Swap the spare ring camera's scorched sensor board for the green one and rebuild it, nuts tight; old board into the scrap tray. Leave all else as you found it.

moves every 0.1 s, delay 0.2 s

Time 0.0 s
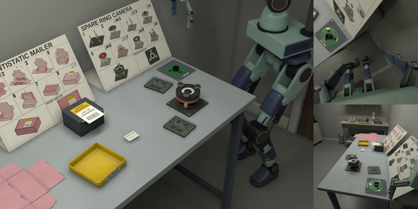C537 R534736734501600500453500588138e610623736

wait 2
B500503499
B500506498
B500509497
B500512496
B500514494
B499516493
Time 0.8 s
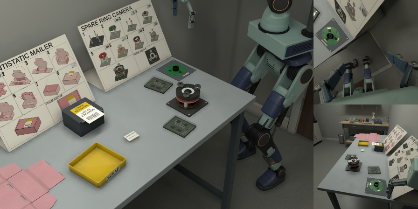C537 R535736732501600500454500589138e611623734

B499519493
B500522493
B500524491
B500526490
B499528489
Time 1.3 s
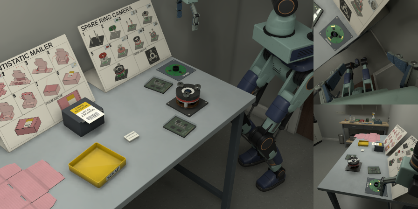C537 R540736726501600500456500590138e616623726

B499531489
B500532489
B500534488
B500535487
B500536486
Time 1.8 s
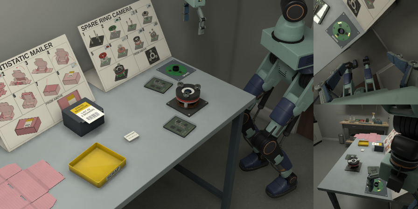C537 R547736716501600500460500592138e623623714

B500537486
B499537486
B499538486
B500539486
B500539486
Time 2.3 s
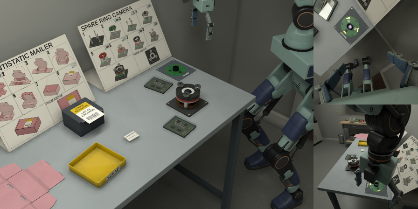C537 R556736704501600500465500594138e631623697

B500539485
B499539485
B499539486
B500538486
B500537486
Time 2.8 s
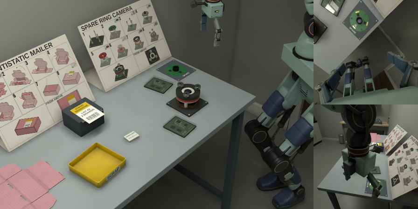C537 R564736690501600500470500596138e639623679

B500535487
B499535487
B499534487
B500532488
B500530489
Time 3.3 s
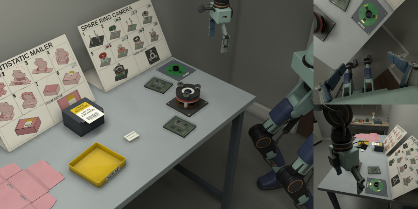C537 R571736677501600500475500597138e645623662

B500528490
B499526491
B499523491
B500521492
B500518493
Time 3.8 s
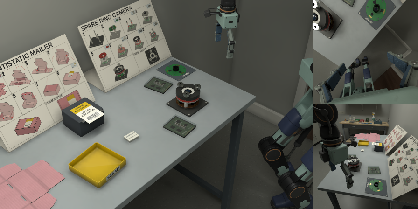C537 R576736666501600500479500598138e650623648

B500516494
B500514495
B500511496
B500508497
B500505498
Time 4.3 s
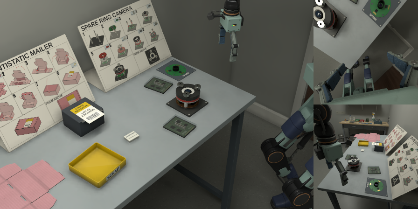C537 R579736660501600500482500598138e652623639

B500503499
B500502499
B501503496
B503506492
B505510488
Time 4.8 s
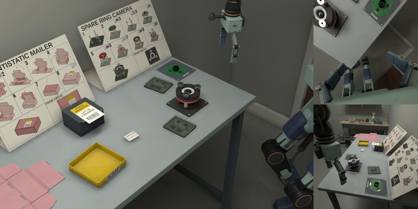C537 R580736659501600500482500598138e653623637

B507514484
B508517481
B509520478
B511523474
B512525471
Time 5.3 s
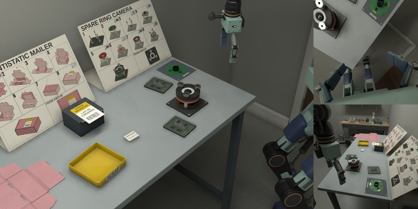C537 R579736657501600500488500599138e651623632

B513527469
B515529466
B516531463
B516533461
B517534460
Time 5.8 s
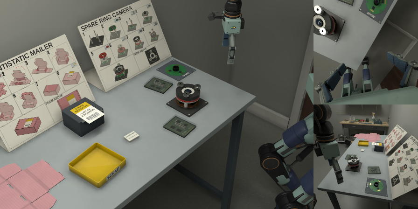C537 R579736655501600500500500600138e648623622

B518536458
B519537457
B519537457
B520538456
B520538455
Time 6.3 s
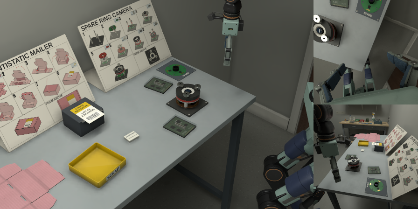C537 R578736652500600500516500599138e640623608

B519537456
B519537456
B518536457
B518535459
B517534460
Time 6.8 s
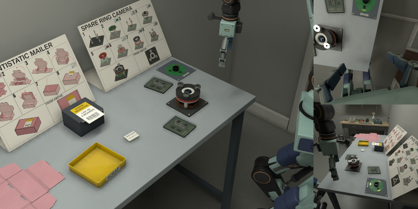C537 R576736649500600499533500595138e630623595

B517533461
B515531464
B514530466
B513527469
B512524472
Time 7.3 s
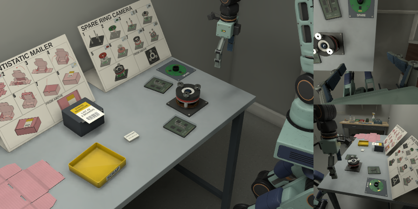C537 R574736647500600499546500589138e619623585

B511522474
B509519478
B508516481
B507513485
B505510488
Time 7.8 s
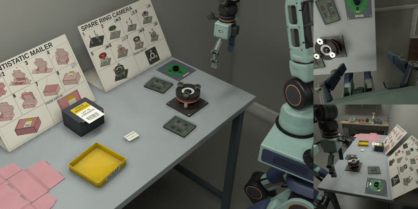C537 R572736645500600499555500584138e611623579

B503507492
B501504496
hold
hold
hold
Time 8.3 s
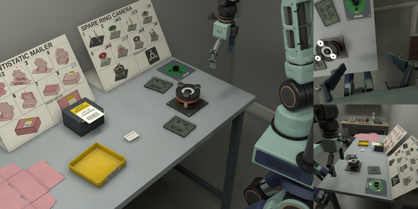C537 R572736645500600499558500582138e608623577

R499500499500506500500
R498500498500515500500
R495500496500530500500
R492500493500545500460
R489500490500552500460
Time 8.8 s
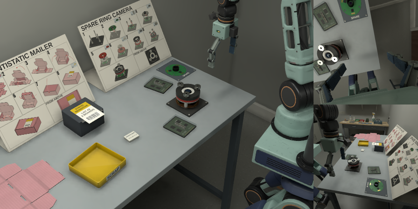C537 R571736644500600499571500570138e607623577

R487500488500554500460
R486500487500555500460
R485500487500556500460
R485500487500555500460
R485500487499555500460
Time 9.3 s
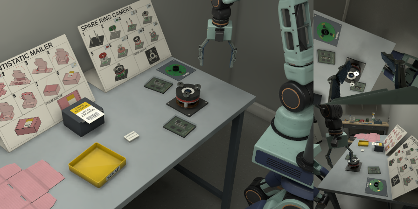C537 R565736638501600500597499477101e604622573

R486500487500555500463
R486500487500556500500
R486500487500556500500
R486500488500555500500
R486500487500555500500
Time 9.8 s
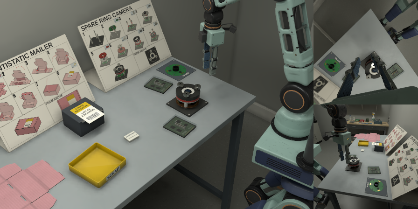C537 R557736631501600499527499404042e600622569

R486500487500553500500
R489500490500539500500
R492500493500524500500
R494500495500517500500
R494501495500515500500e493501495
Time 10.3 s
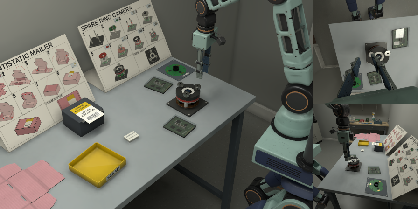C537 R550736624501600499442500418042e596622565

R494502494500512500500e486502489
R492505493500507500500e484504488
R493509494500503500500e487504493
R496513496
R498512498
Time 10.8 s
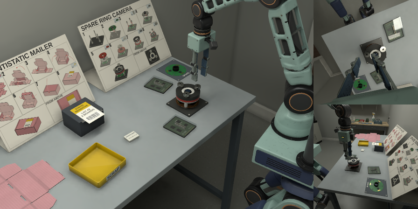C537 R546738621501600499426500433042e591623561

R499507499
R500503500
hold
hold
hold
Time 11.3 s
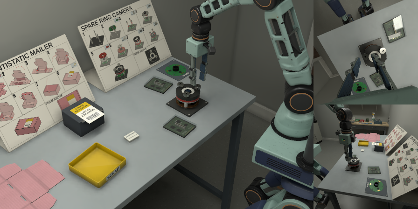C537 R545742620501600499426500433042e588624561

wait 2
R500505500500500500494
R500511500
R500515500
R500516501
R501512500
R500505500500500500478
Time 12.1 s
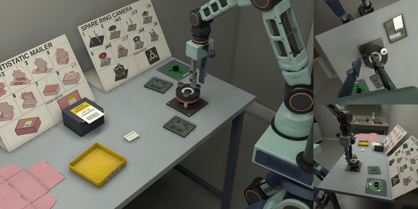C537 R545746620501600499426500433036e586625561

hold
hold
hold
hold
hold
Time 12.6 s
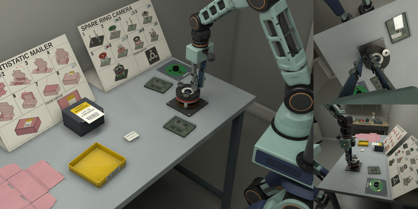C537 R546749621501600499426500433024e584626562

R500501499500498500500
R500500499500487500500
R500500499500473500500
R500500499500458500500
R500500500500447501500
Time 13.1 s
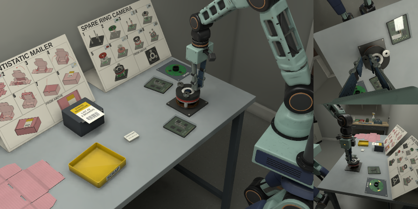C537 R546749621501600499431500427023e584626563

R500500500500442501500
R500500500499442500500
R500500500499442500500
R500500500499442500500
R500500500499441500500
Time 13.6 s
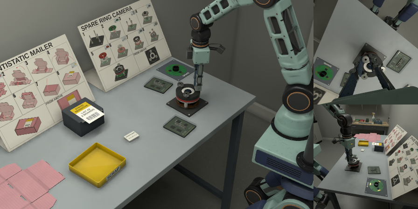C537 R546749620501600500521499402023e588625566

R500500500499442500500
R500500500499442500500
R500500500499442500500
R500500500499443500500
R499500500500442500500
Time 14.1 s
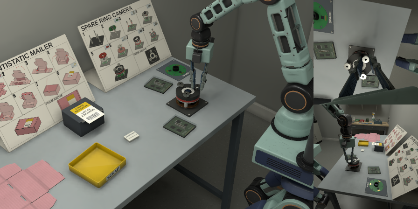C537 R546749620501600500597499477023e592625570

R499500500500441500500
R499500500500441500500
R499500500500442500500
R499500500499442500500
R499500500499442500500
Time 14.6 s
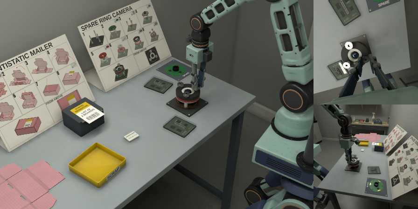C537 R546749620501600500564500577023e596625574

R499500500499442501500
R499500500499442501500
R499500500499441500500
R499500500500441500500
R499500500499442500500
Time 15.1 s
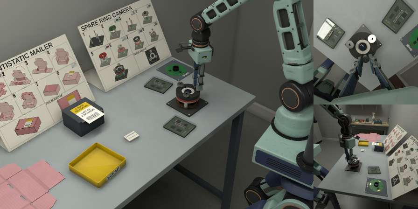C537 R546749620501600500459501591023e599625577

R499500500499442500500
R500500500499442500500
R500500500500441500500
R500500500500443501500
R500500500499447500500e511504512
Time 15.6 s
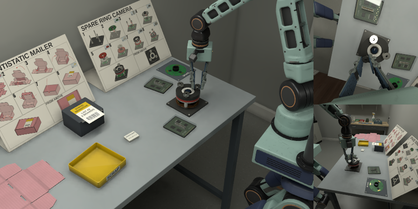C537 R546749620501600499400501503023e603626582

R500500500499455500500
R500500500499472501500
R500500500500487501510
R500500500500496500508
hold
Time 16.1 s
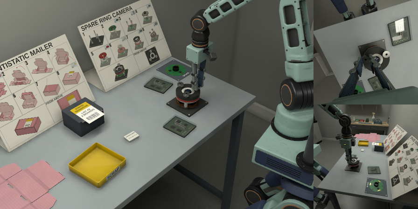C537 R545749620501600499434500425023e607627587

hold
hold
hold
R500500500500513500500
R500500500500528500500
R500500499500542500500
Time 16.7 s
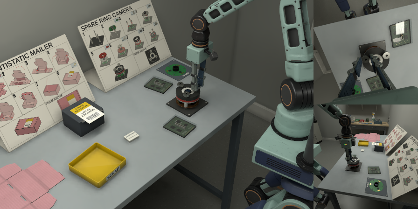C537 R545749620501600500437500423032e607627587

R500500500500553500500
R500500500500556500500
R500500500500558500500
R500500500500558500500
R500500500500558499500
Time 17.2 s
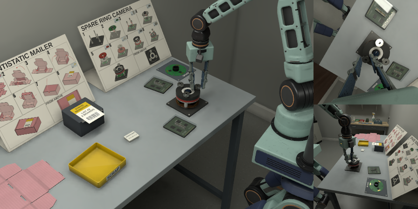C537 R545749620501600499400501495032e604626583

R500500500500559499500
R500500500501558500500
R500500500501558500500
R499500500500558500500
R499500500500558500500
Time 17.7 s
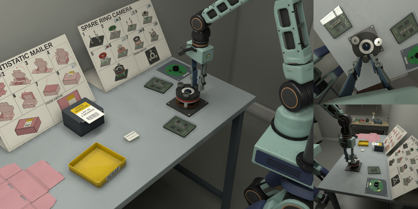C537 R546749620501600499451501587032e600625578

R500500500500559500500
R501500500500558499500
R500500500500557499500
R500500500500557500500
R500500500500558500500
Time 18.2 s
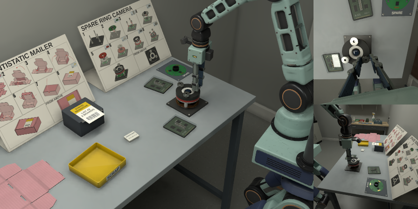C537 R546749621501600499558500581032e596625574

R500500500500558500500
R500500500500558500500
R500500499500559500500
R500500499500558500500
R500500500500558499500
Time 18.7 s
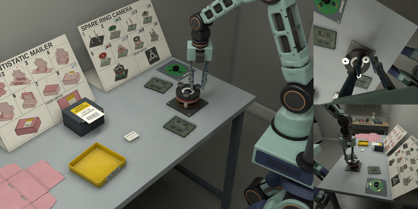C537 R545749621501600499599499484032e593625570

R500500501500558499500
R500500500501558500500
R500500499501558500500
R500500500500558500500
R500501501500556500500
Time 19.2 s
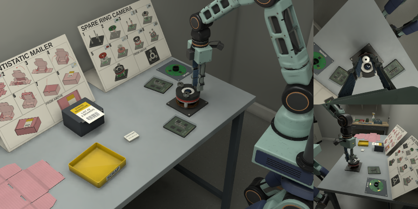C537 R545749620501600499529499404032e589625566

R500501500500553499500
R500500499500545499500
R500499500500528500500
R500500500500513500482
hold
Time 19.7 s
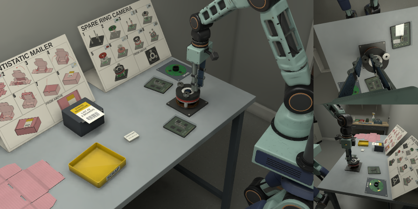C537 R545749620501600499434500425032e584626562

hold
R499500500500500500500
hold
hold
hold
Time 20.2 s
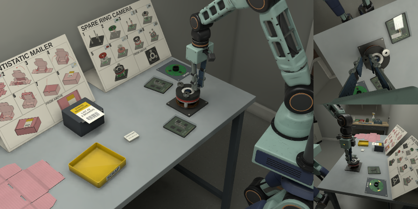C537 R546749620501600499425500433024e584627562

hold
R499500500500487500500
R499500500500472500500
R499500500500457501500
R499500500500447501500
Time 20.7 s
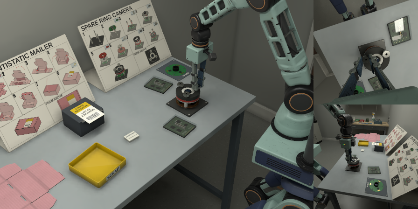C537 R546749620501600499435500424024e584627562

R500500500500442501500
R500500500500441501500
R500500500499442500500
R499500500499442500500
R500500500499441500500
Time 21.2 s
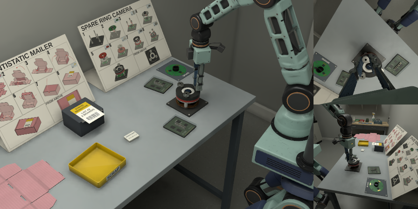C537 R546749620501600500532499405024e588625566

R500500500499442500500
R500500500499442500500
R500500500499442500500
R500500500499442500500
R500500500499442500500
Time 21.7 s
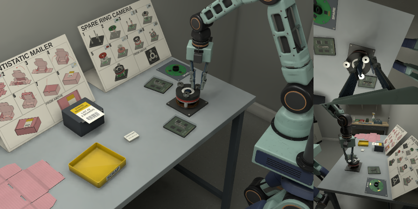C537 R546749620501600500599499487024e592625570

R500500500500442500500
R500500500500441500500
R500500500500441500500
R500500500499441500500
R500500500499442500500
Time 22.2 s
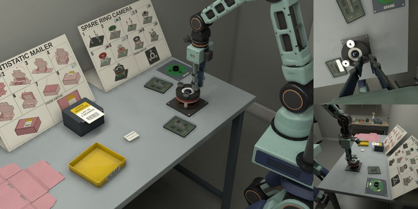C537 R546749620501600500555500584023e595625573

R500500500499442500500
R500500500499442501500e509500510
R500500500499442501500
R500500500499442500500
R500500500500442500500
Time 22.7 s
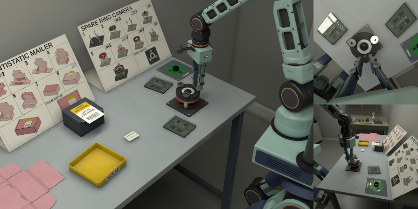C537 R546749620501600499449501586023e599625577

R500500500500442500500
R500500500500442500500
R500500500500442500500
R500500500500443500500
R500500500499447500500
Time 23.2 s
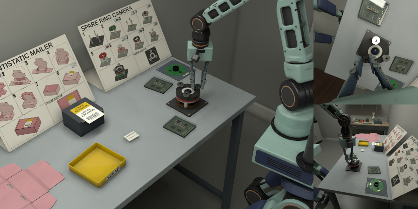C537 R546749620501600500400501492023e603626582

R500500500499454500500
R500500500500471500500
R500500500500487500510
R500500500500496500507
hold
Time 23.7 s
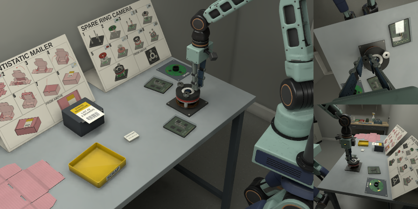C537 R546749620501600499436500424024e607627586

hold
hold
hold
R500500500500513500500
R500500500500528500500
R500499500500542500500
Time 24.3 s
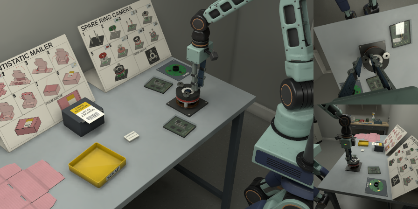C537 R546749620501600499435500424031e607627586

R500500500500553500500
R500500500500557500500
R500500500500558500500
R500500500501558499500
R500500500500559499500
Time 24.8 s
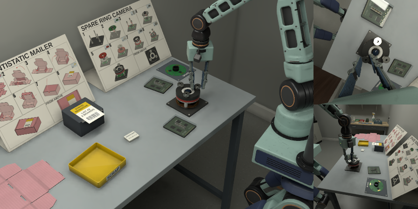C537 R546749620500600499400500505031e604626582

R500500500500559500500
R500500500500558500500
R500500500500558500500
R500500500500557499500
R500500500500558499500
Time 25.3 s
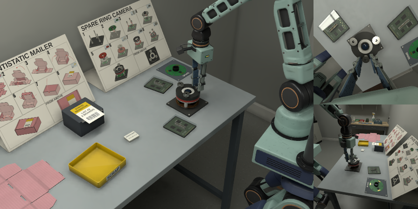C537 R546749620500600499462501592031e600625578

R500500500501559500500
R500500500501559500500
R500500500500558500500
R500500500500558500500
R500500500500558500500
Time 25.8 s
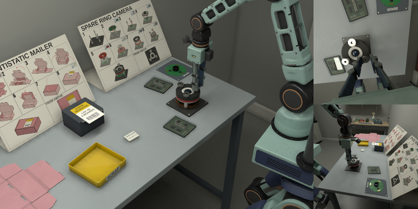C537 R546749620501600500566500575031e596624573

R500500500500557500500
R500500500500558500500
R500500500500558500500
R500500499500559500500
R500500500500558500500
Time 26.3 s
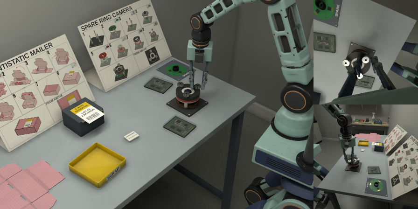C537 R546749621501600500596499473031e592625570

R500500500500557500500
R500500500500558500500
R500500500500558499500
R500500500500558499500e494502495
R500500500500558500500
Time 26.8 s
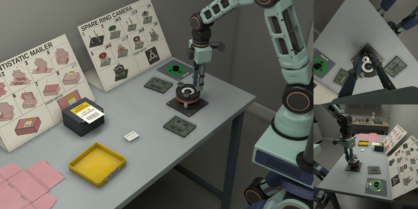C537 R546749620501600499519499402031e589625566

R501500500500553500500
R500500500500544500500
R499500500500529500500
R500500500500513499483
hold
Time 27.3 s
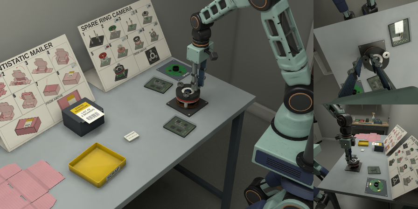C537 R546749621500600499430500429031e585626563

hold
hold
hold
hold
hold
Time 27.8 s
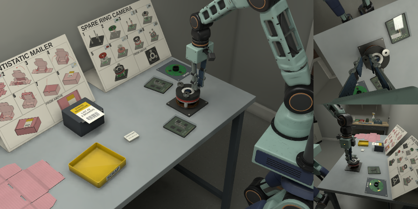C537 R546749620501600499426500433024e584626562

hold
R500500500500487500500
R500500500500472500500
R500500500500458501500
R500500500500448501500
R500500500500443501500
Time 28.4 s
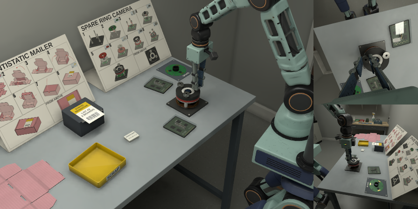C537 R546749620501600499441500419024e585626563

R500500500500442500500
R500500500500442500500
R500500500499441500500
R500500500499441500500
R500500500499442500500
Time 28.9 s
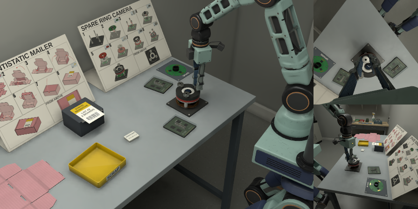C537 R546749620501600500541499409024e589625567

R500500500499442500500
R500500500499442500500
R500500500499442500500
R500500500499442500500
R500500500500441500500
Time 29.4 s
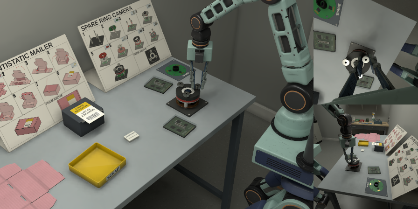C537 R546749620501600500600499498024e593625571

R500500500500442500500
R500500500500441500500
R500500500500441500500
R500500500499442500500
R500500500499442500500
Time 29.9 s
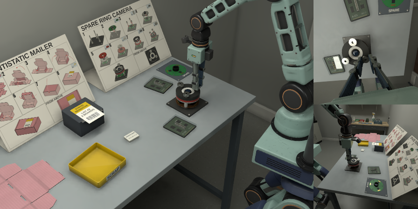C537 R546748620501600500545500589024e597625574

R500500500499442500500
R500500500500443500500
R500500500499442500500
R500500500499441500500
R500500500499442500500
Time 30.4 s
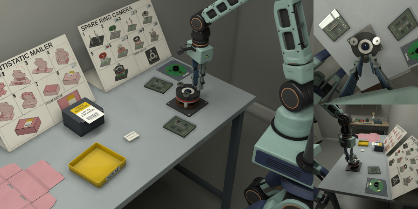C537 R545748620501600500440501580024e600625578

R500500500500442500500e510502512
R500500500500442500500
R500500500499442500500
R500500500499447500500
R500500500500455500500
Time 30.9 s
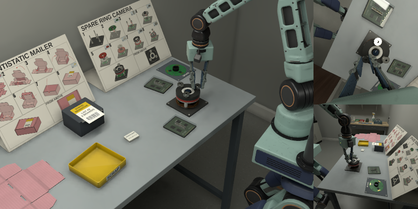C537 R546748620501600500402501481024e605626583

R500500500500471500500
R500500500499488500510
R500500500500496500507
hold
hold
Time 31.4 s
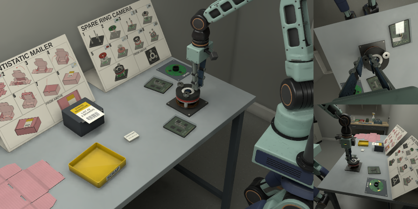C537 R546748620501600499436500423026e608627587

hold
hold
R500500500500513500500
R500500500500528500500
R500500500500542500500
R500500500500553500500
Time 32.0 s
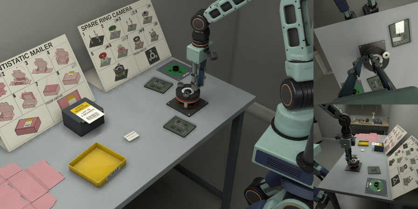C537 R546748620501600499431500428031e607627586

R500500500500557500500
R500500500500558500500
R500500500500558500500
R500500500500558499500
R500500500500558499500
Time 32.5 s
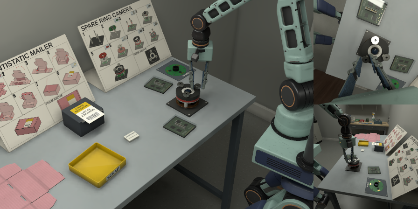C537 R546748620500600499401501517031e603625581

R500500500500558500500
R500500500501558500500
R500500500500559499500
R499500500500559500500
R500500500500558500500
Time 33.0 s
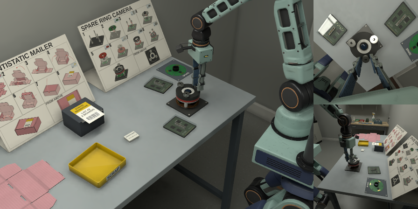C537 R546748620501600499472501596031e599625577

R500499500500557500500
R500500500500558499500
R500500500500558499500
R500500500500558500500
R500500500500558500500
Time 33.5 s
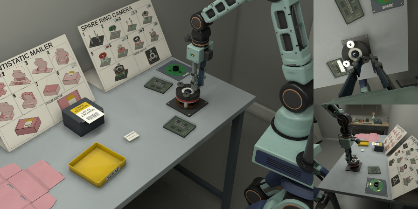C537 R546748620501600499574500567031e596624573

R500500500500558500500
R500500500501558500500
R500500500500558499500
R500500500500559499500
R500500500500558500500
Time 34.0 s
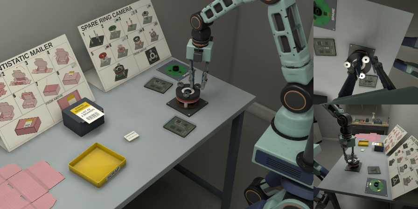C537 R546748621500600499593499463031e592624569

R500500499500558500500
R500500500500558500500
R500500500501557499500
R501500500500557499500
R500500500500553500500
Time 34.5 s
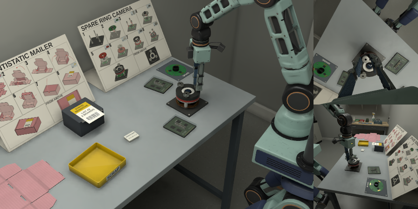C537 R545748621500600499507499400031e588625566

R500500500500546500500
R500500499500529500500
R500500500500512500483
hold
hold
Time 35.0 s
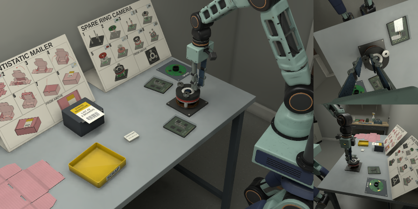C537 R546748620500600499428499431031e585626562

hold
hold
hold
hold
hold
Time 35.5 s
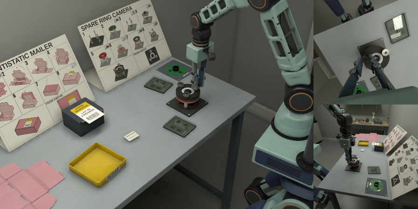C537 R546748620500600499426499433024e584626562

R500500500501487500500
R500500500501472500500
R500500500500459500500
R500500500500448500500
R500500500500443500500
R500500500500442500500
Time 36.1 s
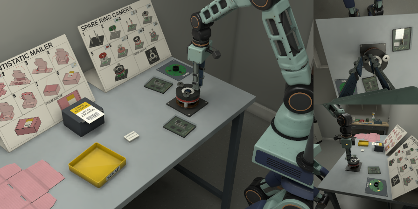C537 R546748620500600499457499410024e586625564

R500500500500442500500
R500500500500441500500
R500500500500441500500
R500500500500441500500
R500500500499443501500
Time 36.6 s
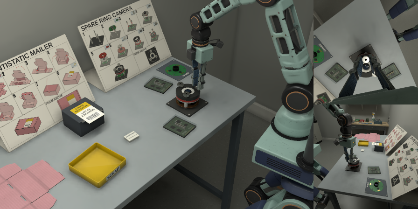C537 R546748621501600499561499421024e590625567

R500500500499442500500
R500500500500441500500
R500500500500441501500
R500500500500441500500
R500500500500442500500
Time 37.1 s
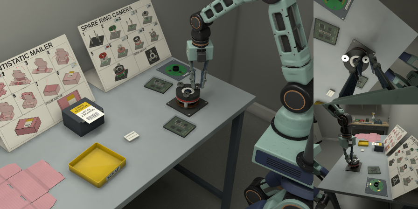C537 R546748621501600499598499520024e594624571

R500500500499442500500
R500500500499442500500
R500500500499442500500
R500500500499442500500
R501500500499442500500
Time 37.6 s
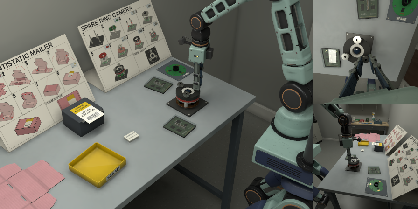C537 R545748620501600500524500597024e597624574

R501500500499442500500e510501510
R501500500499442500500
R501500500499441500500
R500500501499442500500
R500500501500441500500
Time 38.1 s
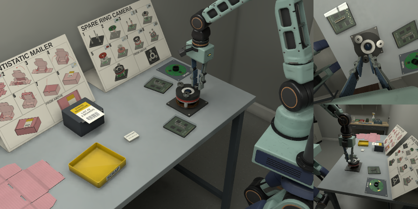C537 R545748620501600500424501565024e601625579

R500500501500442500500
R500500501500442500500
R500500501500448500500
R500500501500455500500
R500499500500471500500
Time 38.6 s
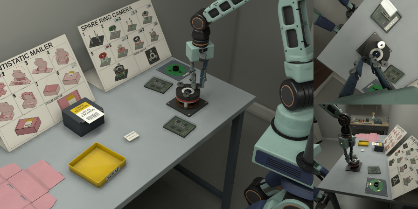C537 R546748620501600499408500460024e605626584

R500498500500487500500
R500498500
hold
hold
R500496500
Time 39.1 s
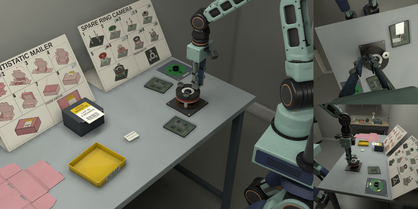C537 R546747621501600499437500423024e607627586

R500491500
R498487499
R494487498500502500500
R487491496500512500500
R480496494500524500500
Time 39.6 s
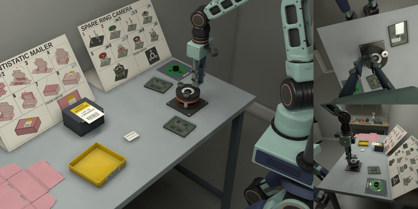C537 R545744620501600499436500423024e608626584

R476500493500538500500
R473500492500549500500
R472500491500555501500
R472500492501556500500
R472500492501555500500
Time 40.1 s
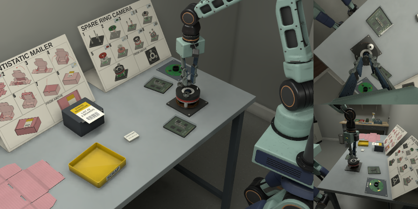C537 R535742617501600499405501468024e601627583

R472500491500555500500
R472500491500555500500
R472500492500555501500
R472503491500556501500
R472506491500556500500
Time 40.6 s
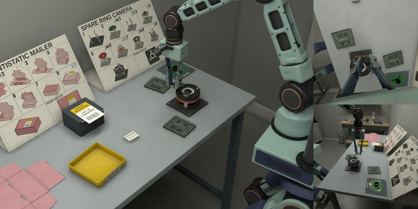C537 R519742612501600499426501567024e588630580

R472515492500555500500
R472525492500555500500
R474531492500549500500
R476532492501543500500
R480531494501528501500
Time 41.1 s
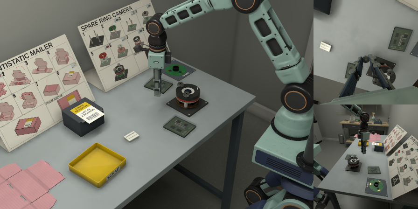C537 R503748608501600499522501598024e574637577

R486529496500513501500
R493523498
R497516499500501501500
R500508499
R500503500
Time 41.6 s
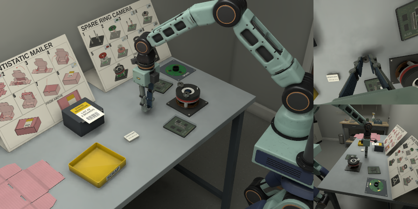C537 R494765605501600499563500578024e561647576

R500502500
hold
hold
R500500500
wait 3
R500500500500500500512
hold
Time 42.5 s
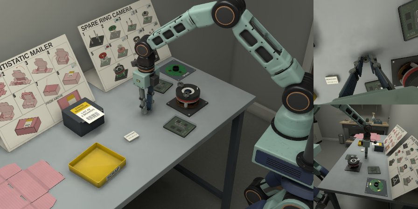C537 R494767605500600499563500578024e561647576

hold
hold
R500499500
R500496500500501500500
R500489500500506500500
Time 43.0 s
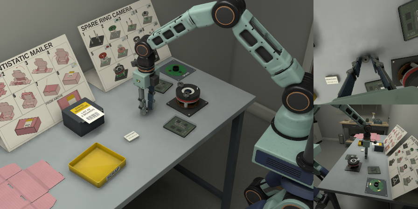C537 R494767605500600499563500578036e561647576

R502478500500518499500
R506469501500532499500
R512465501500544500500
R518464501500552500500
R522466501500555499500
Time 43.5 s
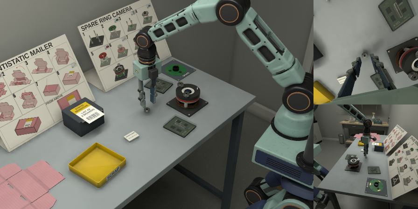C537 R496756605501600499586500550036e563643573

R523473502500555499500
R525483502500555499500
R526491502500556499500
R525496501500555499500
R525499502500555499500
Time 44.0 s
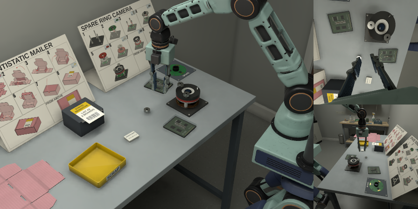C537 R509741606500600500586500450036e573633563

R525500502500555499500
R525500502500555499500
R525500502500554499500
R525501502500553500500
R523502501500547500500
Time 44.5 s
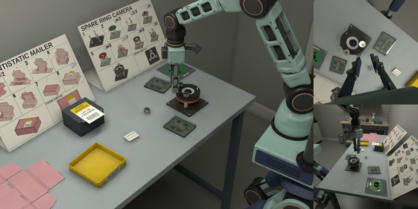C537 R523740607501600499499499400036e579628556

R519505501500536499500
R513512501500520499500
R508517500500507499500
R504517500
R501513500
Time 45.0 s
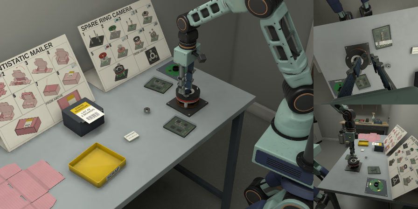C537 R533744607500600499438500422036e582626553

R500507500
R500503500
R500501500
hold
hold
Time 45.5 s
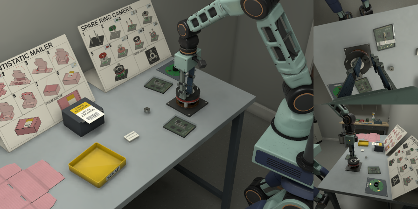C537 R533749607501600499438500422036e579628553

R500500500500500500478
hold
hold
hold
hold
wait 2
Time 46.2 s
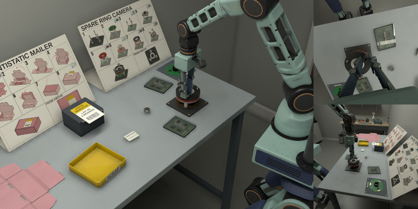C537 R533749608501600499438500422024e579628553

R499500499500490500500
R499500499500476501500
R499500499500461501500
R499500499500448500500
R499500500500442500500
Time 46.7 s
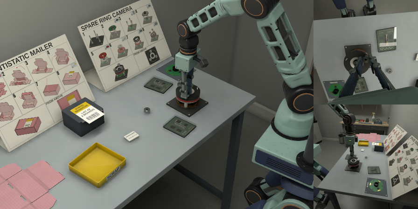C537 R533749608501600500451500413023e580627554

R499500500500442501500
R499500500500442501500
R499500500500441500500
R499500500500442500500
R499500500499441500500
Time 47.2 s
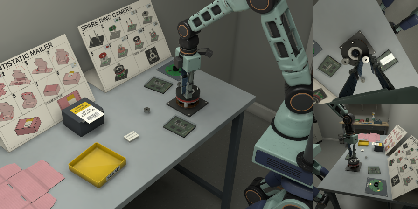C537 R533749608501600500553500415023e584626560

R499500500499441500500
R499500500499441500500
R499500500500442500500
R499500500500441500500
R499500500500441500500
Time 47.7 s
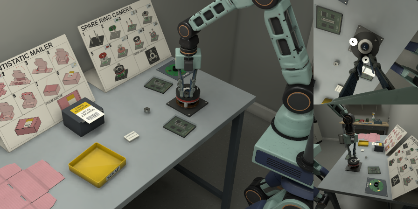C537 R534749607501600500600499510023e587625565

R499500500500442500500
R499500500500442500500
R499500500500441500500
R499500500500442500500
R499500500500442500500
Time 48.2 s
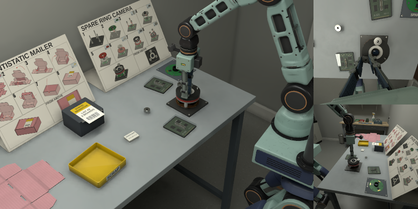C537 R534749608501600500534500594023e591625569

R499500500500441500500
R499500500500441500500
R500500500500442500500
R500500500500441500500
R500500500500442500500
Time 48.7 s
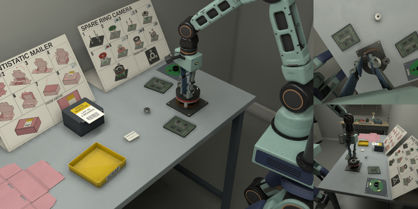C537 R534749608501600500431501572023e594625573

R500500500500442500500
R500500500500441500500
R500500500500443500500
R500500500500446500500
R500500500500453500500
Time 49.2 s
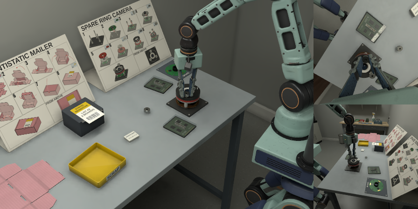C537 R533749608500600500405500469023e597626578

R500500500500468500500
R500500500500484500510
R500500500500494500508
hold
hold
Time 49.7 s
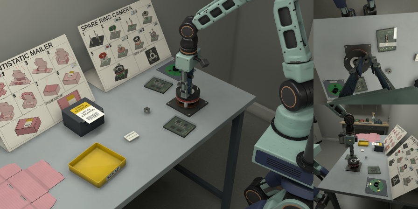C537 R533749608500600500449500414024e599627582

hold
hold
R500500500500513500500
R500500500500528500500
R500500500500543500500
R500500500500553500500
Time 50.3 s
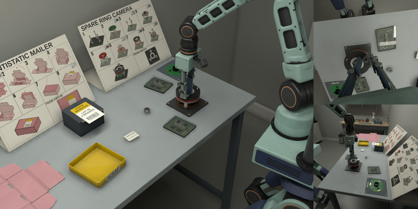C537 R533749608500600500439500421032e599627582

R500500500500557500500
R500500500500558500500
R500500500500559500500
R500500500500558500500
R500500500500558500500
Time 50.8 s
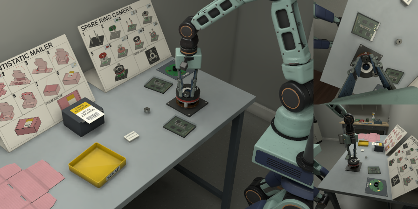C537 R533749608500600500401500511032e596626577

R500500500499558500500
R500500500499558500500
R500500500500559499500
R500500500500559499500
R500500500500558500500
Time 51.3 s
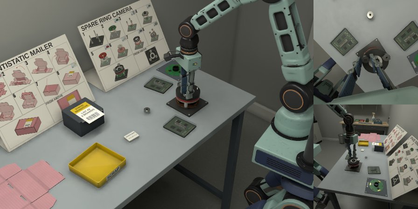C537 R534749608500600499467501594032e593625572

R500499500500558500500
R500500500500558500500
R500500500500559500500
R500500500500558500500
R500500500500557500500
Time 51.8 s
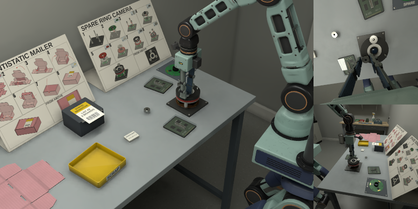C537 R533749608500600499571500571032e590625568

R500500500500558500500
R500500500500559500500
R500500499500559500500
R500500500500558499500
R500500500500558500500
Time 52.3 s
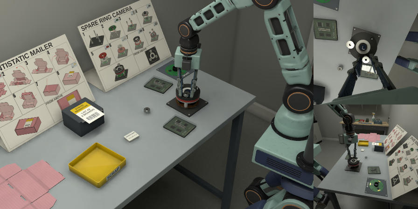C537 R533749608500600500595500468032e587625563

R500501500500558500500
R501501500500557500500
R500500500500558500500
R500500500500558500500
R500500500500553500500
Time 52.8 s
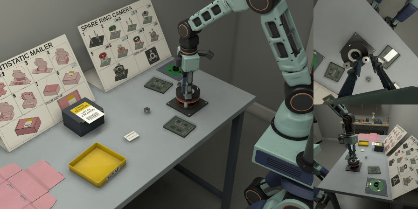C537 R534749608500600500513500401032e583626559

R500500500500545500500
R500500500500529500500
R500500500500513500482
R500500500500504500500
hold
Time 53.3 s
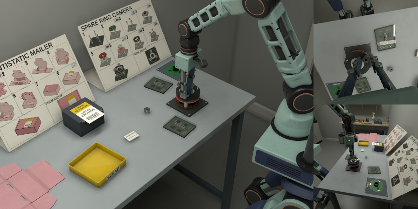C537 R534749608500600500439500421032e580627554

hold
hold
hold
hold
hold
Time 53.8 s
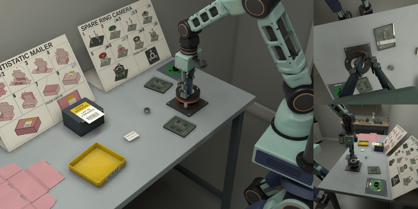C537 R534749608500600500437500422023e580627554

R500500500500487499500
R500500500500472499500
R500500500500458500500
R500500500500447500500
R500500500500443500500
R500500500500442501500
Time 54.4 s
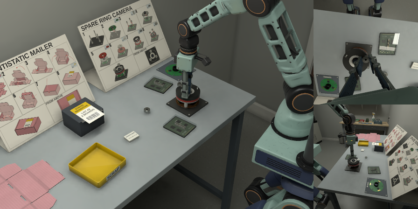C537 R533749608501600499472500404023e581627556

R500500500500443501500
R500500500500442500500
R500500500500441500500
R500500500500442500500
R500500500500442500500
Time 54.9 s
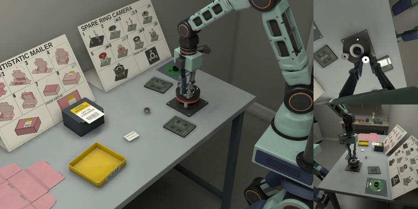C537 R533749608501600500574499432023e585626561

R500500500500442500500
R500500500500442500500
R500500500500442500500
R500500500500442500500
R500500500500441500500
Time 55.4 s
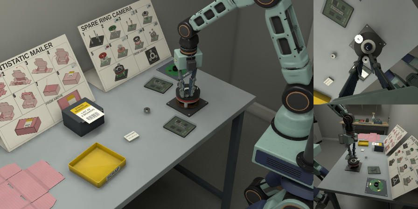C537 R534749608501600500593499536023e589625566

R500500500500442500500
R500500500500442500500
R500500500500442500500
R500500500500442500500
R500500500500442500500
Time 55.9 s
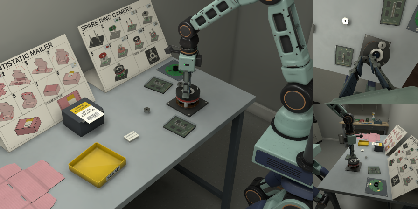C537 R534749608500600500508500600023e592625570

R500500500500442500500
R500500500500442500500
R500500500500441500500
R500500500500441500500
R500500500500443500500
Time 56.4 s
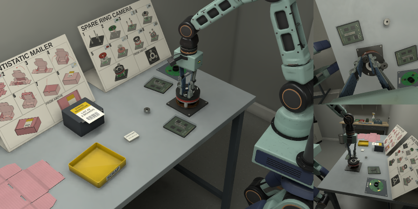C537 R534749608500600500414500552023e595625575

R500500500500442500500
R500500500500443500500
R500500500500447500500
R500500500500455500500
R500500500500472500500
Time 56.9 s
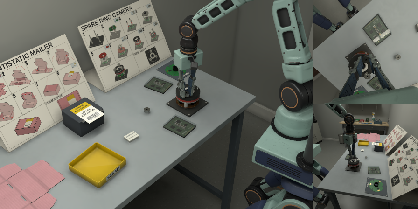C537 R533749608500600500416500446023e598626580

R500500500500487500510
R500500500500496500508
hold
R500500500500500500500
hold
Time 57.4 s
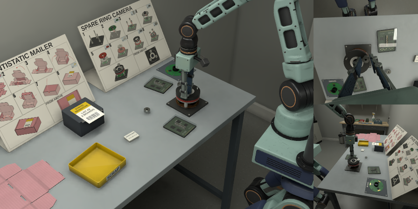C537 R533749608501600499450500413034e600627583

hold
R500500500500513500500
R500500500500528500500
R500500500500542500500
R500500500500553500500
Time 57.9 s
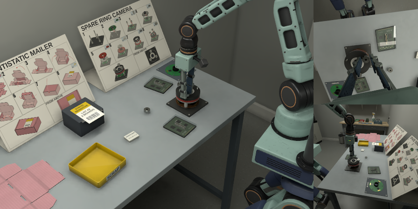C537 R533749608501600499439500421032e599627582

R500500500500557500500
R500500500500558500500
R500500500500559500500
R500500500500558500500
R500500500500558499500
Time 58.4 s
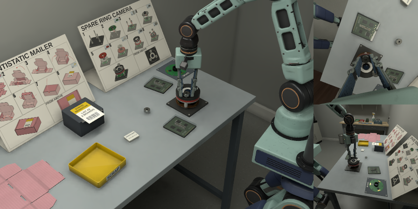C537 R533749608500600500401500511032e596626577

R500500500500559499500
R499500500500559500500
R500500500500557500500
R500500500500558500500
R500500500500559500500
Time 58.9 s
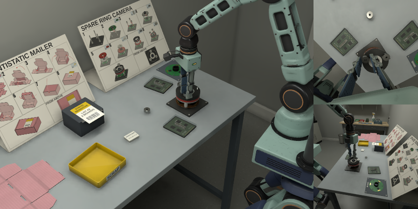C537 R533749608501600499467501594032e593625572

R500500500500559500500
R500500500500558500500
R500500500500558500500
R500500500500559500500
R500500500500557500500
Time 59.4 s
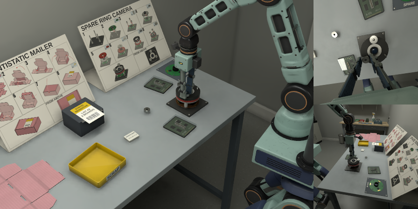C537 R533749608500600500571500571032e590625568

R500500500500558500500
R500500500500559500500
R500500500500557500500
R500500500500558500500
R500500499500559500500
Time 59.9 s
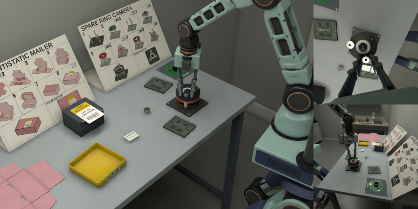C537 R533749608500600500595500468032e587625564

R500500500500558500500
R500500500500559500500
R500500500500559500500
R500500500500557500500
R500500500500553500500
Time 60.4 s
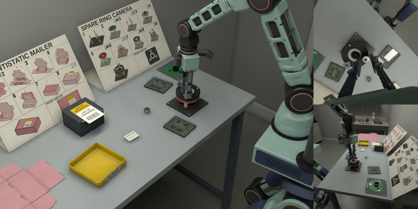C537 R533749608500600500512500401032e584626559

R500500500500545500500
R500501500500529500500
R500501500500513500482
R500500500
hold
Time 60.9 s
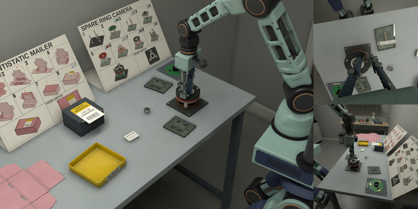C537 R533749608500600500439500421031e580627554

hold
hold
hold
hold
hold
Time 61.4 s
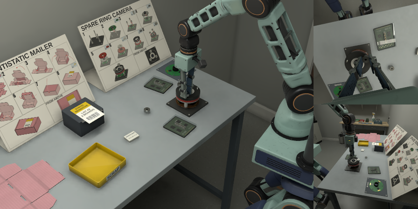C537 R533749608500600500437500422023e580627554

R500499500500487500500
R500499500500472500500
R500499500500458500500
R500499500500448500500
R500499500500442500500
R500499500500442500500
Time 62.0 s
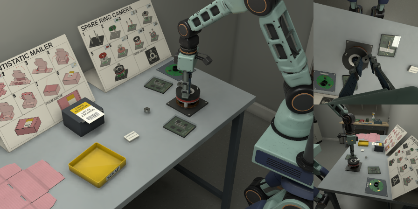C537 R533749608500600500482500402023e582626556

R501499500500443500500
R501499501500443500500
R500499501500441500500
R500499501500442500500
R500499501500443500500
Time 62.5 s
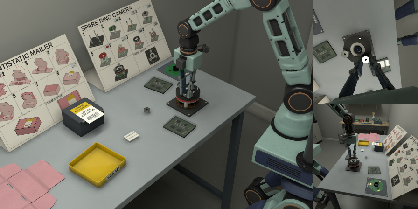C537 R533749607501600499581499441023e586625562

R500499501500442500500
R500499501500442500500
R500499501500441501500
R500499501500441501500
R499499501500442500500
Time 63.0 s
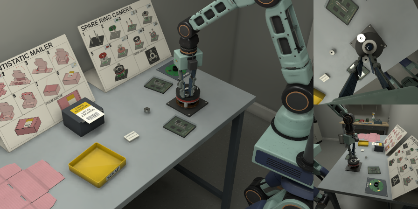C537 R534749607501600499589499546023e589625566

R499499501500442500500
R499499501500442501500
R499499501500442501500
R499499501500441500500
R499499500500442500500
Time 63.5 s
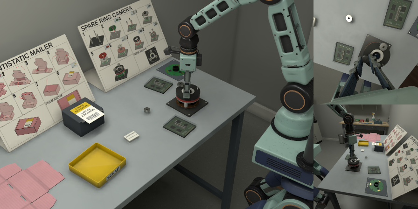C537 R534749608501600500497500600023e592625570

R499499500500442501500
R499499500500441501500
R499499500500442500500
R499499500500442500500
R500499500500442500500
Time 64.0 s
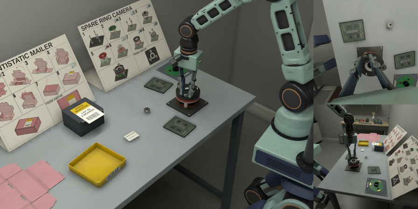C537 R534749608501600500409501541023e595625575

R500499500500441500500
R500499500500442500500
R500499500500447500500
R500499500500456500500
R500499500500472500500
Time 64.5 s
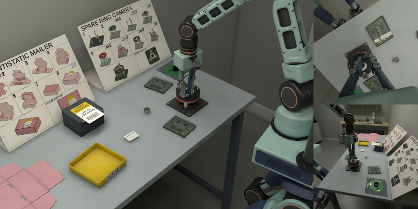C537 R533749608500600500422500437023e598626580

R501499500500487500510
R501499500500496500508
hold
hold
hold
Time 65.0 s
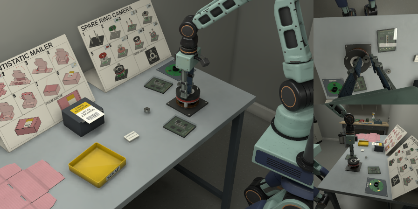C537 R534748608500600500450500413032e600627583

hold
R500500500500513500500
R500500500500528500500
R500500500500542500500
R500500500500552500500
R500500500500557500500
R500500500500559500500
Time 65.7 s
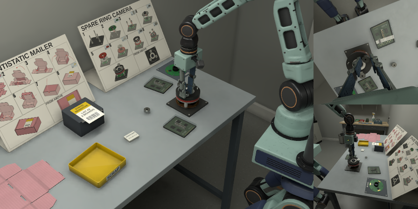C537 R534748608500600500421500439032e599626580

R500500500500559500500
R500500500500558500500
R499500500500558500500
R499500500499559500500
R500500500500558500500
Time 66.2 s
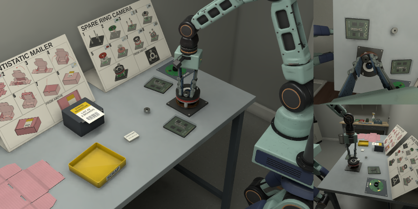C537 R534748608500600500410500543032e595625575

R500500500500558500500
R500500499500558500500
R500500500500558500500
R500499500500557500500
R500499500500558500500
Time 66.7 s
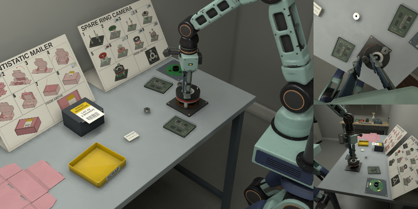C537 R533749608500600500500500600032e592625571

R500500500500558500500
R500501500499558500500
R500500500499559500500
R500500500500559500500
R500500500500558500500
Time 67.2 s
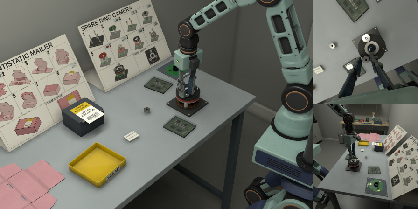C537 R533748608500600499590500545032e589625566

R500500500500559500500
R500500500500559499500
R500500500500557499500
R500500500500558500500
R500500500500558500500
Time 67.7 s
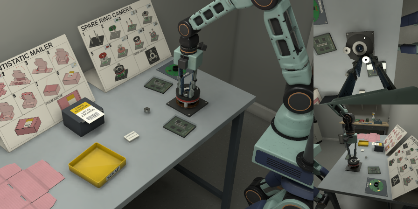C537 R533748608501600499579499438032e586625562

R500500500500558500500
R500500500500558500500
R501500500500553500500
R500500500500544500500
R500500500500529499500
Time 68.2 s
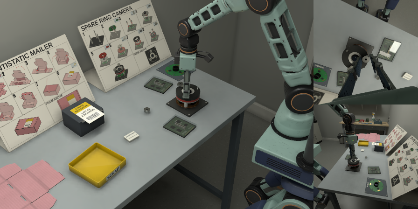C537 R533748608500600499479499402032e582626557

R500500500500513499482
R500500500500504500500
hold
hold
hold
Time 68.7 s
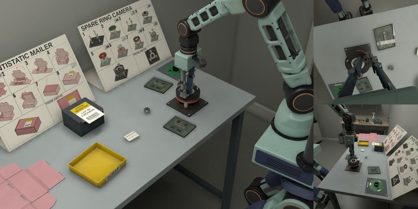C537 R533748608501600499437500422025e580627555

hold
hold
hold
R500500500500487500500
R500500500500472500500
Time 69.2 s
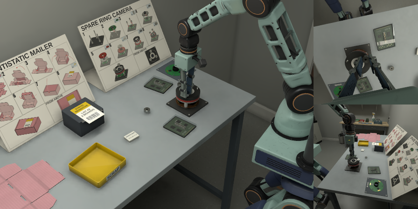C537 R533748608501600499437500422024e580627555

R500500500500458500500
R500500500500447500500
R500500500500443501500
R500500500500442501500
R500500500500441500500
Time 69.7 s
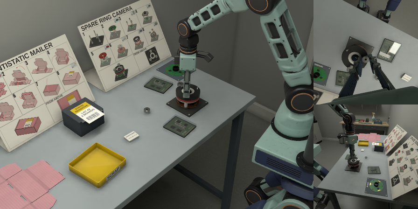C537 R533748608501600499504499400024e583626558

R500500500500441500500
R500500501500442500500
R500500501500442500500
R500500501500441501500
R500500501500442501500
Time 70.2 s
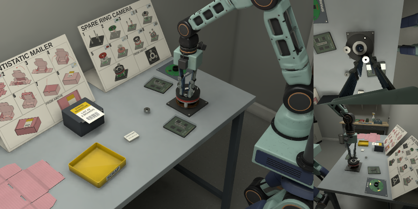C537 R533748608501600500592499460024e586625563

R500500501500442500500
R500500501500442500500
R500500501500443501500
R500500501500442501500
R500500501500442500500
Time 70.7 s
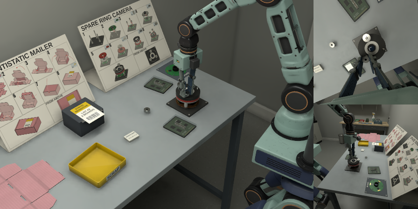C537 R534748608501600500576500565024e590625567

R500500501500442500500
R500500501500441500500
R500500501500442500500
R500500501500442500500
R500500500500442500500
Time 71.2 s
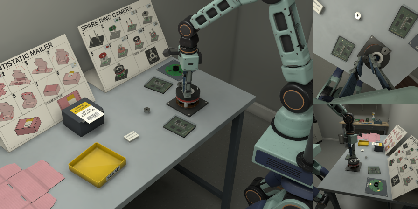C537 R534748608501600500475501597024e593625571

R500500500500442500500
R500500501500441500500
R500500501500442500500
R500500501500443500500
R500500500500441500500
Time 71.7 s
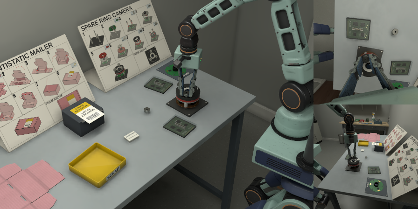C537 R534748608501600500402501520024e596625576

R500500500500442500500
R500500501500447500500
R500499501500454500500
R500498500500471500500
R500498500500487500500
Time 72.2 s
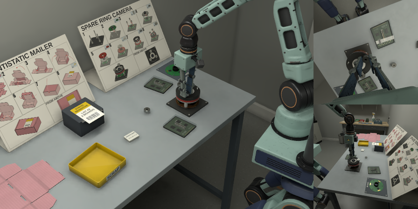C537 R533748608501600500434500425024e599626581

R500499500500496500500
hold
hold
R500496500
R500492500
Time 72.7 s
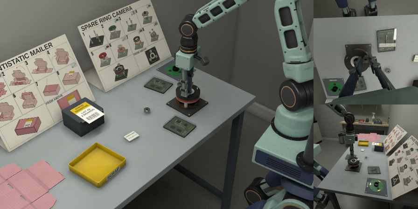C537 R533747608501600500450500413024e600627582

R499490499
R497492499500502500500
R494495498500510500500
R491498497500520500500
R488500495500533500500
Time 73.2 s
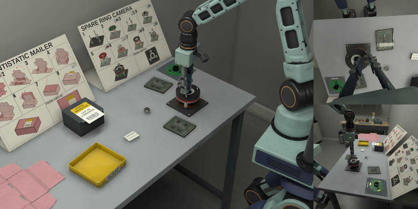C537 R532744607500600500447500415024e601626581

R486500494500544500500
R486500494500550500500
R486500494500551500500
R485500494500553500500
R485500494500553500500
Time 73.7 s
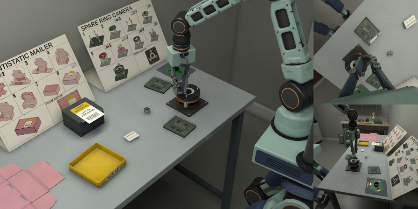C537 R526743605501600500403501474024e595626578

R485500495500551500500
R485500494500553500500
R486500494500552500500
R486500494500552500500
R485503494500553500500
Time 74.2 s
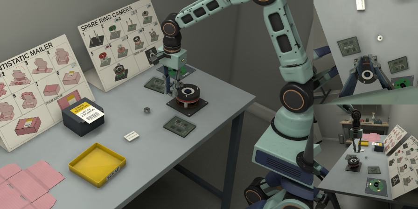C537 R517744601501600499427501568024e588628574

R485508494500552500500
R485516494500552500500
R486524495500550501500
R486528495500544501500
R487529495500536500500
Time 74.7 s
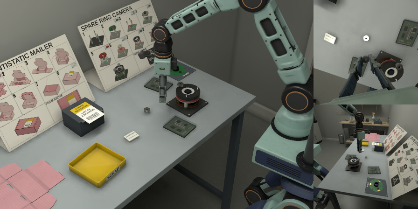C537 R509749598501600499518501598024e579631570

R490528496501522500500
R493526497501509501500
R497519498500502501500
R499514499
R499507500500500500500
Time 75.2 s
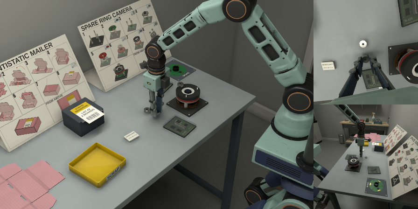C537 R504764596500600500560500580024e567638569

R500503500
hold
hold
R500501500500500500512
hold
hold
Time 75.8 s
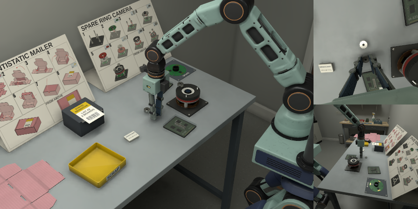C537 R503767596500600500560500580024e565640570

hold
R500498500500501500500
R500494500
R501486500500507500500
R502477502500519500500
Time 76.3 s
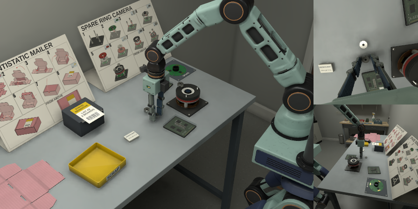C537 R503767596500600500560500580036e565640570

R503470504500532500500
R506467507499543499500
R509466511499549499500
R512466514500552500500
R514470516500552500500
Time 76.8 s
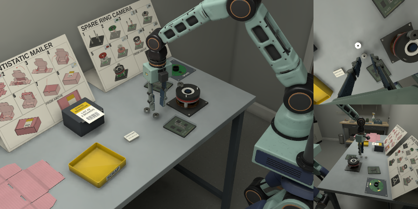C537 R505754598500600499590500544036e570635565

R515477517500552499500
R514486517500552499500
R514494516500553499500
R514499516500552500500
R514500517500552500500
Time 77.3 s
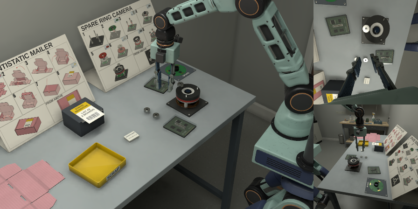C537 R512739606500600499586500449036e576630560

R515500517500551499500
R515501516500552499500
R514501516500552500500
R514500516500552500500
R513502516500546499500
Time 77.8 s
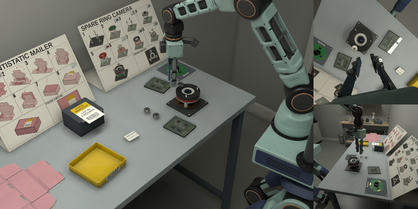C537 R520739615500600499503499400036e575631558

R512507514500537499500
R510513511501524500500
R507518508501510500500
R505519505500503500500
R501517502
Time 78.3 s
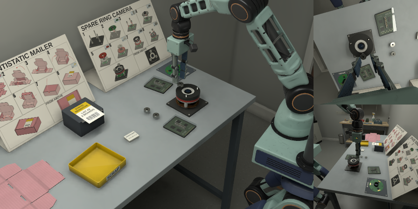C537 R527742623500600499433500426036e571633558

R501511500
R500505500
R500502500
hold
hold
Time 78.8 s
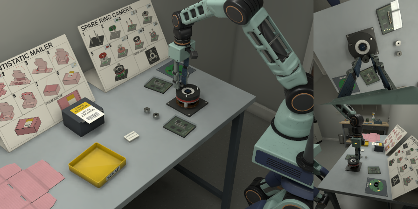C537 R528749625500600499431500428036e568635560

hold
R500500500500500500478
hold
hold
hold
hold
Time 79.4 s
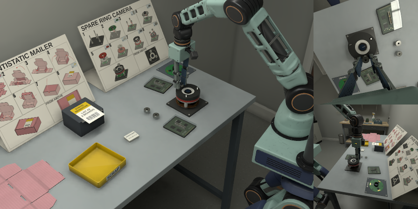C537 R528749625500600499431500428025e568635560

hold
R499500500500493500500
R499500500500481500500
R500500500500466500500
R500500500500451500500
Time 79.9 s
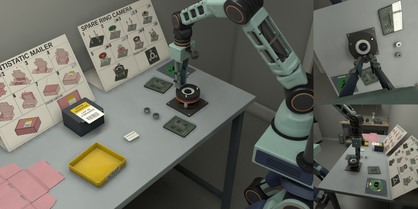C537 R528749625500600499437500423023e568635560

R500500500500444500500
R500499500500442500500
R500499500500442500500
R500499500500442501500
R500499500500442501500
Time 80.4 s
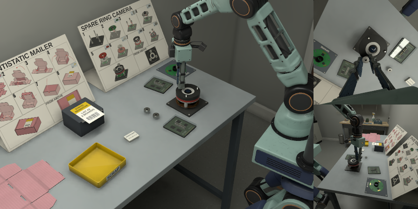C537 R528749625501600499528499404023e573633566

R500499500500442500500
R500499500500442500500
R500499500500442501500
R500499500500442501500
R500499500500442500500
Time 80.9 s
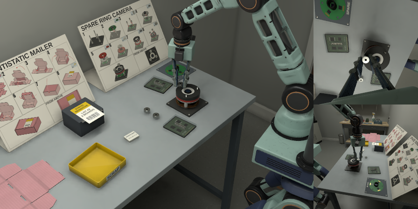C537 R528749625501600500599499483023e579631572

R500499500500441500500
R500499500500441500500
R500499500500442500500
R500499500500442500500
R500499500500442500500
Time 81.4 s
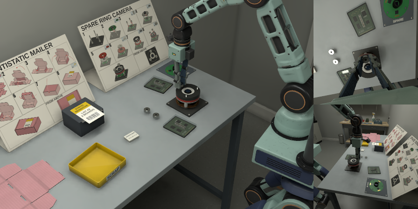C537 R528749624501600500558500581023e584631577

R500499500500443500500
R500499500500442500500
R500499500500441500500
R500499501500441500500
R500499501500441500500
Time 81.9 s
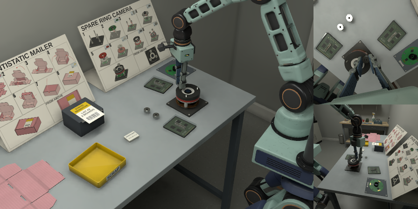C537 R528749624501600500453500588023e588631583

R500499501500442500500
R500499501500442500500
R500499501500442500500
R500499501500441500500
R500499501500444500500
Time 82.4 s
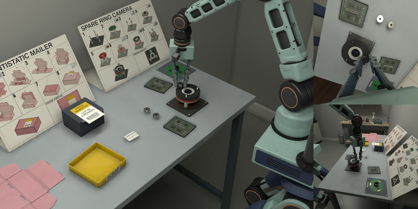C537 R528749624500600500400500496023e593632589

R500499501500450500500
R500499501500463500500
R500499501500480500500
R500499501500493500510
R500499501500498500508
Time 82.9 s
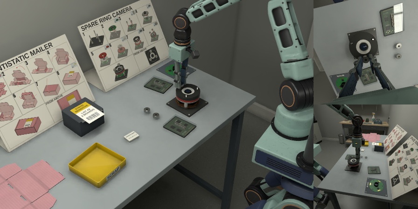C537 R528749624500600500440500420023e598634595

hold
R501501499
hold
hold
hold
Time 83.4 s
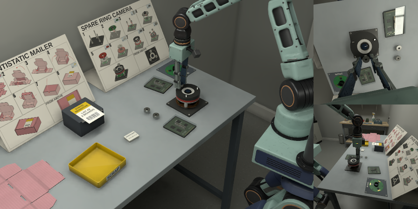C537 R528749625500600500443500418032e598635596

R500500500500513500500
R500500500500528500500
R499500499500543500500
R500500500500553500500
R500500500500556500500
R500500500500558500500
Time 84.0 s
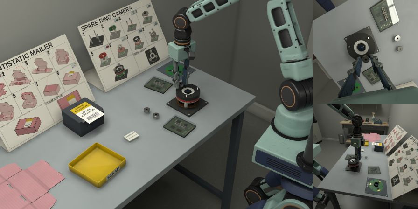C537 R528749625500600500415500447032e596633593

R500500500500559500500
R500500500500559500500
R500499500500558500500
R500499500500558500500
R500500500500557500500
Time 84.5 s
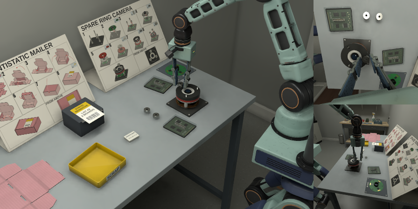C537 R528749625500600500414500552032e591631586

R500501500500557500500
R500500500499558500500
R500500500499559500500
R500500500500557500500
R499500500500558500500
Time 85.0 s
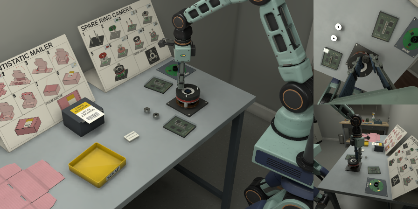C537 R528749625500600499509501600032e587631580

R499500500500558500500
R500500500500558499500
R500500499500558500500
R500500500500557500500
R501500500500558500500
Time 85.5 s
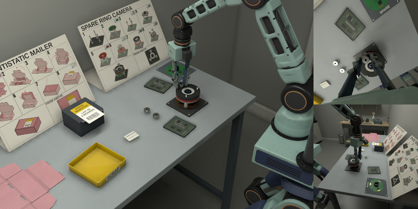C537 R528749625501600500594500535032e582631575

R500500500500559500500
R500501499500558500500
R500500500500559500500
R500500500500558500500
R500500500500557500500
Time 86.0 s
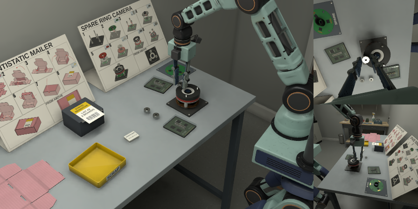C537 R528749625500600500573500431032e577632569

R500501500500557500500
R500500500500557500500
R500500500500553500500
R500500500500546500500
R500500500500528500500
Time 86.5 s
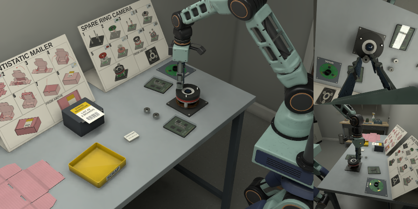C537 R528749625500600500471500404032e571634563

R500500500500513500482
hold
hold
hold
hold
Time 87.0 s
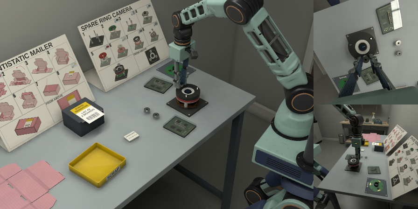C537 R528749625500600500430500428024e568635560

hold
hold
hold
R500500500500487500500
R500500500500472500500
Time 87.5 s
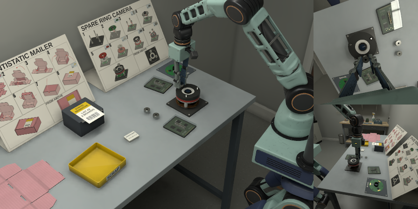C537 R528749625500600500431500428023e568635560

R500500500500458500500
R500500500500448500500
R500500500500443500500
R500500500500441500500
R500500500500442500500
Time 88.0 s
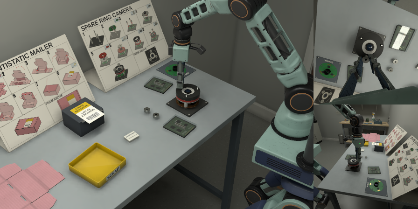C537 R528749625500600499495499400023e572634564

R500500500500442500500
R501500501500443500500
R501500501500443500500
R500500501500442500500
R500500501500442501500
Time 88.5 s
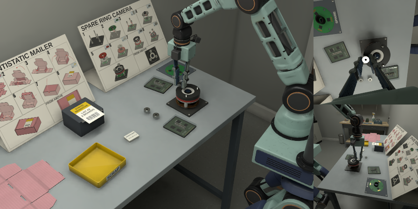C537 R528749624501600499588499452023e577632570

R500500501500442501500
R500500501500442500500
R500500501500442500500
R500500501500441501500
R500500501500442500500
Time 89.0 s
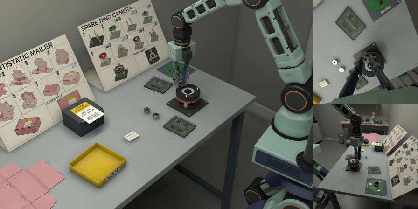C537 R528749624501600500582500558023e582631575

R500500501500442500500
R500500501500442500500
R500500501500442500500
R500500501500442500500
R500500501500442500500
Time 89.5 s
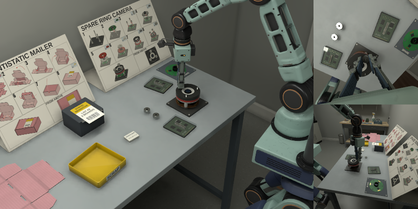C537 R528749624501600500484500599023e587631581

R500500501500441500500
R500500500500442500500
R500500500500441500500
R500500500500442500500
R500500500500442500500
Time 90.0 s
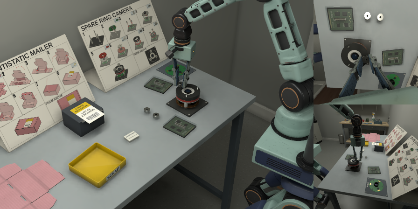C537 R528749625500600500404500529023e592632587

R501500500500443500500
R501500501500446500500
R501500501500455500500
R501500501500472500500
R501500501500487500510
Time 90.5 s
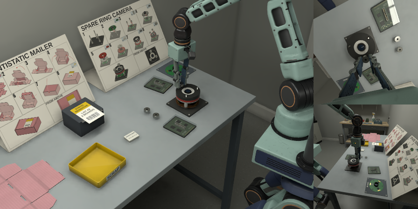C537 R528749625500600500428500431023e597634593

R501500501500496500508
hold
hold
hold
hold
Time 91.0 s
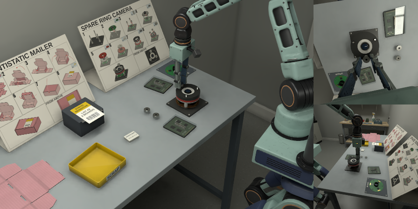C537 R528749625500600500443500418032e598634595

R500500499500513500500
R500500499500528500500
R499500499500542500500
R500500500500553500500
R500500500500558500500
R500499500500558500500
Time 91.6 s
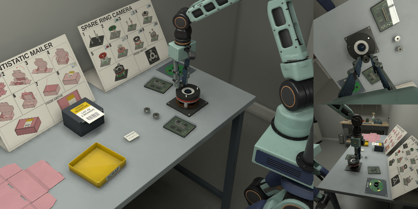C537 R528749625500600500416500446032e596633593

R500500500500558500500
R500500500500557500500
R500500500500559500500
R500500500500558500500
R500500500499558500500
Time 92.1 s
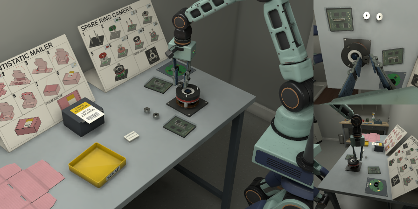C537 R528749625500600500414500552032e591631586

R500500500499559500500
R500500500500558500500
R499500500500557500500
R500500500500558500500
R500500500500558500500
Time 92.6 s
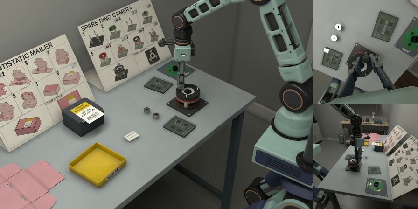C537 R528749625500600500509500600032e587631580

R500500500500558500500
R500500500500557500500
R500500500500558500500
R500500500500559500500
R500500500499558500500
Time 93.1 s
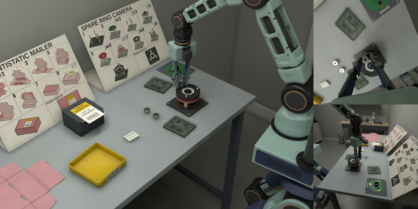C537 R528749625500600500593500536032e582631575

R500500500499558500500
R500500500500558500500
R500500499500558499500
R500501499500558499500
R500501500500558500500
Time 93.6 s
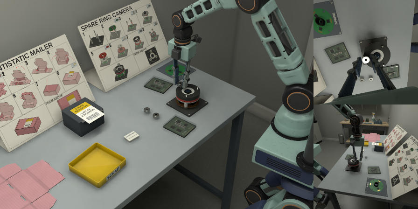C537 R528749625500600499573500432032e577632569

R500500500500558500500
R500500500500557500500
R500500500500552500500
R500500500500545500500
R500500500500529500500
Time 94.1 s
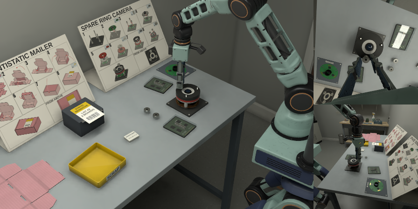C537 R528749625500600499470499404032e571634563

R500500500500512499482
R500500500500503499500
hold
hold
hold
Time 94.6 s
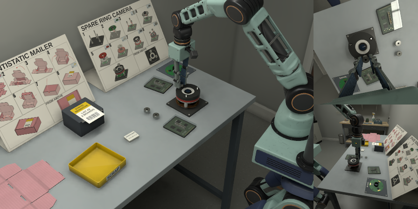C537 R528749625501600499431500428025e568635560

hold
hold
hold
R500500500500487500500
R500500500500472500500
R500500500500458500500
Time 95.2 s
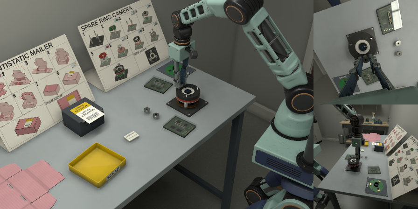C537 R528749625501600499431500428024e568635560

R501500500500448500500
R501500500500443500500
R501500500500443501500
R500500500500442501500
R500500500500442500500
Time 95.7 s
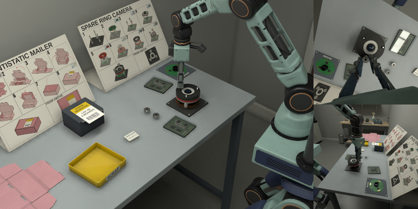C537 R528749625501600500507500400024e573633565

R500500500500442500500
R500500501500442500500
R500500501500442500500
R500500501500442500500
R500500501500442500500
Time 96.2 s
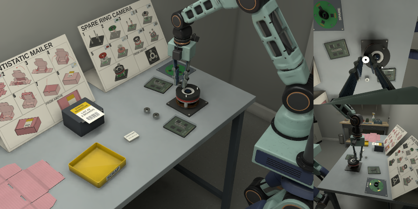C537 R528749625501600500592499462024e579631571

R500500501500442500500
R500500501500443500500
R500500501500442500500
R500500501500442500500
R500500501500442500500
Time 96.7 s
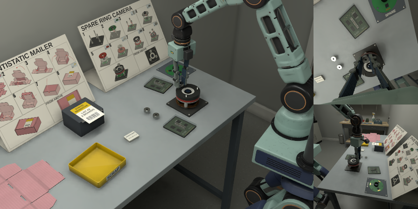C537 R528749624501600500575500567024e584631576

R500500501500442500500
R500500501500442500500
R500500501500442500500
R500500501500442500500
R500500501500443500500
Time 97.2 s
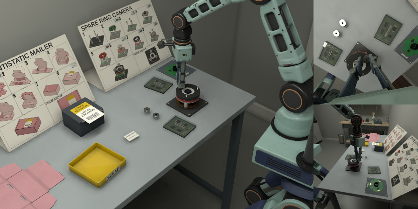C537 R528749625501600500473501596024e588631582

R500500501500443500500
R500500501500442500500
R501500501500441500500
R501500501500442500500
R501500501500443500500
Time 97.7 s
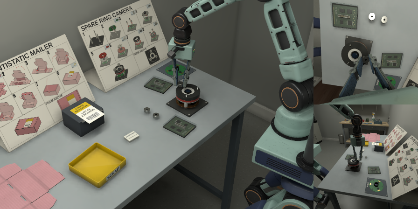C537 R528749624501600500402501517024e593632588

R501500501500448500500
R501500501500455500500
R501500501500471500500
R501500501500487500510
R501500501500496500507
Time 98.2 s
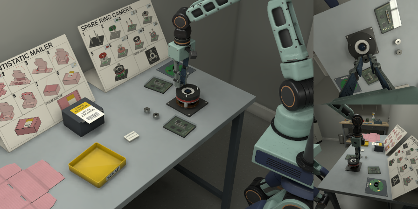C537 R528749624500600500433500425024e598634594

hold
hold
hold
hold
R500500500500513500500
R500500500500528500500
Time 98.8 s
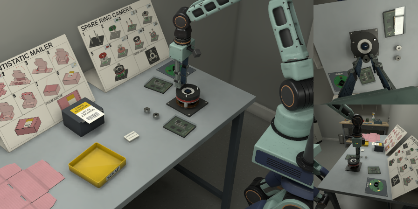C537 R528749625500600499443500418031e598634595

R499500499500543500500
R500500499500553500500
R500500500500557500500
R500500500500558500500
R499500500500559500500
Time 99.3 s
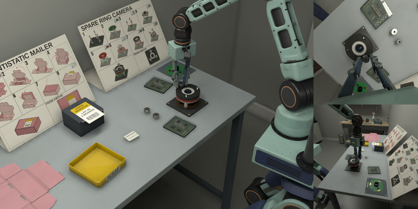C537 R528749625500600500406500466031e595633591

R500500500500558500500
R500499500500558500500
R500500500500557500500
R500500500500558500500
R500500500499559500500
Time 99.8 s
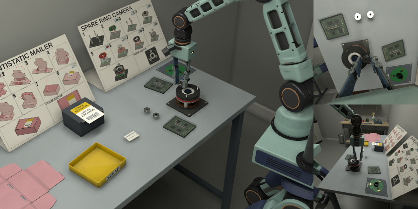C537 R528749625500600500428500569031e591631585

R500500500499558500500
R500500500500559499500
R500500500500558499500
R500500500500558500500
R500500500500558500500
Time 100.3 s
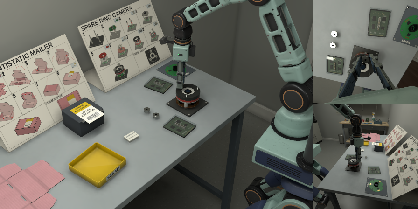C537 R528749625500600500531500595031e586631579

R500500499500558500500
R500500500500557500500
R500500500500558500500
R500500500500558500500
R500500500500558500500
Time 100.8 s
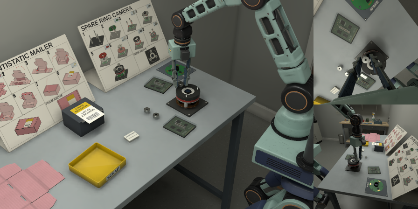C537 R528749625500600500599500514031e581631574

R500500500500557500500
R500500500500558500500
R500500500500559500500
R500500500500558500500
R500501500500558500500
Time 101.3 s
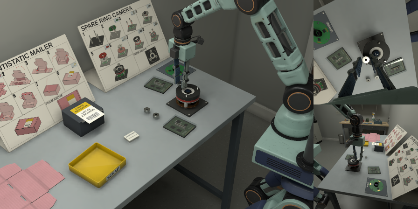C537 R528748625500600500556500417031e576632568

R500501500500557500500
R500500499500553500500
R500500499500546500500
R500500500500528500500
R500500501500512500483
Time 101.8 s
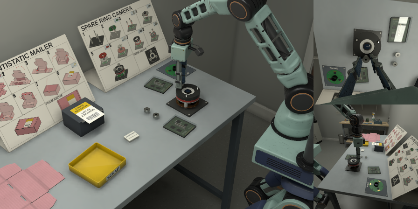C537 R528748625500600500453500412031e571634562

R500500501500504499500
hold
R500500500500500500500
hold
hold
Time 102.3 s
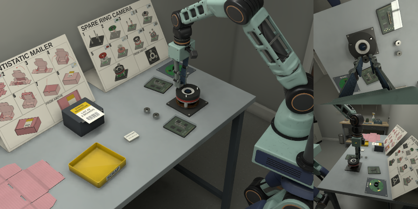C537 R528748625501600500430500428024e568635560

hold
hold
R500500500500487500500
R500500500500472500500
R500500500500458500500
R500500500500447500500
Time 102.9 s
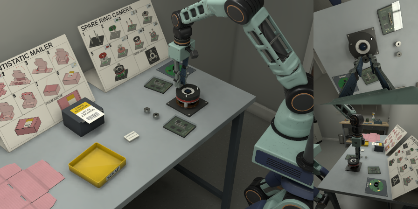C537 R528748625501600500436500423024e569635560

R500500501500443500500
R500500501500441500500
R500500501500442500500
R500500501500442500500
R500500501500442500500
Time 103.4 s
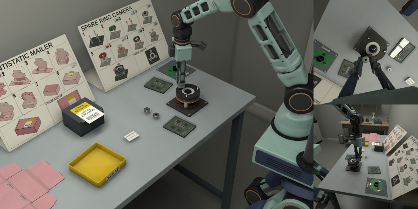C537 R528748625501600500528500404024e575632566

R500500501500442500500
R500500501500441500500
R500500501500442500500
R500500501500442500500
R500500501500442500500
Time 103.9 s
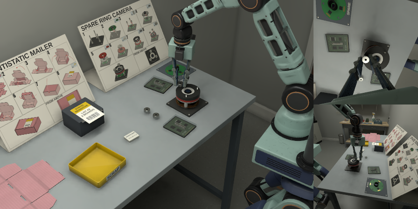C537 R528748625501600500599499483024e580631572

R500500501500442500500
R500500501500442500500
R500500501500441500500
R500500501500442500500
R500500501500442500500
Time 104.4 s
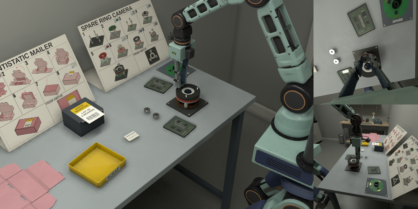C537 R528748624500600500558500581024e585630578

R500500501500442500500
R500500501500442500500
R500500501500442500500
R501500501500442500500
R501500501500442500500
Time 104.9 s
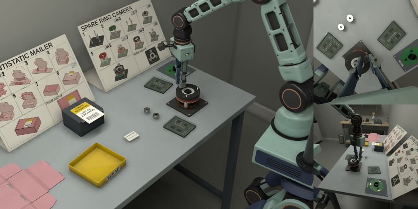C537 R528748625501600499452501588024e589631583

R501500501500441500500
R501500501500442500500
R501500501500441500500
R501500501500442500500
R501499501500448500500
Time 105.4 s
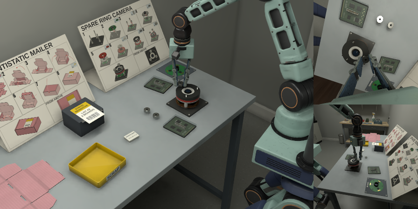C537 R528748624501600499400501496024e594632589

R501499501500456500500
R501499500500472500500
R501499500500487500500
hold
hold
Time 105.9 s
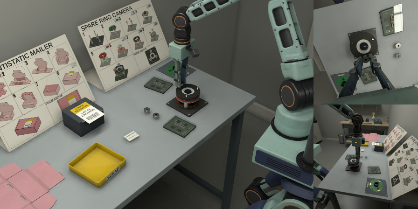C537 R528748625501600500439500421024e598634595

R500496500
R500492500500500500500
R498490498
R496491497500502500500
R491495494500511500500
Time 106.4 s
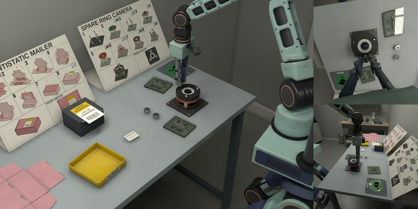C537 R528746625500600500442500418024e599633594

R486498490500521500500
R483500487500535500500
R481501486500546500500
R480502486500551500500
R480506485500553500500
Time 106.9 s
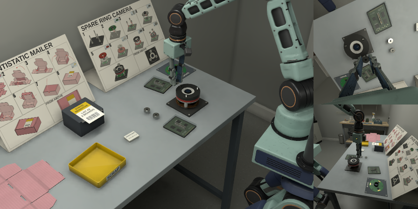C537 R523744620501600500419500441024e595633591

R480515485500554501500
R480523486500552501500
R482529487500547500500
R484530488500540500500
R489529491500526500500
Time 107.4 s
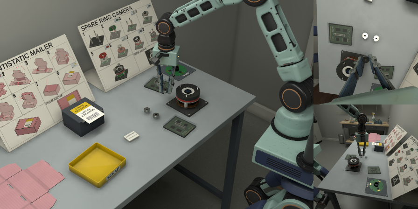C537 R512750612500600500407500536024e582635585

R494525495500511501500
R497520498500504501500
R499514499
R500508500
R500504500
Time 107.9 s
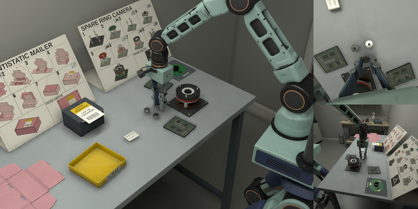C537 R506765608500600500430501571024e572642585

hold
hold
R500501500500500500512
hold
hold
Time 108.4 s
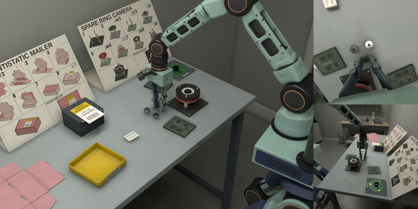C537 R506767608500600500430500571024e571642585

hold
R500496500
R500490500
R503479500500503500500
R507467502500509500500
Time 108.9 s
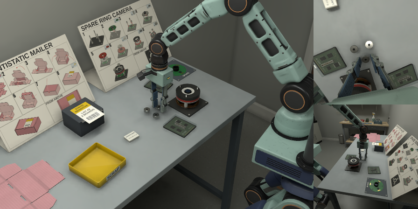C537 R506766608500600500430500571036e572642585

R513461504500513500500
R521462507500517499500
R528470509499519499540
R531483509499519500540
R532493510500519500540
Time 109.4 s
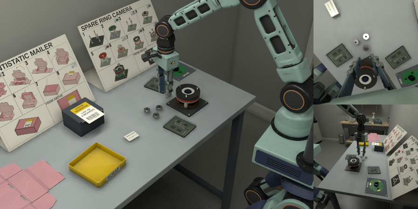C537 R514748611500600500448500585036e581633580

R531498510500519499540
R530500510500519499540
R527501509500519499540
R520506506500516499500
R511514504500511500500
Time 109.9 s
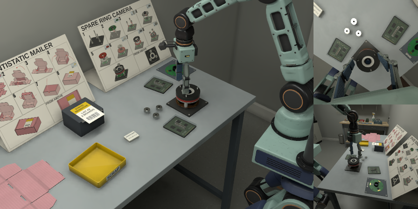C537 R531745616500600500483500598094e591627575

R506520502500506500500
R502521501500502500500
R500517500
R500510500
R500504500
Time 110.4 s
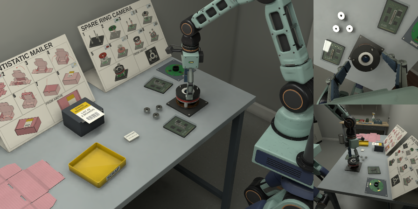C537 R536753617500600499497501600113e591627577

hold
hold
hold
R500500500500500500476
hold
hold
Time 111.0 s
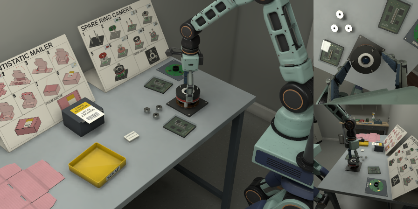C537 R536755617500600500497500600112e590628578

hold
hold
hold
R500497500
R500493500
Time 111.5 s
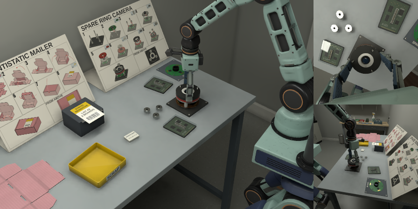C537 R536755617500600500497500600098e590628578

R500485500
R500476500
R501475501
R503483501
R509491507
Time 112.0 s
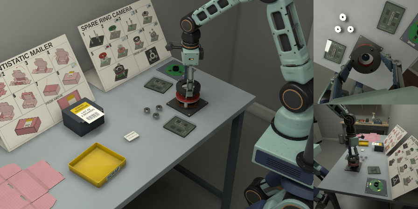C537 R536747618500600500497500600098e592626575

R520496515
R531499522
R541500529
R544503531
R543510530500500499500
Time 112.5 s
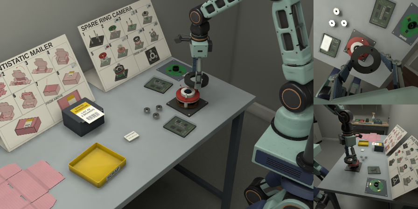C537 R546744625500600500497500600098e598624575

R534520524
R523529517
R513534510
R506535504
R501531500
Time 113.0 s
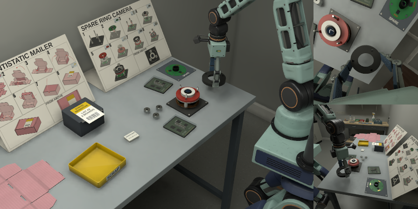C537 R565755638500600499497501600098e601626582

R500524499
R500516499
R500508499
R500503500
hold
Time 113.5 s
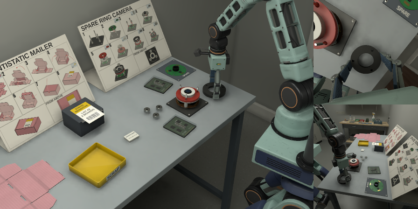C537 R566769639501600499497501600098e597632590

hold
R500500500
hold
hold
hold
R500500500500500500515
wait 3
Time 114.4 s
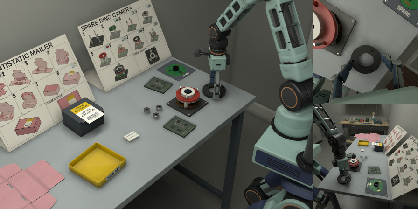C537 R566769639501600500497501600101e597632591

R500498500
R500494500
R498485498500501500500
R493473495500504500500
R486464490500508500500
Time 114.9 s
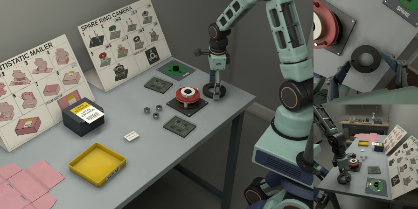C537 R566767639501600500497501600114e597632590

R476460483500512500500
R466460476500515500497
R460464472500516500500
R459473471499516500500
R462488474499516500500
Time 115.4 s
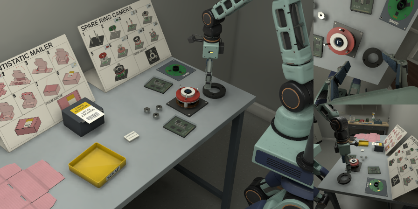C537 R555748631500600500515500599112e599625577

R468505478499515500500
R479521485499513500500
R488530492500509501500
R495533497500505501500
R499530499
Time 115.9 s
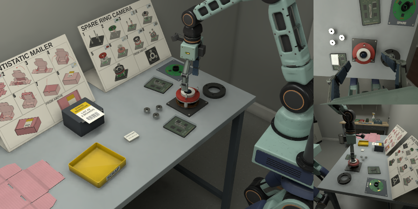C537 R537745618501600500543500590110e592625572

R500524500
R500516500
R501508500
R501503500
hold
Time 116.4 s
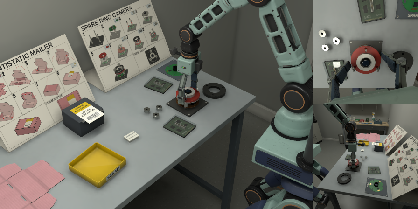C537 R536760617501600500547500588110e585630577

hold
R500500500
hold
hold
R500500500500500500476
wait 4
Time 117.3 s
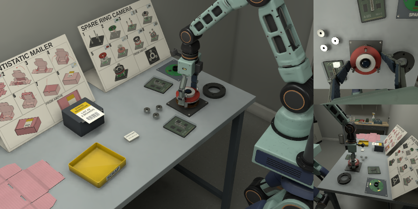C537 R536761618500600500547500588104e585630577

hold
R500499500
R500495500
R500488500
R500478500
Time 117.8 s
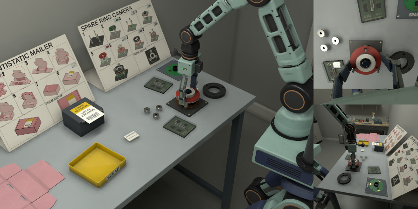C537 R536761617500600500547500588097e585630577

R500471500
R499469500
R497473499
R493479497500498500500
R485487494500496500500
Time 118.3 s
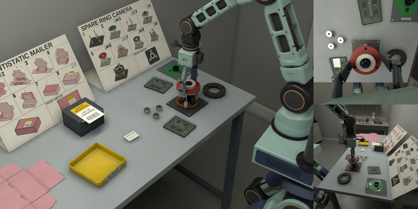C537 R536749617500600500547500588097e591626573

R472494489500494500500
R461503484500492500500
R455514480500492500500
R453523480500492500500
R457529482500492501500
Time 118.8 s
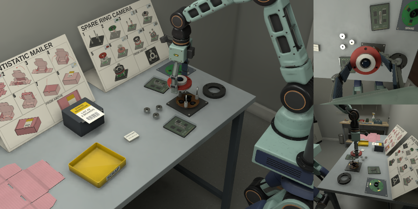C537 R524743613501600500539500592097e587627572

R463532484500492501500
R474532489500494501500
R485529493500496501500
R494522498
R499514500500499501500
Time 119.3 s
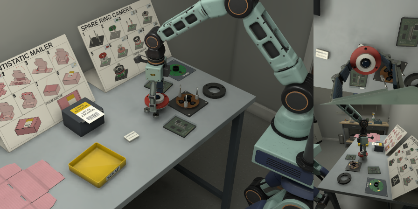C537 R503759603502600500525500597097e569640576

R501507500
R500502500
hold
hold
R500501500500500500514
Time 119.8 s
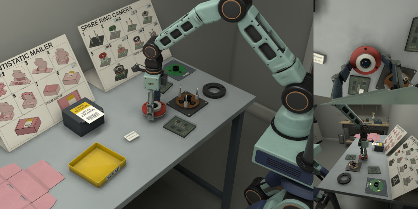C537 R501767603501600500523500597097e565643577

hold
hold
hold
R501498500
R500492500
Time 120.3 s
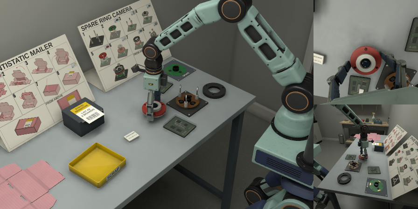C537 R501767603501600500523500597111e565643577

R500482500
R501469501
R505460502
R512457505
R522461508500500500460
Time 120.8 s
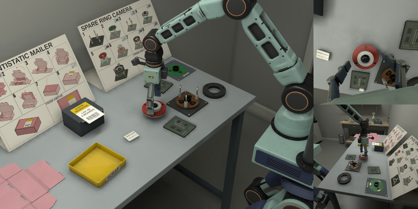C537 R502757603500600500523500597111e569640576

R534470513500500500460
R542480516499500499460
R544491518499500499460
R546498519500500499460
R546500518500500499460
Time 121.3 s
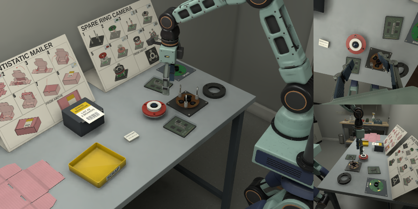C537 R518740610500600500523500597081e584629572

R543501517500500499465
R539503515
R531508512
R520519508
R510529504
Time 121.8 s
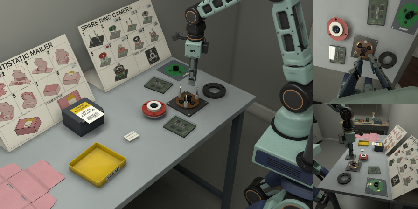C537 R542741619500600500523500597025e597623571

R504534502
R501533500
R499527500
R500519500
R500510500
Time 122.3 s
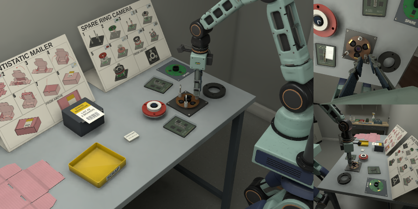C537 R546757620501600499523501597025e593627577

R500504500
hold
hold
hold
R500500500500500500483
hold
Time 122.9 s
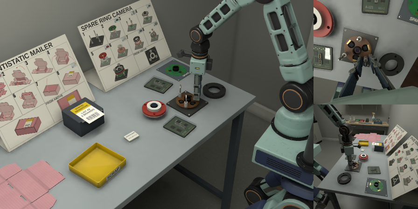C537 R546761620501600500523500597025e590628579

hold
hold
hold
hold
R500498500
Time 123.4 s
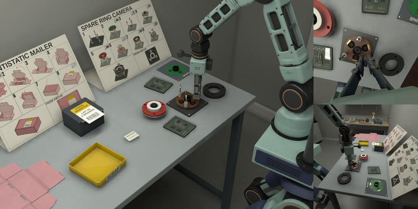C537 R546761620501600500523500597013e590628579

R500494500
R500488500
R499480500
R499473500
R500471499
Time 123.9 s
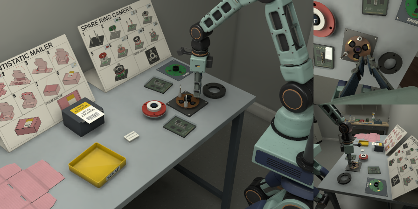C537 R546757620501600500523500597013e592627578

R500472500
R500476501
R500483504
R500492512
R499503523
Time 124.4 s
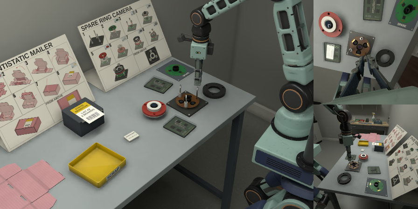C537 R545743621501600500523500597013e598623572

R499515536
R499524545
R499531547
R499533541
R499533530
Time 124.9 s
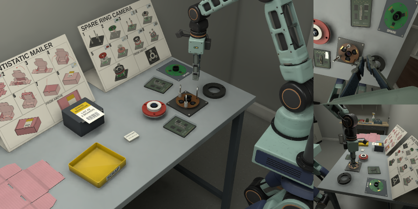C537 R545749638501600498523501597013e593629582

R499529518
R500524508
R500516502
R500508500
R500504499
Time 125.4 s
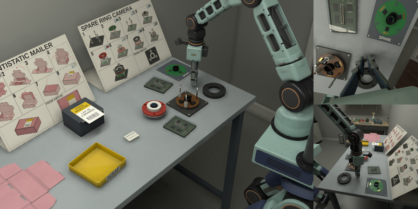C537 R544765650501600499523501597013e586640596

hold
hold
R500501499500500500512
hold
hold
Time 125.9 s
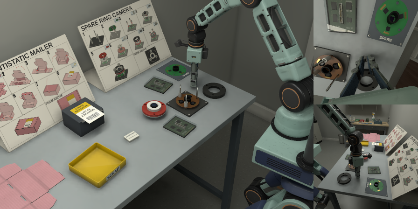C537 R544766650501600500523500597013e585640596

hold
R500497501
R500491501
R499481500
R499468498500501500500
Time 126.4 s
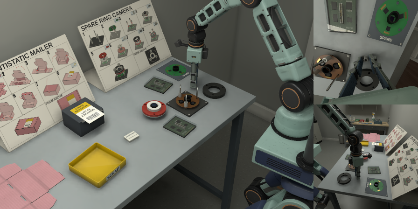C537 R544766650501600500523500597025e586640596

R498460494500505500500
R496458483500514500500
R492464470500522500500
R488477456499529500500
R485489447499533500500
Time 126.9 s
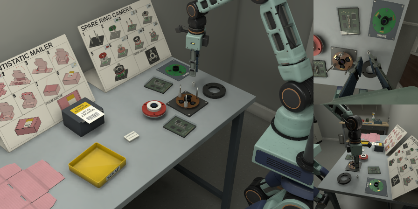C537 R543747644500600500537500593025e590633587

R484496443499534499500
R486499446499534500500
R488501454500533500500
R491505464499528500500
R494515478499519500500
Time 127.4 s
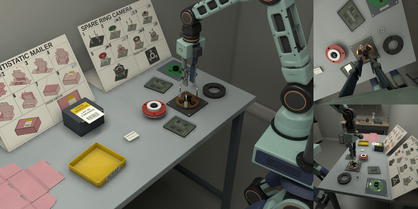C537 R536742616500600500584500554025e592625569

R497525491499510500500
R499532497
R500532499
R500527500
R500519500
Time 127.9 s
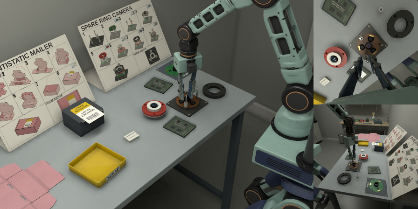C537 R533754607501600500595499531025e587626567

R500510500
R500504500
hold
hold
hold
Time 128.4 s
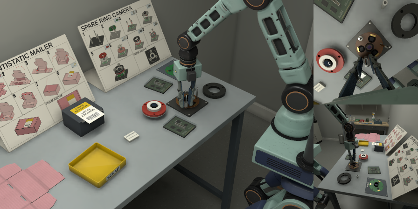C537 R533761607501600499595500532025e582629570

R500500500500500500483
hold
hold
hold
R500500500
hold
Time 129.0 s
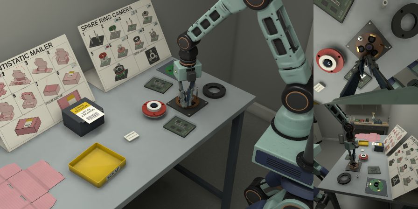C537 R533761607501600499595500532013e582629570

R500499500
R500495500
R500488500
R500479500
R500473500
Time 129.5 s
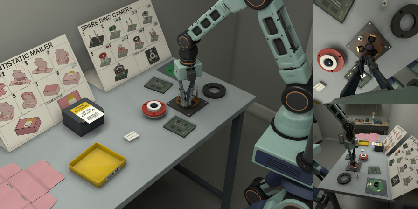C537 R533760607501600499595500532013e583629570

R500471500
R500472500
R500476500
R503483500
R511492500
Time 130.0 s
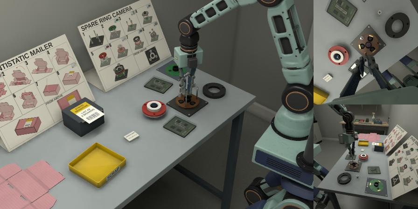C537 R533745607500600500595500532013e590624565

R523503500
R535514499
R544523499
R547530498
R541533498
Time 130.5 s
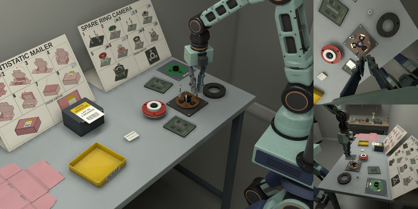C537 R546746607500600499595500532013e597621563

R528533499
R517529500
R508523500
R502516500
R500509500
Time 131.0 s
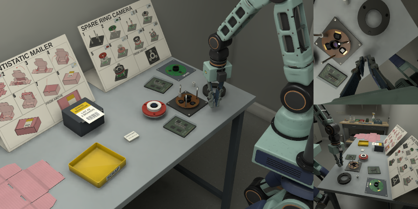C537 R562763607500600499595500532013e597622567

hold
R500501500
hold
hold
R500501500500500500512
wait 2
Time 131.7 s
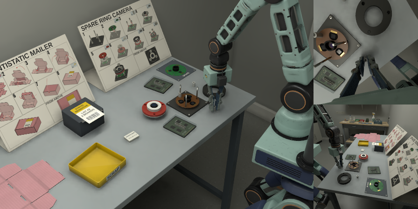C537 R562766607500600499595500532013e594624569

hold
R500497500
R500490500
R498480500
R496468502
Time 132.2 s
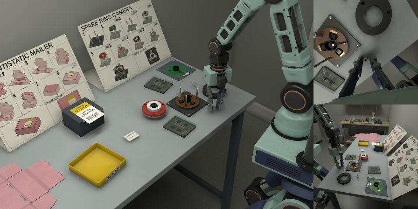C537 R562766607500600499595500532025e595624569

R489459507
R475457513
R462462520
R453475525
R450487527
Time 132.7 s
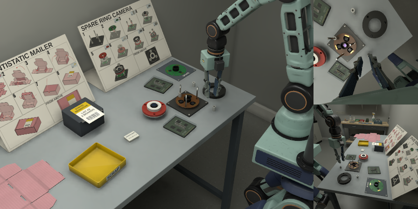C537 R557748610500600500595500532025e602620562

R453497525
R460506521
R473519513
R485529507
R494535503
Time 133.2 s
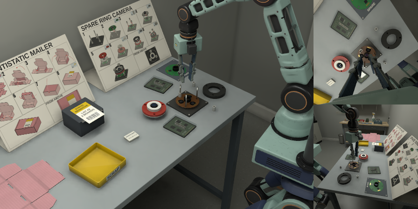C537 R532741623501600499595499532025e587627571

R499534501
R501529500
R500520500
R500511500
R501505500
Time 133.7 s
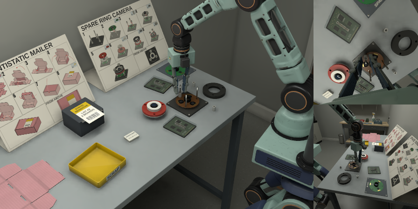C537 R528758625501600499595499532025e578634578

hold
R500500500
hold
hold
R500500500500500500483
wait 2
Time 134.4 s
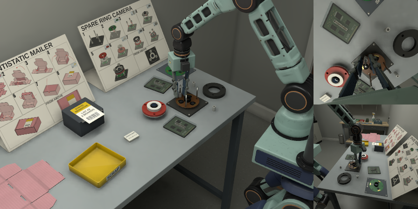C537 R528761625500600499595500532025e577635578

hold
hold
hold
R500498500
R500494500
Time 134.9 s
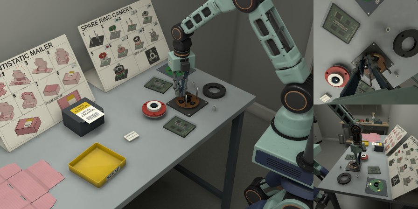C537 R528762625500600499595500532013e577635578

R500488500
R500480500
R500473500
R500470500
R500472500
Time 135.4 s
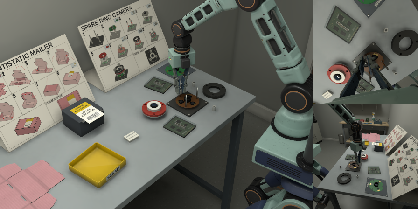C537 R528756625500600500595500532013e579633577

R500477500
R502483497
R508491491
R516497484
R526500475
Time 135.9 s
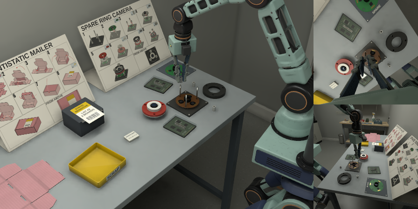C537 R529742624500600499595500532013e585629573

R533504468
R536513463
R535523464
R530530470
R523533478
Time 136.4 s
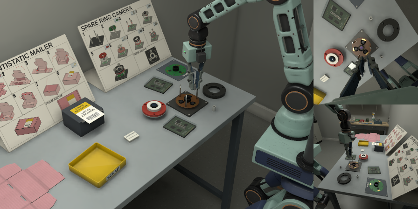C537 R544744610500600500595500532013e597622564

R514533487
R506529494
R502524498
R500516499
R500508500
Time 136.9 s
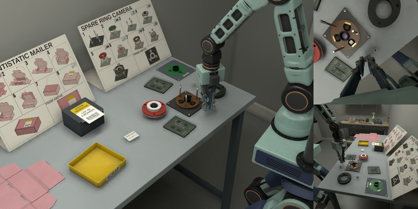C537 R554762599501600499595500532013e595622564

R500503500
R500501500
hold
hold
R500500500500500500512
hold
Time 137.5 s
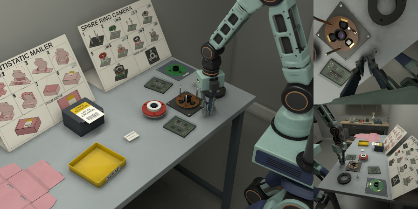C537 R555766599500600499595500532013e592624566

hold
hold
R500498501
R500493501
R499484501
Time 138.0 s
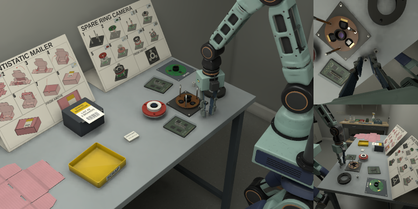C537 R555766599501600499595500532025e592624566

R498472502500498500500
R493464507500494500500
R485461515500488500500
R476465523500482499515
R470474530500478499500
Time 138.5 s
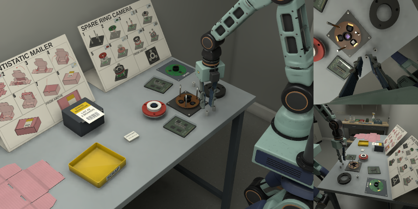C537 R553755600500600500593500536025e599621562

R469486531500477500500
R474497527500479500500
R482508519500483500500
R490519510500489500500
R495527503500495501500
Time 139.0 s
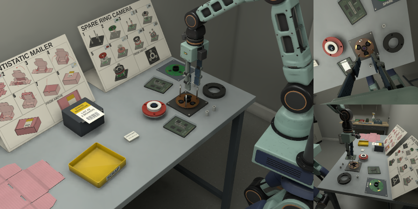C537 R539743615501600500573500568040e593624568

R499531501
R501530500
R500524500
R500516500
R501509499
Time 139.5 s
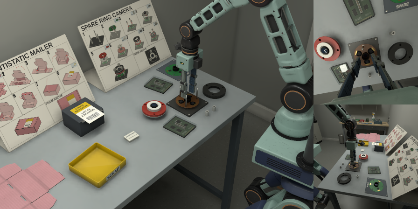C537 R536757618501600499566500575040e585629575

R500504500
hold
hold
hold
R500500500500500500478
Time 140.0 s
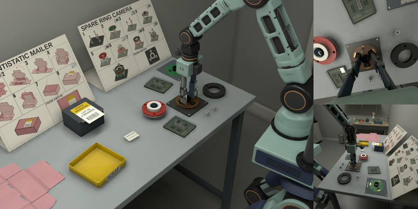C537 R536762618500600499566500575040e583631576

hold
hold
hold
hold
hold
R500498499
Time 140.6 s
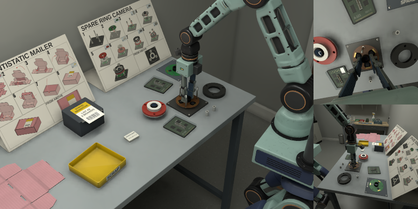C537 R536762618500600499566500575029e583631576

R500494499
R500487500
R500478500
R500471500
R500468500
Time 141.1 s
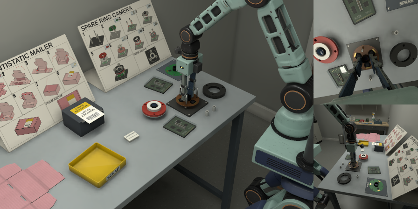C537 R536759617500600499566500575028e585630575

R500471500
R500478500
R496487497
R490494490
R482498480
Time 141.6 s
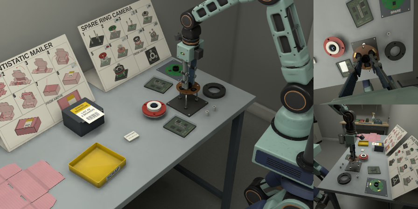C537 R536744617500600499566500575028e591625570

R472500470
R466501463
R463500459
R462500458
R462500458
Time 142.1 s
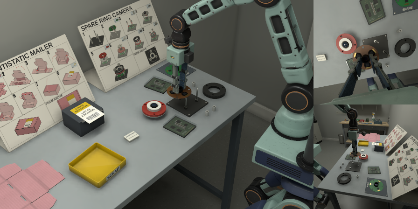C537 R524742605501600499566500575028e587626566

R462500459
R462500458
R462500458
R462500458
R462500458
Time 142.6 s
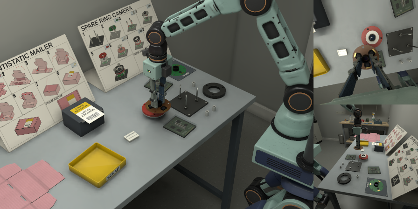C537 R503742582501600500566500575028e577630561

R461500458
R462500459
R463500459
R462500458
R462500459
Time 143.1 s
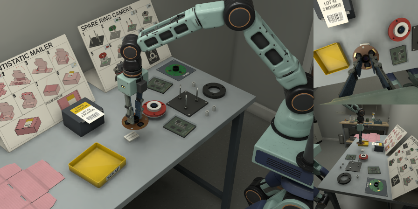C537 R482742558501600500566499575028e563639553

R463502459
R464506460
R467512464
R473522472
R481527481
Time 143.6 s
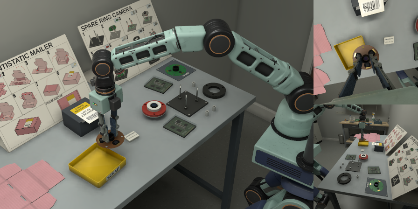C537 R462743535501600500566499575028e547657543

R490524491499500501500
R496517498
R499509500
R500504500
R500501500
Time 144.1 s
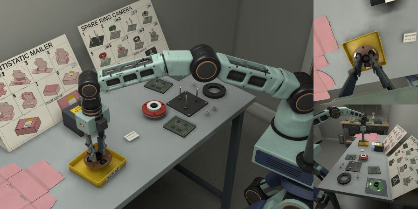C537 R453755526501600500566500575028e539673538

hold
hold
R500503500
R500508500
R500514500
R500517500
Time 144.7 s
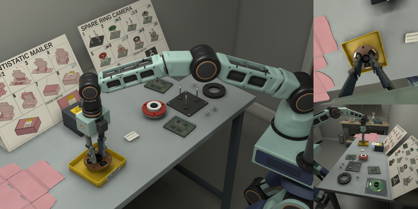C537 R453757526500600499566500575028e539673538

R500516500
R500512500
R500507500
R500504500
hold
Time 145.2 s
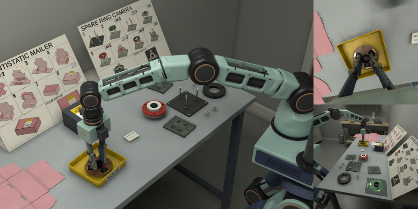C537 R453765526501600499566500575028e538675538

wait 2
R500501500
R500503500
R500504500
R500500500
hold
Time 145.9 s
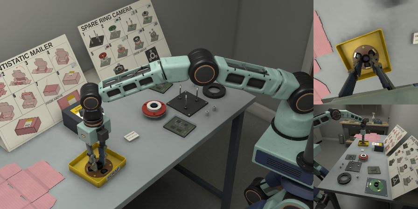C537 R453766526501600500566500575028e538676538

hold
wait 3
R500500500500500500512
hold
hold
hold
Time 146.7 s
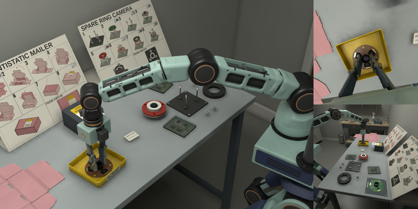C537 R453766526501600500566500575029e538676538

R500498500
R500493500
R500484501
R501471503
R504463509
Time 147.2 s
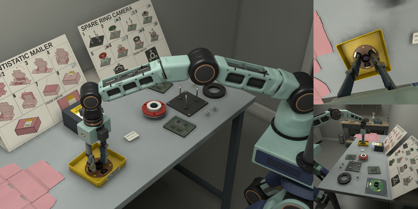C537 R453764526501600500566500575041e538675538

R510464520
R516472532500500500504
R521483543
R523494549500501499500
R524499552
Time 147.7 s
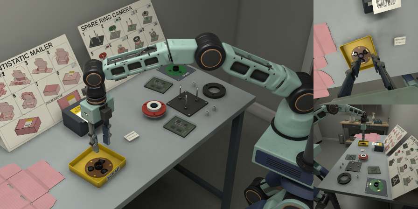C537 R457747535500600499566500575041e544662543

R524500550
R525500551
R524500550
R524500551
R524500551
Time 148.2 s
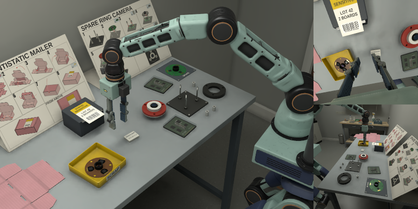C537 R470746562500600499566501575045e553649556

R525500552501501500500
R525500551
R525500551
R524500551
R524500551500501499500
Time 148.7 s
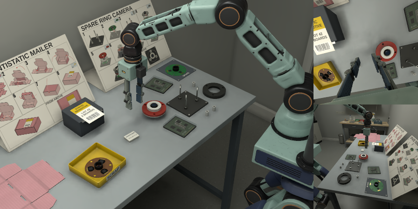C537 R484746591500600499567501574045e562643567

R525500551
R525501552
R525500551
R524500551
R524500550501501500500
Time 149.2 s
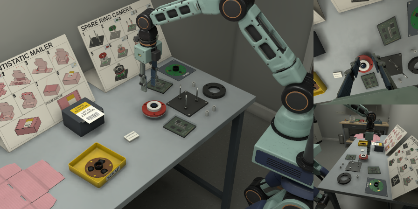C537 R497746619501600499567500574045e567643579

R525500551
R525500551
R525500551
R524502551
R524505551
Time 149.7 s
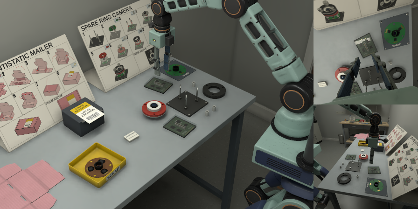C537 R511746648500600499568500573045e572647592

R524511549500501500500
R522521544
R516527534501501500500
R510526522
R505520512
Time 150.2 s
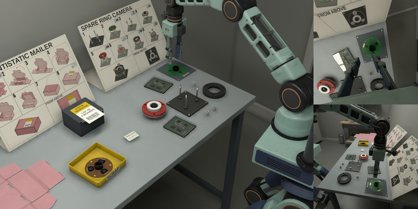C537 R524751675501600498569501573045e575660608

R501511504
R500504501
R500501500
hold
hold
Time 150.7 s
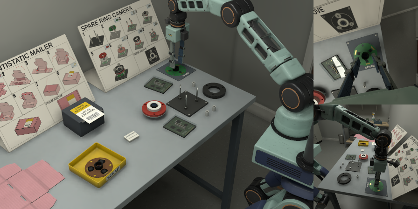C537 R527760681501600499569500572045e575666612

R499503500500500500496
R498506501
R498511501
R499514500
R500511500
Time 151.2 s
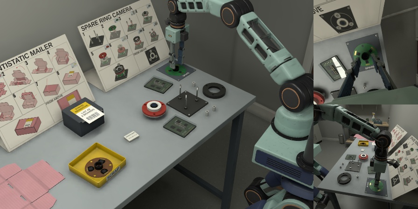C537 R526761681501600499569500572041e574667613

R500505500500500500477
R500502500
hold
hold
hold
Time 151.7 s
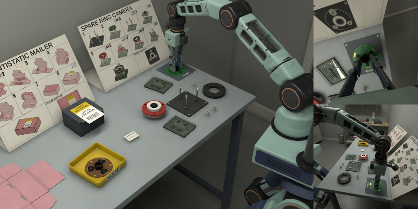C537 R526766681501600499569500572029e574669613

hold
R500499500
R500495500
R500487500
R500475498
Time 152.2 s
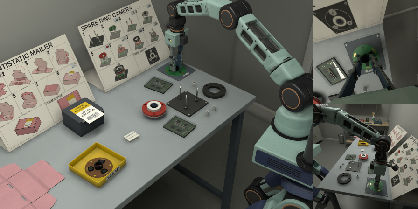C537 R526766681501600499569500572028e574669613

R501464494
R503462482
R504465470500499500500
R505475458
R507485449
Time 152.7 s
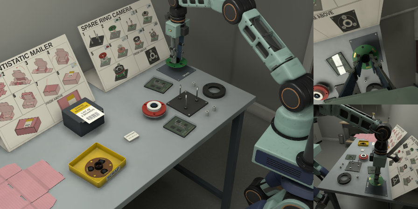C537 R527751678500600500569500572028e576660609

R508494445
R508498446499499499500
R508500446
R508500445
R508499445
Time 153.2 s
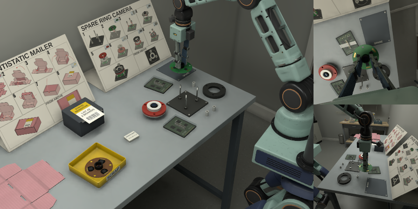C537 R531744651500600501568500573028e583638590

R507499449
R506500458499499500500
R505500468
R503502482
R500504492
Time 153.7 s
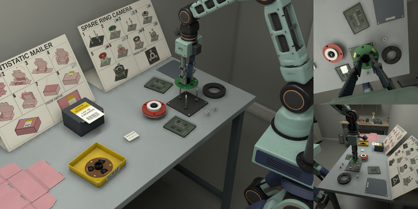C537 R535744623500600501567499574028e591626574

R500504498
R500503500
hold
hold
R500500500
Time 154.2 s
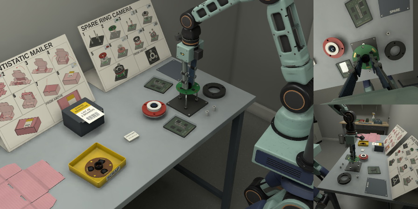C537 R536745618500600500567500574028e592625572

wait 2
R500501500
R501502499
R501503499
R500504500
R500505500
R500505500
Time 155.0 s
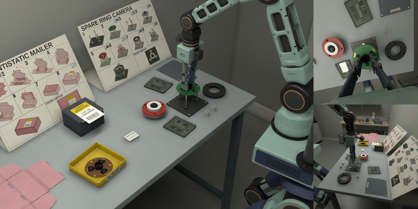C537 R536746617500600500567500574028e591626572

R500503500
hold
hold
R500503500
R500508500
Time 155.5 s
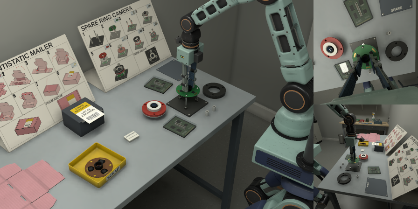C537 R536748617500600500567500574028e591626573

R500515500
R500519500
R500520500
R500519500
R500516500
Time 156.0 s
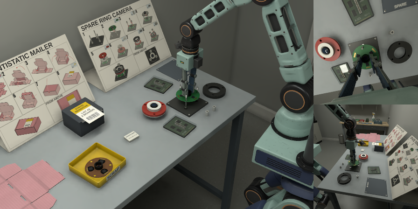C537 R536755617501600500567500574028e588628575

R500512500
R500507500
R500503500
hold
hold
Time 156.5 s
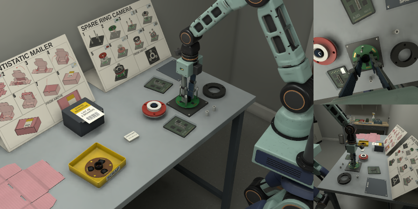C537 R536762617500600500567500574028e585631578

R500500500
hold
hold
hold
R500500500500500500511
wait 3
R500498500
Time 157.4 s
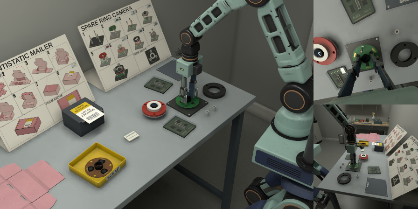C537 R536762617500600500567500574040e585631578

R500494500
R500485500
R500473500
R500466500
R501465499
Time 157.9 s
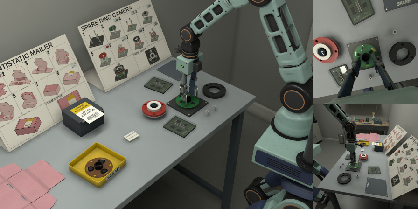C537 R536757617500600500567500574040e586629576

R504470496
R511482489
R520497480499499499489
R528512472
R531523468500500500500
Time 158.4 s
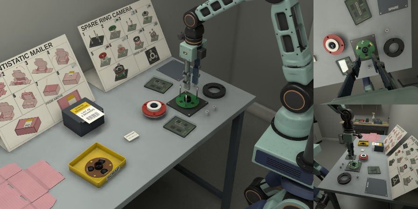C537 R539743614500600500567500574040e595624569

R528529471
R522529478
R512523488
R505516494
R502508498
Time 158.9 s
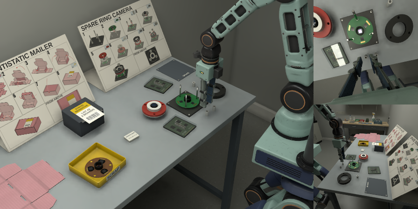C537 R554756600500600500567500574029e601621564

R501503500
hold
hold
hold
R500506500500500500496
R500511499
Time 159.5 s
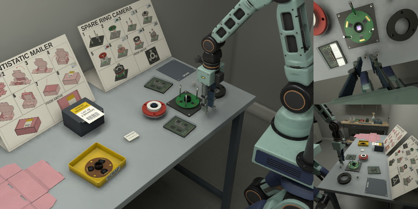C537 R555759599500600499567500574029e599621565

R500514499
R500514500
R500511501
R500505501500500500483
R500501500
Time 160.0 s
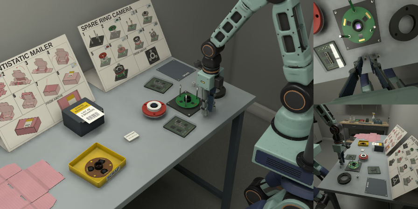C537 R555765599501600499567500574025e595623568

hold
hold
hold
hold
R500499500
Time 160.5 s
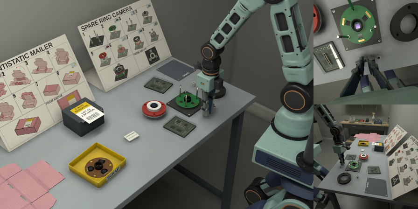C537 R555766599501600499567500574013e594624569

R500494500
R499486501
R495474505
R489464511
R479459521
R469462530
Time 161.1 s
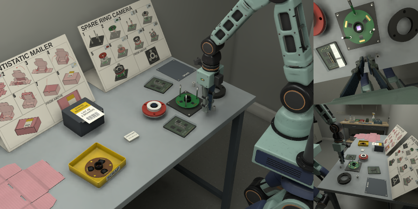C537 R554760600500600500567500574013e598622566

R463472536
R462484538
R466493534
R473500527
R483505518
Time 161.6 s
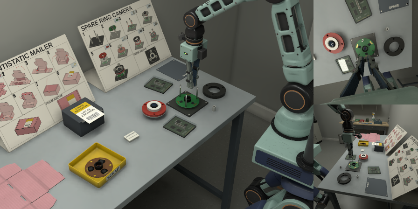C537 R537742616501600499567500574013e593624570

R491509509
R497508503
R499505501
R500503500
hold
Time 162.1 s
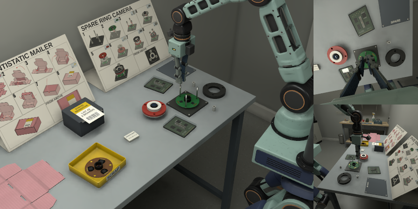C537 R528745625501600499567500574013e586630577

hold
R500501500
R500502500
R500503499
R500504499
R500504500
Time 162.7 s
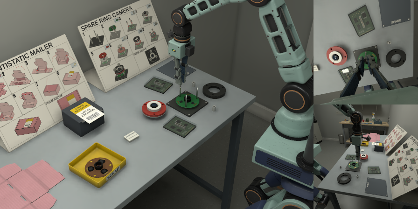C537 R528746625501600499567500574013e586630577

R500504500
R500504500
R500503500
hold
hold
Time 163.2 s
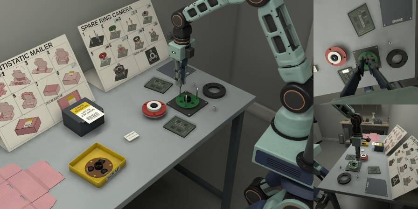C537 R528748624501600499567500574013e585630578

R500503500
R500507500
R500514500
R500519500
R500520500
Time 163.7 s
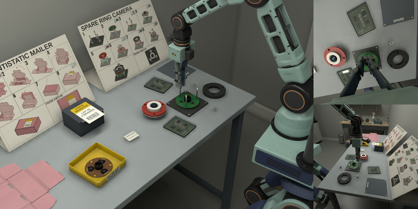C537 R528751624501600499567500574013e584631578

R500519500
R501516500
R500512500
R500507500
hold
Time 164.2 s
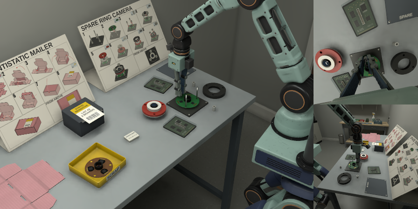C537 R528761624501600499567500574013e580634581

hold
R500501500500500500512
hold
hold
R500500500
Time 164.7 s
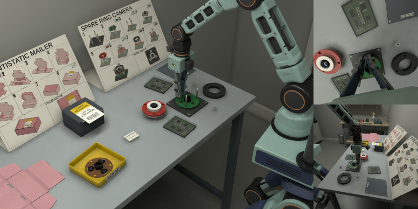C537 R528762624501600500567500574016e580635582

R500497500
R500491500
R500481500
R500469500
R501463500
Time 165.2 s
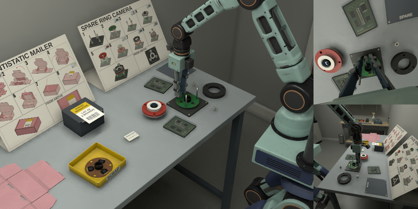C537 R528759624501600499567500574025e580634581

R502466499500501500500
R507475497500504500500
R515486492499508500500
R527495486499512499504
R538500480500515499500
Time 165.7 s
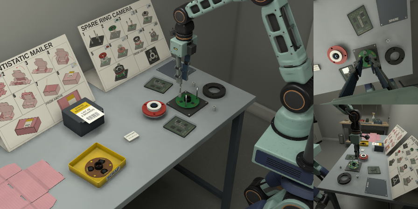C537 R531743623500600500570500571025e588628575

R544507476500517500500
R547517476500517500500
R542525478500516499500
R534529482499516499500
R524527487499513499500
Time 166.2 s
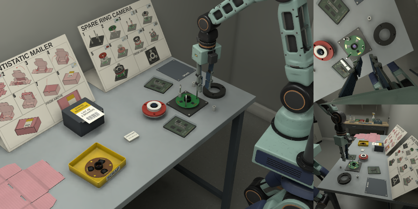C537 R553747612500600500588500547029e600621565

R515522493500509499500
R506514497500504500500
R501508499500501500500
R500503500
hold
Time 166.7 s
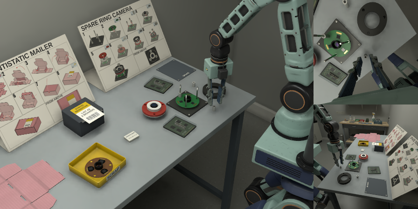C537 R562759607500600499595500531029e601621566

hold
hold
R500505500500500500496
R500511499
R500514499
R500514500
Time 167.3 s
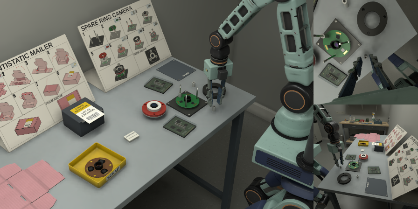C537 R562760607500600500595500531027e600621566

R500511500
R500505500500500500483
hold
R500501500
hold
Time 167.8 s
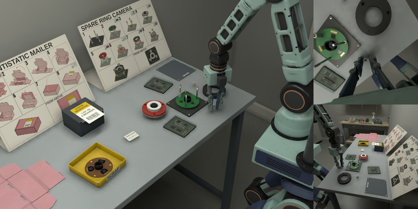C537 R562766607501600500595500531019e595624570

hold
hold
R500499500
R500493500
R498484500
R491471500
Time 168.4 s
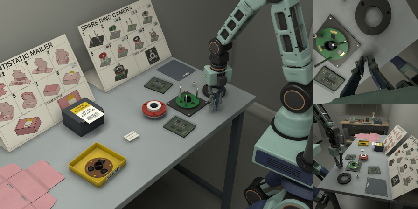C537 R562766607501600500595500531013e596623570

R480461501
R464458501
R452462502
R450474502
R456489501
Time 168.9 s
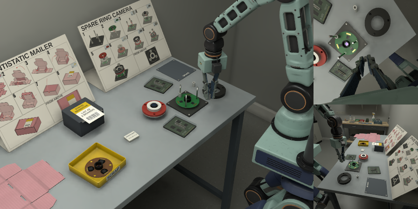C537 R554749607500600500595500531013e601620563

R469500501
R483507501
R493508500
R498506500
R500503500
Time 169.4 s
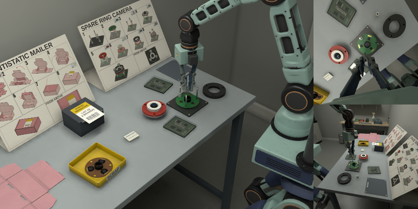C537 R534744608501600500595499531013e592624566

hold
hold
hold
R500502500
R501503500
R501504500
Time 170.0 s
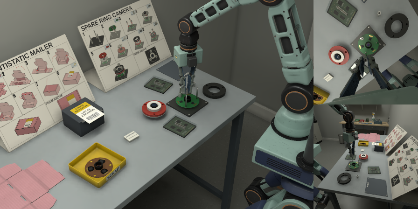C537 R533745608501600500595499531013e591624566

R500504500
R500505499
R500505499
hold
hold
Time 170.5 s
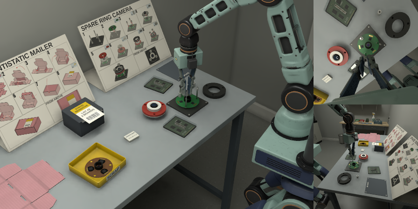C537 R534748607501600500595499531013e590625567

hold
R500503500
R500508500
R500514500
R500518500
R500520500
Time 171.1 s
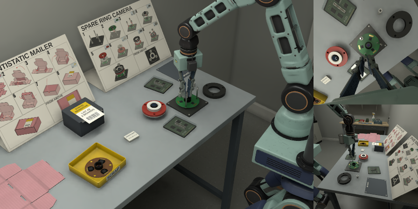C537 R533751607501600500595499531013e589625567

R500519500
R500516500
R500512500
R500507500
hold
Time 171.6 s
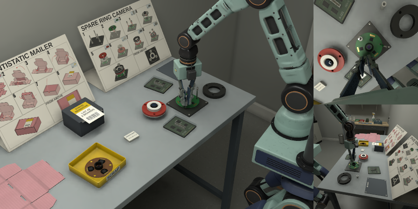C537 R534760607501600500595499531013e584628571

R500501500
hold
hold
R500501500500500500512
hold
hold
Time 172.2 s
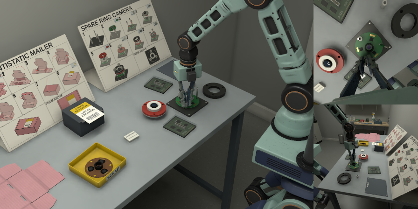C537 R534761607501600500595499531013e583629571

hold
R500497500
R500491500
R500480500
R500468500
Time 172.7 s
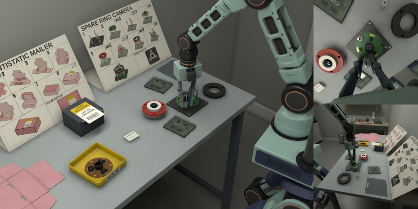C537 R534761607501600500595499531025e583629571

R500461501500499500500
R500460502500498500500
R503465510499493500500
R506474522499484499500
R509489535500477499504
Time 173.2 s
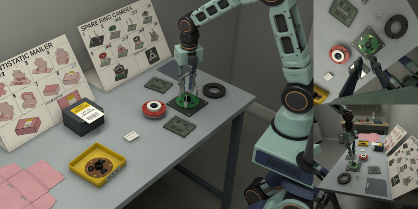C537 R534742608500600500594500534025e592624566

R511503546500472500500
R513516552500470500500
R515528554500470500500
R514534551501470500500
R512535545501470500500
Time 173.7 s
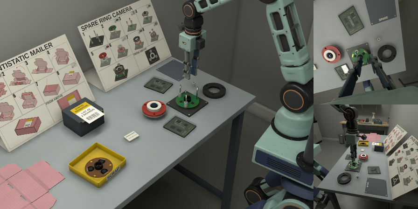C537 R539742631501600499567501574029e592626575

R509530533501475500500
R505524520501481501500
R502516509501489501500
R500508503501496500500
R500503500501499500500
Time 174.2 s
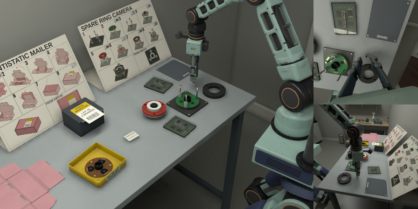C537 R544758649500600498527501596029e589637593

hold
R500500500
hold
hold
hold
R500505500500500500496
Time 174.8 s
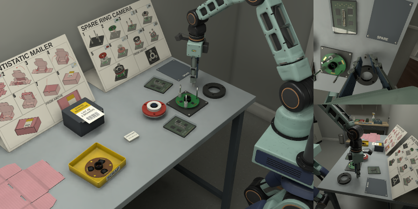C537 R544759650500600499526501597029e588638594

R500510500
R500514500
R500515500
R500511500
R500505499500500500483
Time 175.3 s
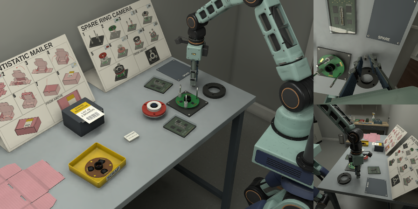C537 R544764650500600499526501597025e587639596

hold
R500500500
hold
hold
hold
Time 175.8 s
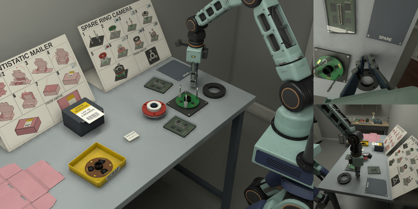C537 R544766650500600499525501597013e586640597

hold
R500495500
R500488499
R500477495
R500467488
R501461476
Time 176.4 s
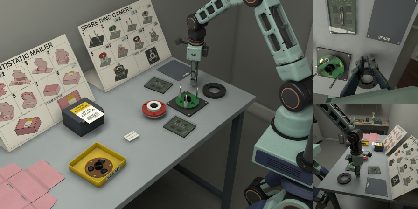C537 R544763649500600499526500597013e587639596

R501463465
R502470457
R502478455
R501488461
R501497469
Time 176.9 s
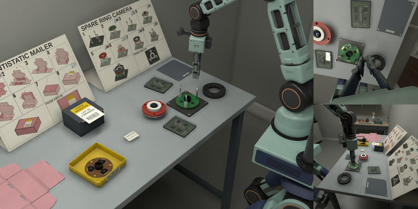C537 R545744632500600500526500597013e595627580

R500505481
R500509492
R500508498
R500505499
hold
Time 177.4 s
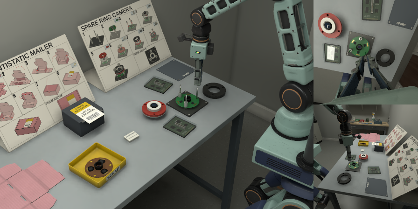C537 R546744621501600499526500597013e598623572

R500501500
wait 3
R500501500
R500502500
R500504500
R500504500
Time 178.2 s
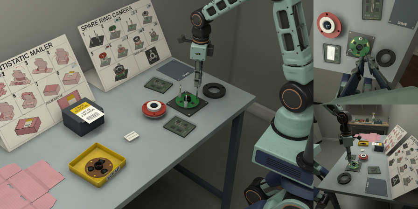C537 R546745620500600499526500597013e598624573

R500504500
R500504500
R500504500
hold
hold
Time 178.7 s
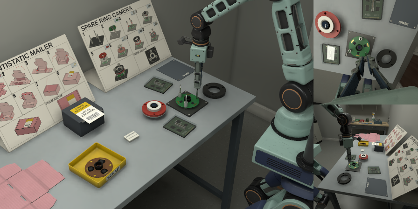C537 R546748620501600499526501597013e597624574

hold
R500503500
R500508500
R500514500
R500518500
R500520500
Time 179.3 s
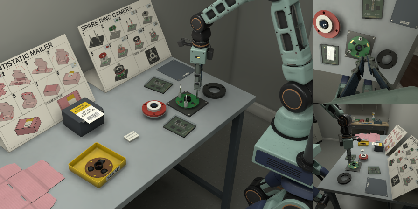C537 R546750620501600499526501597013e596625575

R500519500
R500516500
R500512500
R500506500
R500503500
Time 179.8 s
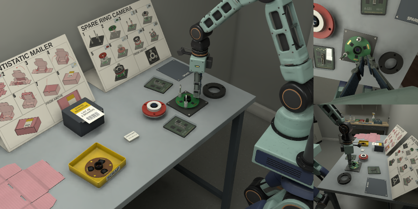C537 R546760620501600499526501597013e592628579

hold
hold
R500500500
hold
hold
hold
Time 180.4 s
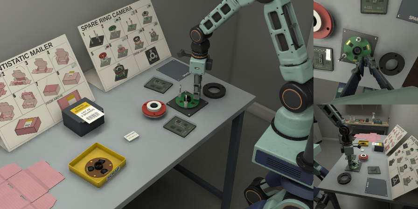C537 R546761620500600499526500597013e591628580

R500500500500500500512
hold
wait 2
R500498500
R500493500
R500484500
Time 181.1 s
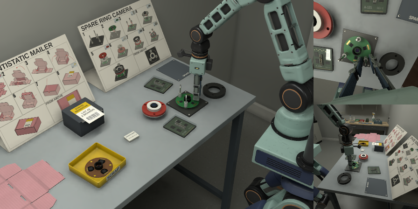C537 R546761620500600499526500597025e591628580

R500471500
R499464500
R498471499
R493481498
R484492494
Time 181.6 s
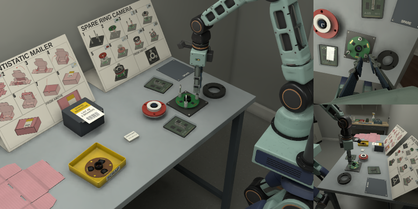C537 R545750620500600500525500597025e596625574

R475498490500499500540
R466500486500499500540
R460500484500500500540
R457501483500500500540
R457501483500499500540
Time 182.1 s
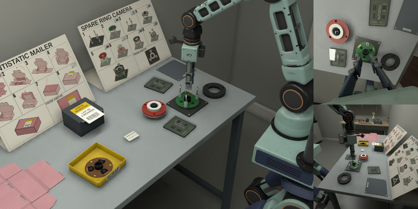C537 R535744616500600500525500597034e593625573

R458501483500499500540
R459504484500499501540
R463513485
R470519488
R479522492
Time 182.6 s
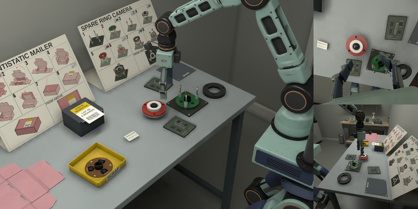C537 R511745607501600500524500597103e580632574

R488519495
R495511498
R499504500
R501501500
R501501500
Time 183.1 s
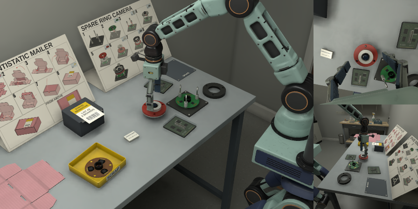C537 R501755603501600500523500597115e570638576

hold
R500500500
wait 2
R500505500500500500497
R500510500
R500517500
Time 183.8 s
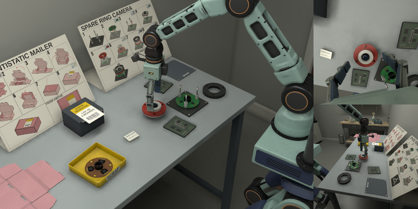C537 R501755603500600500523500597115e571638576

R500521500
R500521500
R500516500500500500500
R500509500
R500504500
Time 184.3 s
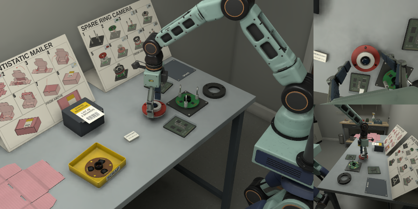C537 R501764603500600500523500597112e567642577

R500501500
hold
hold
R500500500500500500475
hold
hold
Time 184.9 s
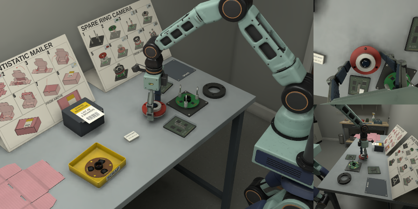C537 R501767603501600500523500597112e566643578

hold
hold
hold
R500497500
R500492500
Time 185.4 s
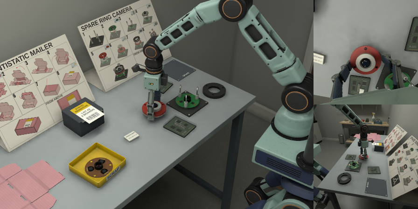C537 R501767603500600500523500597097e566643578

R502481501500501500500
R507469503500502500500
R517462507500504500500
R529461512500506500500
R539467517500507500500
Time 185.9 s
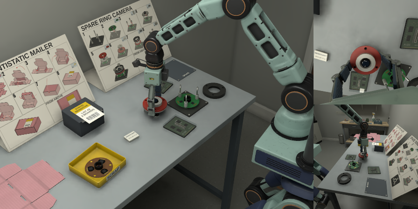C537 R503759603501600500525500597097e570639576

R544479519499508499500
R544490520499508499500
R542496519500507499500
R537499515500507499500
R525502510500506499500
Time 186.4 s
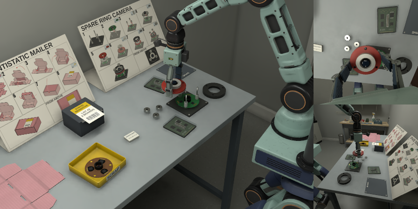C537 R523745612500600499538501593097e587628574

R514506506500505499500
R506511503
R502511501
R500507501
R500503500
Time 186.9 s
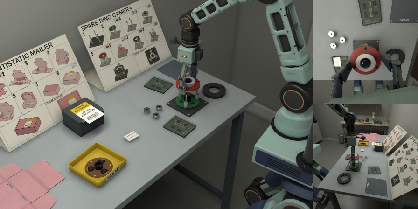C537 R536748617501600499547501588097e591626574

hold
hold
hold
R501500500
R501501499500501501500
R501502499
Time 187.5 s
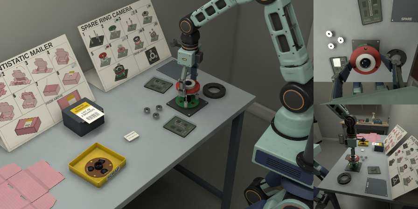C537 R536750618501600499546500589097e590627575

R500503500
R500504500
R500504500
R500504500
R500504500
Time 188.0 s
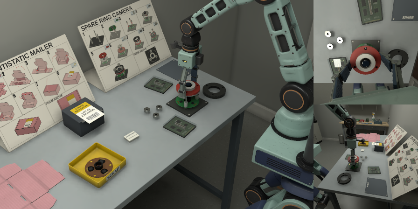C537 R536753617500600499547501588097e590627575

R500504500
R500504500
R500504500
R501504500
R501504500
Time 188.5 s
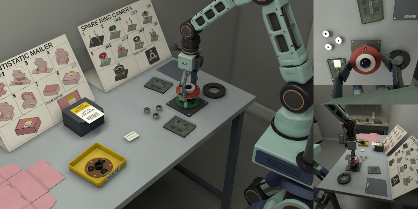C537 R536755617500600499547501588097e589628576

R500504500
R500504500
R500504500
R500504500
R500504499
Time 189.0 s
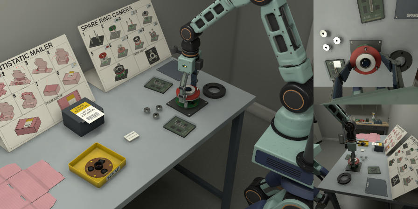C537 R536758618500600499547501588097e587629577

R500504499
R500504500
R500503500
hold
hold
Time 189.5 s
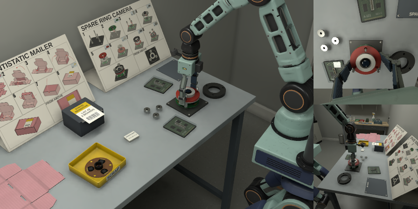C537 R536760617500600499547501588097e586630578

R500499500
hold
hold
hold
R500500500500500500514
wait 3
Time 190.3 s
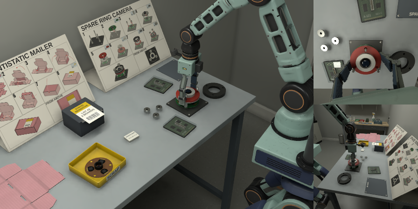C537 R536761617500600499547501588100e586630578

R500498500
R500493500
R500484500
R500470500
R502462501500499499500
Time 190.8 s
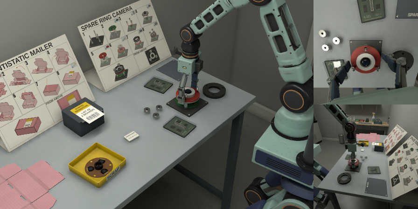C537 R536758617500600499547501588111e587630578

R507465504500497499500
R514475511500492500500
R526489520500487500500
R537503527500483500506
R543519530500481500500
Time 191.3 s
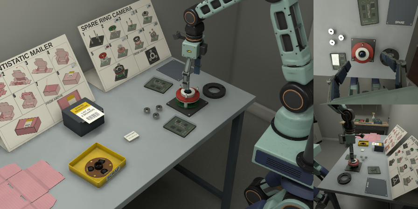C537 R540742621500600500539500592111e595624572

R544529531500481499500
R539534528500482499500
R529533522501484500500
R518527512501489500500
R509519505501494499500
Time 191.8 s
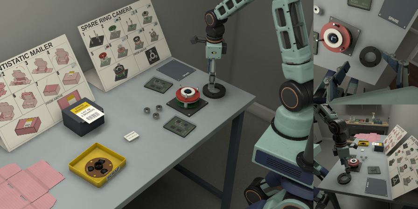C537 R562755637500600499505501600117e600626582

R502510502
R500503500
R500501500
hold
R500500500
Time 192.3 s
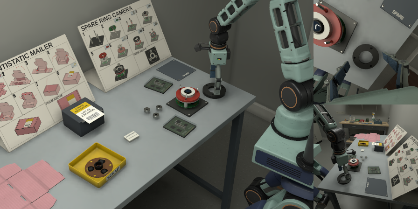C537 R566762639501600500497500600117e599629588

hold
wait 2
R500505500500500500496
R500510500
R500513500
R500513500
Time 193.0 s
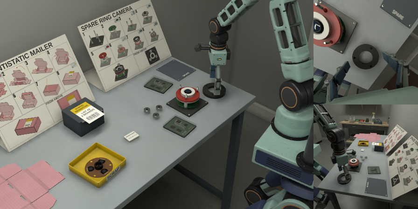C537 R566763639501600500497500600116e599630588

R500510500
R500505500500500501475
hold
R501500500500500500500
R500500500
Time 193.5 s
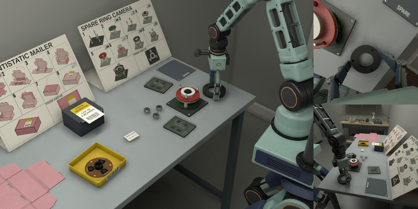C537 R566769639501600500497500600107e597632591

hold
hold
R500499500
R500493500
R499484500
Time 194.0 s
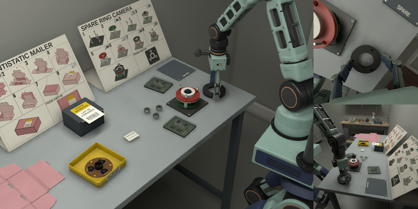C537 R566769639500600500497500600098e597632591

R497470498
R492459494500499500500
R480455486
R467458478
R457470471
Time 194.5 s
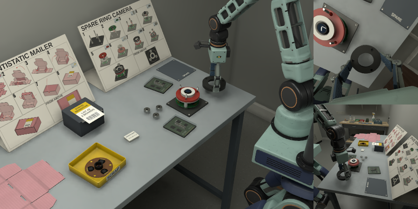C537 R564757638500600500497500600098e601627584

R454483468499499500500
R457493470
R464500475
R477508483
R488513491
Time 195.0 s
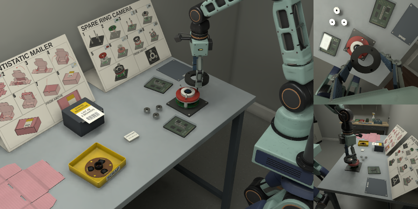C537 R543743623501600500496500600098e597624574

R496511497
R499506499
R500502500
hold
hold
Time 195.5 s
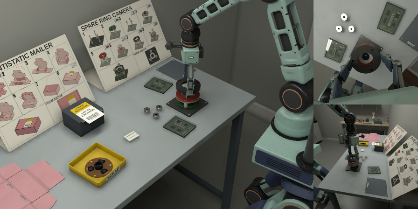C537 R536748617501600499496501600098e593626576

hold
R500501500
R500502500
R501503500
R501504500
R501504500
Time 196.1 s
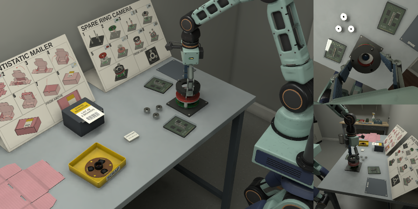C537 R536748618501600499496501600098e593626576

R500504500
R500505500
R500505500
R500504500
R500504500
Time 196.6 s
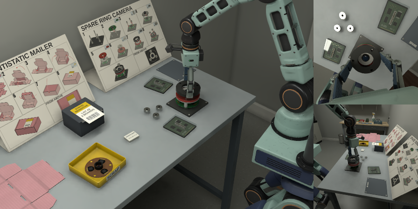C537 R536751618501600499496501600098e592627577

R500504500
R500504500
R500504500
R500505500
R500504500
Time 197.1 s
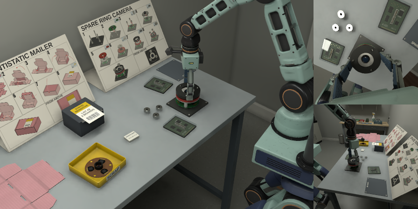C537 R536754618501600499496501600098e591628578

hold
hold
R500500500500500500500
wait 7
R500500500500500500515
hold
hold
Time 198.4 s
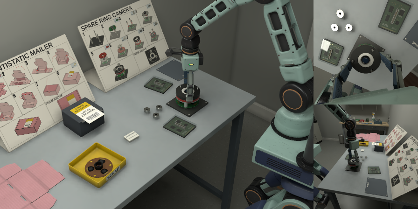C537 R536755618501600500496500600098e590628578

hold
R500499500
R500494500
R499487500
R498478499500498500500
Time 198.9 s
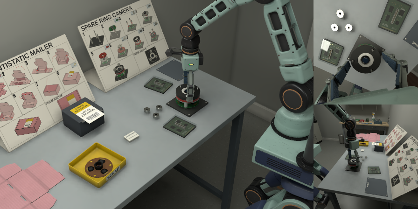C537 R536755618501600500496500600114e590628578

R495475498500493500500
R487483496500484500500
R478493494500477500460
R471499491499473500460
R467501489499471500460
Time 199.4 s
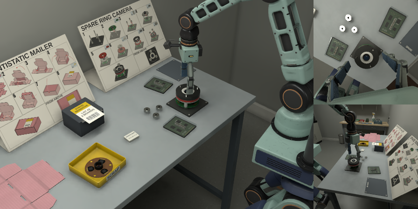C537 R533745617500600500483500599113e593626575

R466506490500471500500
R466514490501474500500
R469524491500482501500
R473529491500490501460
R481527494500496501460
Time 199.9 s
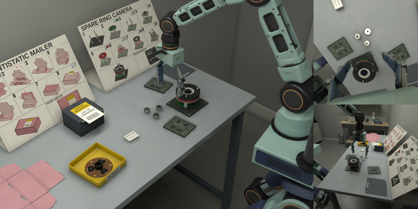C537 R515748611502600499436501577108e583632581

R489521496500499501460
R496512499501500501472
R499505500
R500502500
hold
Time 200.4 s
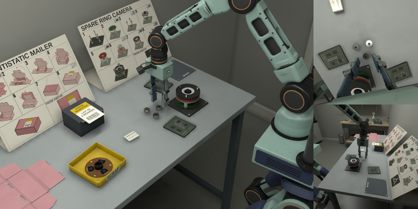C537 R506760608501600499428501570040e574640584

hold
hold
R500504500500500500496
R500509500
R500513500
R500513500
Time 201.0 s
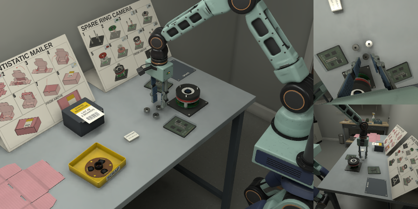C537 R506761608501600500428501570039e574640584

R501510500
R500505500500500500478
hold
hold
hold
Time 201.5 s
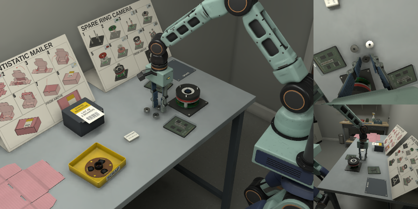C537 R507767608501600500428501570031e572643586

hold
hold
hold
R500498501
R501494501
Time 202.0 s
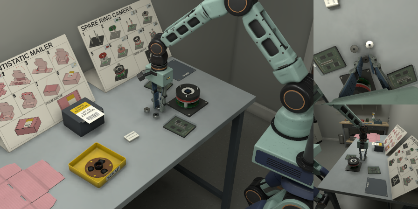C537 R506767608501600500428501570024e572643586

R502485501
R504478502
R508473505499497500500
R510471508499490500500
R513471510500476500500
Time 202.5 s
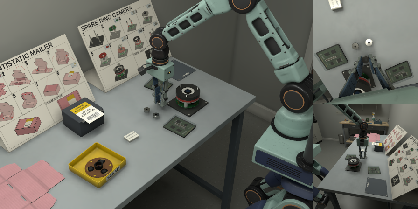C537 R508759609501600500428500569024e574640584

R515474511500461500500
R516479512500450500500
R516486512500446500500
R516493512500445499500
R515498512500445500500
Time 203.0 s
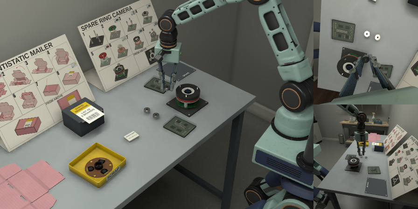C537 R515745615500600500401500510024e586634586

R516500511500447500500
R516500511500452500500
R514500510500466500500
R513501509500481500500
R510501507500491500500
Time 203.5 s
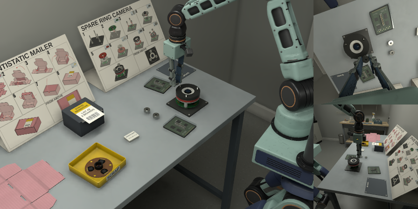C537 R524744622500600500435500424024e596634593

R507500506
R504502503500500499500
R502504501
R501504501
R500502501
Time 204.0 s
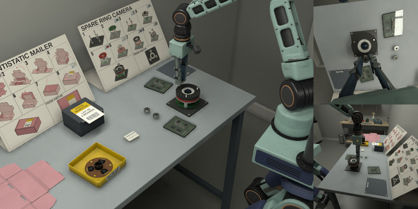C537 R528745624501600499445500417024e599634595

R500501500
hold
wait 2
R500500500
R500502500
R499504500
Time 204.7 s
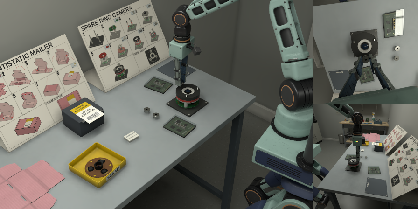C537 R528746625501600499444500417024e599634595

R499505500
R500505500
R500505499
R500504500
hold
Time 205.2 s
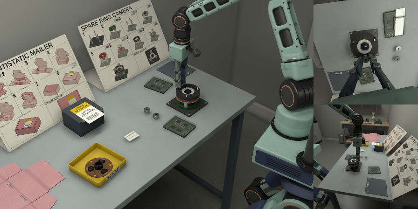C537 R528748624501600500444500417024e598635596

R500500500
hold
hold
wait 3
R500500500500514500500
R500500500500530500500
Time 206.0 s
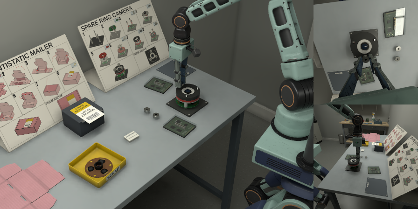C537 R528748624501600500444500417024e598635596

R500500500500544500500
R500500500500553500500
R500500500500556500500
R500500500500558500500
R500500500500559500500
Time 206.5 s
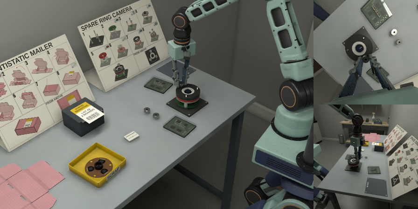C537 R528748625501600499406501465024e595633592

R500501500500558500500
R500501500500558500500
R500501500500558500500
R500501500500558500500
R500501500500558500500
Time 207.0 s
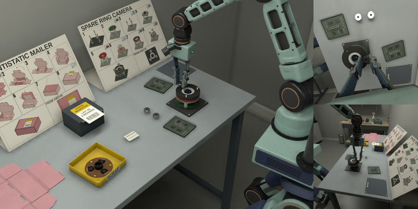C537 R528748625500600499428501569024e591631585

R500501500500559499500
R500501500500558499500
R500501500500558500500
R500501500500558500500
R500501501500559499500
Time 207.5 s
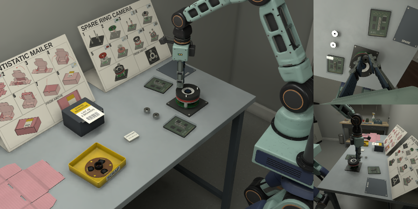C537 R528748624501600499530500595024e586631579

R500501501500558500500
R500501501500559500500
R500501501500558499500
R500501501500558500500
R500501501501558500500
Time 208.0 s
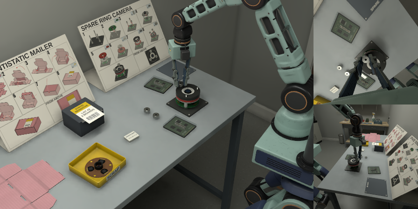C537 R528748624500600499599500515024e581631574

R500501501500558499500
R500501501500558499500
R501501501500558499500
R501501501500558499500
R501501501500558499500
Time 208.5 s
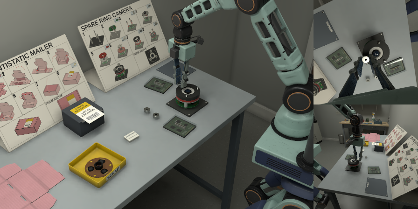C537 R528748625500600499557499418024e576632568

R501501500500557499500
R501501500500554499500
R501501500500548499500
R501501501500532499500
R501501501500514499510
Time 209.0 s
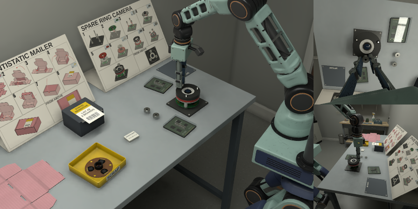C537 R528748625500600500453500412024e571634562

R501501501500504500507
R500501500500501500500
hold
hold
hold
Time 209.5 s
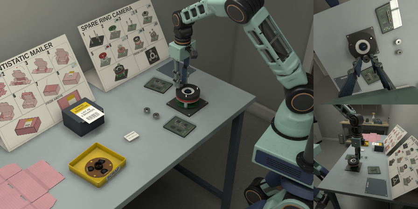C537 R529749625500600500428500430031e569635560

R500500500500486500500
R500500500500470500500
R501500500500456500500
R500500500500447500500
R500500500500442500500
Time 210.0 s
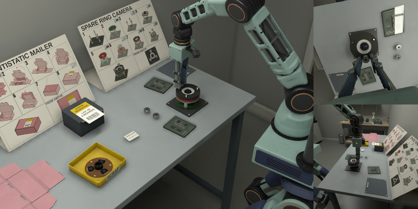C537 R528749625501600500446500416031e570634562

R500500501500442500500
R500499500500443500500
R500500500500442500500
R500500500499442500500
R500500500499442500500
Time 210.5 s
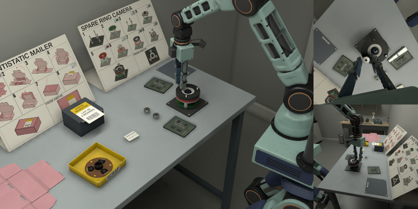C537 R528749625501600500548499412031e576632568

R500500500500442501500
R500500500500442501500
R501500500500442500500
R500500500500441500500
R500500500500442500500
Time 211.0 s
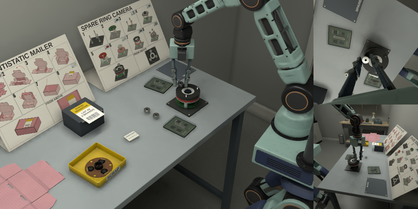C537 R528749625500600500600500504031e581631574

R500500501500442500500
R500500500500442500500
R500500500500442500500
R500500500500442500500
R500500500500442500500
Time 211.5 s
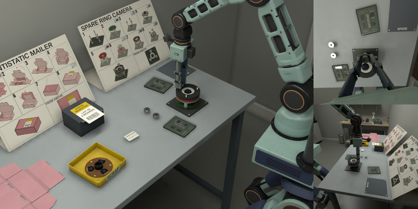C537 R529749625500600500539500592031e586631579

R500500500500442500500
R500500500500442500500
R500500500500441500500
R500501500500442500500
R500501500500442500500
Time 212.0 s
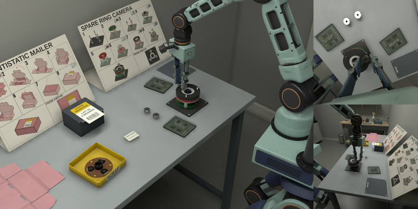C537 R528749625500600500434500576031e590631585

R500500500500442500500
R500500500500442500500
R500500500500442500500
R500500500500445500500
R500500500500452500500
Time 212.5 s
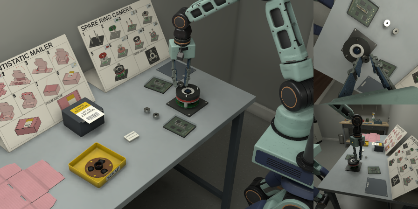C537 R528749625501600500403501475031e595633591

R500501500500469500500
R500500500500487500483
R500500500499496500500
R500500500
R501500501500500500500
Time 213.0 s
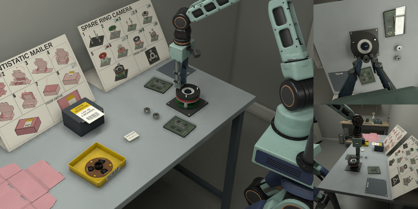C537 R528749625501600500444500417029e598635596

hold
hold
hold
hold
R501500501500515500500
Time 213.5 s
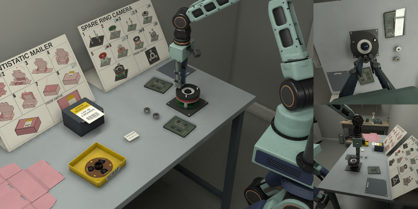C537 R528749624501600499445500416023e598635596

R501500501500531500500
R501500501500544500500
R501500501500555500500
R501500501500559499500
R501500501500559499500
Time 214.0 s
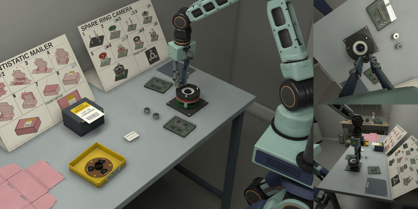C537 R528749625500600499411500454023e597634593

R501500501500559499500
R501500501500559499500
R501500501500558499500
R500500501500558499500
R500500501500558499500
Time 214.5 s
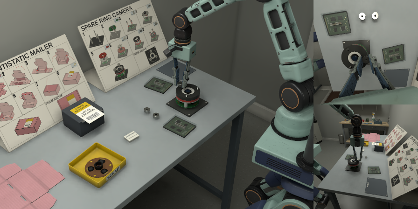C537 R528749625500600499421500561023e592631587

R500500501500558499500
R500500501500558499500
R500500501500558499500
R500500501500559500500
R500500501500557500500
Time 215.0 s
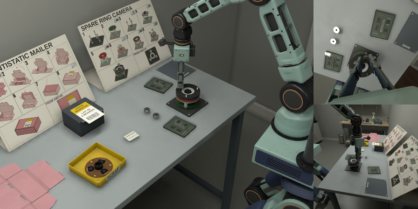C537 R528749624500600499520500598023e587631581

R500500501500557500500
R500500501500558500500
R500500501500559500500
R500500501500558500500
R500500501500558499500
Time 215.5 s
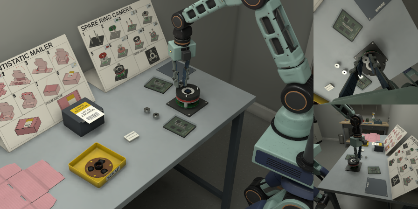C537 R528749624500600499597500525023e582631575

R500500501500558499500
R500500501500558500500
R500500501500558500500
R500500500500558499500
R500500500500559499500
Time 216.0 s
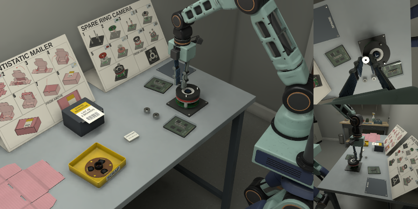C537 R528749625500600499566499424023e577632569

R500500500500558499500
R500500500500558499500
R500500500500556499500
R500500500500549499500
R500500500500530500500
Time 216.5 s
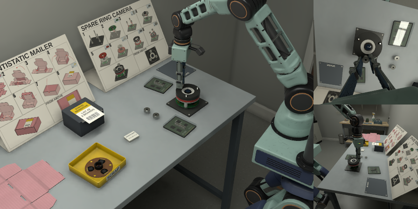C537 R528749625500600499461499408023e571634563

R500500500500513500510
R500500500500504500508
hold
hold
hold
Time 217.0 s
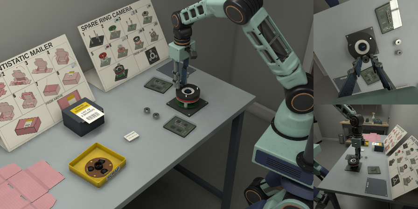C537 R528749625500600499429500430032e568635560

hold
R500500500500486500500
R500500500500470500500
R500500500500457500500
R500500500500447500500
R500500501500443500500
R500500501500442501500
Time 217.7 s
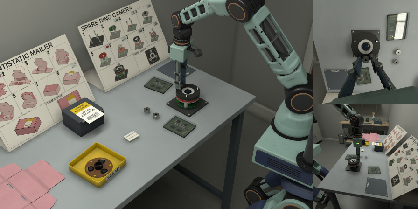C537 R528749624501600499462499407031e570634563

R500500500500441501500
R501499500500442500500
R500500500500442500500
R500500500500441500500
R500500500500442500500
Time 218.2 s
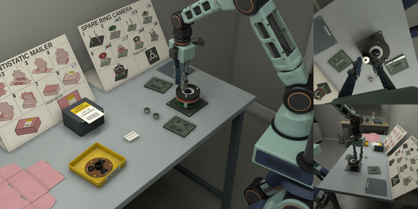C537 R528749625501600500566499425031e576632569

R500500500500442500500
R500500500499441500500
R500500500499442500500
R500500500500442500500
R500500500500443500500
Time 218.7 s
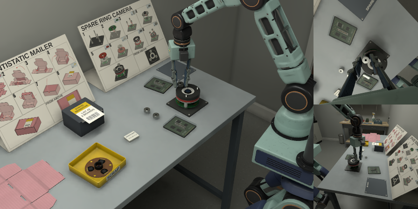C537 R528749625501600500596499527031e581631575

R500500500500442500500
R500500500500442500500
R500500500500442500500
R500500500499442500500
R500500500499442500500
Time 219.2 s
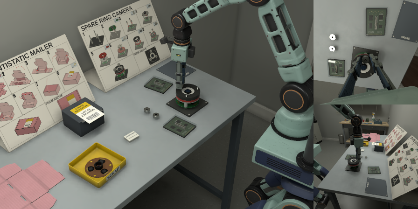C537 R528749625501600500518500598031e586631580

R501500500500441500500
R501500500500441500500
R500500500500441500500
R499500500500442501500
R500500500500443500500
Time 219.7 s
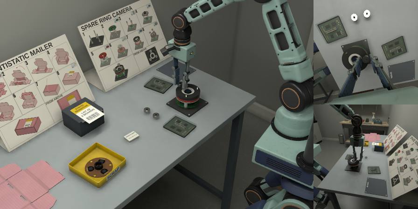C537 R528749625501600500420501559031e591632586

R500500500500442500500
R500500500499443500500
R501500500500446500500
R500500500500451500500
R500500500500469500500
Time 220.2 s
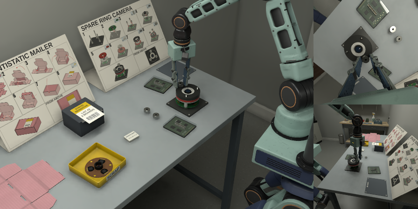C537 R528749625501600499411501454031e596633593

R500500501500487500483
R500500500500496500500
hold
hold
hold
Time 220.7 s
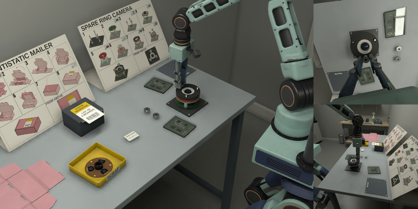C537 R528749624501600500445500417024e598635596

hold
hold
hold
R500500501500515500500
R500500501500531500500
R500500501500544500500
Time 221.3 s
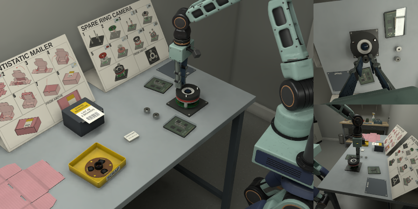C537 R528749624501600500445500417023e598635596

R500500501500554500500
R500500501500558500500
R500500501500558500500
R500500500500558500500
R500500500500559500500
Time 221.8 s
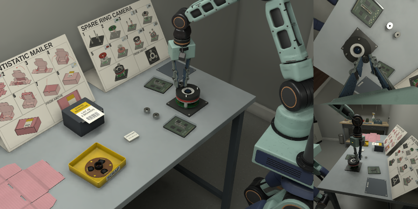C537 R528749624501600499401501487023e594633591

R500500500500558500500
R500500500500558500500
R500500500500557499500
R500500500500559499500
R500500500500559499500
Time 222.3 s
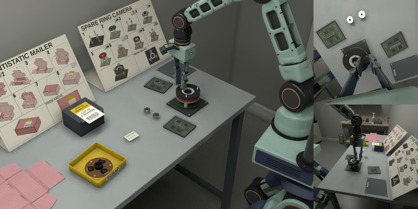C537 R528749624500600499444501583023e589631584

R500500500500558500500
R500500500500558500500
R500500500500558499500
R500500500500558499500
R500500500500559500500
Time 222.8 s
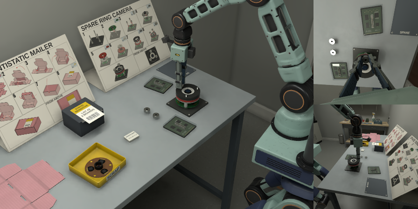C537 R528749624500600499551500586023e585631578

R500500500500559500500
R500500500500557500500
R500500500500559499500
R500500500500558499500
R500500500500559499500
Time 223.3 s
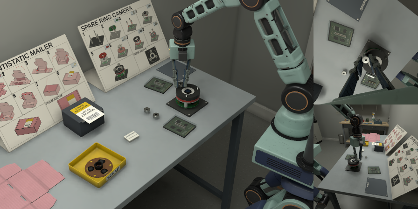C537 R528749625500600499600500492023e580631573

R500500500500558499500
R500500500500558499500
R500501500500558499500
R500501500500558499500
R500501500500557499500
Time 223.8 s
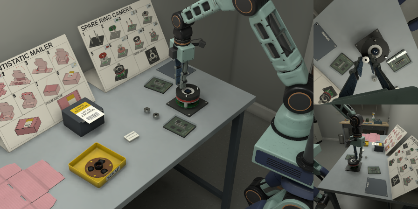C537 R528749625500600499536499407023e575632567

R500501500500555500500
R500501500500548500500
R500501500500531500500
R500500500500513500510
R500500500500504500508
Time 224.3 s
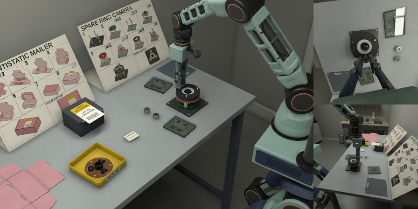C537 R528749625500600500438500422023e569635561

hold
hold
hold
hold
R500500500500486500500
R500500500500470500500
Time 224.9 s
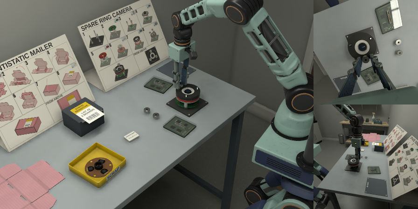C537 R528749625500600500429500430031e568635560

R500500500500457500500
R500500500500447500500
R500500500500442500500
R500500500500441500500
R500500500500442500500
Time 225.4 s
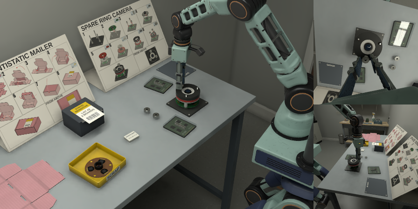C537 R528749624501600500483500401031e572634564

R500500500500443500500
R500500500499443500500
R500499500499441500500
R500499500500442500500
R500500500500442500500
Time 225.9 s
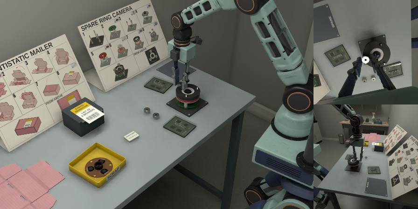C537 R528750624501600500581499442031e577632570

R500501500500441500500
R500500500500441500500
R500500500499442500500
R500500500499442500500
R500500501500442500500
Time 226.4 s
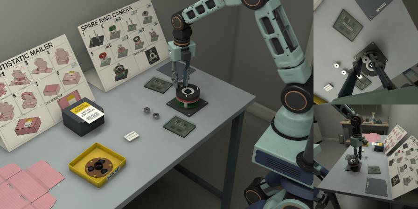C537 R528749624501600500588499548031e582631575

R500500500500442501500
R500500500500442500500
R500500500500442500500
R500500500500442500500
R501500500500442500500
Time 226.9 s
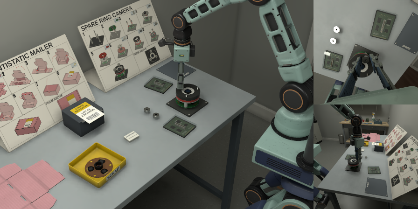C537 R528749625501600500495500600031e587631581

R500500500500442500500
R500500500500442500500
R500500500500442500500
R500500500500442500500
R500500500500442500500
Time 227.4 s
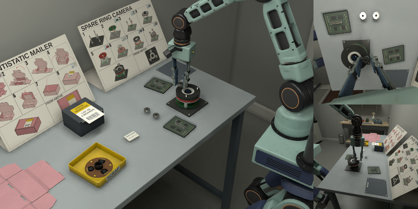C537 R528749625501600500408501540031e592632587

R500501500500443500500
R500501500499446500500
R500500500499451500500
R500500500500469500500
R500500500500487500469
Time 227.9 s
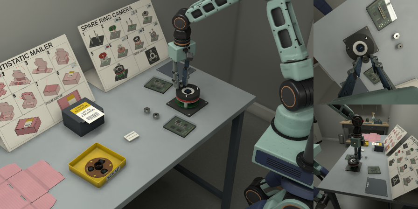C537 R528749624501600499423500437031e597634594

R500500500500496500500
R500500500
hold
hold
hold
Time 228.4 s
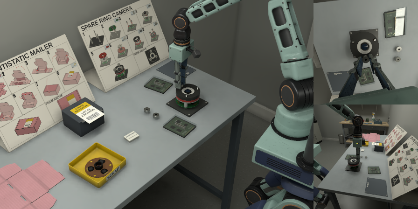C537 R528749625501600500445500417024e598635596

hold
hold
R501500500500523500500
R500500500500545500500
R500500500500554500500
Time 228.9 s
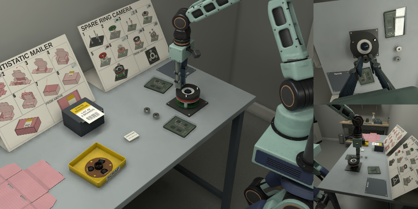C537 R528749625501600499441500419023e598635596

R500500500500557500500
R500500500500559500500
R500500500500558500500
R500500500500558500500
R500500500500558500500
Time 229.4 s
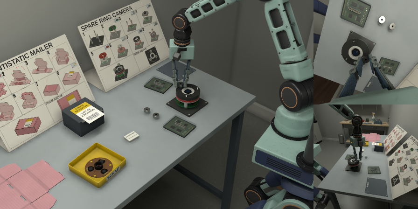C537 R528750625501600499401501513023e593632590

R500500500500558500500
R499500500500558500500
R499500500500558499500
R499500500500558499500
R499500500500558500500
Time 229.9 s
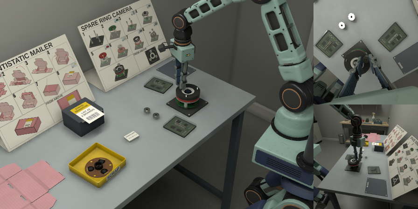C537 R528750625500600499468501595023e589631583

R499500500500558500500
R499500500500559500500
R499500500500558500500
R499500500500558500500
R499500500500557500500
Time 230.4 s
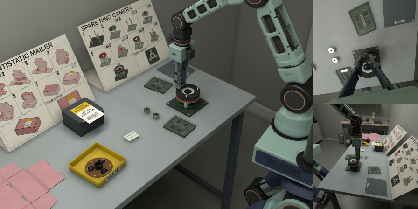C537 R528750624501600499572500570023e584631578

R499500500500557500500
R499500500500558500500
R500500500500558500500
R500500500500557499500
R500500500500559499500
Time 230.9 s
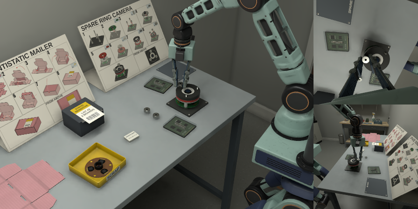C537 R528750624500600499594500467023e579631572

R500500500500558500500
R500500500500559500500
R500500500500557499500
R500500500500554499500
R500500500500548500500
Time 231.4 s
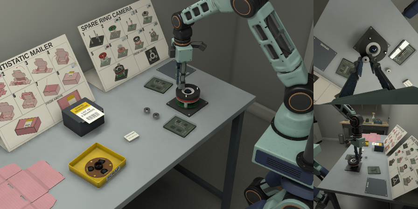C537 R528750625500600500511500401023e574633566

R500500500500542500500
R500500500500536500500
R500500500500528500500
R500500500500521500500
R500500499500512500500
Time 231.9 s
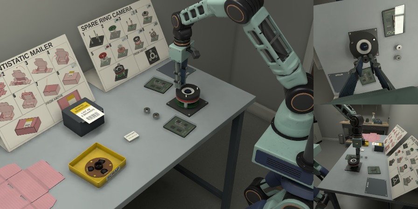C537 R528750625501600500437500422023e569635561

hold
hold
R500500500499501500513
hold
hold
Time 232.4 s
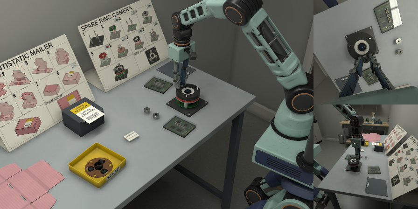C537 R528750625500600500426500432023e568636559

hold
R500499500
R500496500
R500491500500497500500
R499486499500487500500
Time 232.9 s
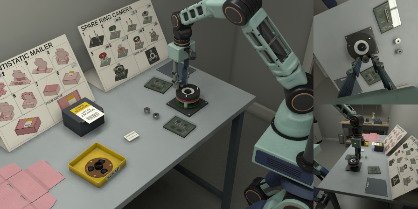C537 R528749625500600499426500433036e567636560

R498483498500475500500
R496487495500462500500
R493493492500452500504
R489498488500449500500
R487499486500448500500
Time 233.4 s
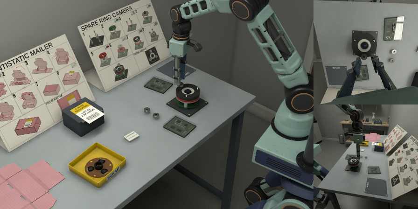C537 R527742623501600499464500407036e572633560

R486500485500447500500
R487500485500447501500
R487500484499447501500
R486500484499447500500
R486500484500448500500
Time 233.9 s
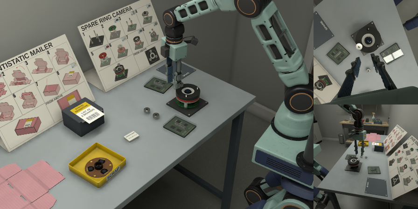C537 R520742615500600500560499420040e576631562

R486500484500447500500
R487500485500448501500
R486503484500447501500
R486510484500447500500
R486517484500450500500
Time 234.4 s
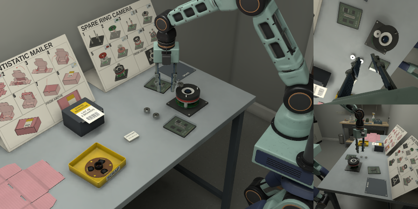C537 R512742606500600500600500510040e577630564

R487523485499458500500
R488525486499468500500
R490525489500482500500
R493522492500494501500
R496516494
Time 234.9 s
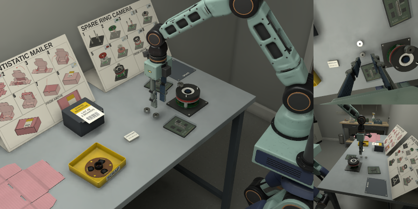C537 R505753598501600499564500577040e572634568

R498511497
R499506499
hold
hold
hold
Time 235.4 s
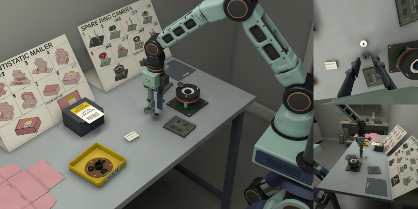C537 R503760596501600499562500579040e568638569

hold
R500505500500500500496
R500510500
R501514500
R501514500
R500509500
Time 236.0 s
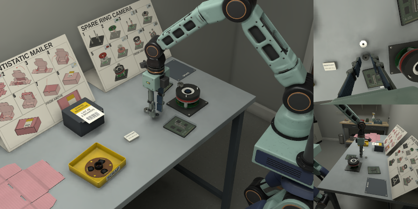C537 R503763596500600499562500579036e567639569

R500504500500500500478
R500501500
R500501500
hold
hold
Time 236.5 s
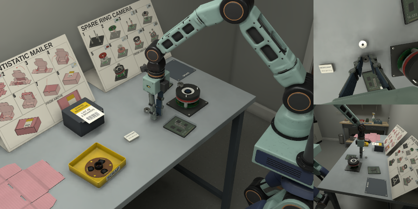C537 R504767596501600499562500579024e565640570

hold
R500500500
R500497500
R500491500
R502480501
R504471502500498500500
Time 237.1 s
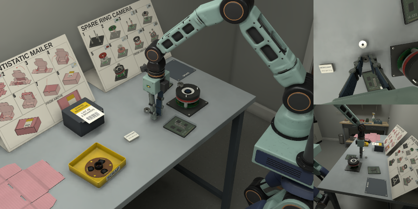C537 R504766596501600499562500579024e566640570

R508467503500491500500
R511466504500482500500
R513470505500468500500
R513477505500455499500
R514487506500448499500
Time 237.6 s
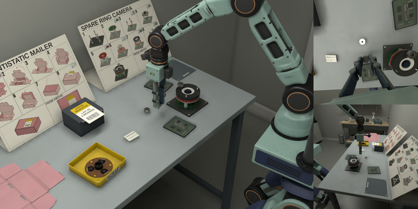C537 R507751597500600499550500587024e575633568

R514495506500447500500
R513498506500446500500
R513499505500446500500
R514500505500446500500
R514500506500446500500
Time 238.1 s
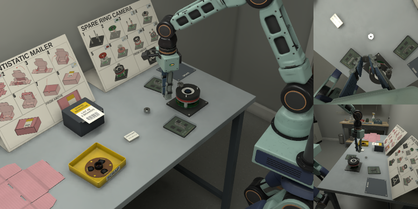C537 R514744600500600499458501591024e584629573

R513500506500447500500
R514500506500446500500
R514500505500447500500
R513500505500447500500
R513500505500446500500
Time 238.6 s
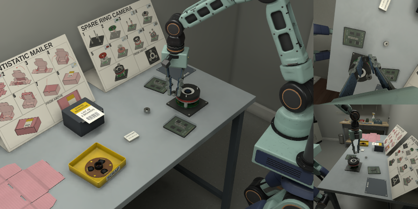C537 R522744603501600499401501510024e591627577

R514500506500447500500
R514500505500454500500
R513500505500465500500
R511500504500479500500
R508500503500492500500e507500505
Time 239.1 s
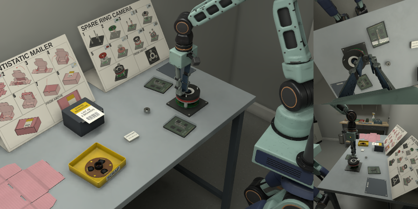C537 R529744606500600500436500423024e599627581

R505502502500498499500e505502507
R503505501e502503507
R500504500
R500502500500500500500
R500501500
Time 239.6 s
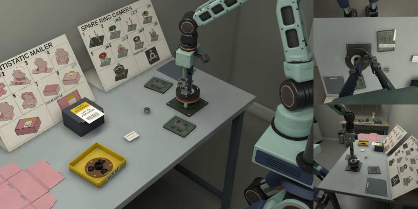C537 R533745608501600500452500412024e602627584

hold
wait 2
R500501500
R499503500
R499505500
R500505500
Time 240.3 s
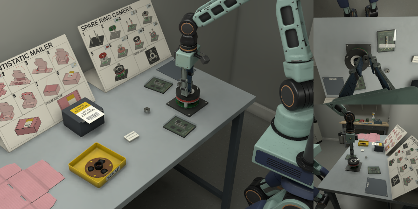C537 R533746608501600500452500412024e602627585

R500505500
R500505500
hold
R500500500
hold
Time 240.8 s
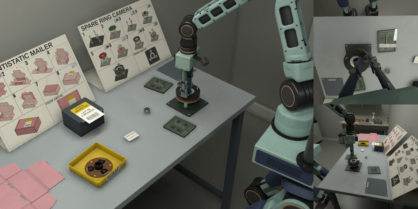C537 R533748608501600500452500412024e601628586

hold
hold
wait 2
R500500500500514500500
R500500500500530500500
R500500500500543500500
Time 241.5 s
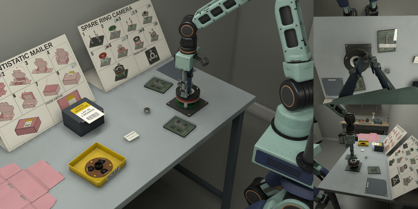C537 R533748608501600500452500412024e601628586

R500500500500553500500
R500500499500557500500
R500500499500559500500
R499500499500559500500
R499500499500558500500
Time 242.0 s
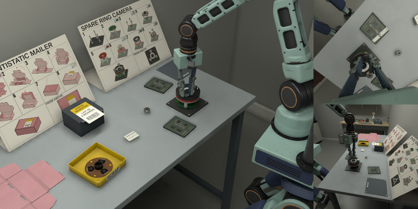C537 R533748608501600499403501477024e598626580

R499500499500558500500
R499500499500559500500
R498500499500558500500
R498500499500558500500
R498500500500558500500
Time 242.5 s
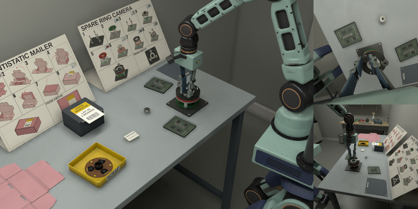C537 R534748608501600499438501578024e595625575

R498500500500558500500
R498501500500558500500
R498501500500558500500
R498501500500558500500
R498501501500558500500
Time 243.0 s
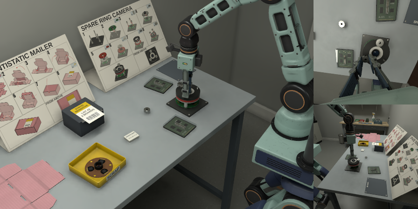C537 R534748607501600499543500590024e592625570

R498501501500558500500
R498501501501559500500
R499501501501559500500
R499501501500558500500
R499501501500558500500
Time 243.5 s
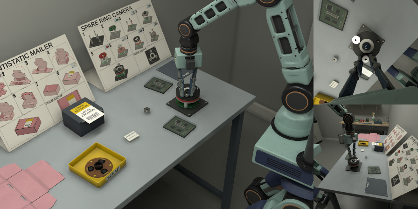C537 R534748607500600499600500501024e589625566

R499501501500558499500
R499501501500558499500
R500501500500558500500
R500501500500559500500
R500501500500557499500
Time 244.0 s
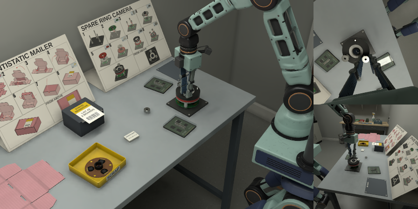C537 R533748607501600499546499411024e586625562

R500501500500555499500
R500501500500549500500
R500501499500531500500
R500501499500513500510
R500501499500504500507
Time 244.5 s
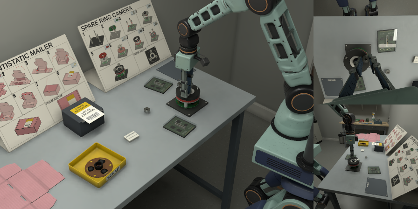C537 R533748608500600500445500417024e582626557

hold
hold
hold
hold
R500500500500486500500
R500500500500470500500
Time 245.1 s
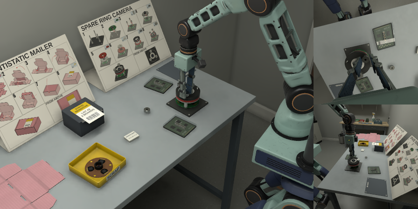C537 R533749608500600500435500424031e582626556

R500500501500456500500
R500500500500447500500
R500500500500443500500
R500499500500441500500
R500500501500441500500
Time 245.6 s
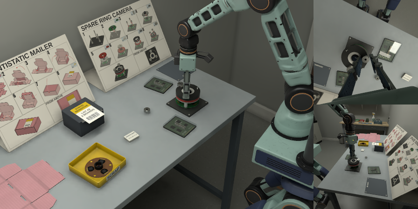C537 R533749607501600500503500400031e584626559

R500500500500442500500
R500500500500442500500
R500500500499442500500
R500500500499441500500
R500500500500442500500
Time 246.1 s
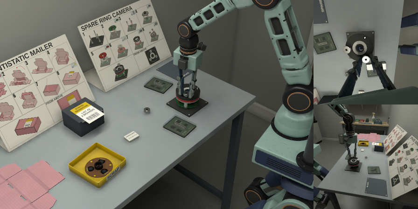C537 R533749608501600500591499459031e587625564

R500500500500442501500
R500500500500441500500
R500500501500442500500
R500500500500441500500
R500500500500441500500
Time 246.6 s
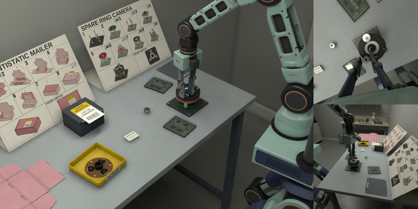C537 R533749608501600500577500564031e590625568

R500500500500442500500
R500500500500442500500
R500500500500443500500
R500500500500441500500
R500501500500442500500
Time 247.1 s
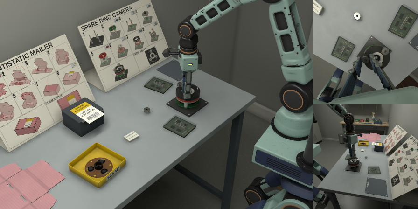C537 R533749608501600500475500597031e593625572

R500501500500442500500
R500500500500442500500
R500500500500442500500
R500500500500442500500
R500500500500442500500
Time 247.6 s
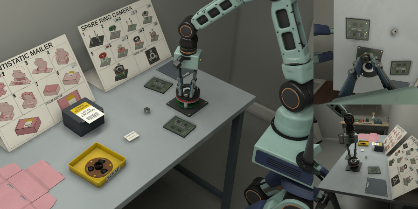C537 R533749608501600500402501520031e596626577

R500500500500444500500
R501501500500446500500
R500500500500452500500
R500500500499468500500
R500500500499486500483e504502508
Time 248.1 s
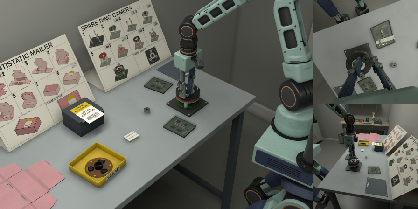C537 R533749608501600500435500424031e600627583

hold
hold
hold
hold
hold
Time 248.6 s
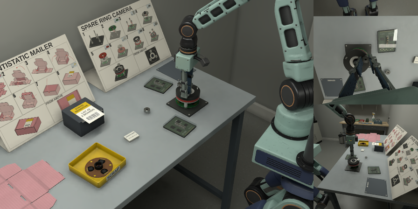C537 R533749608501600499453500412024e601628586

hold
hold
R500500500500514500500
R500500500500530500500
R500500500500544500500
R500500499500553500500
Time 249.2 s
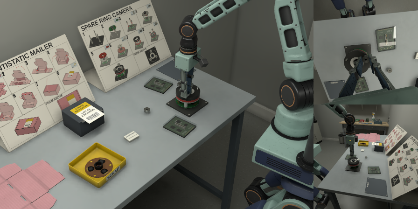C537 R533749608501600499440500420023e601628585

R499500499500557500500
R499500499500558499500
R499500499500557499500
R499500499500558500500
R499500499500559500500
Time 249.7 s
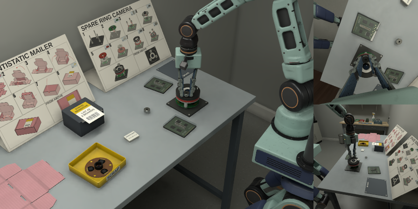C537 R534749608501600499401501511023e597626579

R499500499500558500500
R498500500500558500500
R498500500500559500500
R498500500500559500500
R498500500500558500500
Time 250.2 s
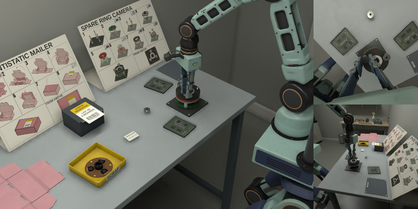C537 R534749608500600500466500594023e594625574

R498500500500558500500
R498500500500558500500
R498500501500558500500
R498500501500557500500
R498500501500558500500
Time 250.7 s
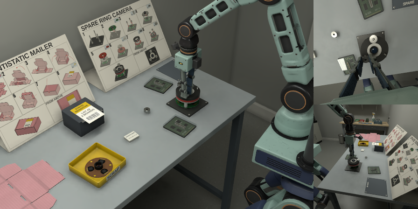C537 R534749607501600500570500571023e591625569

R498500501500558500500
R499500501501558500500
R499500501501559500500
R499500501500558500500
R499500501500557500500
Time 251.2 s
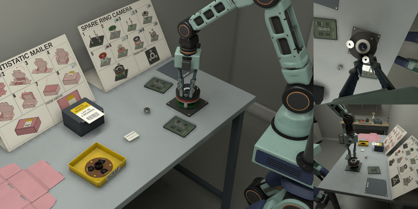C537 R533749607501600499595499468023e588625565

R499500501500559500500
R499500501500559499500
R499500500500558499500
R499500500500557500500
R499500500500554500500
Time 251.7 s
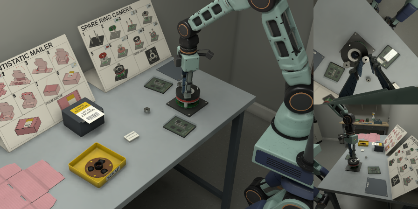C537 R533749608501600499513499401023e584626561

R499500500500549500500
R499500500500532500500
R499500500500513500510
R499500500500504500508
hold
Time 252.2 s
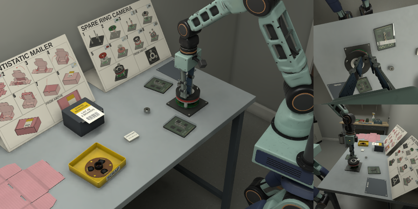C537 R533749608500600499437500423024e581627556

hold
hold
hold
R500500500500486500500
R500500500500470500500
R500500500500456500500
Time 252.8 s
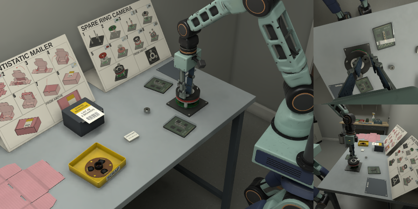C537 R533749608500600499437500422032e581627556

R500500500500446500500
R500500500500442500500
R500500500500442500500
R500500500500442500500
R500500500500442501500
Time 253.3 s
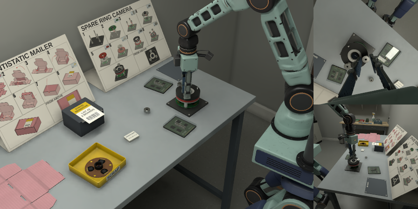C537 R533749608501600499526499403032e584626560

R500500500500441501500
R501500500500442500500
R500500500500443500500
R500500500500442500500
R500500500500441500500
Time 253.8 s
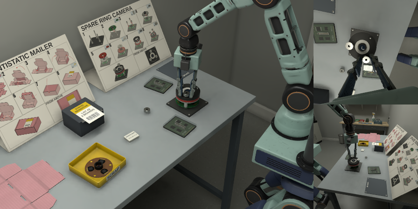C537 R533749608500600500598500481032e587625565

R500500500500442500500
R500500500500443500500
R500500500500442500500
R500500500500442500500
R500500500500442500500
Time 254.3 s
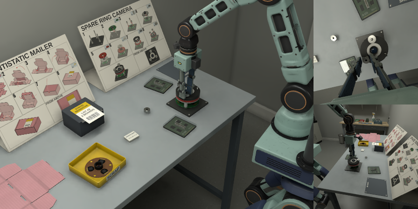C537 R533749608500600500560500580032e590625569

R501500500500441500500
R500500500500441500500
R500500500500443500500
R500500500500442500500
R500500500500442500500
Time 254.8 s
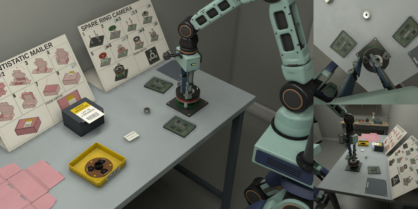C537 R533749608500600499455501589032e593625574

R500500500500442500500
R500500500500441500500
R500500500500442500500
R500500500500443500500
R500500500500443500500
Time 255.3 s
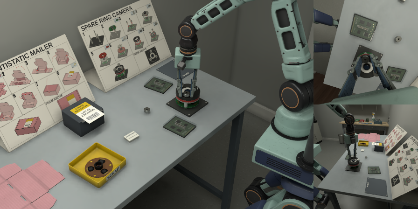C537 R533749608501600499400501498032e596626579

R500500500500445500500
R500500500500451501500
R500501500500469501500
R500501500500486500482e504503507
R500500500
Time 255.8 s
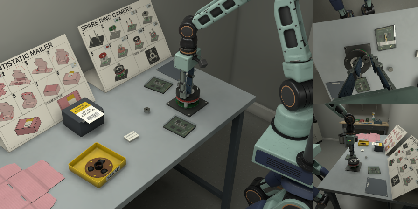C537 R533749608500600500447500415032e600627584

hold
hold
hold
hold
hold
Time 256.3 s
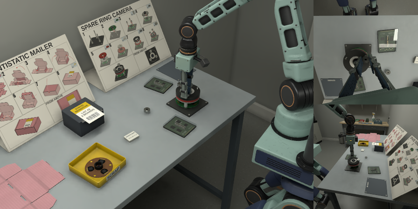C537 R533749608501600500453500412023e601628586

hold
R500499500500514500500
R500499500500530500500
R500499500500544500500
R500499500500553500500
R500499499500558500500
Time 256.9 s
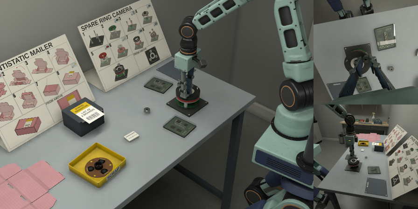C537 R533749608501600500434500425023e600628585

R499499499500558500500
R499499499500558500500
R499499499500559500500
R498499499500558500500
R498499499500558500500
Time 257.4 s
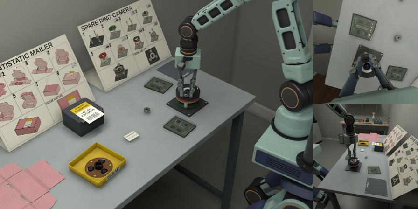C537 R534749608501600500403501523023e597626578

R498499499500558500500
R498499500500558500500
R497499500500559500500
R497499500500558500500
R497499500500558501500
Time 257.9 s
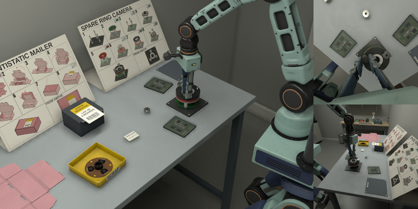C537 R534749608501600500477501597023e593625573

R497499501500558501500
R497499501501558500500
R497499501501558500500
R498499501501558500500
R498499502501559500500
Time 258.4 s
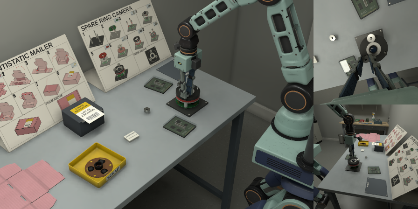C537 R534749607501600499578500563023e590625569

R498499502501558500500
R498499502501557500500
R499499501501558500500
R499499501501558500500
R499499501501559500500
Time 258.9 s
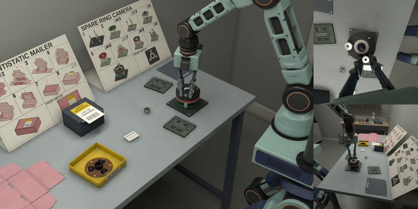C537 R533749607501600499591499458023e587625564

R499499501500557500500
R500500501500558500500
R500500501500557499500
R500500500500556499500
R500500500500549500500
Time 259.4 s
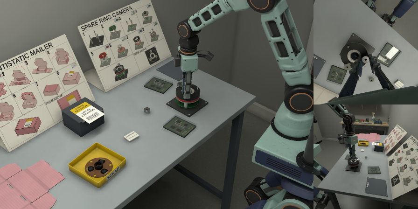C537 R533749608500600499503499400023e584626560

R500499500500531500500
R499499500500513500510
R499499499500504500508
hold
R501500500
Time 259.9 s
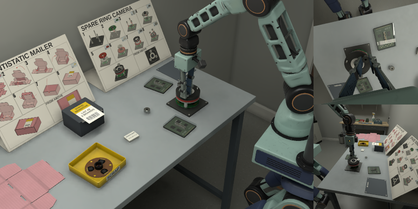C537 R533749608500600499436500423024e581627556

hold
hold
hold
R500500500500486500500
R500500500500470500500
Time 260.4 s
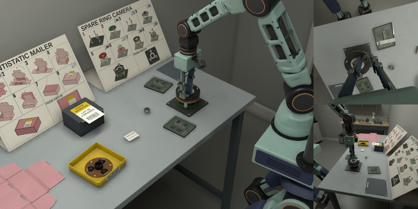C537 R533749608500600499435500424031e581627556

R500500500500457500500
R500500500500447500500
R500500500500442500500
R500499500500442500500
R500499500500442501500
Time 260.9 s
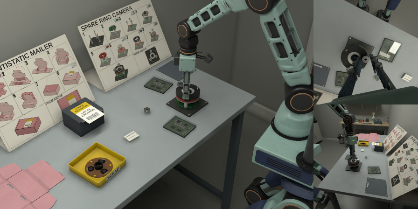C537 R533749608501600499504499400031e583626559

R500500500500442501500
R500500500500442500500
R500500500500442500500
R500500500500442500500
R500500500500441500500
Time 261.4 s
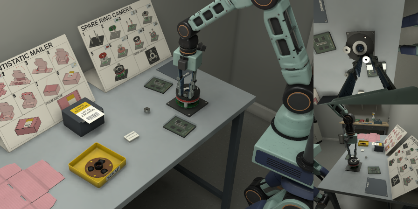C537 R533749608501600500591499459031e587625564

R500500500500441500500
R500500500500442500500
R500500500500442500500
R500500500500442500500
R500500500500442500500
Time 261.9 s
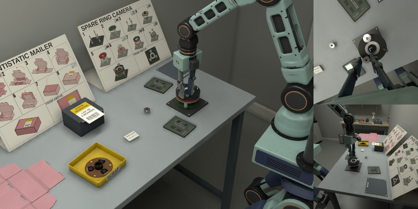C537 R533749608501600500577500564031e590625568

R500500500500443500500
R500500500500442500500
R500500500500441500500
R501500500500441500500
R501500500500442500500
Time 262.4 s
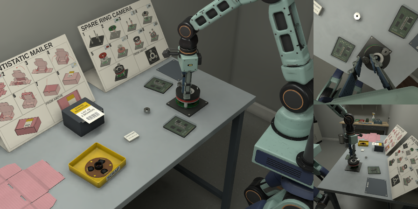C537 R533749608500600500475500597031e593625573

R500500500500442500500
R500501500500442500500
R500500500500443500500
R500500500500442500500
R500500500500441500500
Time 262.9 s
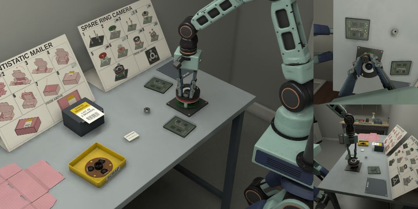C537 R533749608500600499402501521031e596626578

R500500501500442500500
R500500500500445500500
R500500500500452500500
R500500500500470500500
R500500500500487500469
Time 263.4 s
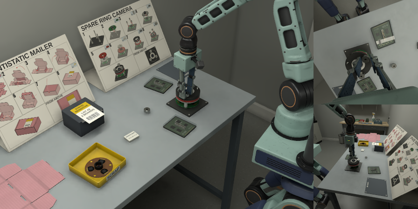C537 R533749608501600500436500423031e599627584

Re503502505
hold
hold
R500500500500500500500
hold
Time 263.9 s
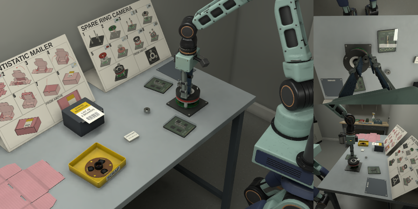C537 R533749608501600500452500412024e601628586

hold
hold
R500500500500522500500
R500500500500545500500
R500500500500555500500
R499500500500558500500
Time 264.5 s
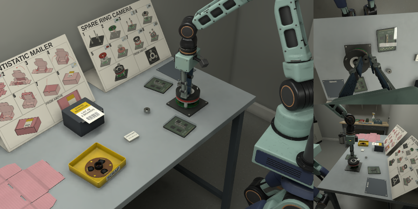C537 R533749608501600500441500419024e601628586

R499500500500558500500
R499500499500558500500
R499500499500558500500
R498500499500558500500
R498500499500558500500
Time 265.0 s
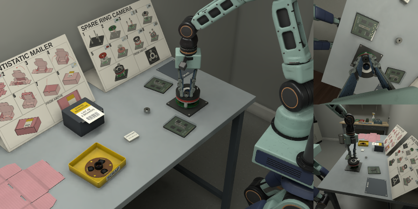C537 R534749608501600499401501515024e597626579

R498500500500558500500
R497500500500558500500
R497500500500558500500
R497500500500559500500
R497500500500558500500
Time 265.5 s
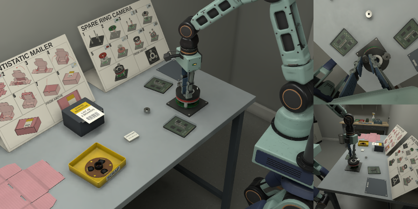C537 R534749608501600499470501595024e594625574

R497500501500558500500
R497500501500558501500
R497500501501558501500
R497500501501558500500
R498500502501559500500
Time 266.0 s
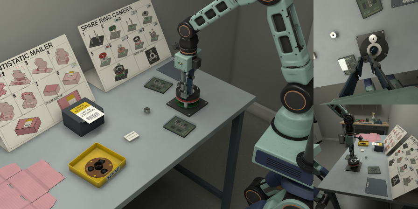C537 R534749607501600499572500569024e590625569

R498500502501558500500
R498500502501558500500
R498500502501558500500
R499500502501559500500
R499500501500559500500
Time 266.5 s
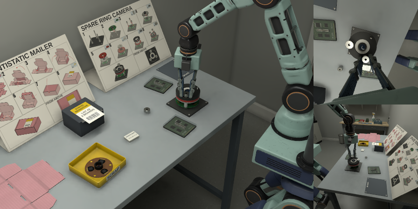C537 R533749607501600499594499465024e587625565

R499500501500559499500
R499500501500556499500
R499500501500553499500
R499500501500549500500
R500500500500543500500
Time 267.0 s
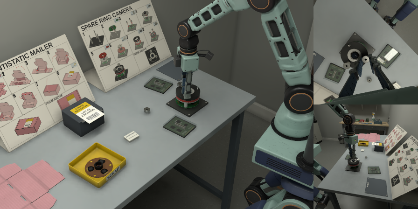C537 R533749608501600499511499401024e584626560

R500500500500536500500
R500500500500528500500
R500500499500521500500
R500500499500512499500
hold
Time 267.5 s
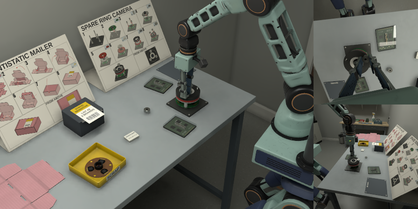C537 R533749608500600499441500419023e581627556

R500500499500501500500
hold
hold
R500500499500500500513
hold
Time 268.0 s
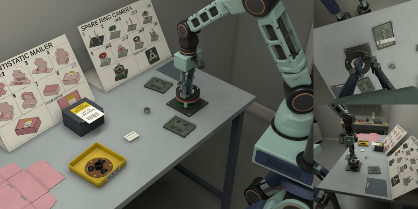C537 R533749608501600500433500426023e580627556

hold
hold
hold
R500497500
R500492500500498500500
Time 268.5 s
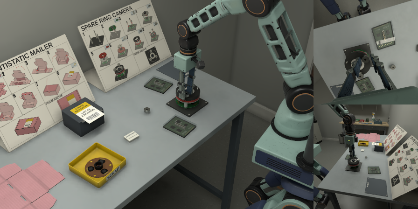C537 R533749608501600500433500426037e580627556

R499486500500488500500
R497483500500476500500
R493487500500464500500
R489493500500454500504
R485497499500450500500
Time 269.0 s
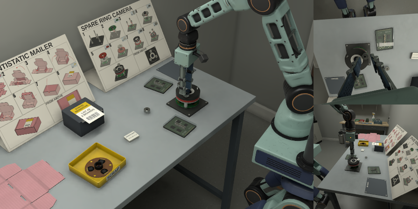C537 R532743608500600500454500411037e584625556

R481500498499449500500
R479500498500448500500
R478500498500449500500
R478500498500448500500
R478501499500448501500
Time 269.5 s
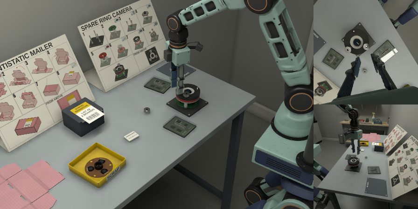C537 R522742607501600500547499412041e582627560

R479500499500449501500
R479500498500449501500
R478502498500448500500
R478505498500448500500
R478512499500449500500
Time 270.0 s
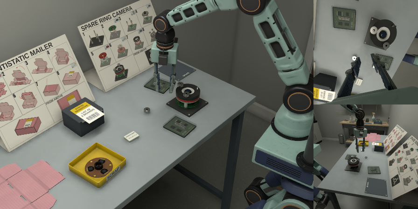C537 R510742606501600500600499492041e577631566

R478518499500451501500
R480523498499461501500
R482525498500472501500
R485524499500485501500
R488521499500495500500
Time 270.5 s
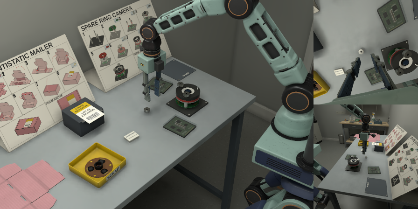C537 R499751605501600499571500570041e570638573

R493516499
R497510500
R500505500
R500502500
hold
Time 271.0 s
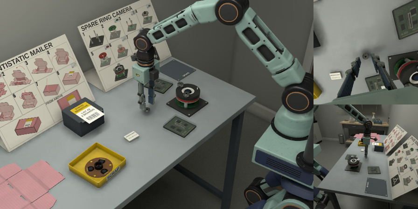C537 R494760604501600499564500577041e563645576

hold
hold
R500504500500500501496
R500509500
R500513500500500500500
R500514500
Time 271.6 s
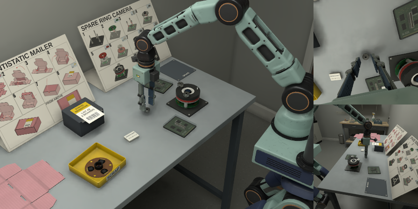C537 R494762604500600499565500576039e563645576

R500510499
R500505500500500500477
hold
hold
hold
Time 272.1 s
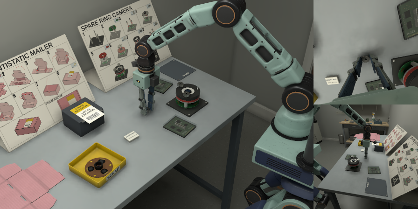C537 R494767604501600499565500576026e561647577

hold
hold
R500499500
R500496500
R501492500
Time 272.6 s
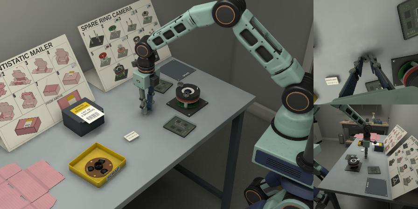C537 R494767604501600499565500576024e561647577

R503483501
R507474502500499500500
R513469504500493500500
R517468505500485500500
R520469506500470499500
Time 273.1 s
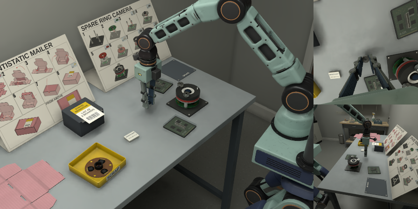C537 R497758605500600500563500578024e565643576

R523472507500457499500
R524480508500450499500
R524488508500447500500
R523495507499447499500
R524498508500446499500
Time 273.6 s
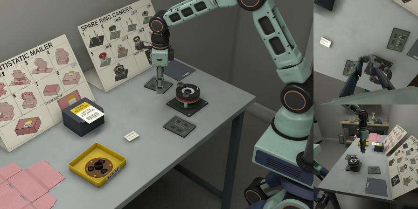C537 R508744609500600500496500600024e579634577

R524500508500447500500
R524500507500447500500
R524500507500446500500
R523499507500447500500
R523500508500447499500
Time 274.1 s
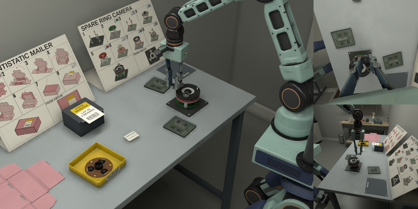C537 R522743613500600500412500548024e590630582

R523500508500447499500
R523500507499448500500
R524499507499449500500
R524500507500457500500
R522500507500469500500
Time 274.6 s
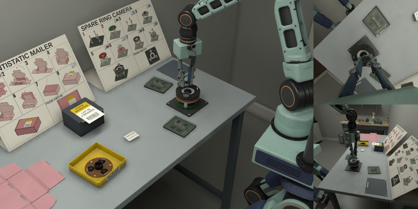C537 R535743617501600499413500451024e601628585

R518501506500484500500
R514503504500494499500
R509506502
R505508502
R502507501
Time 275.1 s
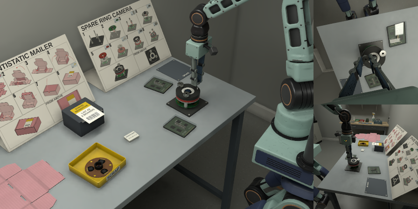C537 R545743620501600499439500421024e609626585

R501504500
hold
R500500500500500501500
hold
hold
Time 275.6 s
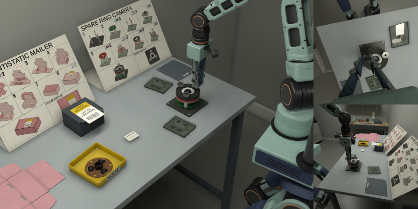C537 R546746620501600499438500421024e609627586

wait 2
R499501501
R498502501
R499503500
R500504500
R500504500
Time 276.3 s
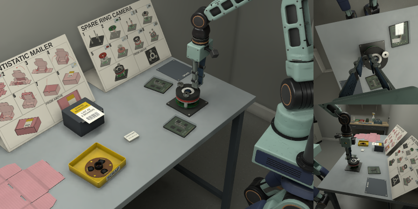C537 R545746621500600499438500421024e609627587

R500504500
R500505500
hold
hold
R499503500500514500500
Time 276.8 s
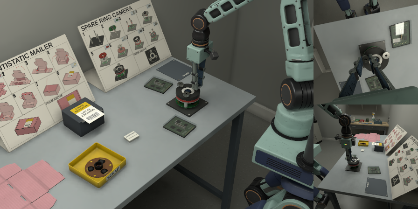C537 R545748621500600500438500421024e608627588

R499503500500530500500
R499503500500544500500
R499503500500553500500
R499503500500558500500
R499503500500559500500
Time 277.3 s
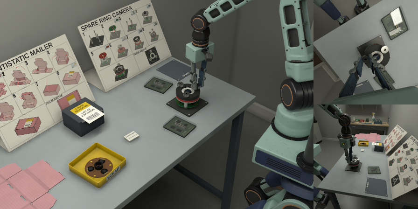C537 R545748621500600499413500451024e606627585

R499503500500560500500
R498503500500559500500
R498503500500560500500
R498503500500559500500
R497502500500559500500
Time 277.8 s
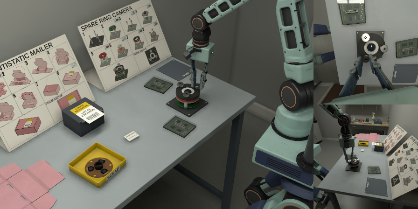C537 R546748621501600500418501557024e602625580

R497502500500559500500
R497502501500559500500
R497502501500559500500
R497502501500559501500
R497502501500559501500
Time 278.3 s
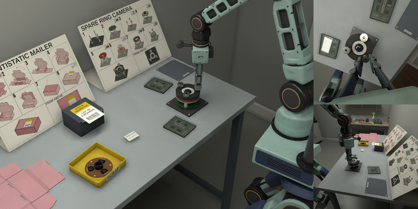C537 R546748620501600499515500599024e598625576

R497502502501559500500
R497502502501559500500
R498502502501559501500
R498502502501559501500
R498502502501559500500
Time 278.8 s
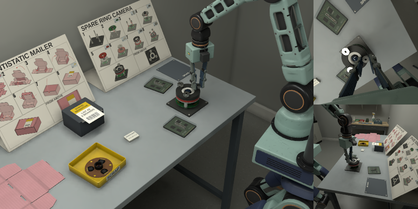C537 R546748620501600499595499530024e594625572

R499502502501559500500
R499501502501560500500
R499501502500558500500
R499501502501558500500
R500501501501559500500
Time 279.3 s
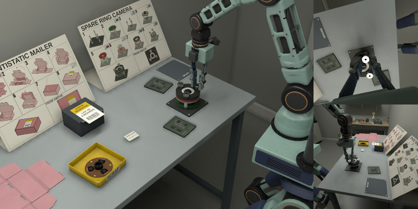C537 R545749620501600499568499427024e590625568

R500501501500560500500e494501495
R500501501500558500500
R500501500500554500500
R500501500500549499500
R500501500500531499500
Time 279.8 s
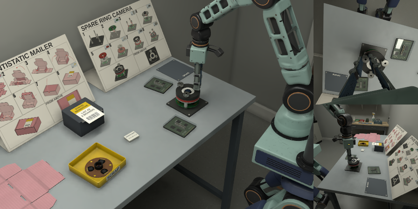C537 R545749621500600499464499407024e587625565

R499501500500514500510
R499501500500504500507
hold
hold
hold
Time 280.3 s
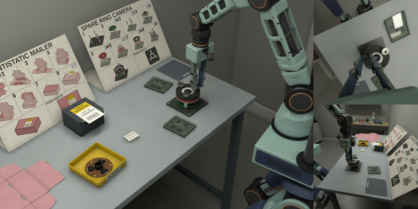C537 R545749621500600499423500436030e584626563

hold
R500500500500486500500
R501500500500470500500
R501500500500456500500
R500500500500447500500
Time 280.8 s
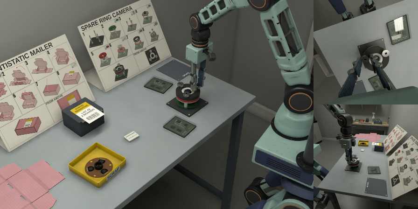C537 R545749621501600499434500425031e584626563

R500500500500443500500
R500500500500442501500
R500500500500443501500
R500500500500442500500
R499500500500442500500
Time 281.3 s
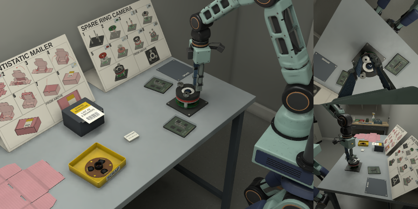C537 R545749621500600500532499405031e589625567

R499499500500442500500
R500499500500442500500
R501500500500443500500
R500501500500441500500
R500500500500442500500
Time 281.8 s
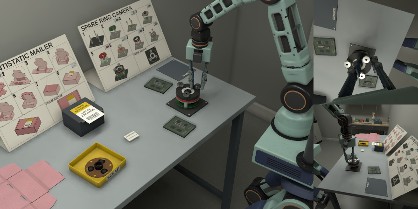C537 R545749621501600500599499486031e592625570

R500500500500443500500
R501500500500441500500
R500500500500442500500
R500500500500443500500
R500500500500441499500
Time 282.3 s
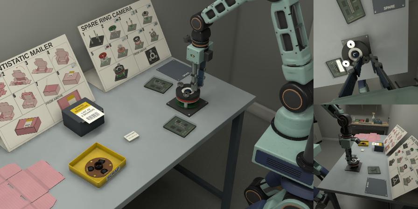C537 R545749621500600500556500583031e596624574

R500500500500441499500
R500500500500442500500
R500500500499441500500
R500500500500442500500
R500500501500443500500
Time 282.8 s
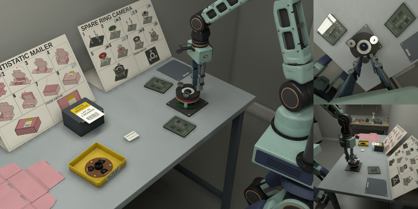C537 R545749621501600500449501586031e599625577

R500500500500442500500
R500500500500442500500
R500501500500442500500
R500500500499442500500
R500500500499445500500
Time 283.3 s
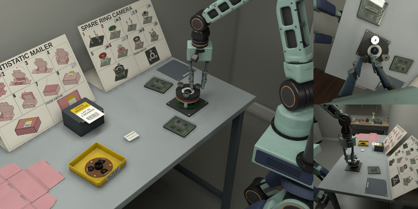C537 R545749621501600500400501493031e603626582

R500500500500451500500
R500500500500469501500e508503509
R500500500500487501483
R501500500500496500500
hold
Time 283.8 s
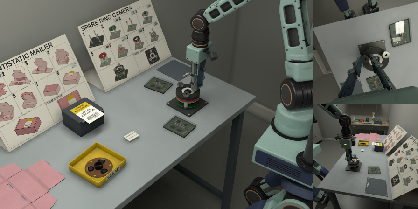C537 R545749621500600499437500422031e607627587

hold
hold
hold
hold
hold
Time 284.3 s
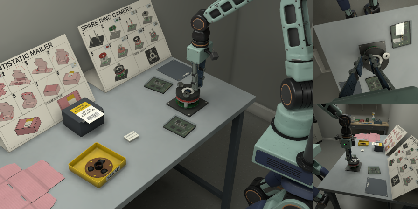C537 R545749621501600499439500421024e608627587

R500500500500514500500
R500500500500530500500
R500500500500544500500
R499500500500553500500
R499500500500557500500
R499500500500558500500
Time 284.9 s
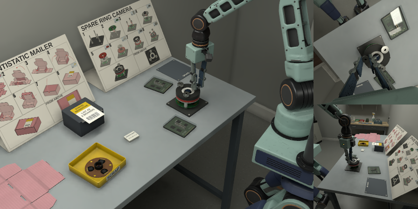C537 R545749621500600499412500452024e606626585

R499500500500558500500
R499500500500558500500
R498500500500558500500
R498500500500558500500
R498500500500558500500
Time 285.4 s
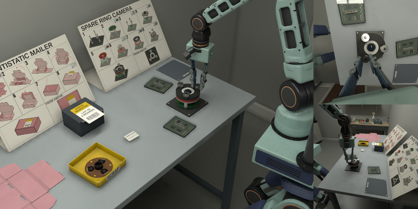C537 R546749621501600499418501557024e602625580

R498500500500558500500
R497500501500558500500
R497500501500559500500
R497500501500559500500
R497500501500558500500
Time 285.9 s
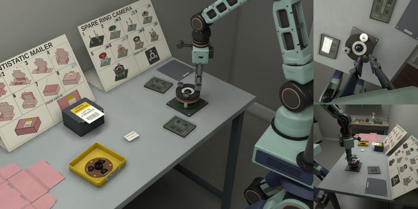C537 R546749620501600499515500599024e598625576

R498500501501558500500
R498500502501558500500
R498500502501559500500
R498500502501558500500
R498500502501558500500
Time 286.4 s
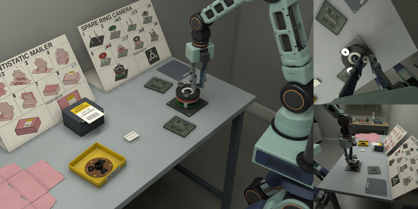C537 R546749620501600499596500529024e594625572

R498500502501558499500
R499500502501559499500
R499500502501558500500
R499500501501558500500
R499500501500559500500
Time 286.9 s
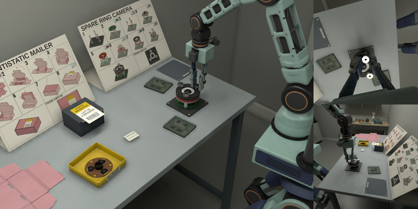C537 R545749620501600499568499427024e590625568

R499500501500559500500e494501495
R499500501500558500500
R499500501500555499500
R499500500500549499500
R499500500500531500500
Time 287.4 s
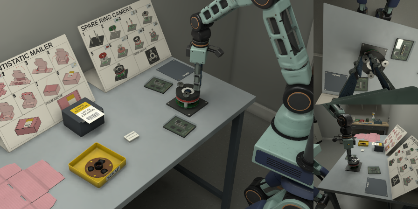C537 R545749621500600499465499406024e586626565

R499500500501513500510
R499500500501504500507
hold
hold
hold
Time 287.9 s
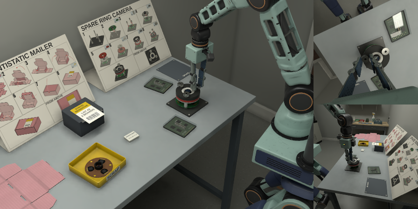C537 R545749621501600500423500436031e584626562

hold
R500501500500486500500
R500500500500470500500
R501500500500457500500
R500500500500447500500
R500500500500443500500
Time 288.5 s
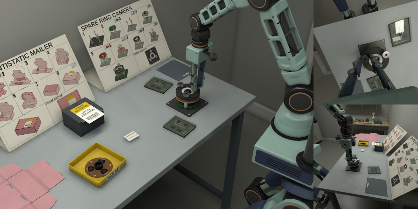C537 R545749621501600500440500420031e585626563

R500499500500441500500
R500500500499442500500
R500500501499441500500
R500500501500442500500
R500500500500441500500
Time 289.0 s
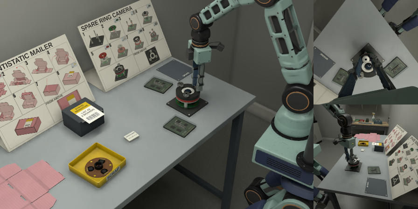C537 R545749621501600499542499409031e589625567

R500500499500441500500
R500500500500442501500
R500500500500442500500
R500500500500442500500
R500500500499442500500
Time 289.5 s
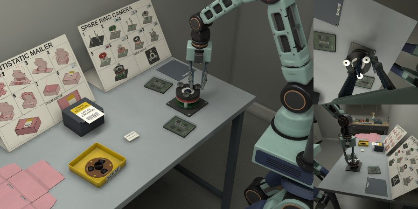C537 R545749621500600500600500498031e593625571

R501500500500442500500
R500500500500442500500
R500500500500442500500
R500500500500442500500
R500500500500442500500
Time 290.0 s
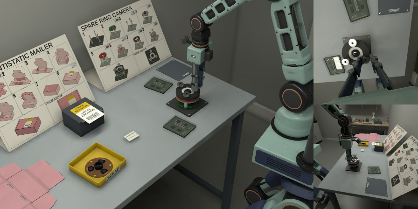C537 R545749621500600500546500589031e596625575

R500500500500441500500
R500500500500443500500
R500500500500443500500
R500500500500442500500
R500500500500442500500
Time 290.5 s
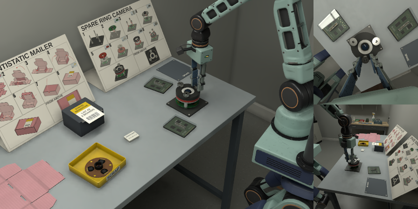C537 R545749621500600499440501580031e600625579

R500500500500442500500
R500500500500442500500
R500500500500442500500
R500500500500446500500
R500500500500452500500
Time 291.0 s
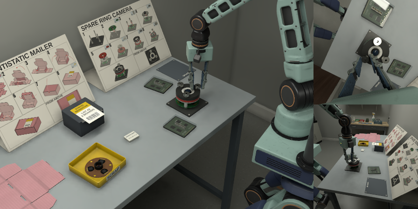C537 R545749621501600500402501481031e604626583

R500500500500468500500e508503509
R500500500500486500483
hold
hold
hold
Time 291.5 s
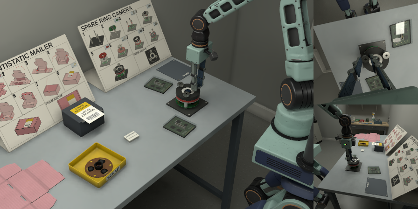C537 R545749621501600500438500421030e608627588

hold
hold
hold
hold
R500500500499514500500
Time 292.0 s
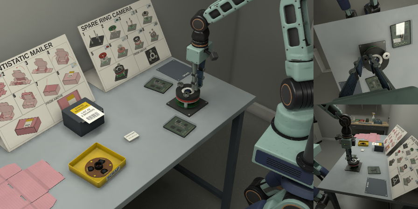C537 R545749621501600500439501421023e608627588

R500500500499530500500
R500500500500544500500
R500501500500553500500
R500501499500557500500
R499501499501559500500
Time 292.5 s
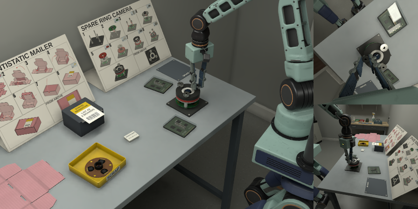C537 R545749621501600499408501461023e606627586

R499501499501558500500
R498501499500559500500
R498501499500558500500
R498501500500558500500
R497501500500558500500
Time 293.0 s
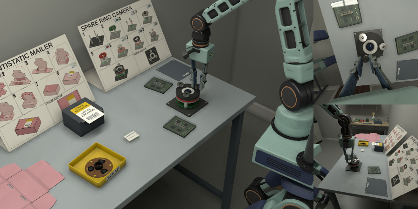C537 R546749621501600500425501566023e601625580

R497501500500559500500
R497501500500559501500
R497501501500559501500
R497501501500558500500
R497501502501557500500
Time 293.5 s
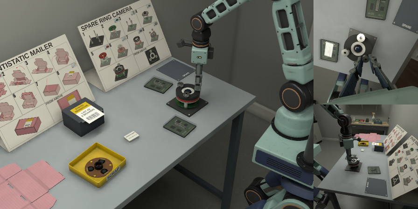C537 R546749620501600499527501596023e598625576

R497501502501558500500
R497501502501559500500
R497501502501558500500
R498501503501559500500
R498501503501558500500
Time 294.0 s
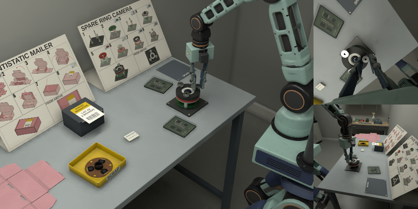C537 R546749620501600499598499518023e594625572

R499501503501558500500
R499501502501558499500
R499501502501559499500
R500501502501559499500
R500501502500558500500
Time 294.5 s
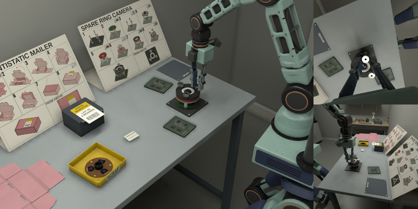C537 R545749620500600499559499419023e590625568

R500501502500558500500e494502495
R500501501500557499500
R500501501500555499500
R500501500500548499500
R500501500500531500500
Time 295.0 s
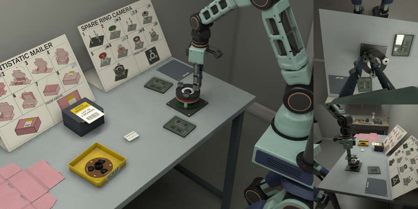C537 R545749621500600499455499411023e586626565

R500501500500514500510
R500501500500504500508
hold
R500500499
hold
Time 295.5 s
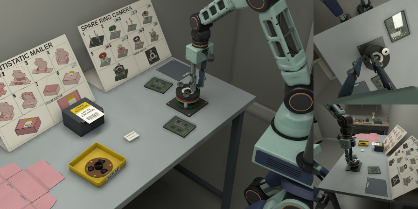C537 R545749621500600499424500436032e584627562

hold
hold
R500500500500486500500
R500500500500470500500
R500500501500457500500
R500500501500447500500
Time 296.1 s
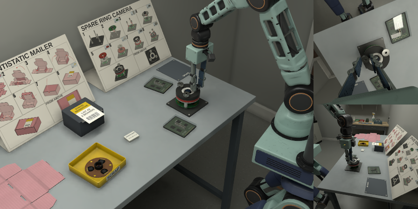C537 R545749621500600499430500429032e584626563

R500499500500443500500
R500499500500441500500
R500500500500441501500
R500500500500443501500
R500500500500442500500
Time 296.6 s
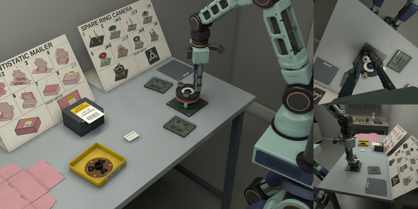C537 R545749621501600499521499402032e588625567

R500500500500442500500
R500500500500442500500
R501500500500443500500
R500500500500442500500
R500500500500442500500
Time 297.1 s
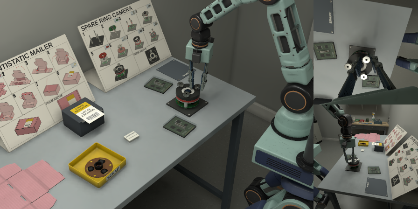C537 R545749621501600500597499476032e592625570

R500500500500442500500
R500500500500442500500
R500500500500442500500
R500500500500442500500
R500500500500442500500
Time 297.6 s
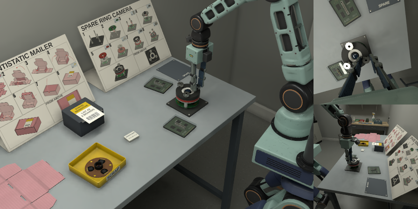C537 R545749621500600500564500577032e596625574

R500500500500442500500
R500500500500442500500
R500500500500442500500
R500500500500442500500
R500500500500441500500
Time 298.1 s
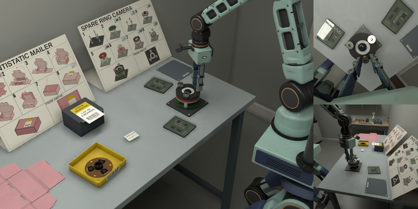C537 R545749621500600500460501591032e599625578

R500500500500442500500
R500500500500442500500
R500500500500442500500
R500500500500443500500
R500500500500446500500
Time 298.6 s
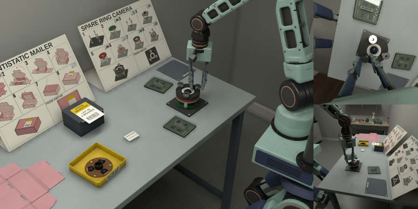C537 R545749621501600499400501503032e603626582

R500501500500452500500
R500501500500468500500e508503510
R501500500500487500468
R501500500500496500500
R500500500
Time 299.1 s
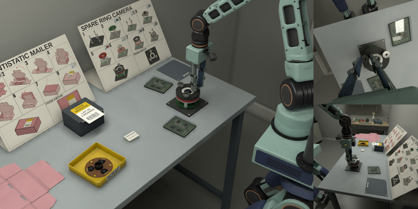C537 R545749621501600500436500423032e607627587

hold
hold
hold
hold
hold
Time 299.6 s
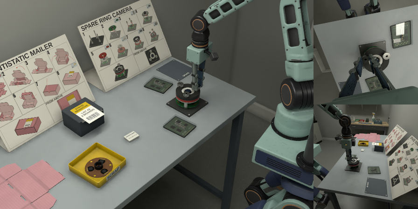C537 R545749621501600500439500421024e608627588

R500500501500523500500
R500500501500546500500
R499500500500554500500
R499500500500556500500
R499500500500557500500
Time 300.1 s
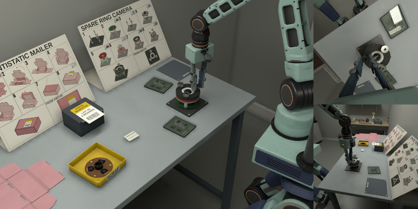C537 R545749621501600499410501456023e606627586

R499500500500558500500
R499500500500558500500
R498500500501558500500
R498500500501558500500
R498500500500558500500
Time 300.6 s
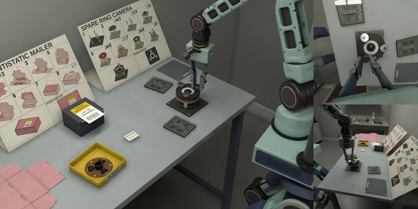C537 R546749621501600499420501560023e602625581

R498500501500559500500
R497500501500559500500
R497500501500558500500
R497500501501558501500
R497500501501559501500
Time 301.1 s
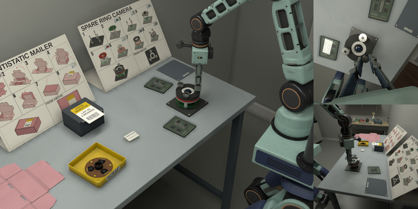C537 R546749620501600499519501598023e597625576

R498500501501559500500
R498500502501558500500
R498500502501558500500
R498500502501558500500
R498500502501558500500
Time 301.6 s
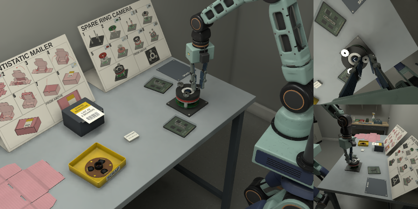C537 R546749620501600499597500525023e594625572

R498500502501558500500
R499500502500558500500
R499500502500559499500
R499500501500559499500
R499500501500559499500
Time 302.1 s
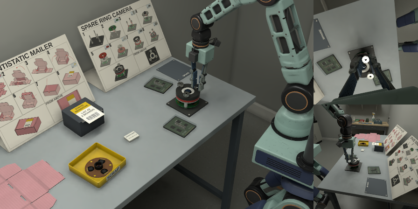C537 R545749620500600499565499424023e590625569

R499500501500557500500
R499500501500553500500e495501495
R499500501500548500500
R499500500500542500500
R499500500500536500500
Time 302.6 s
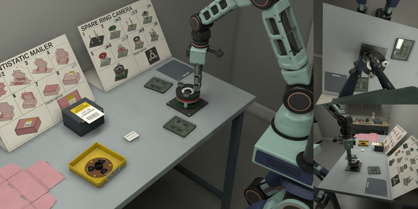C537 R545749621500600499466499406023e586626565

R499500500500528499500
R500500500500521499500e490503492
R500500499500512500500
hold
hold
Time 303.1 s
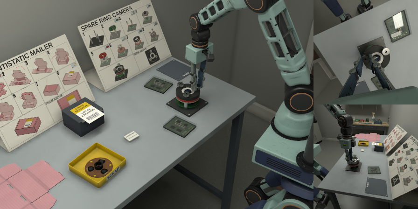C537 R545749621501600499423500437024e582627562

R500500499500501500521
hold
hold
hold
R500499500
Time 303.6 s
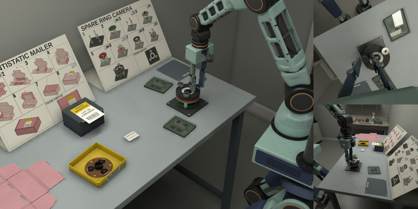C537 R545749621501600500421500439042e582627561

R500494500e499500495
R500486500500500500540e500498490
R501472499500500500540e504496485
R503462498500500500540e508494480
R508459492500500500540e515491477
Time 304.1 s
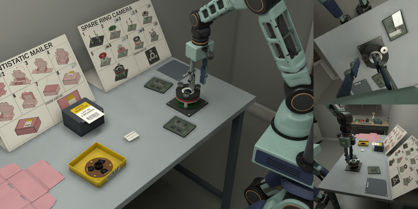C537 R545745621501600500421500439051e582626559

R514462486499500499530e522489476
R518472482499500499500e526490480
R518483482e524492483
R513492488e513496488
R506498494e501499493
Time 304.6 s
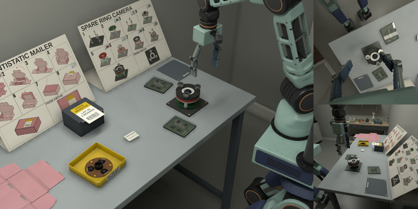C537 R552726615500600500421500439100e593621547

Re497501496
hold
hold
hold
R500500500
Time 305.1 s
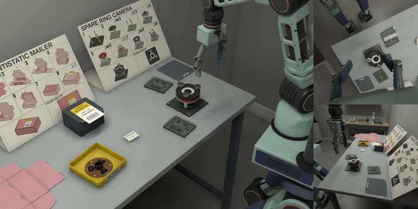C537 R554725612501600500421500439100e596620544

hold
hold
hold
hold
hold
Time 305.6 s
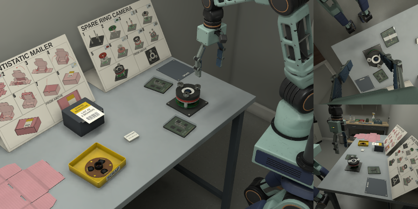C537 R554724612501600499421500439100e596620544

hold
hold
hold
hold
hold
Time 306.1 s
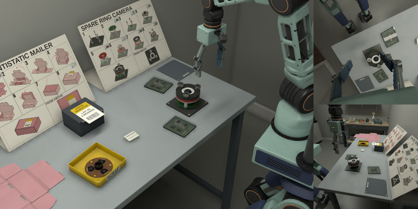C537 R554724612501600499421500439100e596620544

done
